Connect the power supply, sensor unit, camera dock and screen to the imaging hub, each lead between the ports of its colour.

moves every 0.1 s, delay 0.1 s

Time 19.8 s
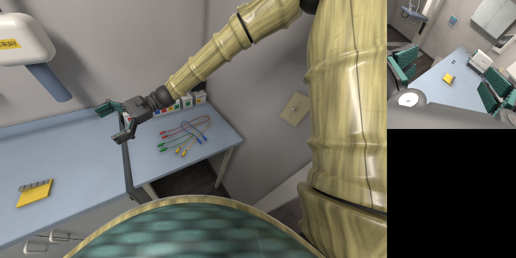C547 R429576325424506435437469571112e563494340 E498547

hold
B496500500
B485500498
B470500496
R500498495 B457500495
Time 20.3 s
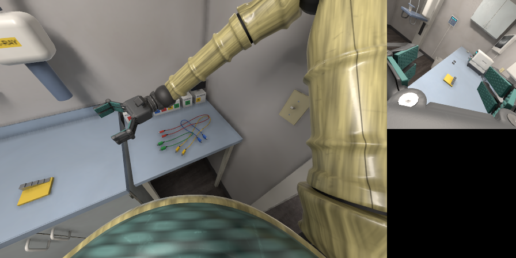C547 R429576325424506435437469571112e563494341 E498547

B448500494
B443500493
B442500493
B446500493
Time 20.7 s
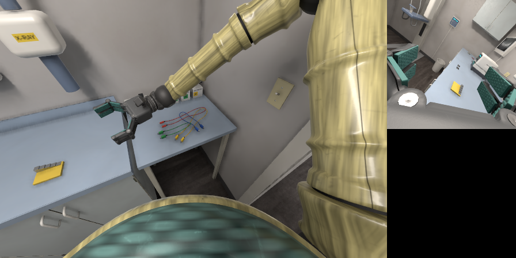C547 R429576325424506435437469571112e562494344 E498547

B454500494
B466500496
B480500497
B493500501
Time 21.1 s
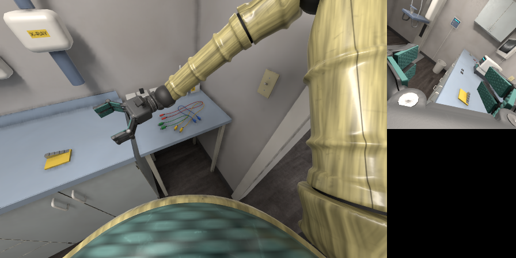C546 R429575325424506435437469571112e563494342 E498547

B500500510
B501500523
R498500499 B500500536
B500500547
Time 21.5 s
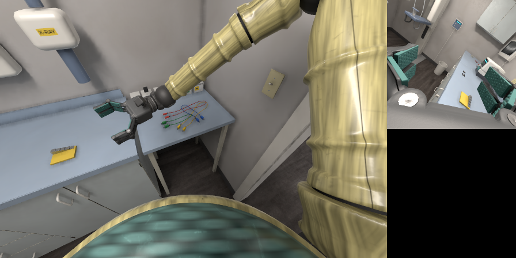C547 R429576325424506435437469571112e564494339 E498547

B500500556
R499501501 B501500564
B501500570
R498500499 B500500574
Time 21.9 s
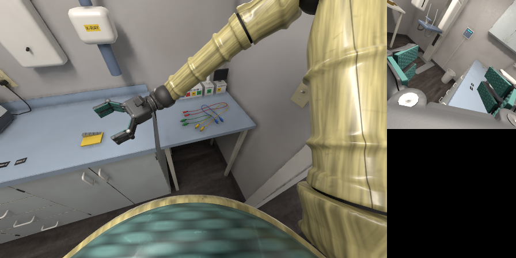C547 R428576325424506435437469571112e566494339 E498547

B500500576
B500500576
B500500573
B500500568
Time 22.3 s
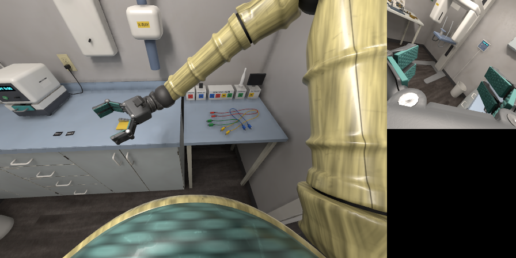C547 R428576325424506435437469571112e566494339 E498547

B500500562
B500500554
R501500500 B500500544
B500500533
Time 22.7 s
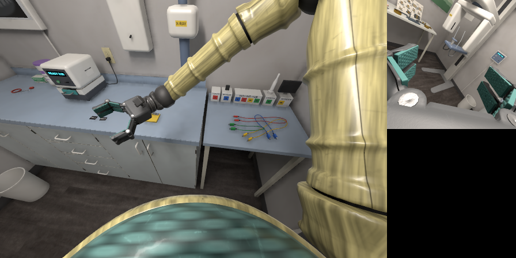C547 R428576325424506435437469571112e565494339 E498547

B500500520
R501499500 B500500508
R502499500
hold
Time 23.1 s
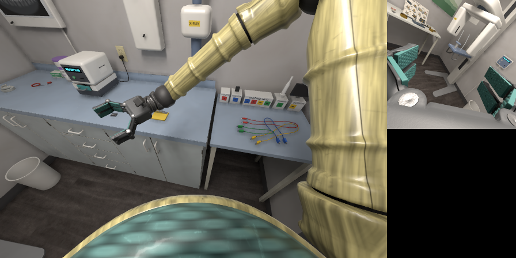C547 R428576325424506435437469571112e563494340 E498547

hold
hold
hold
R500495500e500495500
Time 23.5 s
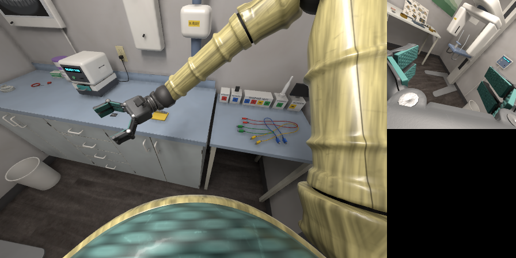C547 R429576325424506435437469571112e563494340 E498547

R500487500e500487500
R500479499e500480499
R500475499e501477498
R500475500e501477498
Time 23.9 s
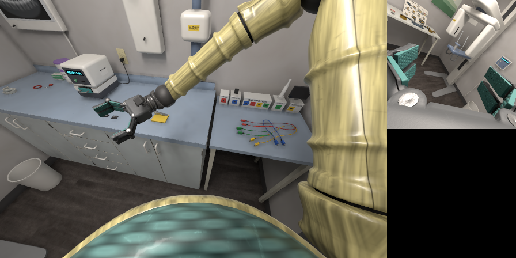C547 R429575325424506435437469571112e563495340 E498547

R500478500e500479500
R499481500e500480501
R499486500e498483503
R500493500e498491503
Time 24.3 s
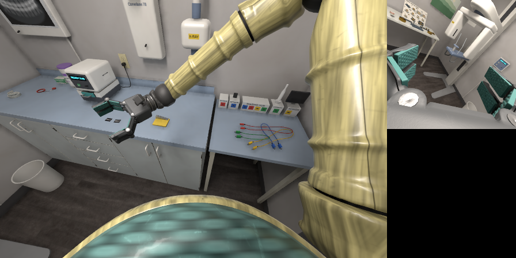C547 R429574325424506435437469571112e563494340 E498547

hold
hold
hold
hold
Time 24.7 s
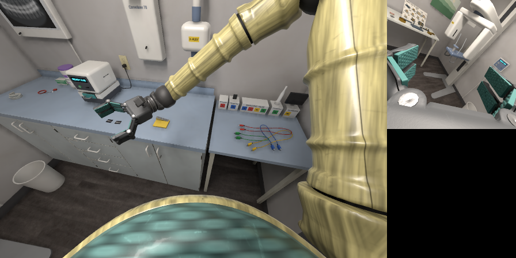C547 R429576325424506435437469571112e563494340 E498547

E498500
E481497
E452491
E419486
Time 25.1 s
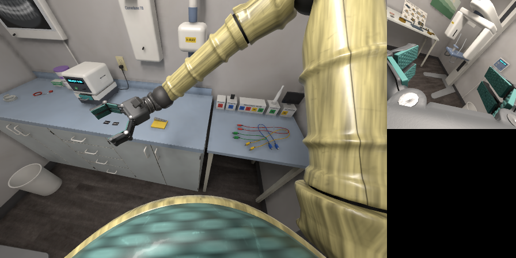C546 R425576322427506432434469569112e558494343 E496546

E396482
E392481
E408484
E440489
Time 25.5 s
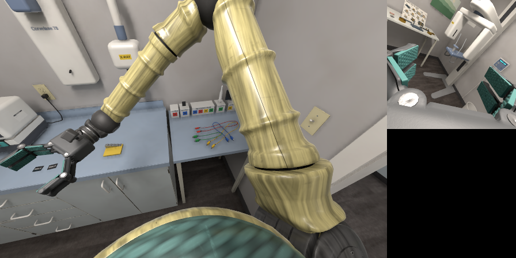C542 R395577282461506408412469535112e508496356 E472542

hold
hold
hold
hold
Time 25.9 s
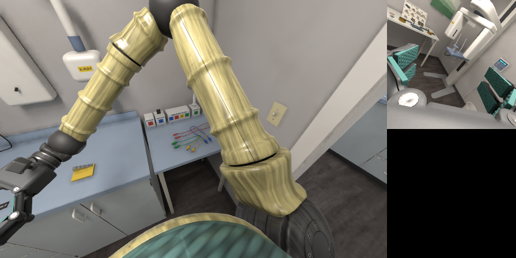C540 R388578265475506403407469522112e489496355 E463541

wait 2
R502501505502500503500
R505503513503499506493
R508504521505499508500
R511505527507499511489
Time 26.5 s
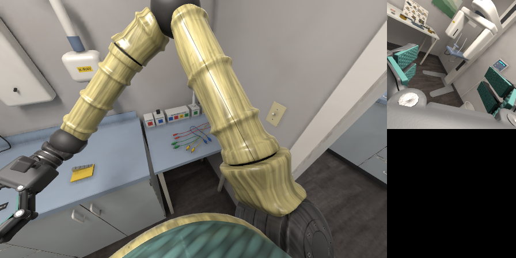C540 R389578268476507403409464520110e491496356 E463541

R514506533508498515500
R516508540510498517492
R518511549513498520500e532499513
R521512554515497522492e535500513
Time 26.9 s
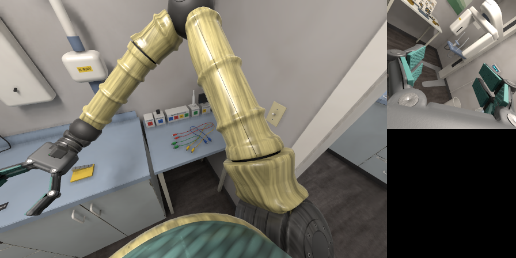C540 R395581282475514404418444513090e501497362 E463541

R523513555516497522500e537502514
R523514556516497522492e538503513
R522515556517496521500e537505512
R522516556518496520493e537506511
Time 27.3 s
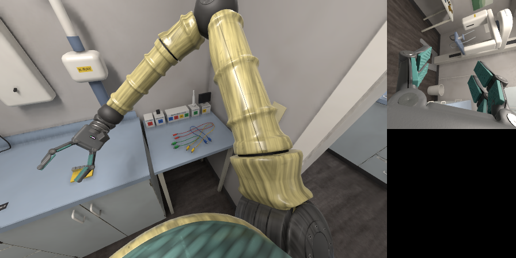C540 R405587307471527408442419495074e517498368 E463541

R523516556518496519500e537505510
R524516555518496518492e536506509
R525517555519495518500e535506507
R525517555519495517493
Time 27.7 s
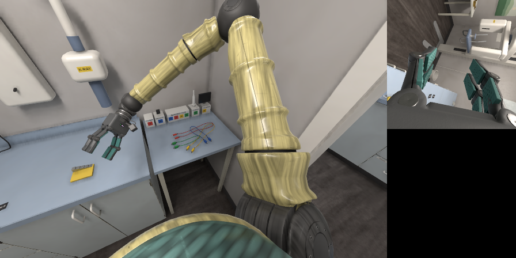C540 R415595331466541415469410469058e533501374 E463541

R525517554520495515500
R525518554520495515493
R526518554520494514500
R527519554521494512492
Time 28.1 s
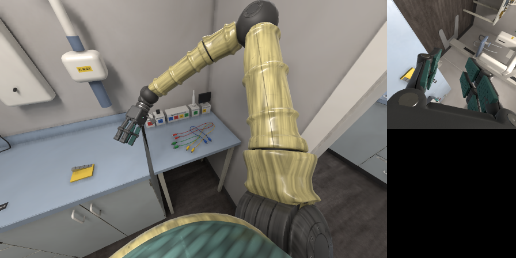C540 R426602356460555426494418443043e549506377 E463541

R526519553521494511500
R526519552521493510494
R526520551522492508500
R527521551522491507500
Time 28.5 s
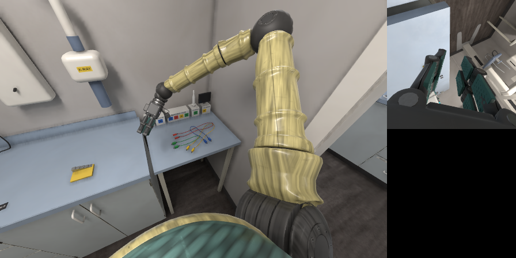C540 R438611379456567441514440421028e562510378 E463541

R527522550525489505500
R527523551529487502500
R526523549528486500500
R525525549524487498500
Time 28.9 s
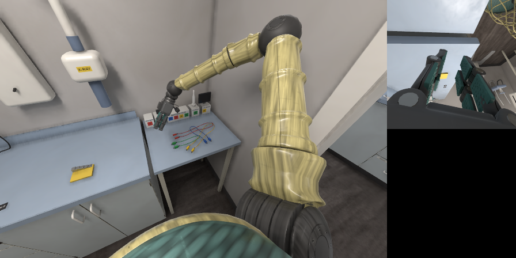C540 R450621401458582461532474409029e568512377 E463541

R525528548519490496500
R523530547515493496500
R520531541510496496500
R516529534505499496500
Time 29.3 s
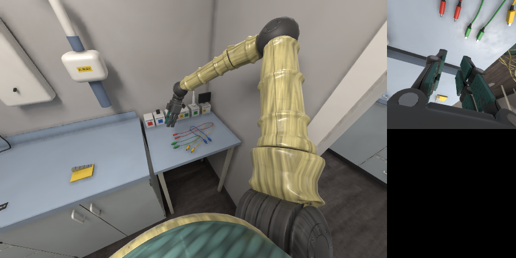C540 R462634422466592480547498412029e567514379 E463541

R511526527
R508523521501501499500
R506519515501501499500
R504513509
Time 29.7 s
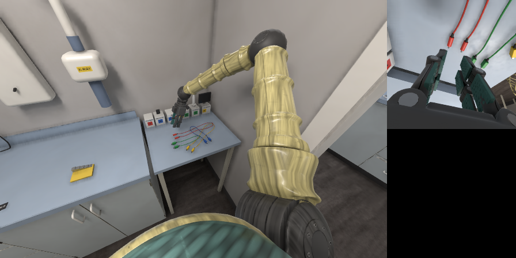C540 R468646435469594483548500412029e564522384 E463541

R501506504
hold
hold
hold
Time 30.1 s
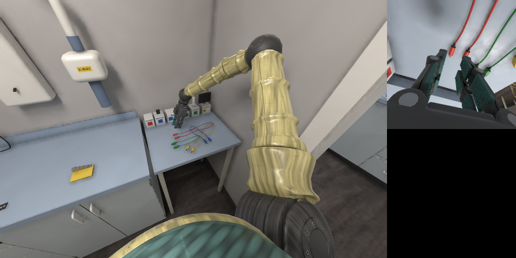C540 R469650438470594484547500412029e563524385 E463541

hold
R499499499
R498499499
hold
R499499499
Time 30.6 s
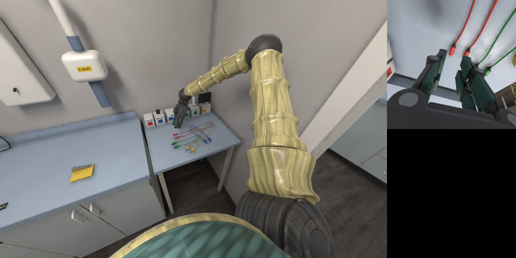C540 R469649438470594484547500412029e563524385 E463541

hold
hold
R499508499503500495500
R497518498506500489500
R495525497508501484500
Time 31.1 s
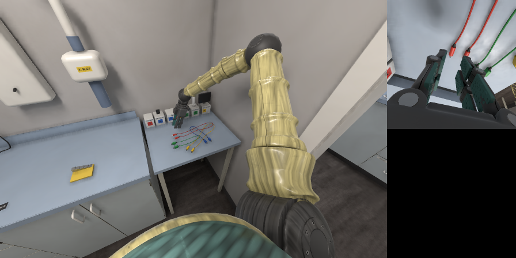C540 R468651437472595486547500412029e559523385 E463541

R494528497509501482500e431485495
R496527498508500485500e439494496
R499526499506500489500e454501498
R500522500
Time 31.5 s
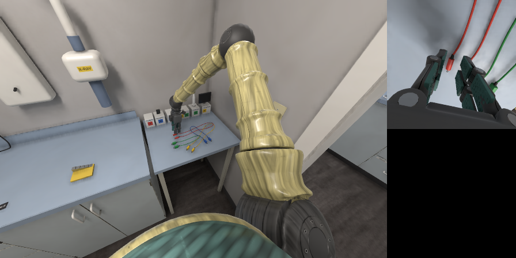C540 R467662437495600497547500412029e535517384 E463541

R500517500501500498472
R498509500
hold
R499501498
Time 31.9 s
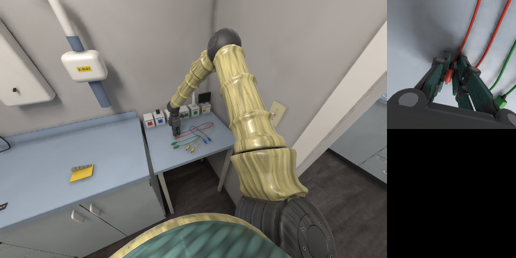C540 R466670437500600500547500412012e526520384 E463541

hold
hold
R500497499500501500500
R499492499500503500500
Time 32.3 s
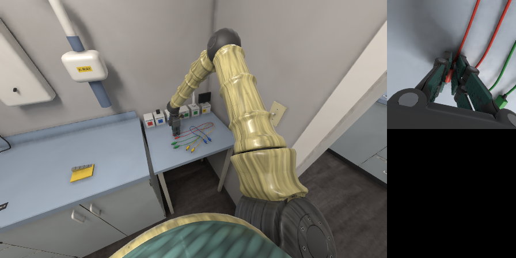C540 R466670437500600500547500412011e526520384 E463541

R496484500500506500500
R494477499500510500500
R490473499500514500500
R485474499500518499500
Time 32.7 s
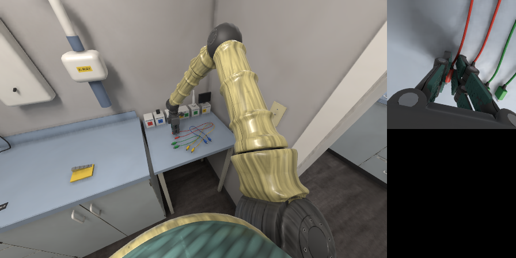C540 R465664436500600500538500408011e526516382 E463541

R481478500500522499500
R476482500500525500500
R473489499500527500500
R472495499500528500500
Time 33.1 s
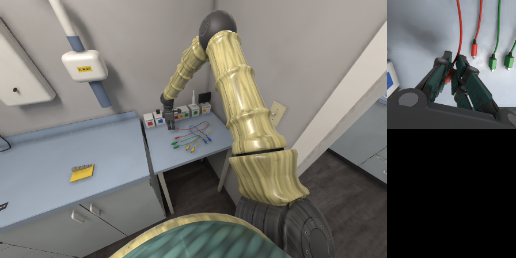C540 R457654436500600500507500400011e517509376 E463541

R471500498500528500500
R470500498500528500500
R470500499500528500500
R471500500501528501500
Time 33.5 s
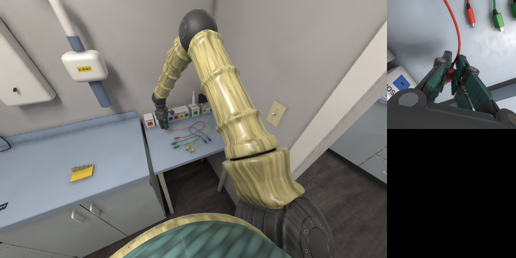C540 R444653436500600500465500407011e502509372 E463541

R472502501501528501500
R473504502500527500500
R475506505500525500500
R478509507500523500500
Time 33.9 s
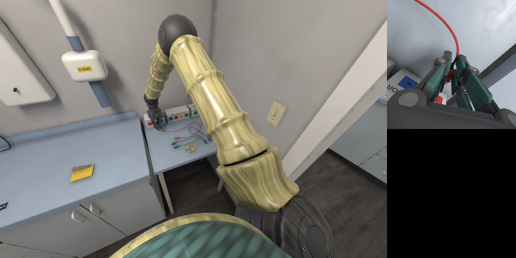C540 R432654436500600500429500430011e487513367 E463541

R483509508501519500500
R489509508501515500500
R493507506500510501500
R496505504500506501500
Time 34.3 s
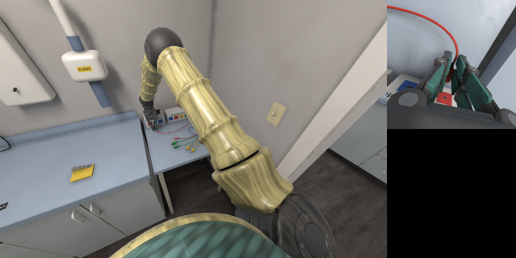C540 R424658439500600500411501453011e478520366 E463541

R499502503
R499500501500501500500
hold
R500500499
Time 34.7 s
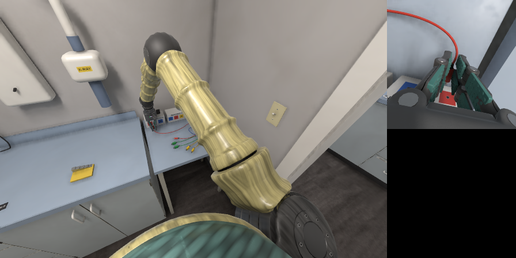C540 R423659441500600500409500459011e476522366 E463541

hold
hold
R501499500
hold
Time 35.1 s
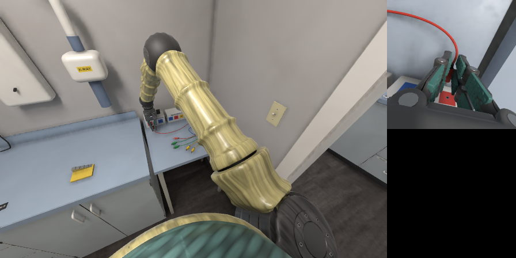C540 R423659441500600500409500459011e476522366 E463541

hold
hold
R500500499
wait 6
R491502506
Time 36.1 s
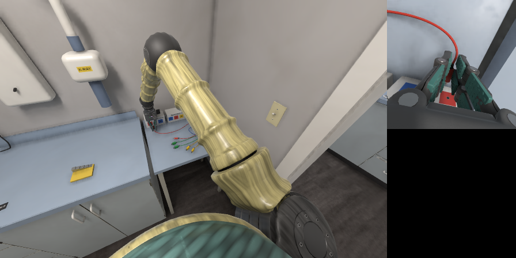C540 R423660441500600500409500459011e477522366 E463541

R483504512
R482505514
R486503514
R492501511
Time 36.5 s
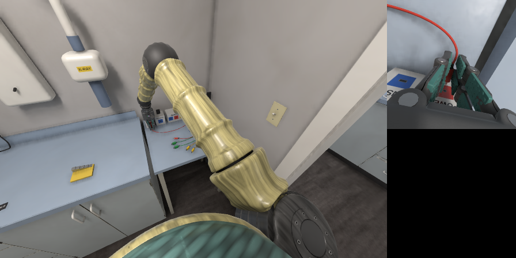C540 R417661445500600499409500459011e474528367 E463541

R495499509501500500500
R496499508
R496500508
R496500509
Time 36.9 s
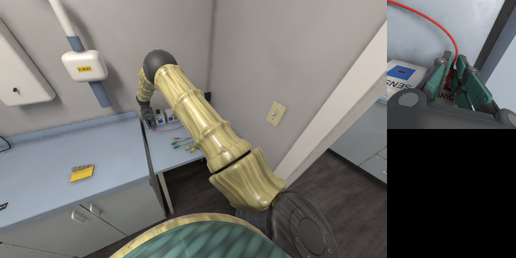C540 R415661449500600500409500459011e472533369 E463541

R496499510
hold
R497499506
hold
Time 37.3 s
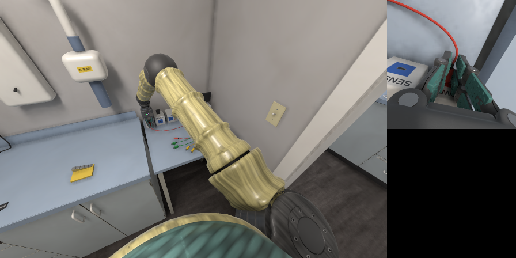C540 R414661451501600499409500459011e472536371 E463541

hold
R499499502
R500499499
hold
R500499499
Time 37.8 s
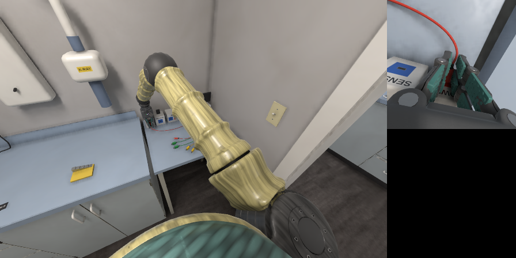C540 R414661451500600500409500459011e472535370 E463541

hold
hold
R500499499500500500513
hold
hold
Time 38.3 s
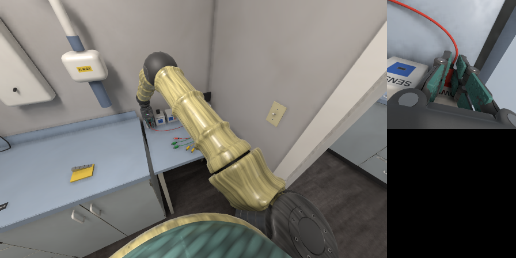C540 R414661451500600500409500459019e472535369 E463541

hold
hold
hold
R501496499
R501492497
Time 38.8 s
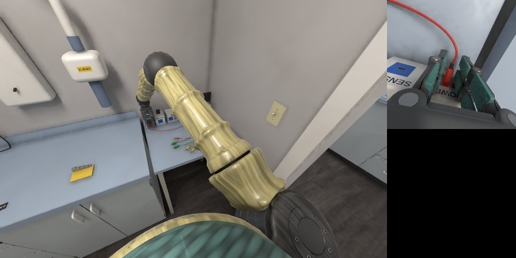C540 R414661450500600500409500459025e472534369 E463541

R502486494
R504482490
R507478484
R509476478
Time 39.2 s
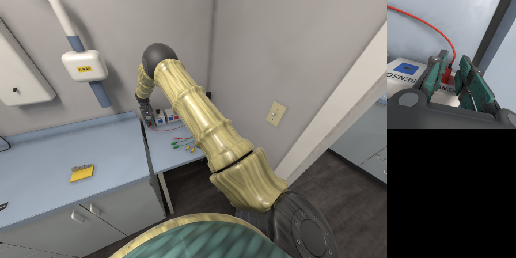C540 R416655447500600500409500459025e473528367 E463541

R512475472
R514477468
R514480467e512465483
R513483469
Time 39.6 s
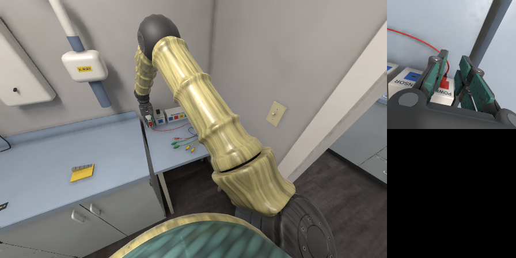C540 R421645435500600501409500459025e477512360 E463541

R511487474
R508490480
R505493486
R503496492
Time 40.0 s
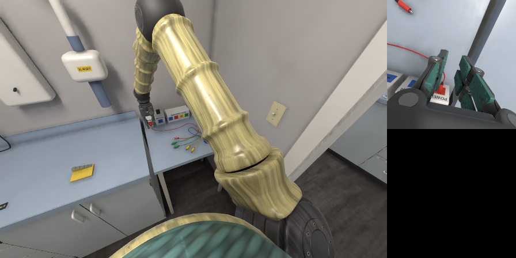C540 R426639425500600501409500459025e481501354 E463541

R501498496
R500499499
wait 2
R500500500
R501500500
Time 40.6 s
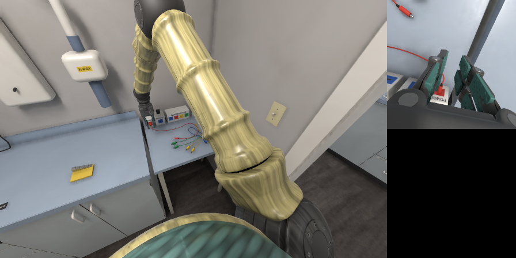C540 R426638424500600500409500459025e481499353 E463541

R504500501500498500500
R507501502500497501500
R510502502499496501500
R513502502499494501500e517499511
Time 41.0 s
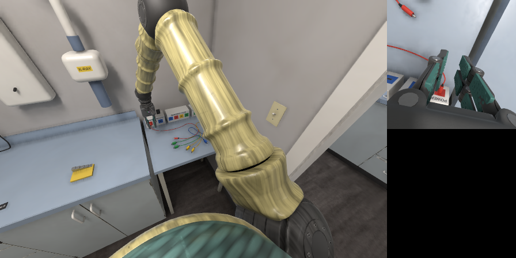C540 R428639424499600500410500456025e483499354 E463541

R515502503499493501500e521499512
R517503503499492501500e522500513
R518503503499491501500e525500514
R519503504499490502500e528500515
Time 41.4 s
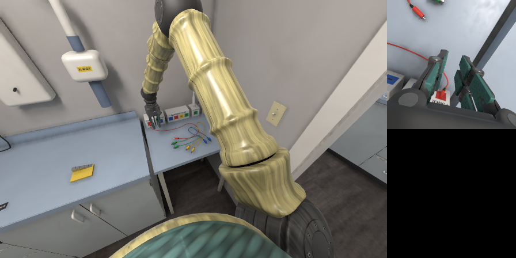C540 R435640426498600498416498446025e491499359 E463541

R521504503499489502500e531501515
R522505503500488503500e534502515
R522504502500487503500e536503515
R522504501500486503500e538504515
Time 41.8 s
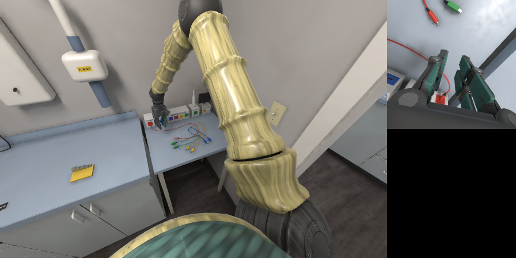C540 R444642427495600497427494432025e505499365 E463541

R521504501500486504500e540505515
R521505500500485505500e541507515
R520505500501485505500e541508513
R519505499501485505500e542509512
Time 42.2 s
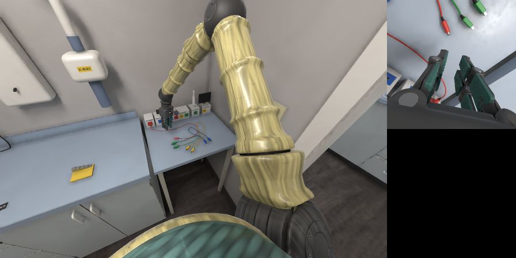C540 R454644428489599496444490418025e522501372 E463541

R518504498501485505500e542510511
R517503498502485505500e541511510
R515503498503485506500e541512508
R513502498503486506500e539513507
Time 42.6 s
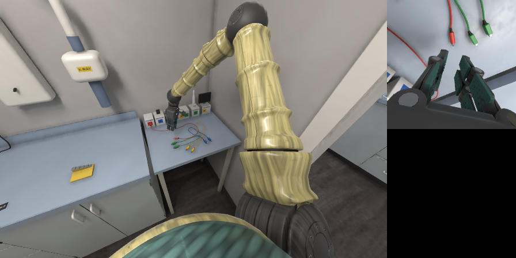C540 R462646427483598495465489407025e540505377 E463541

R512503497503487506500e537513505
R510502497504487506500e535513504
R509501497504488505500e533513503
R509501498503489505500e530513503
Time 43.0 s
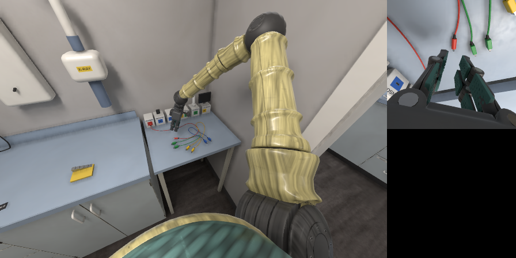C540 R467647427475597496486492401025e556511379 E463541

R507501498503490504500e527512502
R506500497503492504500e524511501
R505500497503493504500e521510500
R503499498503494503500e518509500
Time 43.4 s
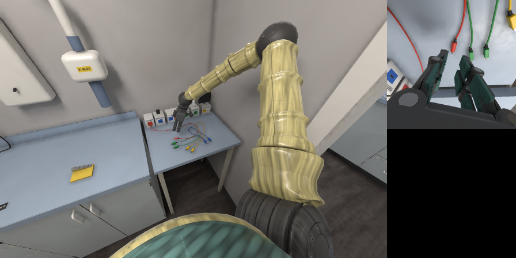C540 R470648426469595496500496400025e568516380 E463541

R502499499503495502500
R502499499502497502500
R501500499501498501500
hold
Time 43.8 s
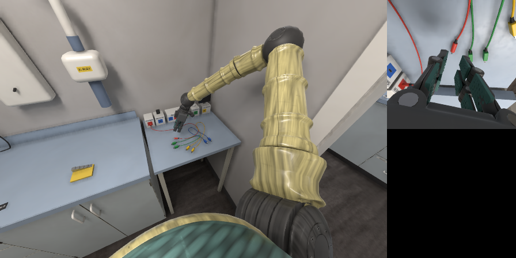C540 R472647425466594498506500400025e574519380 E463541

hold
hold
R500501499500500499503
R500509499500500494500
R499519499501500488500
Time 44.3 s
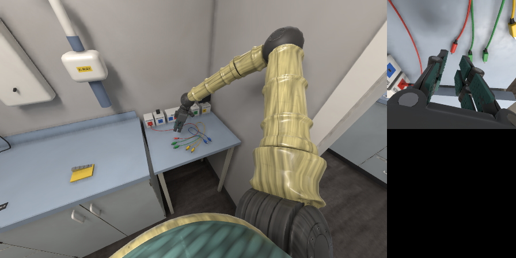C540 R472648426466594498507500400028e574519380 E463541

R497527499501500483500
R498532498501501480500
R499531499501501483500
R500527499501500489500e455506504
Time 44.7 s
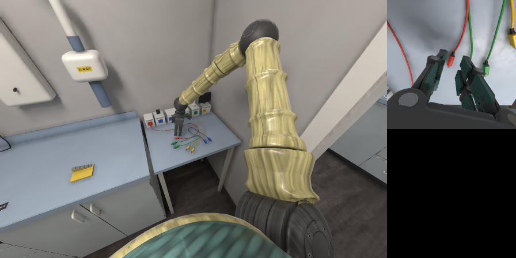C540 R472659425489599499507499400028e550514382 E463541

R500521500501500494500e475509505
R500517500501500498473e487508504
R499509499
hold
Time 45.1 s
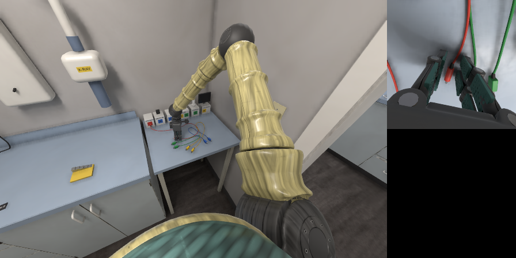C540 R471669425500600500507500400028e536518384 E463541

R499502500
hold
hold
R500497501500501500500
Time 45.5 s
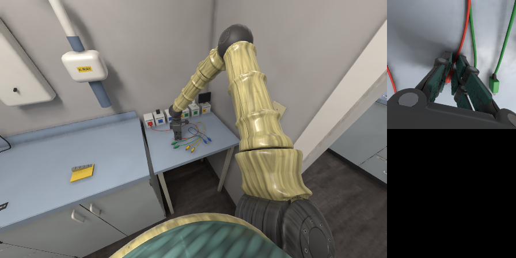C540 R471669425500600500507500400011e536518384 E463541

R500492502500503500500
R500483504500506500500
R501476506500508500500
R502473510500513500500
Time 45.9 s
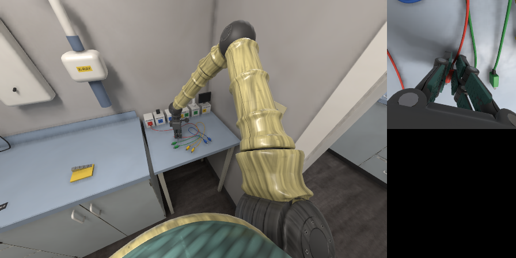C540 R471665426500600500500500400012e537515382 E463541

R502474516500518500500
R503479522499522500500
R504484526500525500500e498497498
R504491529500528499500e493502501
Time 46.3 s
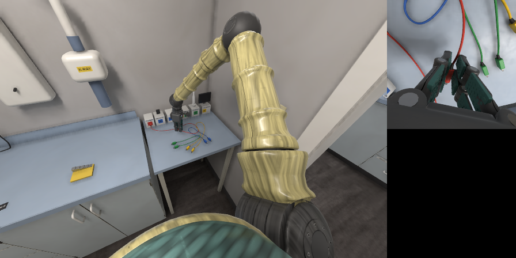C540 R473654434499600499471499404012e538510380 E463541

R505497531500529499500e488506503
R504502532500529500500
R503504533500529500500
R502507532501527500500
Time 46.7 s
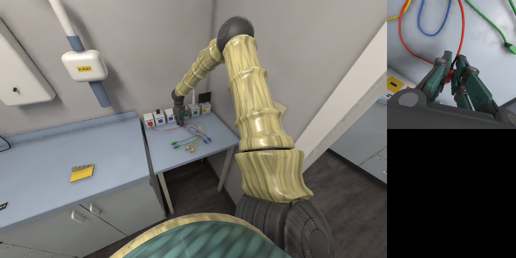C540 R474654448500600499433499426011e534513381 E463541

R499509529501524500500
R498509523501519500500
R498509518501515500500
R498507513501510500500
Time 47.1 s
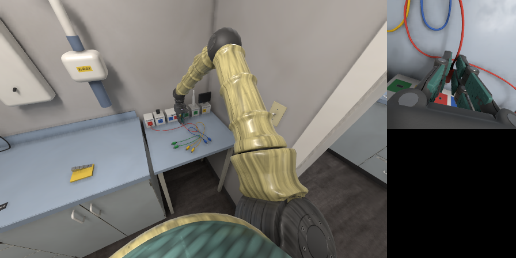C540 R474658460500600499412499452011e527520384 E463541

R498505508500506500500
R498503503
hold
hold
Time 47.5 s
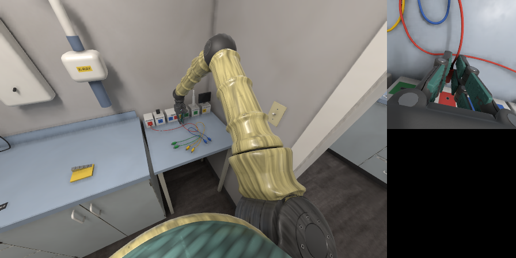C540 R473660463500600499409499459011e524524385 E463541

hold
R500499499
R499500500
R491501505
R484502511
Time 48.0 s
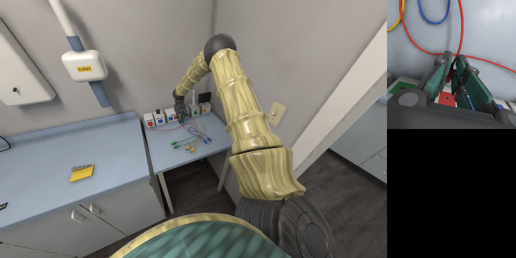C540 R473660463500600499409499459011e524524385 E463541

R484503513501500499500
R487502512
R491500509
R495499508
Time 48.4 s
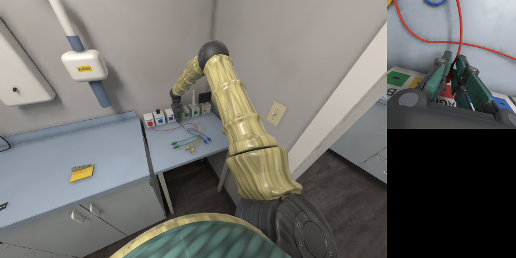C540 R467661468501600500409500459011e518529387 E463541

R497499508
R497500508
R495500508
R494499509
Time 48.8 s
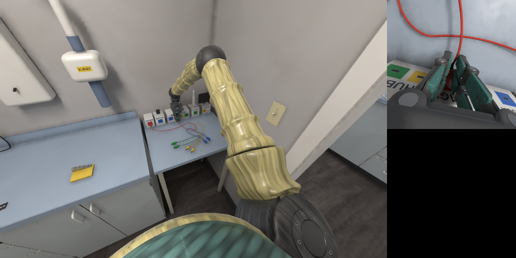C540 R465661472500600499409500459011e516533388 E463541

R495499509
hold
R497500505
hold
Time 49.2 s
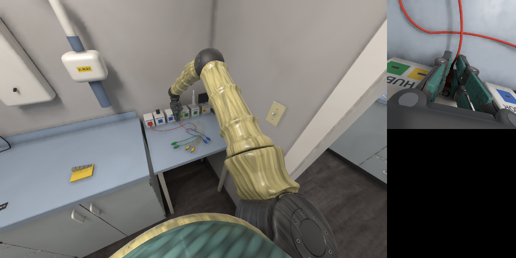C540 R465661473501600499409500459011e515534389 E463541

hold
R498499501
R499499498
R500499498
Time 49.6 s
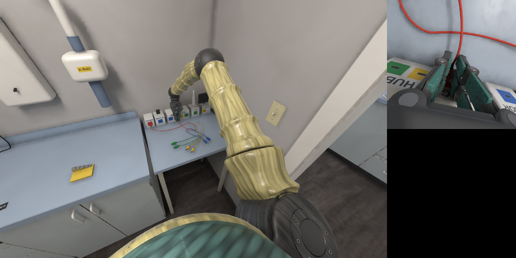C540 R465661473501600499409500459011e515534388 E463541

R500499498
R500499498
hold
R500499498500500500514
hold
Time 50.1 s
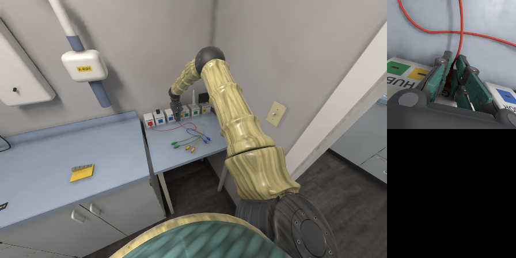C540 R465661473500600500409500459011e516533388 E463541

hold
hold
hold
hold
R500496499e506499501
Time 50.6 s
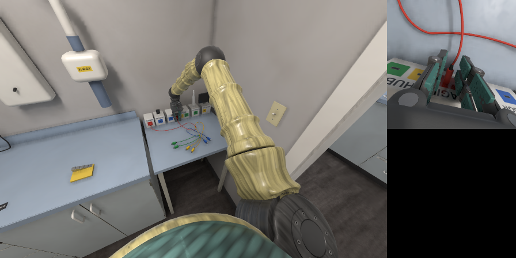C540 R465661473500600500409500459025e516533388 E463541

R501491497e507495500
R502486494e506487496
R503483490e506482494
R506478484e510475491
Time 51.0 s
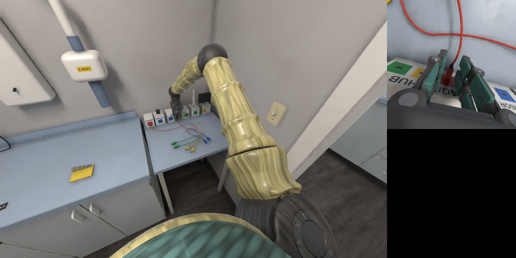C540 R466658471500600500409500459025e518530387 E463541

R509476478e513469488
R512475472e515465485
R513477469499500500500e515465483
R513480468e515468483
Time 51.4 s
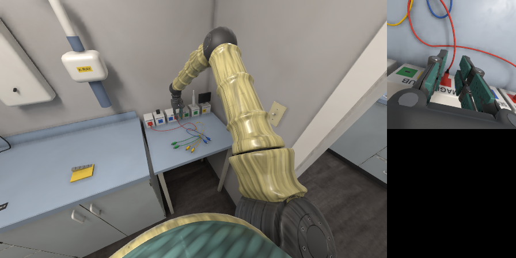C540 R469648463500600501409500459025e524517382 E463541

R513483469
R511486474
R508489480
R505493487
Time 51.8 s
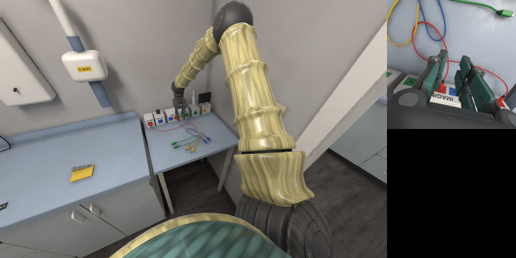C540 R475641450500600500409500459025e530504375 E463541

R503497492
R501498496
hold
hold
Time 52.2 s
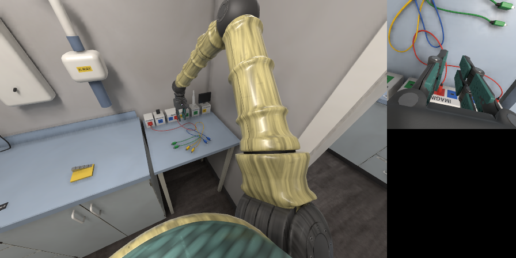C540 R477639446500600500409500459025e531501373 E463541

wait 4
R499500500
hold
hold
hold
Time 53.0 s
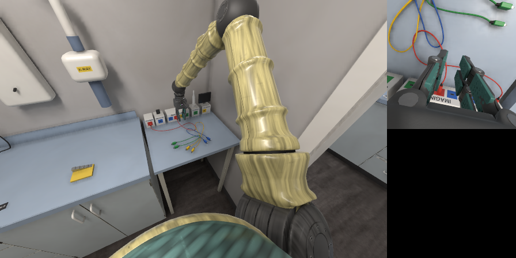C540 R477639446500600500409500459025e531501373 E463541

hold
R499499500501498500500
R498499502503496500500
R497498504505494499500e499498498
R495497506507491499500
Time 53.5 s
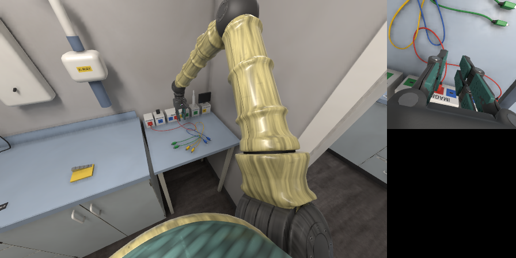C540 R476639447500600503410501455025e531500373 E463541

R493497508508488499500
R491496510510486499500e496495496
R488494510512483499500e496494496
R485492510513480499500e494493494
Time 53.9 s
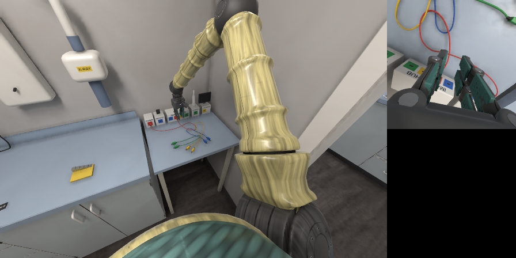C540 R473637451500599516421510440025e529499371 E463541

R480491509514478499500e493493493
R475489507514475499500e492493493
R471487505515473499500e491491492
R467486501515471500500e491491491
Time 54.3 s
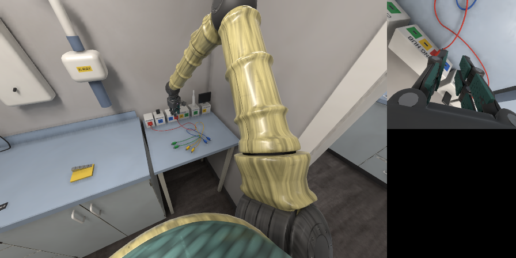C540 R464633455492593535447526419025e527496369 E463541

R465488497515469500500e491492491
R471493498514472502500e493495494
R483501500510478506500e497499499
R494508501506483509500e499502502
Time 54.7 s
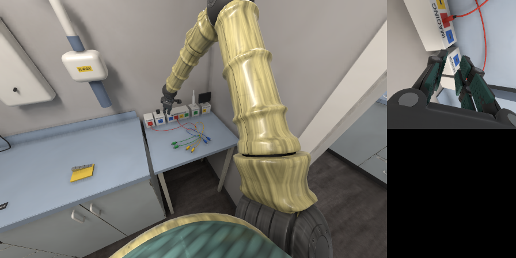C540 R450629455473584546483543411025e523493366 E463541

R501512497503484510500e500504504
R502513490501484510500e501505504
R503514482498483509500e501505504
R506514476496483508500e501505504
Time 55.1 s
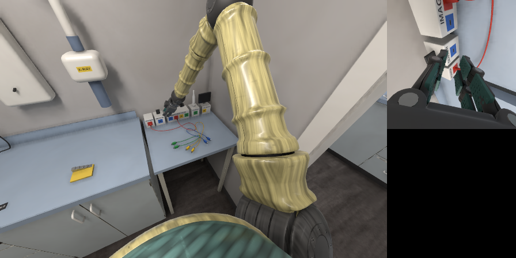C540 R450634452450577540499545411025e523495367 E463541

R509514471493483507500e502504504
R512514467491484506500e502505504
R515513464489485505500e501505504
R517511463488485504500
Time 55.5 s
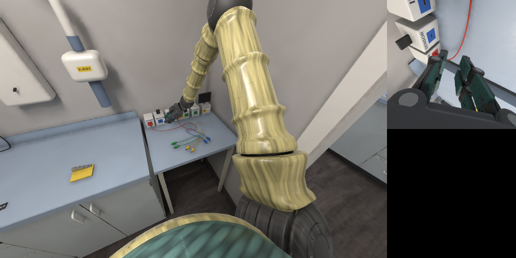C540 R454640439435574517517536408025e524496369 E463541

R519509463488486503500
R521509463487487502500
R521507465487488502500
R521505468488490501500e502504504
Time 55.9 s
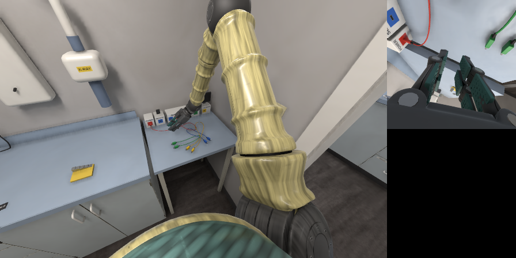C540 R463644423432572490535520409025e524498370 E463541

R520503471489491500500e502503503
R519502475490492499500e500503502
R515501479491494499500
R512500484493496499500
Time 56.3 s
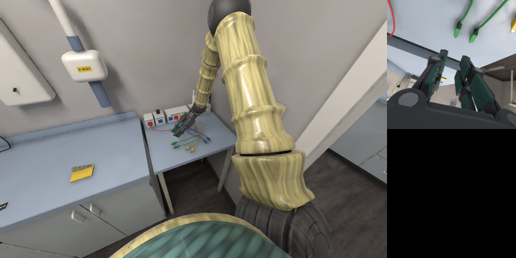C540 R472645410434569470547506412025e524499371 E463541

R509500489495497500500
R505500494497498500500
hold
hold
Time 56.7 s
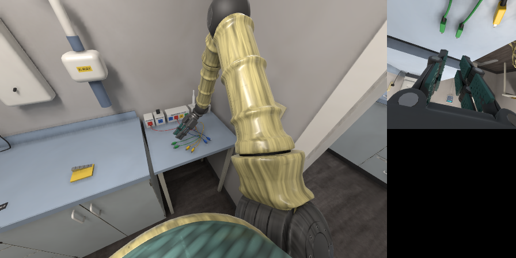C540 R475646406436567463550500413025e524500371 E463541

hold
hold
R499513499497500505500
R498527498494499510500e524537529
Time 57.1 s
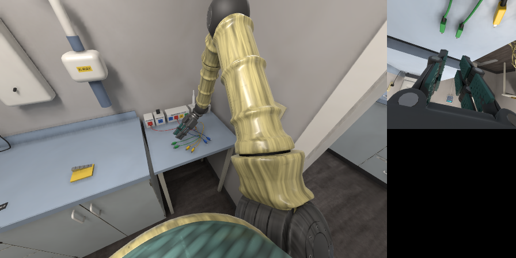C540 R475646407435566463550500414025e524500372 E463541

R498537498493500512500
R498537499494500511500
R496530497496500507500
R495521495
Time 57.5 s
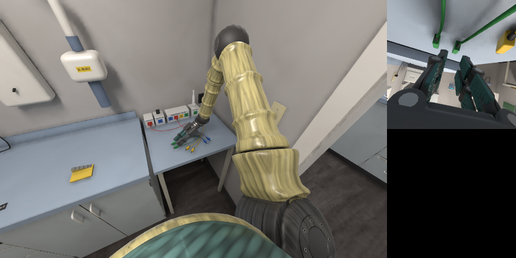C540 R474661405426551456551500414025e532518383 E463541

R496511496
hold
hold
R500500500500500500475
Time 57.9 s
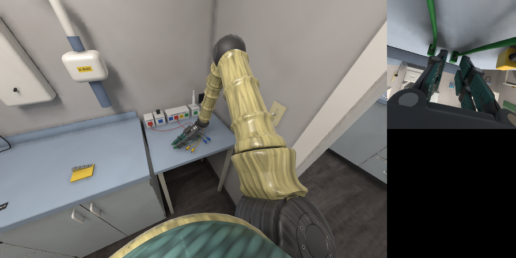C540 R473666405425550456551500414025e532524387 E463541

hold
hold
hold
hold
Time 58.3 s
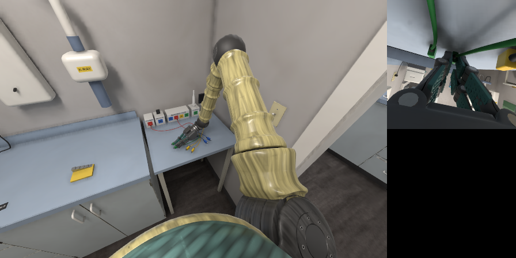C540 R473666405426550456551500414010e532524387 E463541

R500500500
hold
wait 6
R500495500502502501500
R501489502503504502500
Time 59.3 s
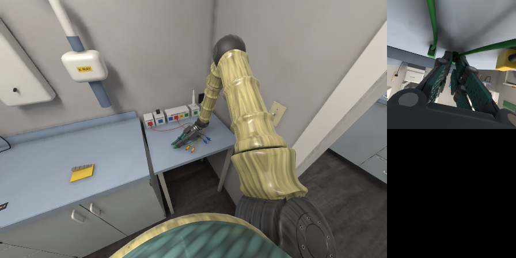C540 R473666405425550456551500414010e532525387 E463541

R502482506505507502500e522483493
R501476511507511501500e528477489
R501473516508515500500
R502473523509520499500
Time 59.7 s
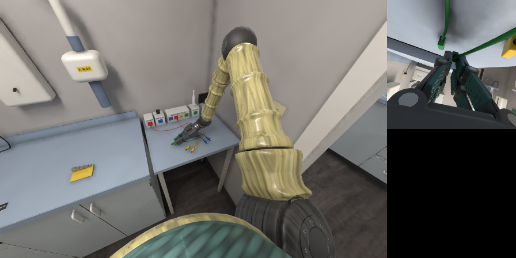C540 R474659408420551468541507409010e541518384 E463541

R502476530510524497500
R504481534509526495500
R505489535508525494500
R506495536509523494500e531499494
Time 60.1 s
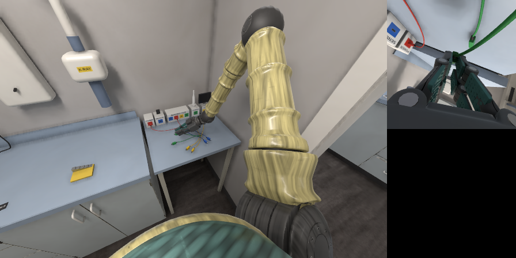C540 R475649421418557504509519402010e554507377 E463541

R507499533509521494500e525503498
R509501528509517495500
R509501526511515495500
R509501527514515494500
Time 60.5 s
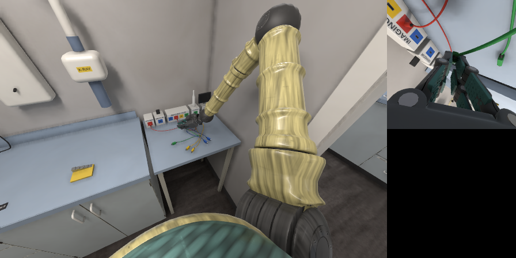C540 R478648435428560535482532407010e561506375 E463541

R511501529517515492500
R514501531521514491500
R518502532524514489500
R521504533525514487500
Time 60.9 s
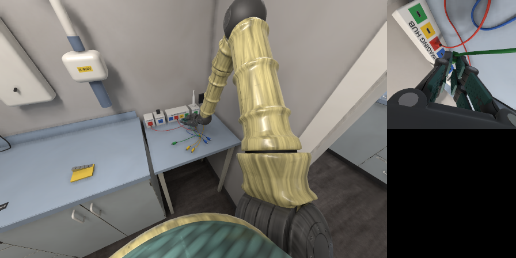C540 R484648448444555562469555423010e533502375 E463541

R520504533526513485500
R518503532526513484500
R516505530525514483500e431546499
R514507529523515482500e439551499
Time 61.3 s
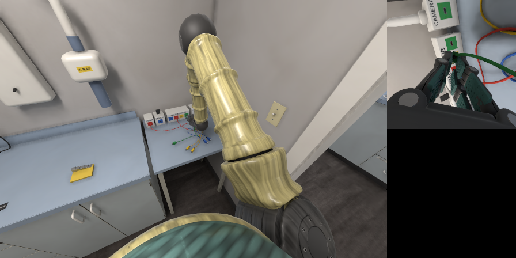C540 R493650461468536587472584454010e500514374 E463541

R511510528520515481500e445552497
R507510524516514482500
R504510519512512485500
R501509514509510489500
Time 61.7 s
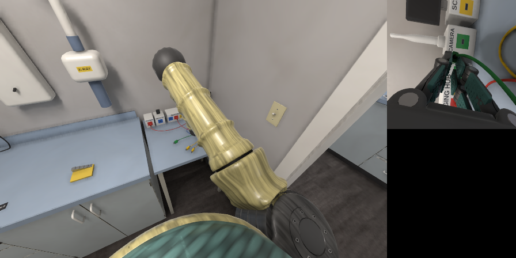C540 R498653473494514599490598485010e477534372 E463541

R499508509506508492500
R497506505503505495500
R497503502
hold
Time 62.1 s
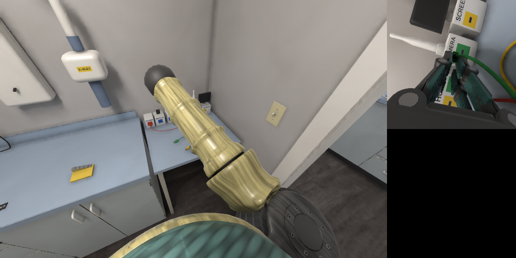C540 R499657478507505600502600495010e469545371 E463541

hold
R506507506501500499500
R512513513
R513515516
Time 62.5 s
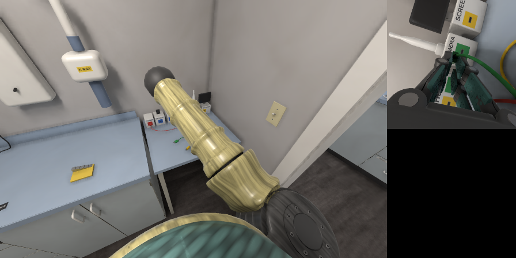C540 R499658479508505600503600495010e469548373 E463541

R510513515
R504506511
R498501509
R496500509
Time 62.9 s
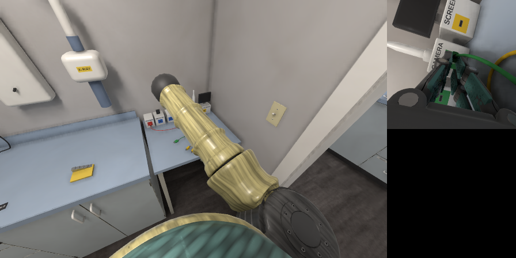C540 R503664485507505600503600495010e473554376 E463541

R496501509
R496499509
R495500510
R494500514
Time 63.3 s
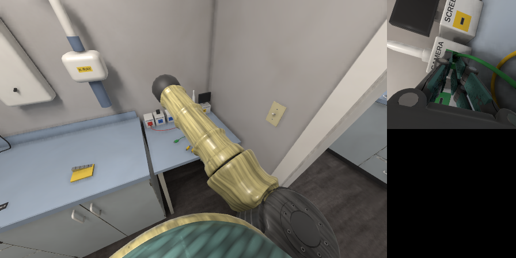C540 R502664489508505600503600494010e473555377 E463541

R492500515
R492499515
hold
hold
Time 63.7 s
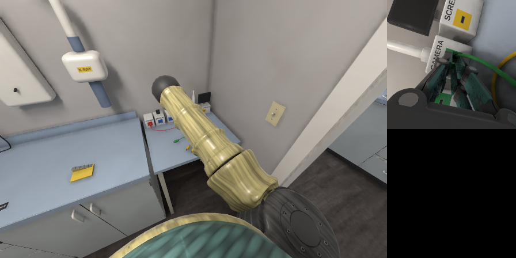C540 R501664490510506599503600494010e472556377 E463541

R496499508
R497499505
R498499502e505499503
R499499499e505499503
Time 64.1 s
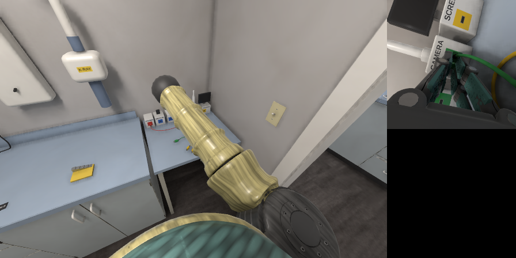C540 R501664490510506599503600494010e472555377 E463541

R499499498e502500501
R500499498e500501500
Re499503500
hold
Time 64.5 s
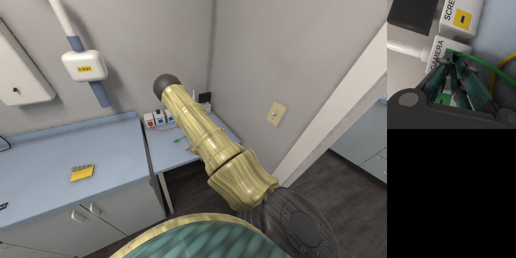C540 R502664489509506599502600494010e474554377 E463541

R499499499501499500513
hold
hold
R500500499
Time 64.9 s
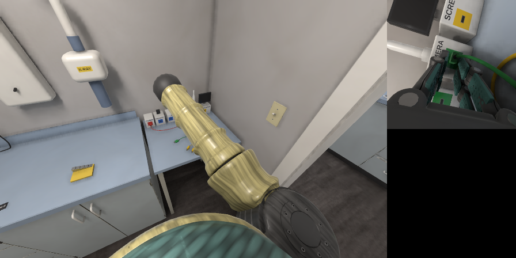C540 R502663489508506600502600494023e474554377 E463541

hold
hold
R500499497498499498500
R499499493496499497500
R498497486493500496500
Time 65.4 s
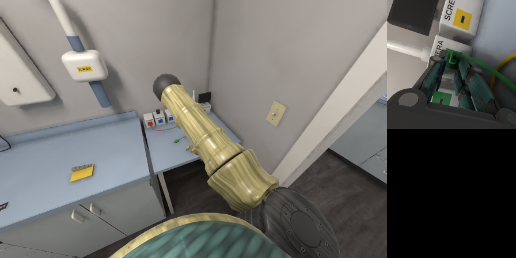C540 R502664489508507599503600493023e474554377 E463541

R497496480490501495500
R496491475488503496500
R497488471487506498500
R499483470488511501500
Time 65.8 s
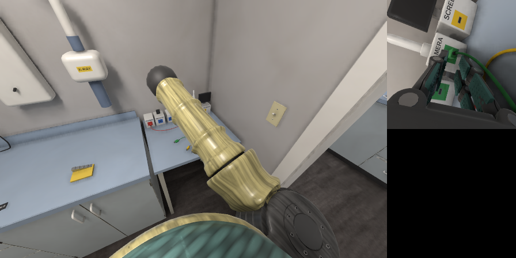C540 R501662481510520598509597479023e470544372 E463541

R500480471491516503500
R502477475494522506500e483470472
R504477479497526509500e488474476
R505481483500528512500e506474490
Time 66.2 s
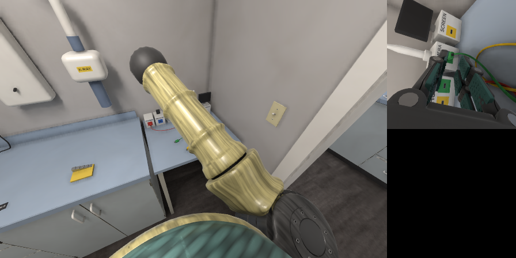C540 R501653469530534589499594465023e464528361 E463541

R506486485502529512500e516478500
R505491487503530512500
R504496486503530512500
R504498486504530512500
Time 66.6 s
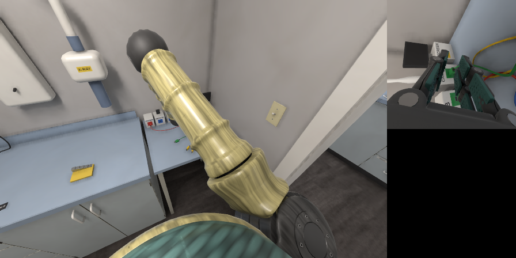C540 R503647462557540572469591474023e468519359 E463541

R505499486506530511500
R506500487507530510500
R506501487508530510500
R505501486509530510500e516504513
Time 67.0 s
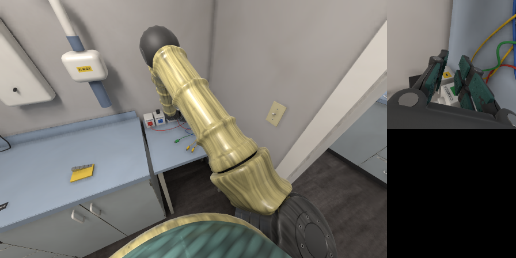C540 R506646456576546545448585500023e476518364 E463541

R505500486509530509500e514504511
R505500486510529508500e513505511
R505501486511529507500e514504510
R504501486512529506500e512504509
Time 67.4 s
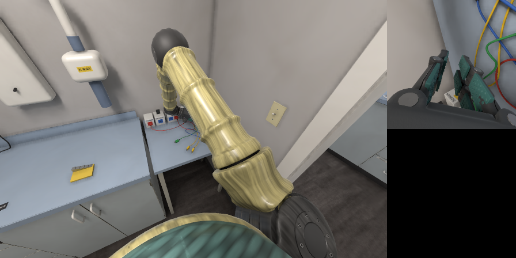C540 R508647450583553517445575536023e483520369 E463541

R504500486512529505503e512503508
R504500486512529504500e511503507
R504500485513529503500e513501507
R504500486514529502500e527499512
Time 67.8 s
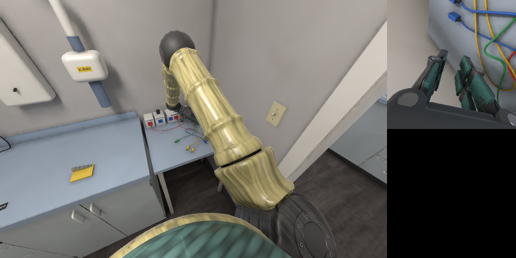C540 R510647444580559492462561569026e488521372 E463541

R504500486514528501500e539497515
R506500486513528500500e541498515
R505500486513528498500e543499515
R503500486514528497500e540500513
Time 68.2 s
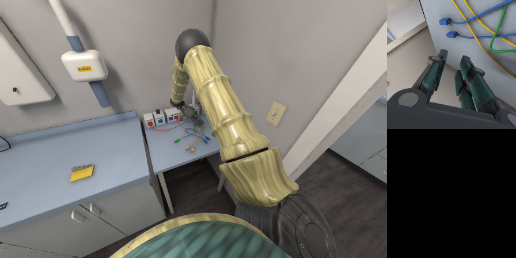C540 R512647437571564472496544590026e501520378 E463541

R504501485513528496500e537500510
R505503483512528494500e535502509
R505505483512527493500e538505510
R504508483511526492500e539508510
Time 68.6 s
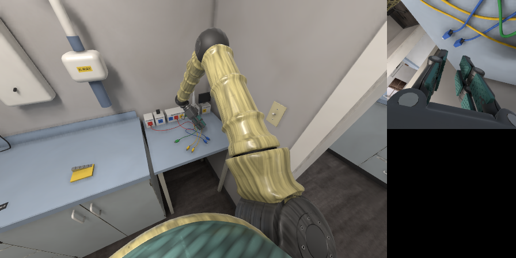C540 R514648431561567457537524590026e518520383 E463541

R505509484509524492500e529507507
R504508486507519493500e521506505
R503507488505515494500e520507505
R502505491504511496500e513504503
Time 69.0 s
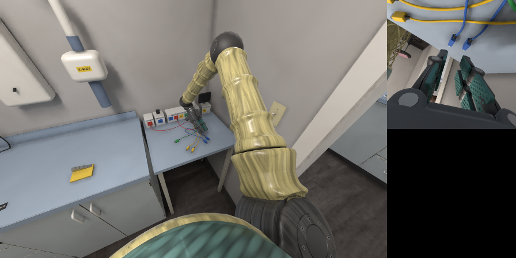C540 R516651424552567447568506573026e530523386 E463541

R502504494502506498500e505501501
R500501497501503499500
hold
hold
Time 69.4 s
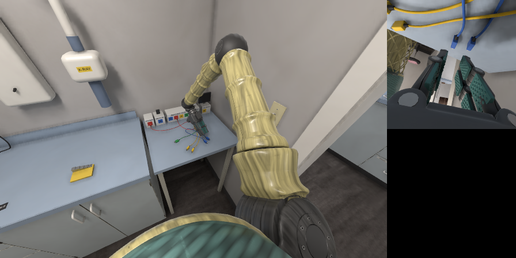C540 R517653422549567444576500565026e534524387 E463541

hold
R501506497495499496500
R502514495490499491500
R502521494489499490500
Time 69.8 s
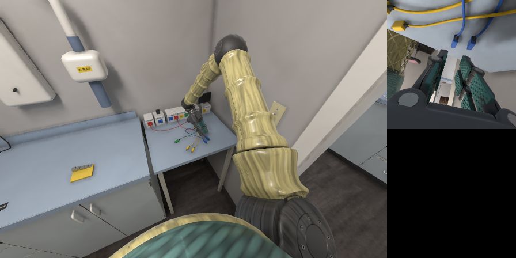C540 R517654422550565442576500565026e532526388 E463541

R503523495491499492500
R504521495494499496500
R503517495
R501509497
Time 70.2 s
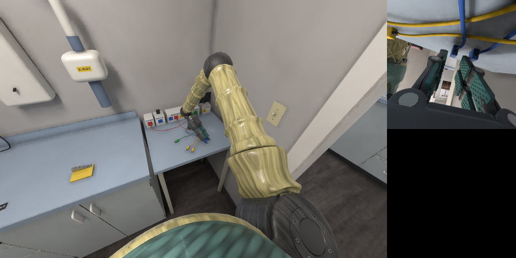C540 R518663419558550435575500567026e524539391 E463541

R499503498
hold
R499499499501500499474
R501499500
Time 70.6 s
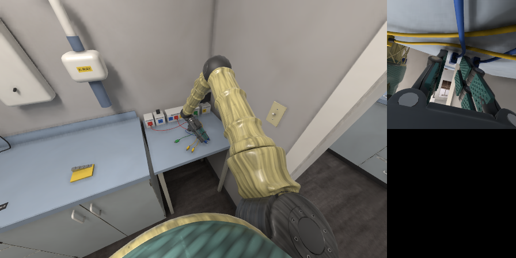C540 R519666419558550435575500567026e524541392 E463541

R501499500500500500500
hold
hold
hold
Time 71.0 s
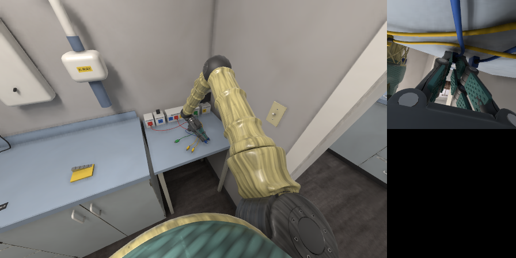C540 R519666419558550435575500567010e524541392 E463541

R498495499499498501500
R497490500498495502500
R495484502497490504500
R493479503495486505500e494484494
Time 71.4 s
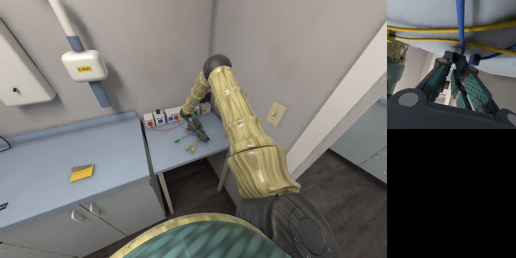C540 R518664419559550437572502569010e524540391 E463541

R490475504493482506500e491481492
R486474505490478507500
R482477508488475506500
R480483509487474505500
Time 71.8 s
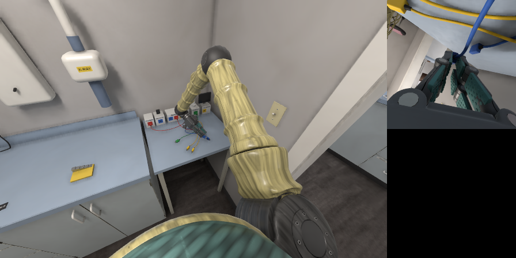C540 R514654421570550449550517585010e522532389 E463541

R477490510486474505500
R475495511486473504500
R474499511486473502500
R473500510486473500500e472504494
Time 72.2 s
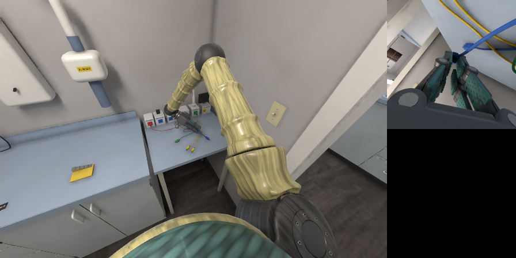C540 R504649425583547469512538592010e514531387 E463541

R473501511486473499500e471503493
R473501511486473498500
R473501511486473497500
R473501511486473495500
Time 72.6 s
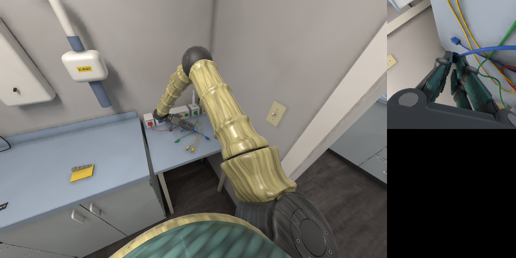C540 R493650430591542495478557579010e502533384 E463541

R473500511487473493500
R473500511488473492500
R473501511489473492500
R473501511490473491500
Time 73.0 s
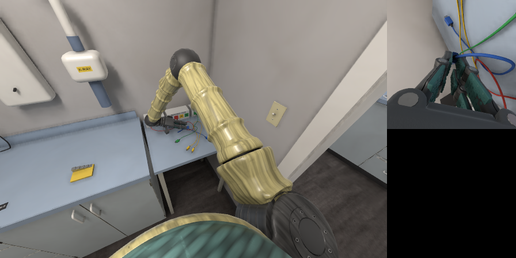C540 R481650435590535524457574551010e492534380 E463541

R473501511491473489500
R473501511492473488500
R472501511493473487500
R472500511494472487500e476496484
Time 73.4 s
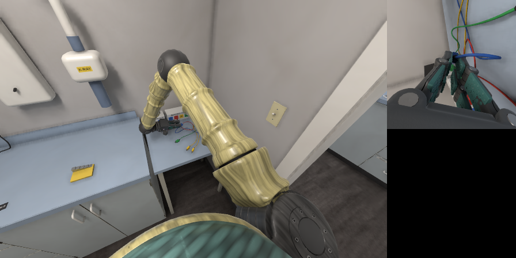C540 R469651440579527555456587521010e482534375 E463541

R473501511495472487500
R474502511497473486500
R476504512499473486500
R478506513500473486500
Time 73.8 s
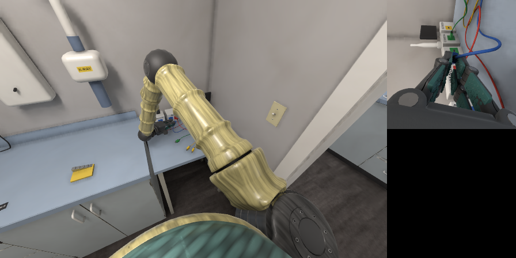C540 R456651446556518581471596498010e472533369 E463541

R482507513501475487500
R486509512502477489500
R490509511502481491500
R493508509502485493500
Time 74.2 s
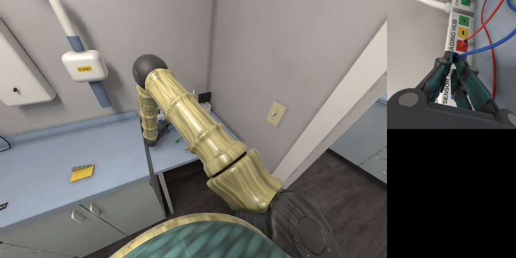C540 R447655451524509597493599493010e464536364 E463541

R496505506502490495500
R499503504501494497500
R500502502500497499500
hold
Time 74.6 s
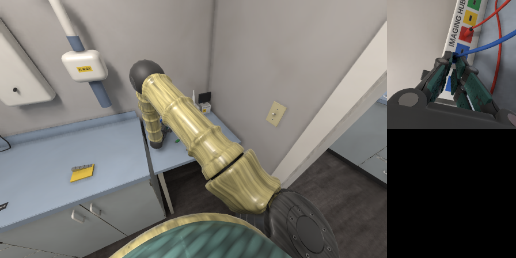C540 R445657454508505600502600495010e462539363 E463541

hold
hold
R500499500
hold
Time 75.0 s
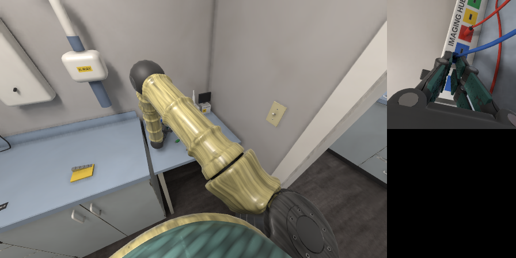C540 R445658454507505600503600495010e462539363 E463541

R500499500
R501499500
hold
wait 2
R506506506501500500500
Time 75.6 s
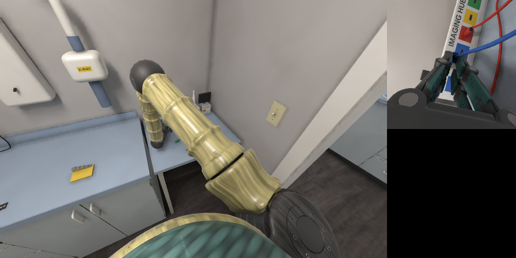C540 R445657454507505600502600495010e462539364 E463541

R512512513
R514515516
R511514515
R504507513
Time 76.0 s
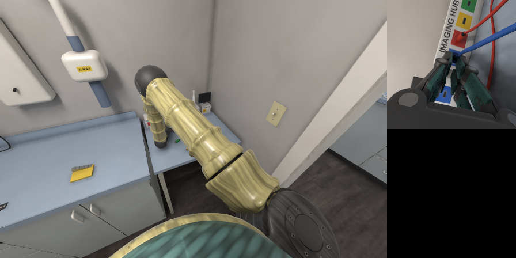C540 R450663460507504600502600495010e463544366 E463541

R499501510
R497499509
R496500508e504503504
R496500508
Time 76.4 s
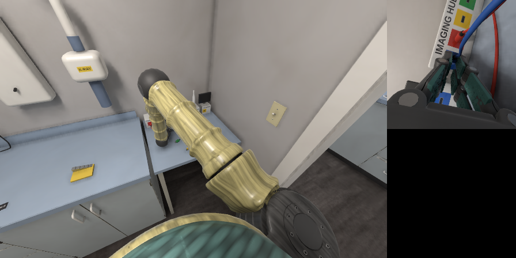C540 R450664464508504600503600496010e464547369 E463541

R495499511
R495499513
R494499515
R495499515
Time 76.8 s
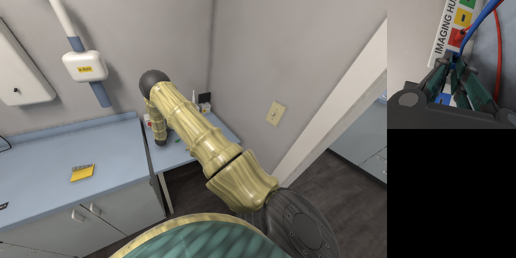C540 R449664467509505599503600495010e465548370 E463541

R495498512
hold
hold
R497498508
R498498505
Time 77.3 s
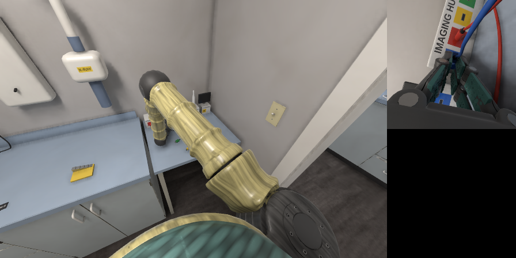C540 R448664467510505599503600495010e464549370 E463541

R499498502
R500498499
R501498498
hold
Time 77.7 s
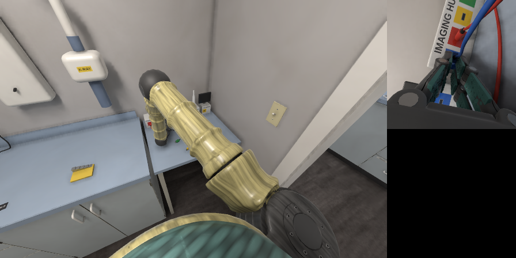C540 R449664466508505600502600495010e465548369 E463541

hold
R500498499500500500513
hold
hold
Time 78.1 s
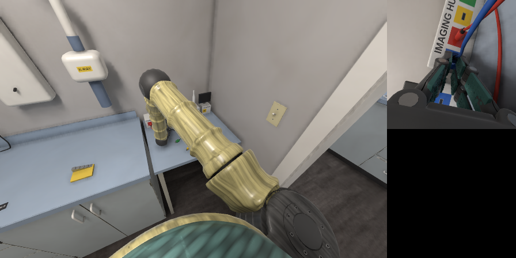C540 R449664466507505600502600495016e465547369 E463541

hold
hold
R500500499
hold
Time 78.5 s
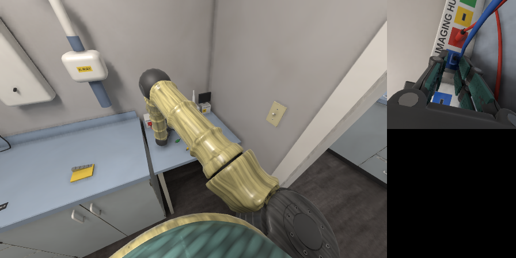C540 R449664466507505600502600495023e465547369 E463541

hold
hold
hold
R500499497498500499500
R499498494495500497500
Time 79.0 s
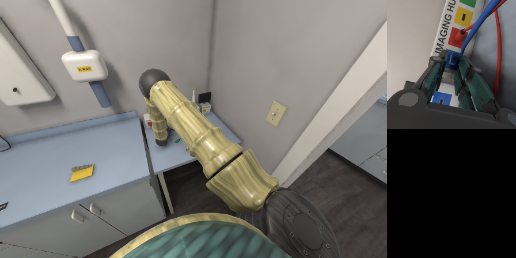C540 R449664465507505600503600495023e465547369 E463541

R498497488493500496500
R498496481490500496500
R498492476488499496500
R500488472487497497500
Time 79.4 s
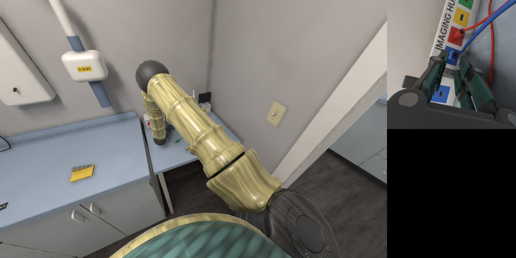C540 R449662459508517598508598482023e465540367 E463541

R505483469488494499500e518456492
R510478469490490502500e528453495
R515476472493486505500e538456501
R519477475495482507500e549461508
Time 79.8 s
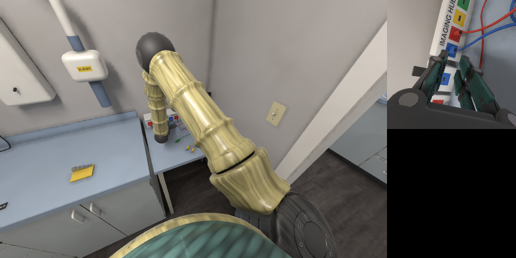C540 R451654446496532595512594468023e472521363 E463541

R522482477496478508500e560469515
R523487478496475509500e568478520
R523492479496474509500e572487522
R523496480495475508500e574494522
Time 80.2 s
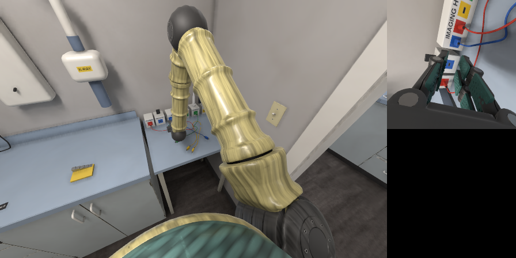C540 R461647437462536585512593466023e496508368 E463541

R523500480493476507500
R522500480490476507500
R521501480487477506500
R520500482485479505500
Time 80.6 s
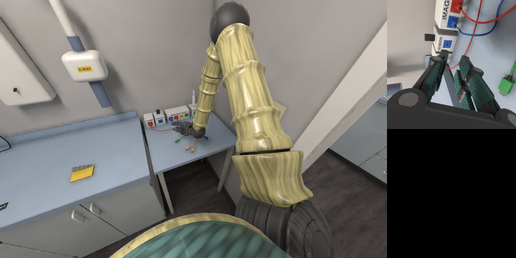C540 R470646428432539562515590459023e527505376 E463541

R518500483483480503503e561499498
R517501484481482500500e526492493
R518501486479483498500e484487492
R517501485477483495500e465488493
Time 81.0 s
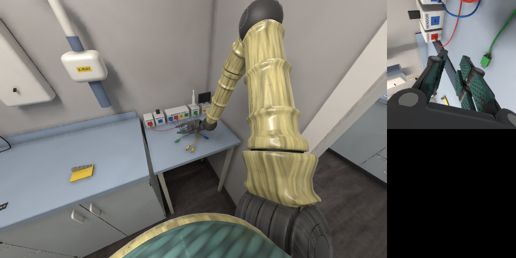C540 R478646421418549529526578442026e548503375 E463541

R516501484476482493500e462493495
R518501485476483490500
R520503486476483488500
R519504485478482487500
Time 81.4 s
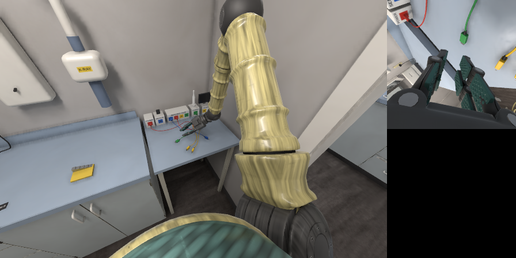C540 R486647415422562489549551429026e533500372 E463541

R519505483480481485500
R520507482482481485500
R521509483485482486500
R519510485488484488500
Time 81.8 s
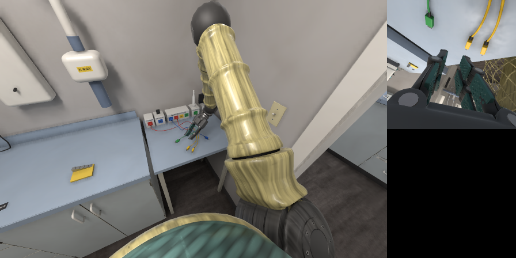C540 R495649407444568453575518437026e512506373 E463541

R517509488491487490500
R512507490494491493500
R508504493496494496500
R505502496498496498500
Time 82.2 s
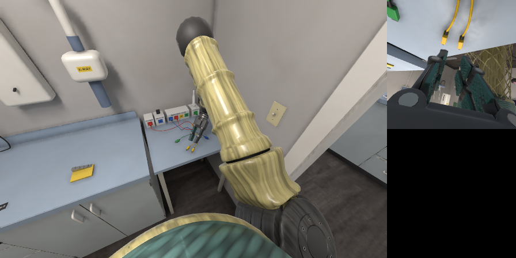C540 R501653402461567437586501449026e501513374 E463541

R502501499
hold
hold
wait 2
R499506498495496503500e507512509
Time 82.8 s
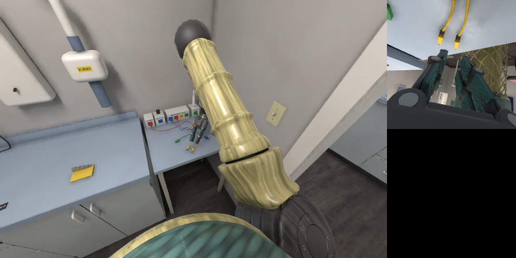C540 R502653402464567435587500451026e499515374 E463541

R498513496490492505500
R499520496488491506500
R498522496489492505500
R497522495493495503500
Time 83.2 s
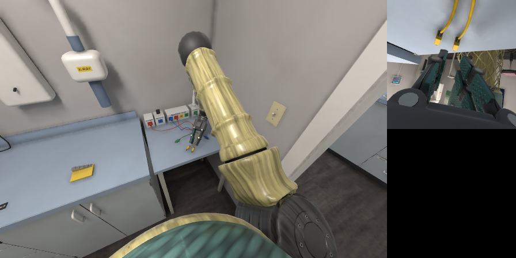C540 R501658401467556424591500460026e502524380 E463541

R497518495497498501500
R498510496
hold
hold
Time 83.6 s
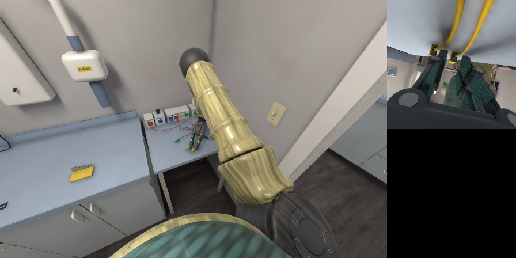C540 R500666399469550419593499464026e501534384 E463541

R500499500501500500474
hold
hold
hold
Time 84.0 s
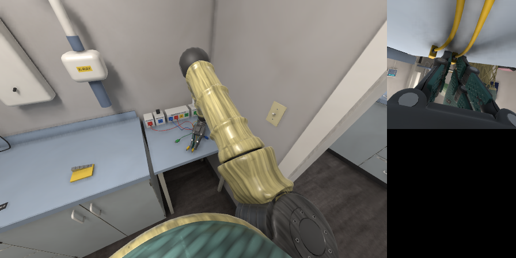C540 R500666399469551420593500464010e501533384 E463541

hold
hold
R500495500499502499500
R500489502498505497500
R499483505498509495500
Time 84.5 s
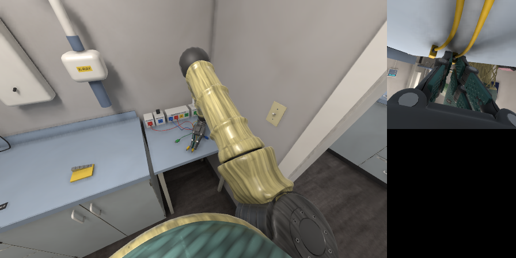C540 R500665399468550420593499463010e501533384 E463541

R498478507497512493500e504484495
R498475512494517490500e506485496
R498474517492521488500
R498479521490524488500
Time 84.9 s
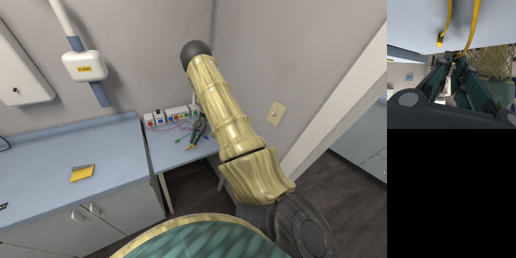C540 R500656403459550424584487447010e502527382 E463541

R497484525489525488500
R497491528487526489500
R497497529486527491500e513509508
R498500530486527492500e517509509
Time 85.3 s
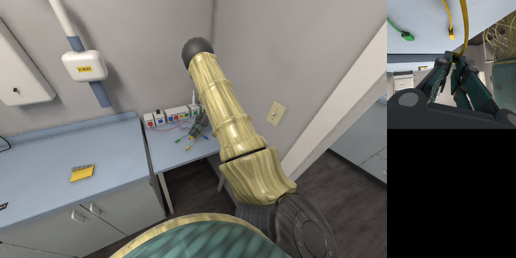C540 R498649414442548434554463425010e504526382 E463541

R498502531485526493500
R497502531484526495500
R496502530484527496500
R497501531484527497500
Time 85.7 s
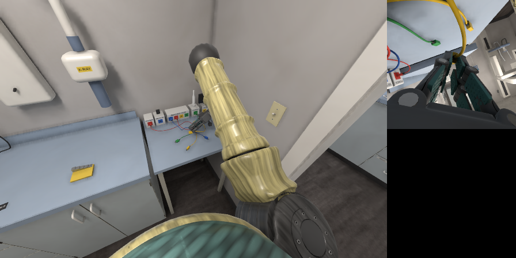C540 R497649428424542450518440422010e511531386 E463541

R498501531483527499500
R497501531483527501500
R497502531484527503500e523503505
R498502531484527504500e525502505
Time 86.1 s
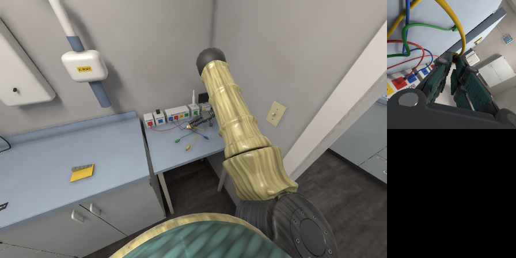C540 R496650442409534474488422439010e518534389 E463541

R498501530484527506500
R498501530485527507500
R497502530486527508500
R496504530487527510500
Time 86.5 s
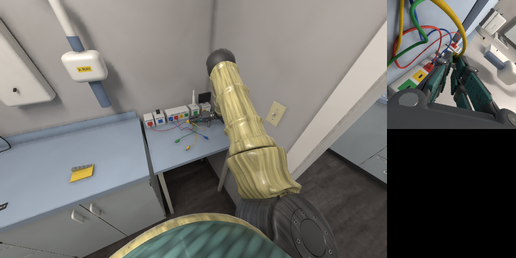C540 R495651455403523505476408468010e528535391 E463541

R496506529488527511500
R496508526489525511500
R496509522491523511500
R495509517493519510500
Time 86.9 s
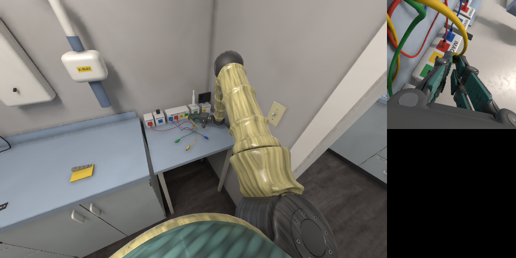C540 R494653469409512539484401494010e536538392 E463541

R496508512495515508500
R497506508497510505500
R497504504499506503500
R498502502500503501500
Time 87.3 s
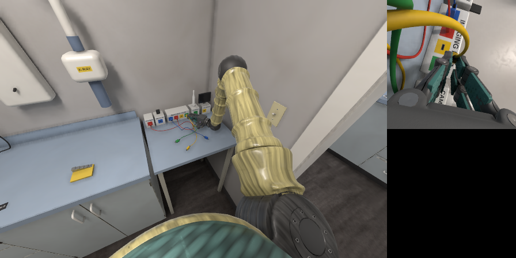C540 R493656475419505558497400504010e540542393 E463541

hold
hold
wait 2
R499499499
R498499498
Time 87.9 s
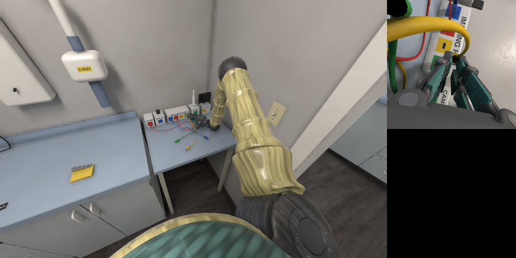C540 R492657476420504560498400504010e540543394 E463541

hold
hold
hold
R490506499500498500500
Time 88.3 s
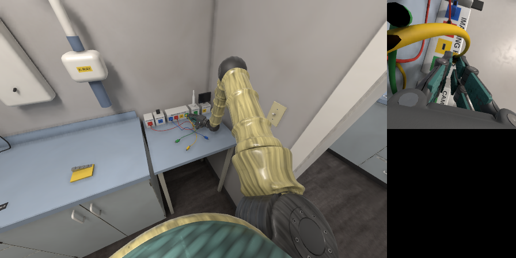C540 R492657475420504560498400504010e540543394 E463541

R481512499499495500500
R479515501499495500500
R481512503500495500500
R488506505
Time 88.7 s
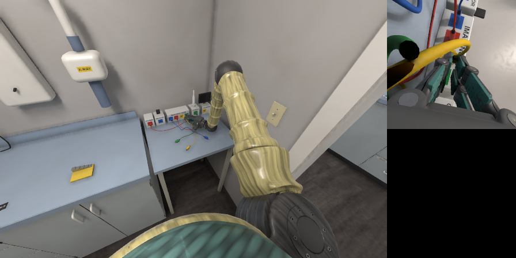C540 R486661475417505556498400505010e537547395 E463541

R493501507
R495499508
R495499508
R495499508
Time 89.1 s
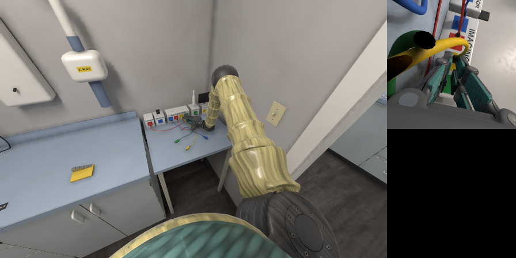C540 R482663479416505554498400505010e534551396 E463541

R493499511
R492499514
R490499516
R488499515
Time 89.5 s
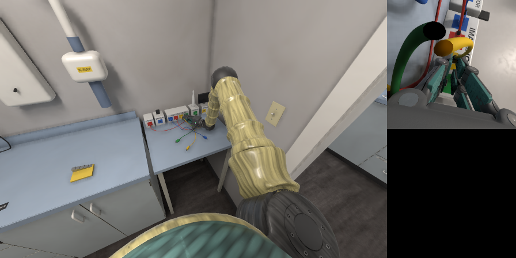C540 R481663481414505551497400505010e533553397 E463541

hold
hold
hold
R489498505
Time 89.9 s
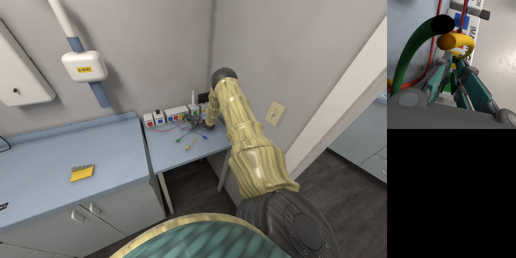C540 R482664481414505550497400505010e533553397 E463541

R492498498
R495498492
R501498487
R513494487
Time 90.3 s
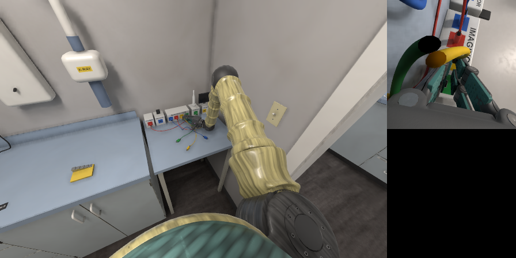C540 R482663479416505554498400505010e534551395 E463541

R522489490
R526486495
R523486499e511488497
R511491499
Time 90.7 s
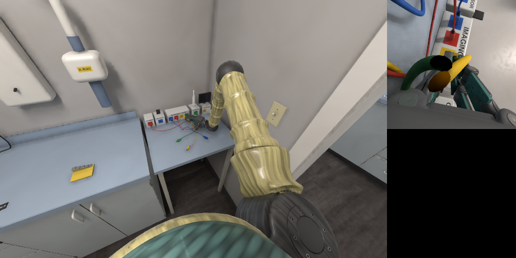C540 R489660475416505554498400505010e539546395 E463541

R502496499
hold
hold
hold
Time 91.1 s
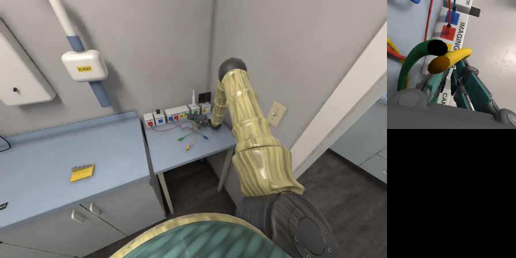C540 R493657475416505554498400505010e541544394 E463541

hold
R500499500
hold
hold
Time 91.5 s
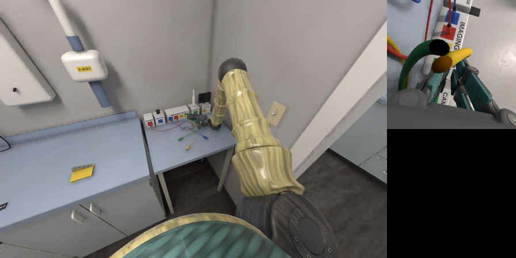C540 R493657475416505554498400505010e541544394 E463541

hold
R490506499500502500500
R481511499500505500500
R476513500500506500500
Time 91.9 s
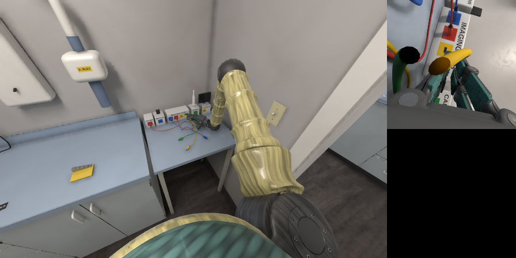C540 R490659475417504555498400505010e539545394 E463541

R479511502500505499500
R486506505
R492501507500501500500
R495500508
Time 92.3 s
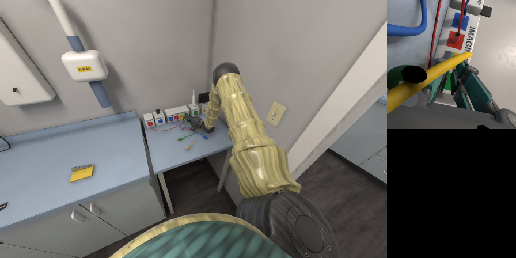C540 R483663477420505560498400505010e535548395 E463541

R496500508
R495499508
R494499509
R492499513
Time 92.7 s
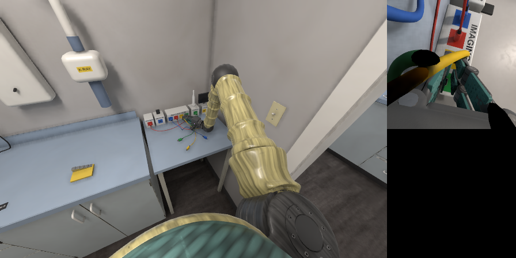C540 R481663480419505559498400505010e534550396 E463541

R491499516
hold
R490499515
R489498514
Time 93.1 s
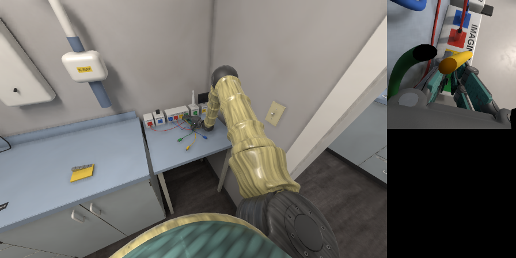C540 R481664481418505557498400506010e533551397 E463541

hold
R489498513
R491498509
R493498505
R494498501
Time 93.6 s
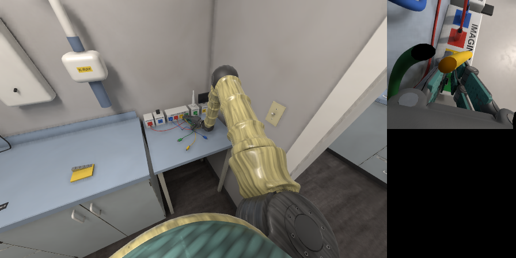C540 R482664480419505558498400506010e534551396 E463541

R496498498
R498498498
hold
R499499499
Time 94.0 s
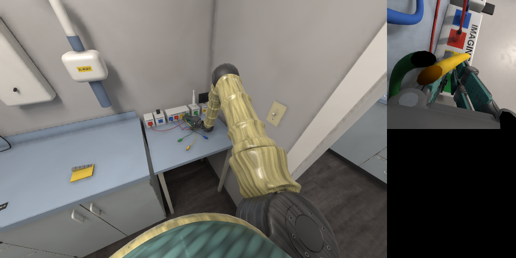C540 R482663479420505560498400505010e534549395 E463541

hold
hold
R501499495
R503499492500501500500
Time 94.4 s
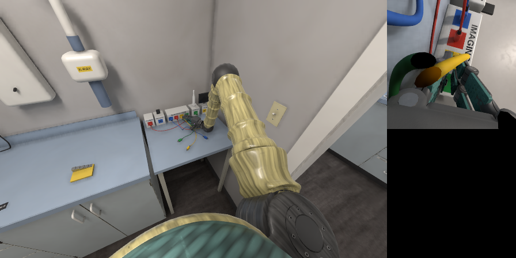C540 R482663479420505560498400505010e534549395 E463541

R503499494500502500500
R501499497500503499500
R499499499500505499500
R499499499499507500500
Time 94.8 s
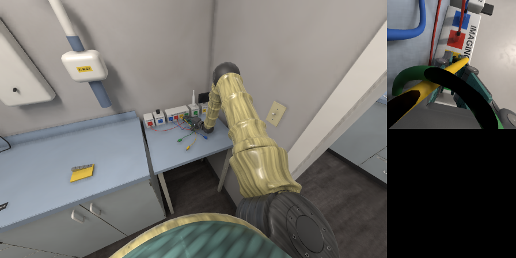C540 R483663477422506562497400505010e535548395 E463541

R499499499499507499500
R500499498499506499500
R499498499500505499500
R499499499500504500500
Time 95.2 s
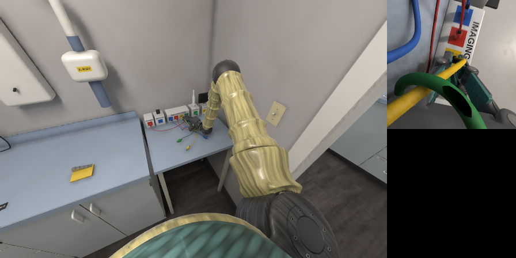C540 R483663477429507570497400507010e534545394 E463541

R499500499500502500500
hold
hold
hold
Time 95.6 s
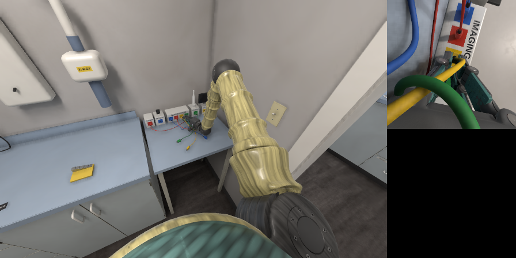C540 R483663476431507572497400507010e534545394 E463541

R499499503
R497499506501501500500e494502500
R496499506
R496500506
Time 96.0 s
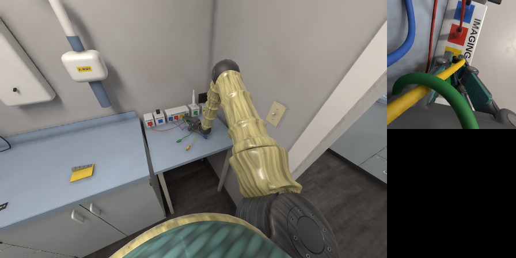C540 R482663478431507572497400507010e533545394 E463541

R496499507
R496499509
R493499511
R492499513
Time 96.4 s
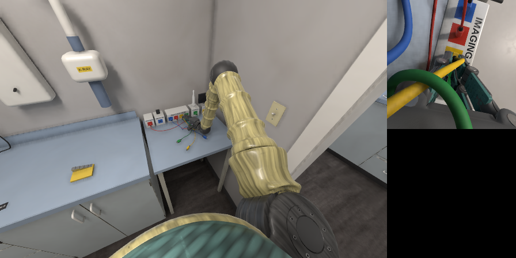C540 R481663480431507572497400507010e532547395 E463541

hold
R494498510
hold
hold
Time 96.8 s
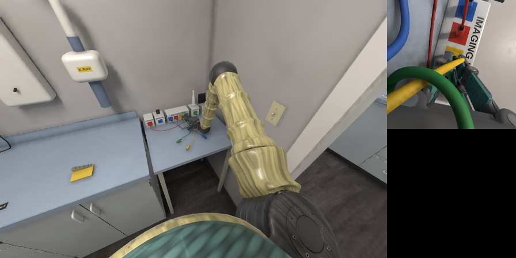C540 R481663481431507572496400507010e532547395 E463541

R495498507
R496498504
R498498500
R499498498
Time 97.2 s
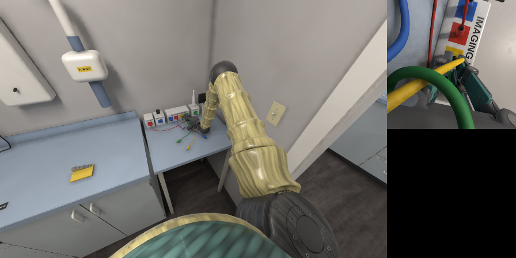C540 R481663480431507572496400507010e532546395 E463541

R500498498
hold
hold
R500498498500500501513
hold
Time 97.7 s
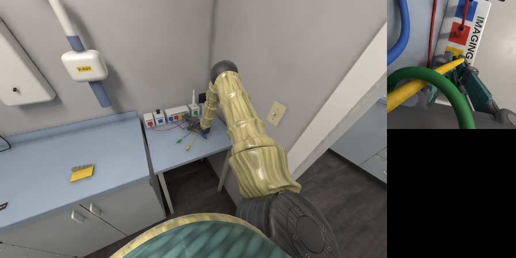C540 R481663480432507573497400507010e532546394 E463541

hold
R500498498501499500500
hold
hold
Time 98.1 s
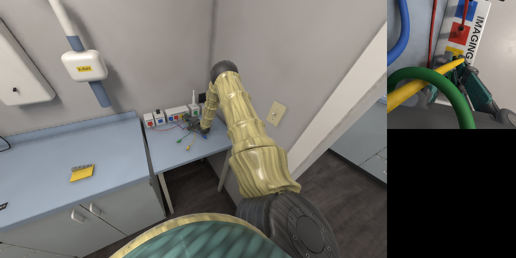C540 R481663480432507573497400506013e532546394 E463541

hold
hold
hold
hold
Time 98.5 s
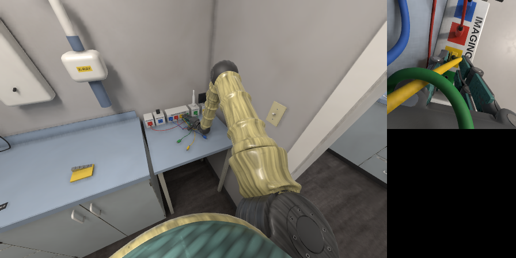C540 R481663479432507573497400506023e533546394 E463541

R500499499
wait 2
R502499498498500499500
R504498496495500498500
R509497492492500497500
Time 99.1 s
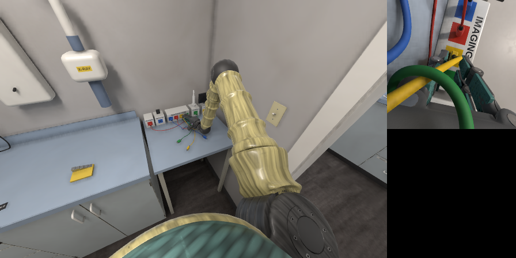C540 R482663479432509573496400508023e533545394 E463541

R514496489490500495500
R518492486489498493500
R518488482489494493500e505465488
R516484480492490492500
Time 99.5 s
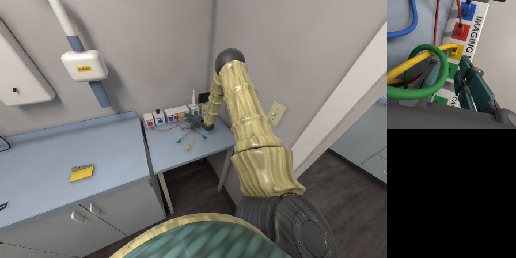C540 R489661474432525569488403523023e536535391 E463541

R512481480495485491500
R506478481500480492500
R500477482503476492500
R496481483505473492500
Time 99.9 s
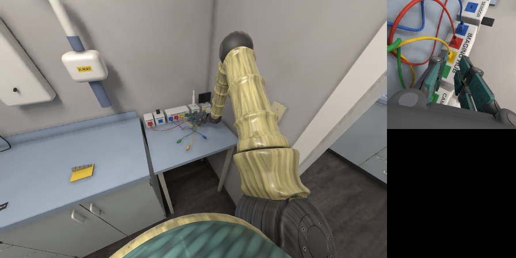C540 R493652466421537549470407522023e538522386 E463541

R493484483507472493500
R492490484508471494500
R493494485509471494503
R493498486509471494500
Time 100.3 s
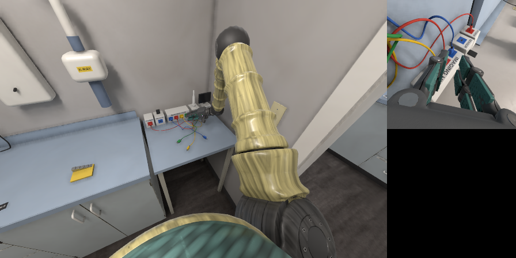C540 R491646459411542518456410496023e533519384 E463541

R493500486509471494500
R493501485509471494500
R494500485510472494500
R494500486510472495500
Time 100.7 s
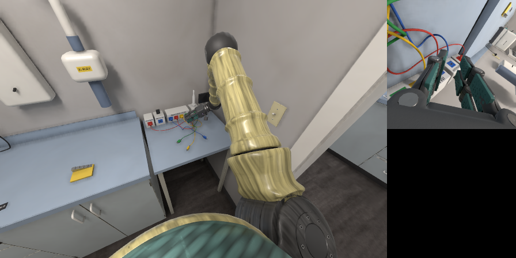C540 R488646452415550486457417465026e524523385 E463541

R494500486511472495500
R494501486511473495503
R494500486512473495500
R494500485512473496500e478499494
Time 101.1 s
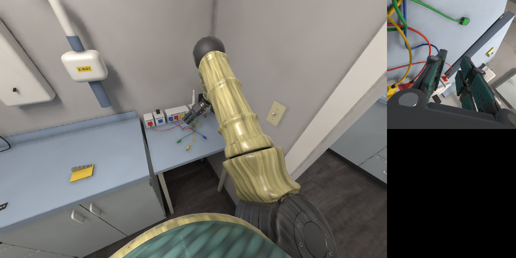C540 R486647446429560463472428437029e514525384 E463541

R495501485513473496500
R495501486514473497500
R494501486514474497500
R494500485514474498500
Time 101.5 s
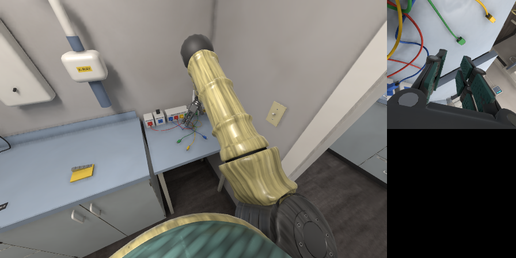C540 R484648440451572452499444417029e503524380 E463541

R494500485515474499503e479485484
R494500485516474500500e482482483
R494501485516475501504e483481481
R493503484516476502500e485481481
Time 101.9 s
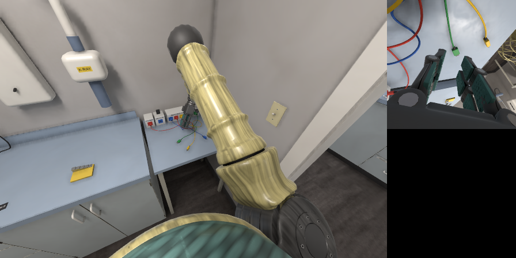C540 R482648434470584454533464413034e494518373 E463541

R492505483516476503500e489480482
R492507483515477504500
R492509483514480505500
R494509486511484505500
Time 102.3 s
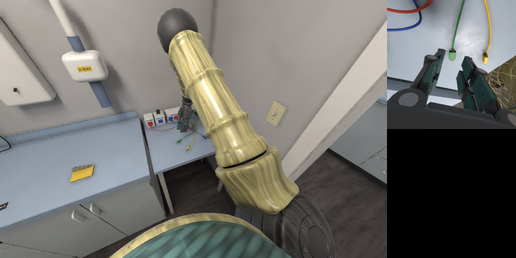C540 R478651427479592466564487424034e489509366 E463541

R495508488508488504500
R496506492506492503500
R496504494504495502500
R498502496
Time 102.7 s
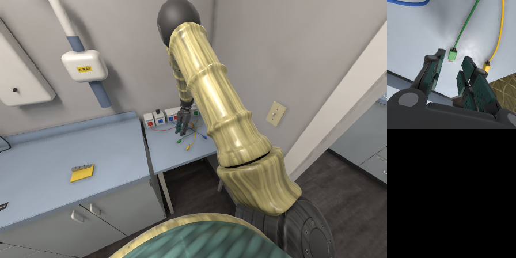C540 R476654422478594473576499435034e490505363 E463541

R500501499500499500500
hold
hold
hold
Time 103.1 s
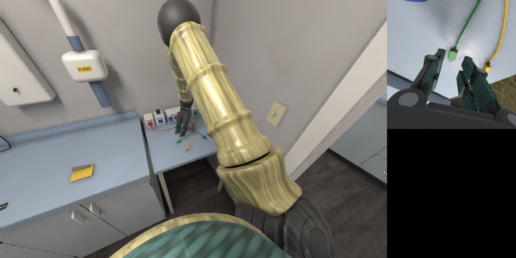C540 R476655422478594473577500436034e491504363 E463541

hold
R500504499505500497500
R499509498510500493500e479498486
R498513497513499489500e466501479
R498516497515499487500e458505476
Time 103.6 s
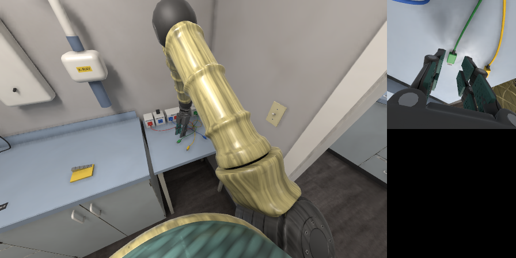C540 R476657421483596480577501436034e486504360 E463541

R499519498513499488500e461510481
R500521498510499492500e471513488
R500520499506500496500e484513497
R500516500502500498467e494511504
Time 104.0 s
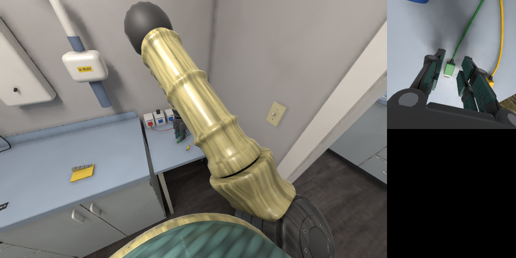C540 R476665421499600498578500438034e472508353 E463541

R499508500e498506504
Re499502501
R499502499
hold
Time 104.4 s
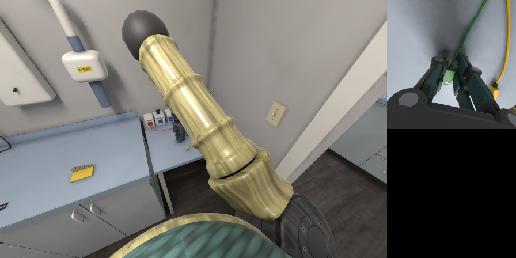C540 R476670421500600500578500438018e470511354 E463541

hold
R501497500500502500500
R501491501500505500500
R502483504500508500500
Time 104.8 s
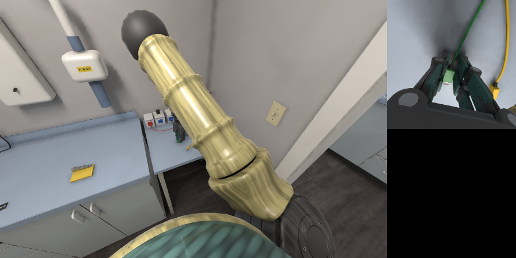C540 R476669421500600500577500436018e470511353 E463541

R503477507500512500500
R505474511500517500500
R507474515500522500500e493496490
R509478520500526500500e494502495
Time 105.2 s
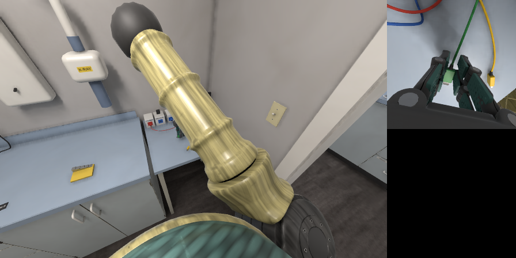C540 R478659425500600500561500421018e467508349 E463541

R512484523500528500500e492509500
R513491526500529500500e492515506
R513497528500530500500e494519510
R514500529500530500500e496522513
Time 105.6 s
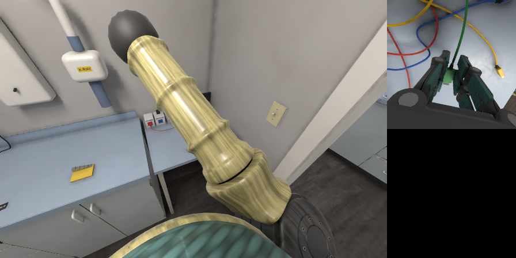C540 R483653436500600500522500403018e464511349 E463541

R515500529501530500500e497522513
R515500528501530500500e498522514
R514501528501530500500e500523515
R514500529501530500500e502523516
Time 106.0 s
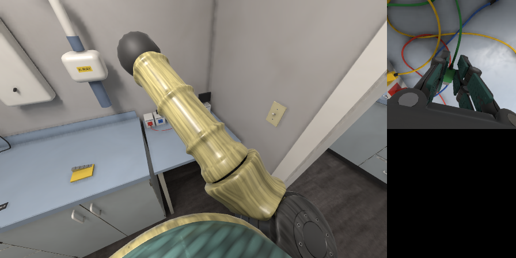C540 R489653448500600500477500403018e463521355 E463541

R514501529500531500500e503524516
R512503528500531500500e504524516
R510505528501530500500e505524516
R507506526501528500500
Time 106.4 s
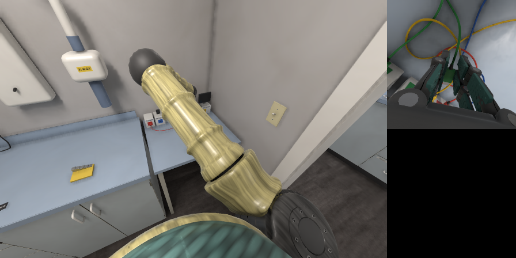C540 R494654461500600499435499424018e464531362 E463541

R505508524501525500500
R502509520501521500500
R500509515500516500500
R499506510500511500500
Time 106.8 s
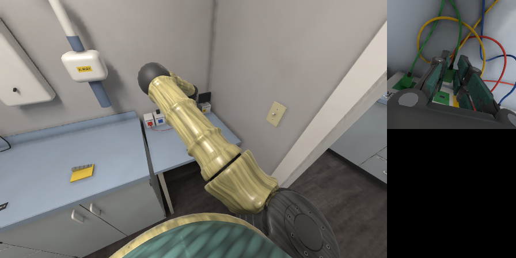C540 R496658471500600500413500451018e466542368 E463541

R499505506501507500500
hold
hold
hold
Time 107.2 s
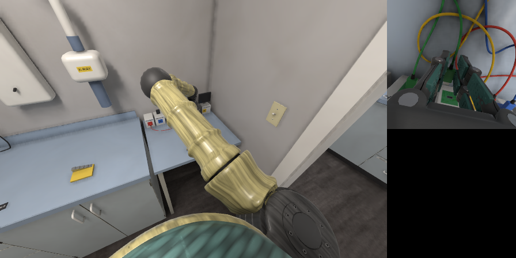C540 R496660473500600500409500459018e466547370 E463541

R490501504
R482503508
R482503510
R487501511e503507504
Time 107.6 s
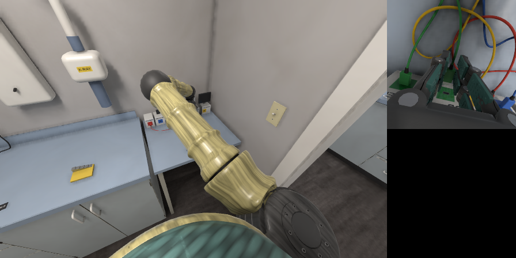C540 R491661475500600500409500459018e465549370 E463541

R493500509e506504506
R495500508
R495500508
R496499508
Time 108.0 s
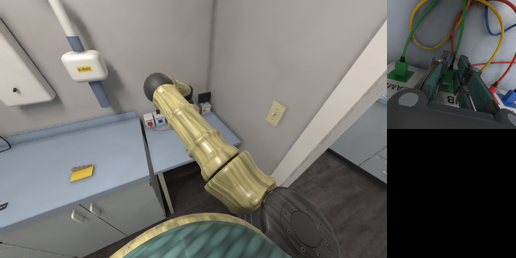C540 R487661480500600500409500459018e467552372 E463541

R496499508
R494499510
hold
R495499508502500501500
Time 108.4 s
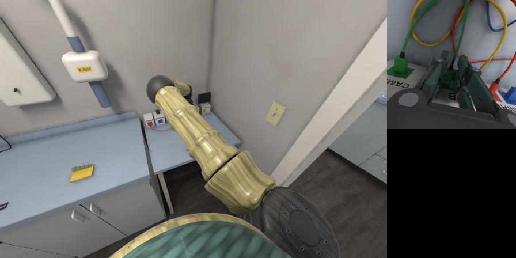C540 R486661482501600498409500459018e468555374 E463541

hold
hold
R498499501
R499499499
R499499498
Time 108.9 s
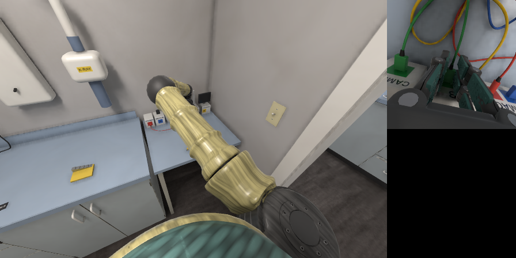C540 R486661482500600499409500459018e468555374 E463541

R499499498
R500499498
hold
R500499498500500500513
hold
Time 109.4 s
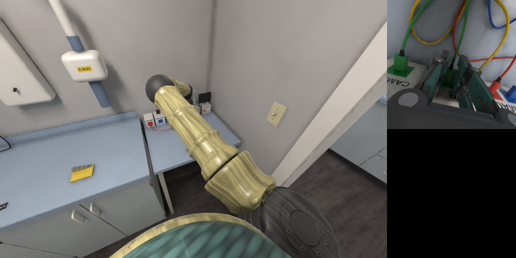C540 R486661482500600500409500459018e468554373 E463541

hold
hold
hold
hold
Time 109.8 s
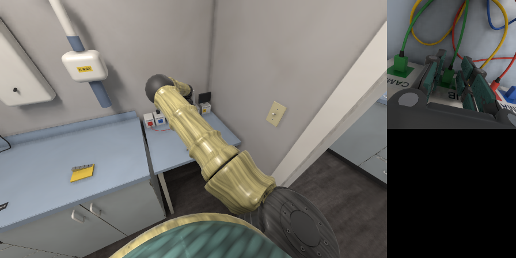C540 R486661481500600500409500459031e468554373 E463541

R500494499
R500489498500500501500
R499487497502500503500
R499487495505500506497
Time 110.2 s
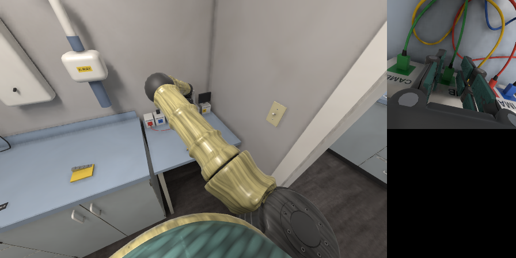C540 R487658481499600501409499459031e468552372 E463541

R497486494508501511500
R495486493511502515497
R496488492515503518500e521450495
R495492492517504521500e535447499
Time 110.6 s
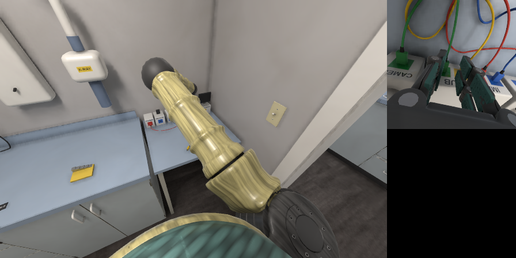C540 R485653479481597515409488460027e469539369 E463541

R495493491517506523500e545451503
R497493491516507522500
R499491490516508520500e560463509
R499490489516509519500e569469512
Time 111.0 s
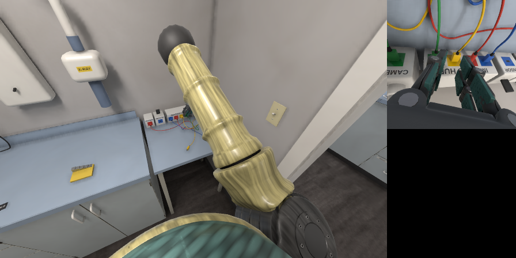C540 R484649475455579541412469463027e487518370 E463541

R500490488515510520500e557482511
R503490489515511519500e529495507
R504490491515513519500e507503504
R505488491515516519500
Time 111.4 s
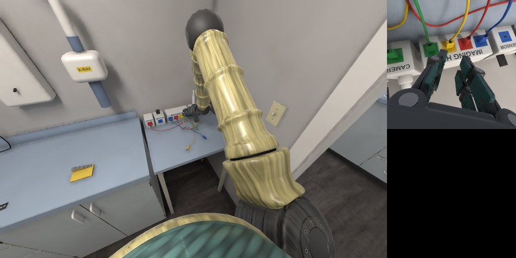C540 R484645471445552565418452469027e508509374 E463541

R510488490515519518500
R517490492514522516500
R522493495512525514500
R527496498509527510500
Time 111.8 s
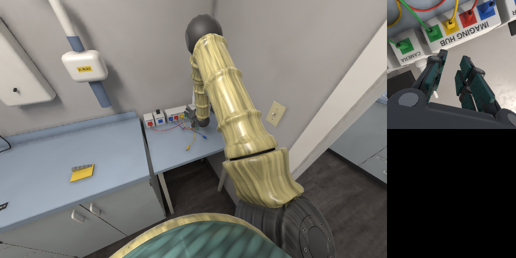C540 R490641467459524588424437482027e508512376 E463541

R534499501506529507500
R541502504503530504500
R546505507499530502500
R548507509495531501500
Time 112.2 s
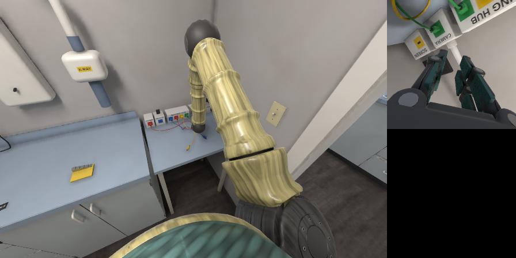C540 R506641468498516599428431510027e507515377 E463541

R549508510493531501500
R547508508491530502500
R544508505490530502500
R536507500489530502500
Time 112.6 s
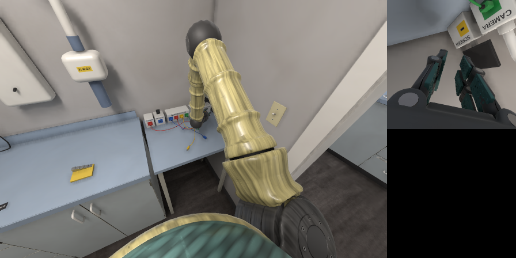C540 R527645471541528587443434548027e508515378 E463541

R528506495488530502500
R516503488487529502500
R506502481486528502500e514502505
R496501475484527502500
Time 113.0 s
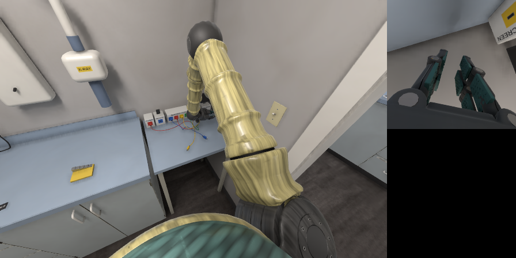C540 R537648467571544555473445579027e509516378 E463541

R488500470482527503500
R480498465482526505500
R475498462482526506500
R474498462483526507500
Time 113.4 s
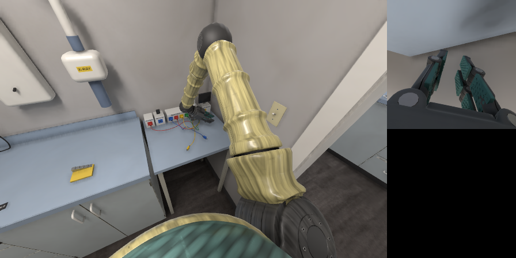C540 R531648452581558511510468594027e518517381 E463541

R474501464484526508500
R477504469487526508500
R481506475490524507500
R487507482493521506500
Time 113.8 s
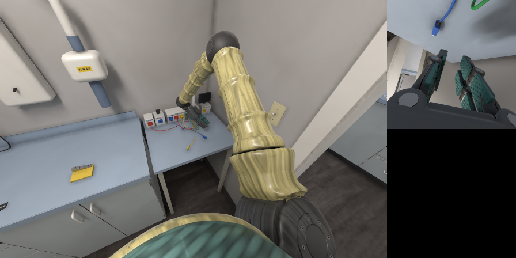C540 R519649437569566469547492588027e526522385 E463541

R492508488496517504500
R496507494498512502500
R499505497499508500500
R500503499
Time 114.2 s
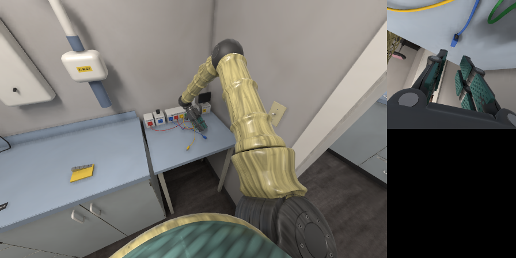C540 R516652432556567452565501576027e531528388 E463541

hold
hold
hold
R502506498496501495500
R503514496492501490500e476526507
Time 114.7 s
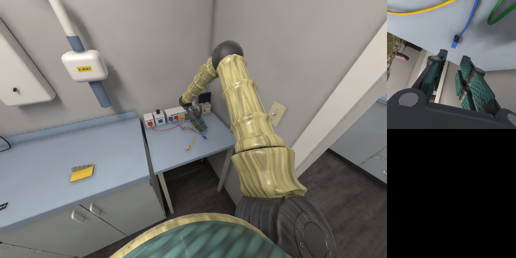C540 R516653432556567451566500575027e532529389 E463541

R503521495491501489500e473532508
R503523495492501491500e479533508
R505521495495500495500e488524505
R505517496
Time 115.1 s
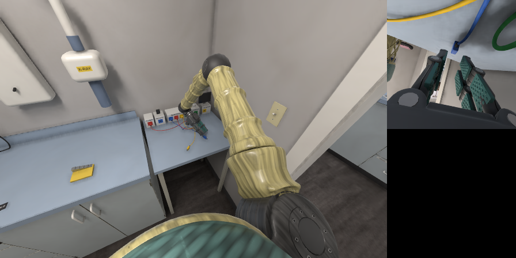C540 R517661430563552442568500574027e523542392 E463541

R502509498
R499502499
hold
R499499499500500500473
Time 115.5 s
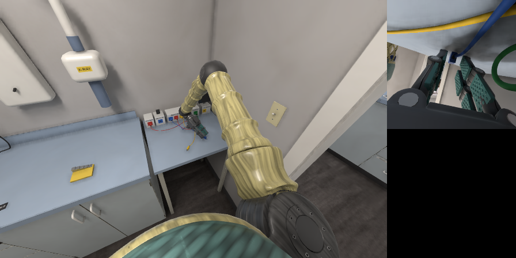C540 R518666429564550442567500574027e521546393 E463541

R500499500
hold
hold
R500500499
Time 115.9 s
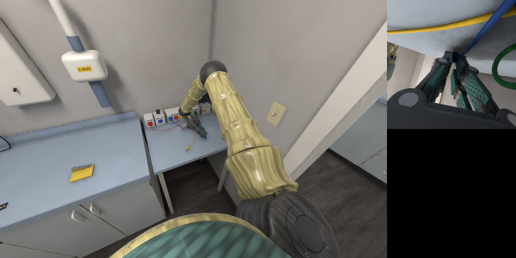C540 R518666429564550442567500574010e521546393 E463541

hold
hold
R499495500501498499500
R498490501503495498500
R496483501505491497500
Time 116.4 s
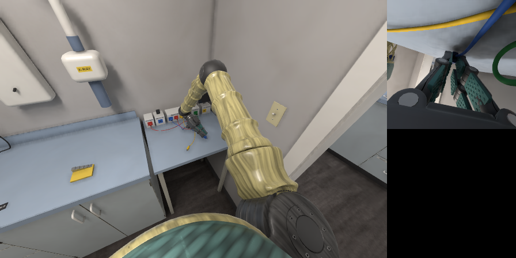C540 R518665429566550444566499575010e520545392 E463541

R493477502507487495500
R489474504509482494500
R486474506511478494500
R483477507513475494500
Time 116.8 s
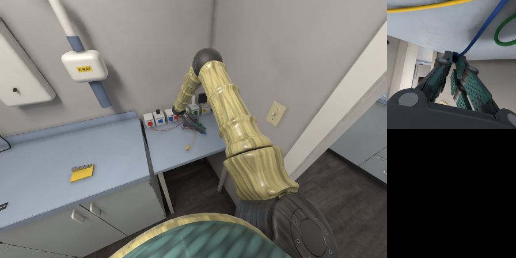C540 R515655431579550466547485587010e513534388 E463541

R480482508515474495500e460468473
R477489509516473497500
R474495509516473498500
R473499509516473500500
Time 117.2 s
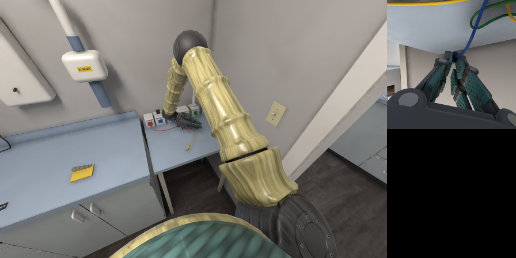C540 R506649435587548510509463592010e498521377 E463541

R473501510516473502500
R473501510515473504500
R472501509515473505500
R471501509515472506500
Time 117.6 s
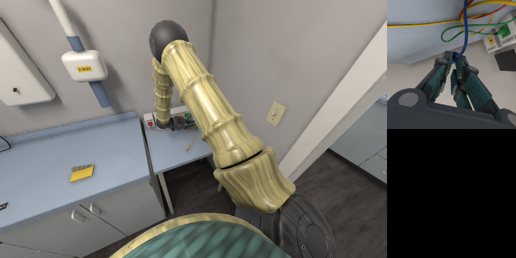C540 R495649440573543554476442578010e482515366 E463541

R471502509514472508500
R473502509513473509500
R473502508512473510500
R472502508510473512500
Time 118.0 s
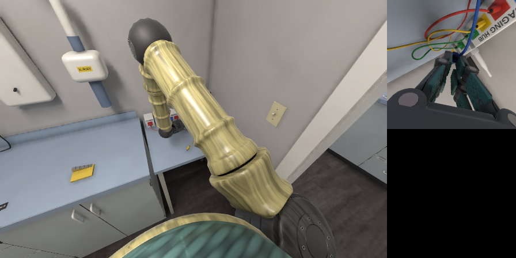C540 R482650444539535585458425550010e471514358 E463541

R471502508509473513500
R471502508508472514500
R471502508507472515500
R473502508506472516500
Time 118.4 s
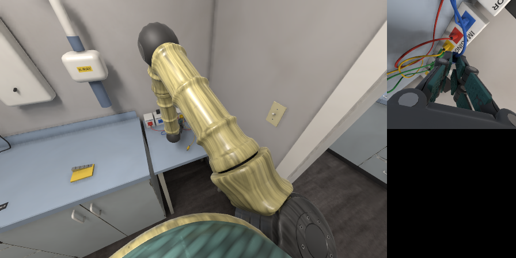C540 R469650447496527596459412523010e475516362 E463541

R474503508504472517500
R475505509502472517500e534520529
R476506510501473516500e531523527
R479507511499474515500e531526526
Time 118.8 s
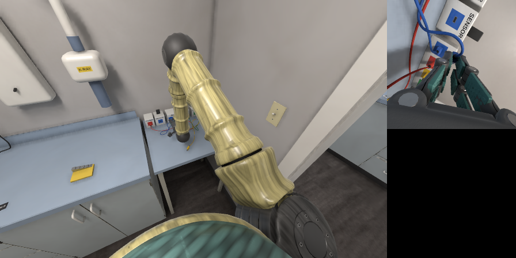C540 R458652451453516587476403505010e488523374 E463541

R484509511498476514500e527527523
R490509510498480511500
R493508508498485509500
R496506506498490506500
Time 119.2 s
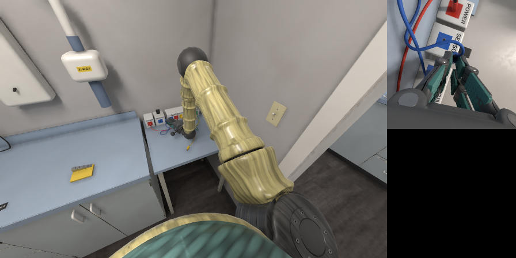C540 R451655455426507567493400503010e499533383 E463541

R498504504499493503500
hold
R500501500500499501500
hold
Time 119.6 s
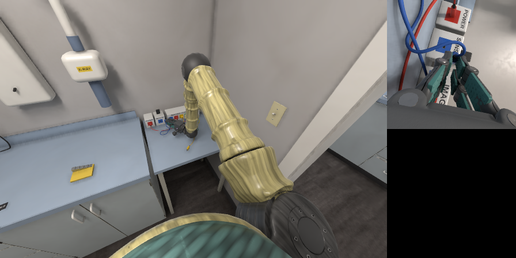C540 R450657457421505560497400505010e502538386 E463541

hold
R490505500
R481512499
R478515500
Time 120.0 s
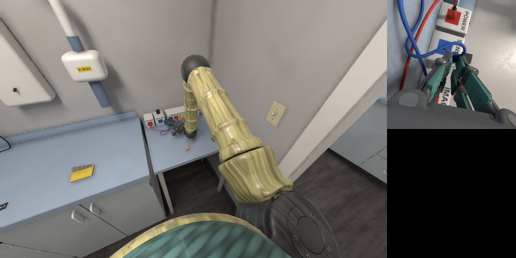C540 R447659457420504560498400505010e502540386 E463541

R480513502
R487506505
R493502507
R495500508
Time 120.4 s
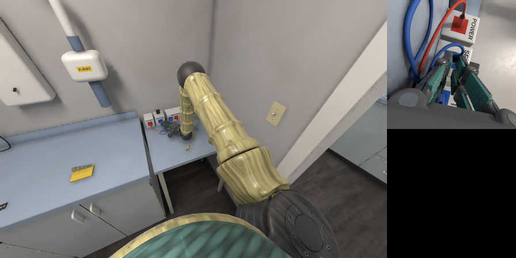C540 R441663458421504561498400505010e498545387 E463541

R495500508e495503499
R495499508
R495499510
R495499512500501500500
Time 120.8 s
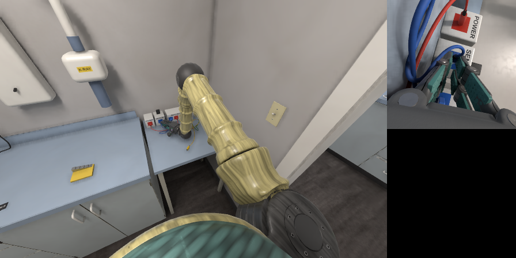C540 R439664461420505560498400505010e496547387 E463541

R493499514
hold
hold
R495498508
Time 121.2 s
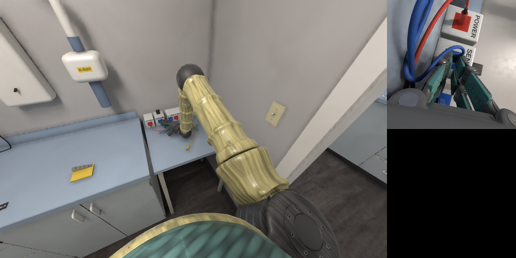C540 R438664463419505558498400505010e496548388 E463541

R497498505
R498498501
R500498499
R500498499
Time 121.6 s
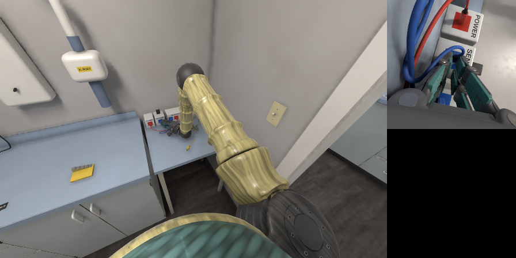C540 R439664462420505560497400505010e497547386 E463541

R500498499
hold
hold
R500498499500500501513
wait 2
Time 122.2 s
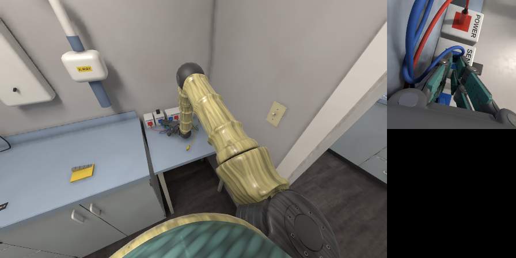C540 R439664461420505560497400506011e497546386 E463541

hold
hold
hold
hold
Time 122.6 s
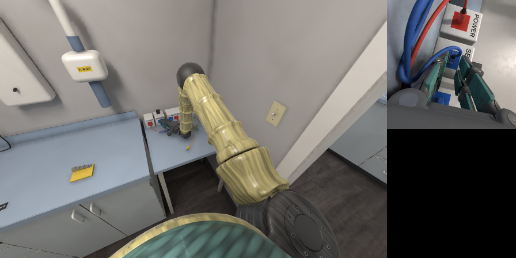C540 R439663462420505560498400505023e497546386 E463541

R502500497498500499500
R505499495495500498500
R511497492492500496500
R516495489490500495500
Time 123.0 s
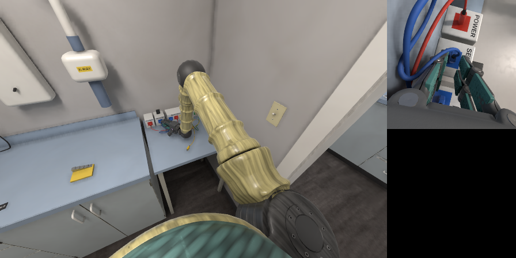C540 R441663460421510560496401511023e498544386 E463541

R521492485489497494500e508469492
R524487482489494492500
R525482481493490491500
R524479480497485490500
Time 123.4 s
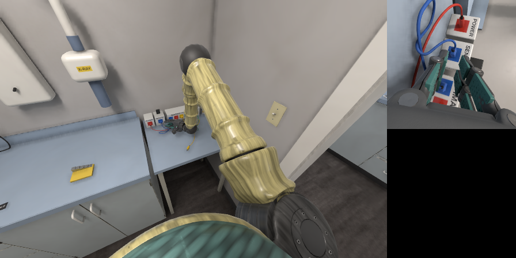C540 R450659454419527552484404525023e502531383 E463541

R521478480502479490500
R517477481506475490500e499479489
R514482483509473491500e494488492
R511485484511471492500e492495495
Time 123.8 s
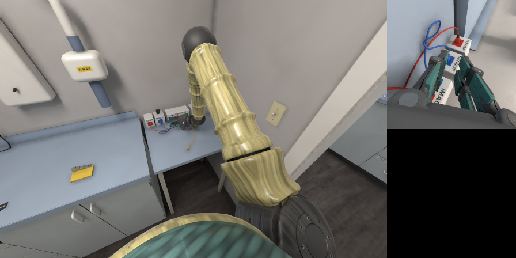C540 R459649445411538527464407512023e504519378 E463541

R511491485512471493500
R511496485513471494500
R511499485513471495500
R511500486514471496500
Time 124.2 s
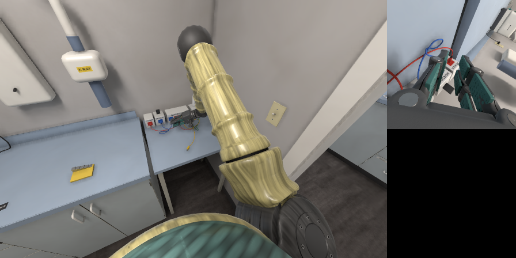C540 R464646439411545497457412478023e501518377 E463541

R511500486514471497500
R511500485514471497500
R511500485515472499500
R511500485515472500503
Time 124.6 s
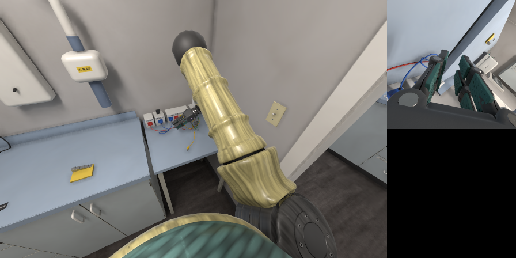C540 R469646433420552470470423444023e497521377 E463541

R512500485515472501500
R512500486515472503500
R512500486515472504500
R512500485515472505500e496497497
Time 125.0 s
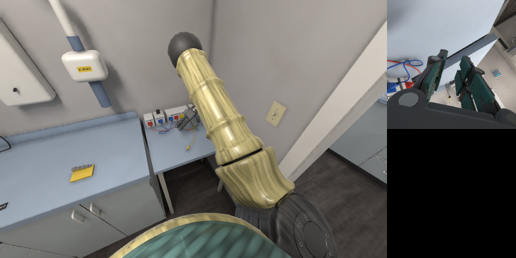C540 R475647426434559453501438422026e493522376 E463541

R512500485514472506500e498495496
R512500485514473507500e499494496
R512500486513473509500
R512500485512473510500
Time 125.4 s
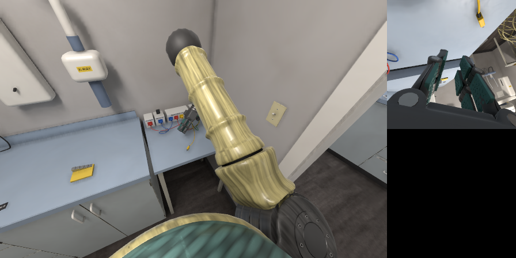C540 R480647420450565442540458419026e492520374 E463541

R513503484512474511500
R514505483511474512500
R515507483509475512500
R514508484507478512500e511496503
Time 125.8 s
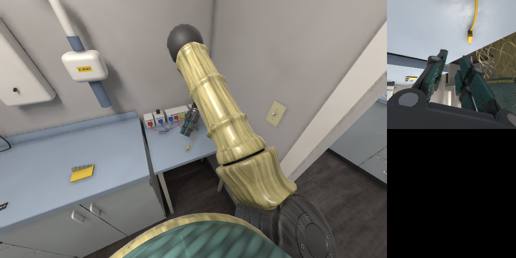C540 R487649413463567436575481437026e493517373 E463541

R512508486505482510500e512498504
R510507488504486508500
R507506491503490506500
R504504494501494504500
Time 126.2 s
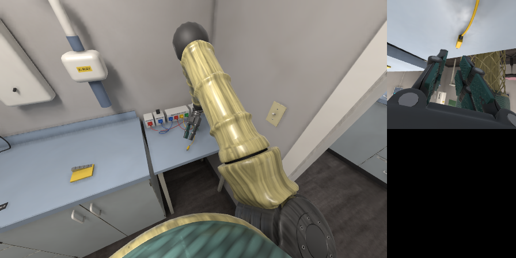C540 R492652408469567433590498457026e498516374 E463541

hold
R500501499500499500500
hold
hold
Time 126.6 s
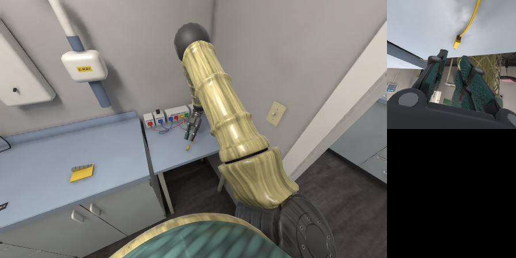C540 R492653407471567432592500461026e499517375 E463541

R500506498494500502500
R500514496489500505500
R500521496488500505500
R499523496489500505500
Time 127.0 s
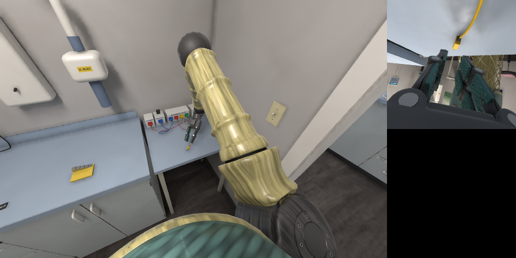C540 R493657406468558425592500461026e501522379 E463541

R497521494493500503500
R498517494
R499509496
hold
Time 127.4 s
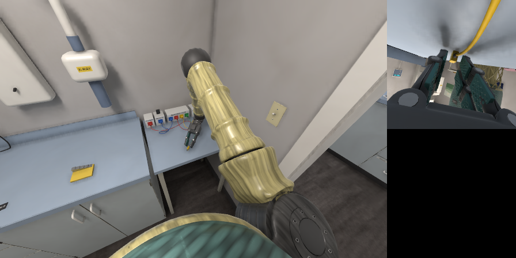C540 R492666404466550420592500461026e502534385 E463541

hold
R500499500500500500474
hold
R499500500
hold
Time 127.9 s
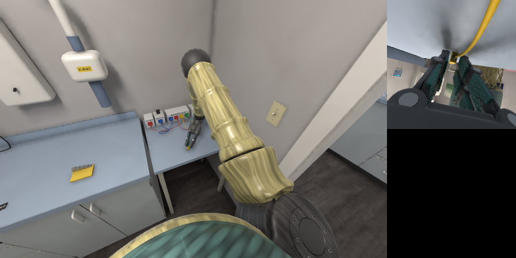C540 R492666404466550420592500461010e502535385 E463541

hold
hold
R500495500501502501500
R500490502502504503500e514488500
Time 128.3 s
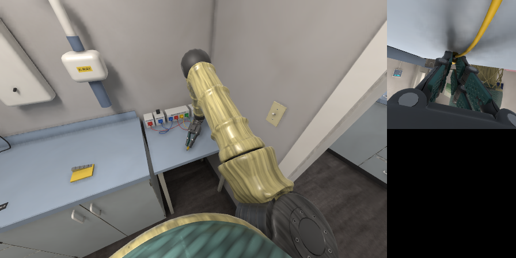C540 R492666404466550420592500461010e502535385 E463541

R502483506503508505500
R503477509504513506500
R504474516506518506500
R506473521507522505500
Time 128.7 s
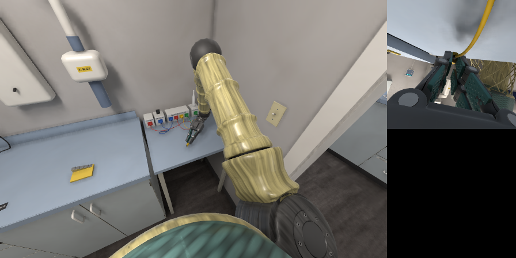C540 R493658407451551430585509447010e511527384 E463541

R509476527507525502500
R512481532507528500500e535473491
R513488537507529498500e532479492
R514494540507530497500
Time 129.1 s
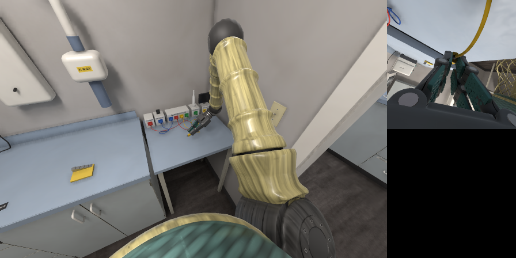C540 R497648421427556460558518421010e526514381 E463541

R515498541507530497500
R514499541509529498500
R514500540513528498500
R515500540516526498500
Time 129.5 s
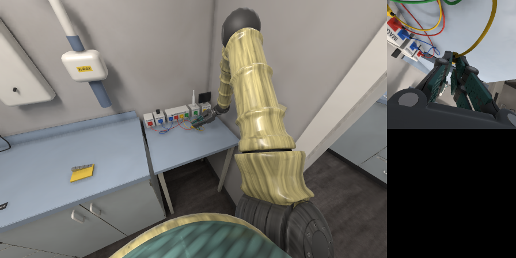C540 R503647439420561501520528406010e536508378 E463541

R514501538518524499500
R513502535521523498500
R512502532522521496500
R512503529522518495500
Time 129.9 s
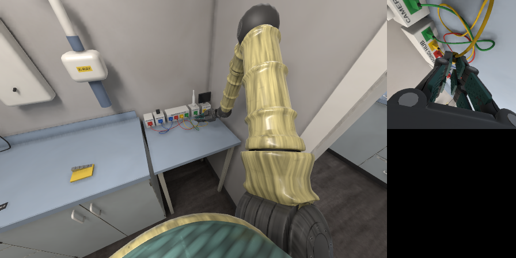C540 R510648455430555545489553416010e548506377 E463541

R510503527523516494500e477513510
R510503527524516492500
R510503527524517490500
R510503526524518488500
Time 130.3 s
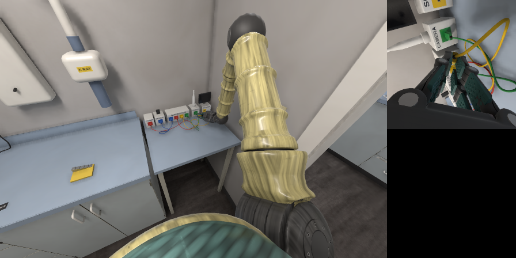C540 R515649468449541576478579443010e542511380 E463541

R509505526523518486500
R506506526522519485500
R504508524519519484500e447539507
R502510522515518484500
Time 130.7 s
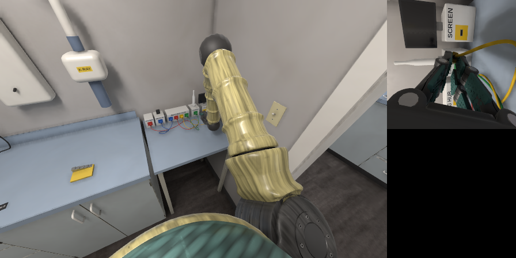C540 R519652479478520596485596476010e519524385 E463541

R498510517512516487500
R496509513509514489500
R496508509505510492500
R496506505502507495500
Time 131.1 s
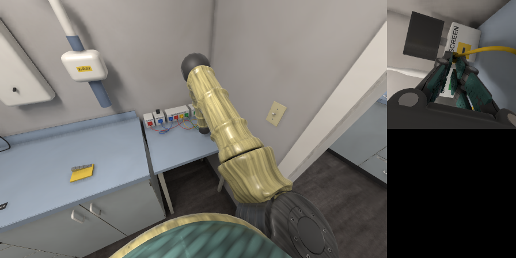C540 R520656486503506600500600494010e502538386 E463541

R497503502501504497500
hold
hold
R500500499
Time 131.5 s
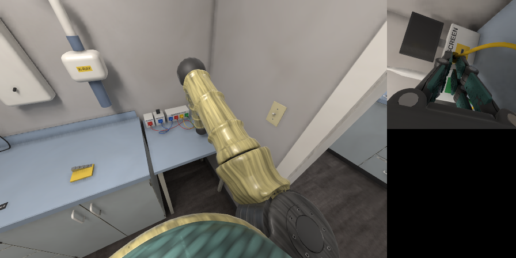C540 R519657487508505600503600495010e498542386 E463541

hold
R505504504
R511510510
R514514513
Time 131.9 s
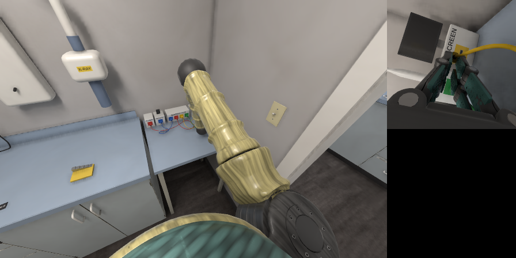C540 R520658489508505600503600495010e499543386 E463541

R512513514500499500500
R506508512e509511506
R499502509
R496499508
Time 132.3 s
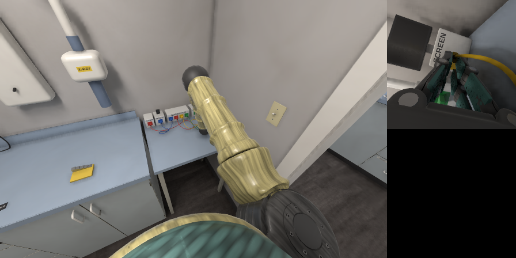C540 R524663494507505600503600495010e502550389 E463541

R495499508
R496499508
R495499509
R495499512
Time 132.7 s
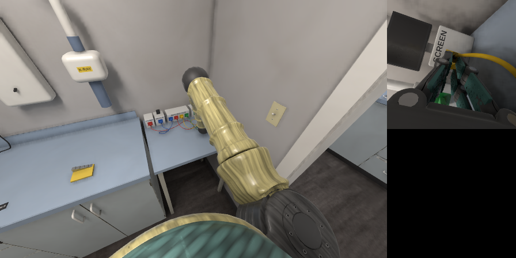C540 R523663497508505600503600495010e502551390 E463541

R493499515
R493498515
R494498513
hold
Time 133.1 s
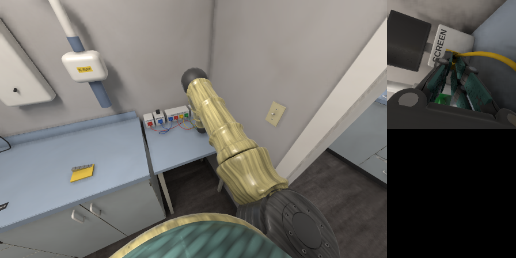C540 R522664499510505599503600494010e501552390 E463541

hold
R496498508
R497498505
R499498501
R500498498
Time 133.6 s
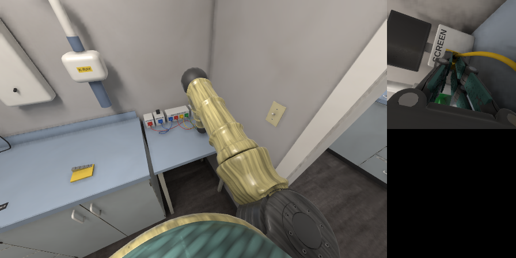C540 R522664498510505599503600494010e501552390 E463541

R500498498
R500498498
hold
hold
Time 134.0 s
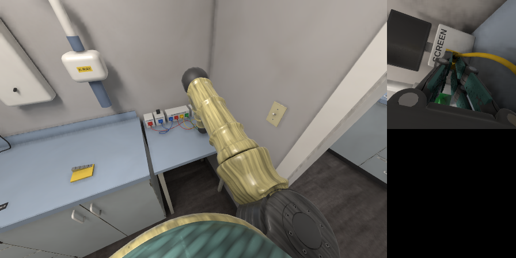C540 R523664498508505600503600495010e502551389 E463541

R500498498501500500513
hold
R500498498
hold
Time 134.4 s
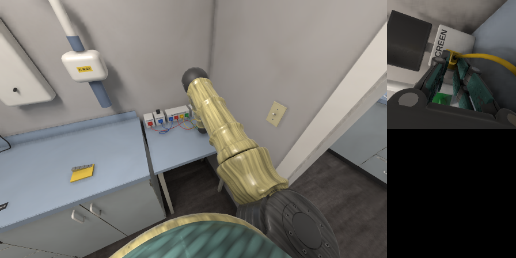C540 R523663498508504600502600495024e502552389 E463541

R500500499499500500500
R500499496497500499500
R499497491494500497500
R497496486492500496500
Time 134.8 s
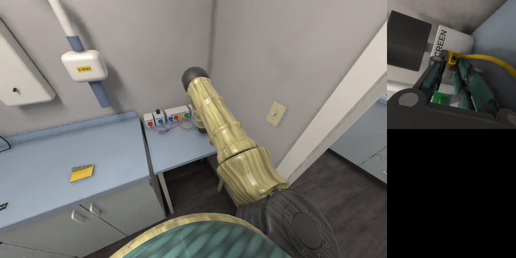C540 R523663497508506599503600493023e501550389 E463541

R496494481490500495500e496472491
R496491476488500494500e493466487
R497485474488500494500e492461484
R497478473490500495500e493460482
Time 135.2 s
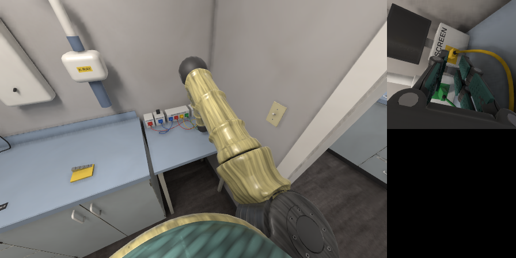C540 R522661489509520598510597479023e499539385 E463541

R498471474492500497504
R503467475495500498500
R506463476497500499508
R509462476
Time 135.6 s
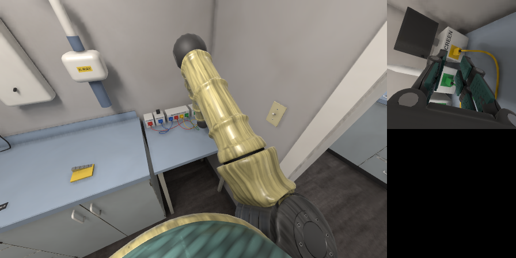C540 R522649478510531595516593468027e497521377 E463541

R511463476500500500504e508463480
R511468475e510467481
R510474477500501500503e508473483
R509480481e506479486
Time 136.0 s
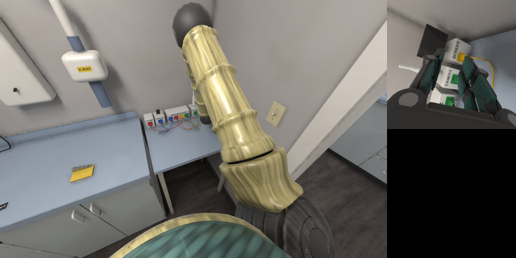C540 R526634467510532594516593466036e500505368 E463541

R506486486
R504491490
R502495495
hold
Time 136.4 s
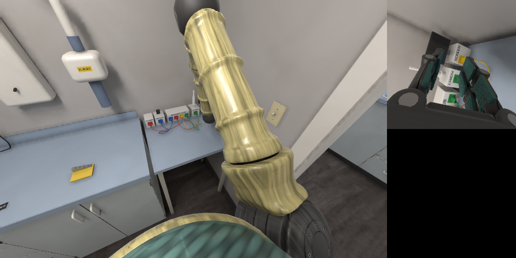C540 R529627461510533594516593466039e502497363 E463541

hold
hold
hold
hold
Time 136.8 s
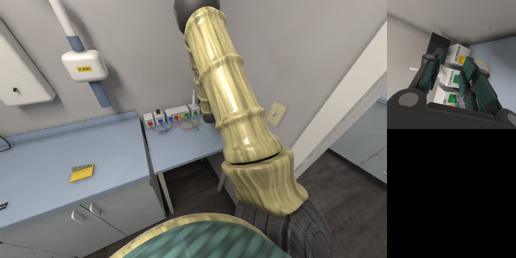C540 R529627460511533594516593466039e502497363 E463541

hold
hold
hold
hold
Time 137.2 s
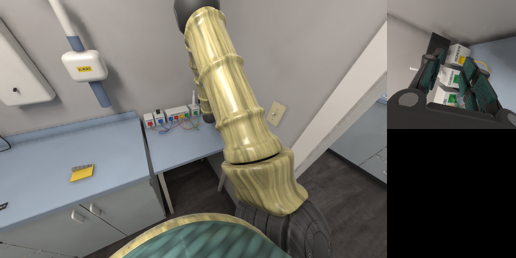C540 R529627460511533594516593466039e502497363 E463541

done
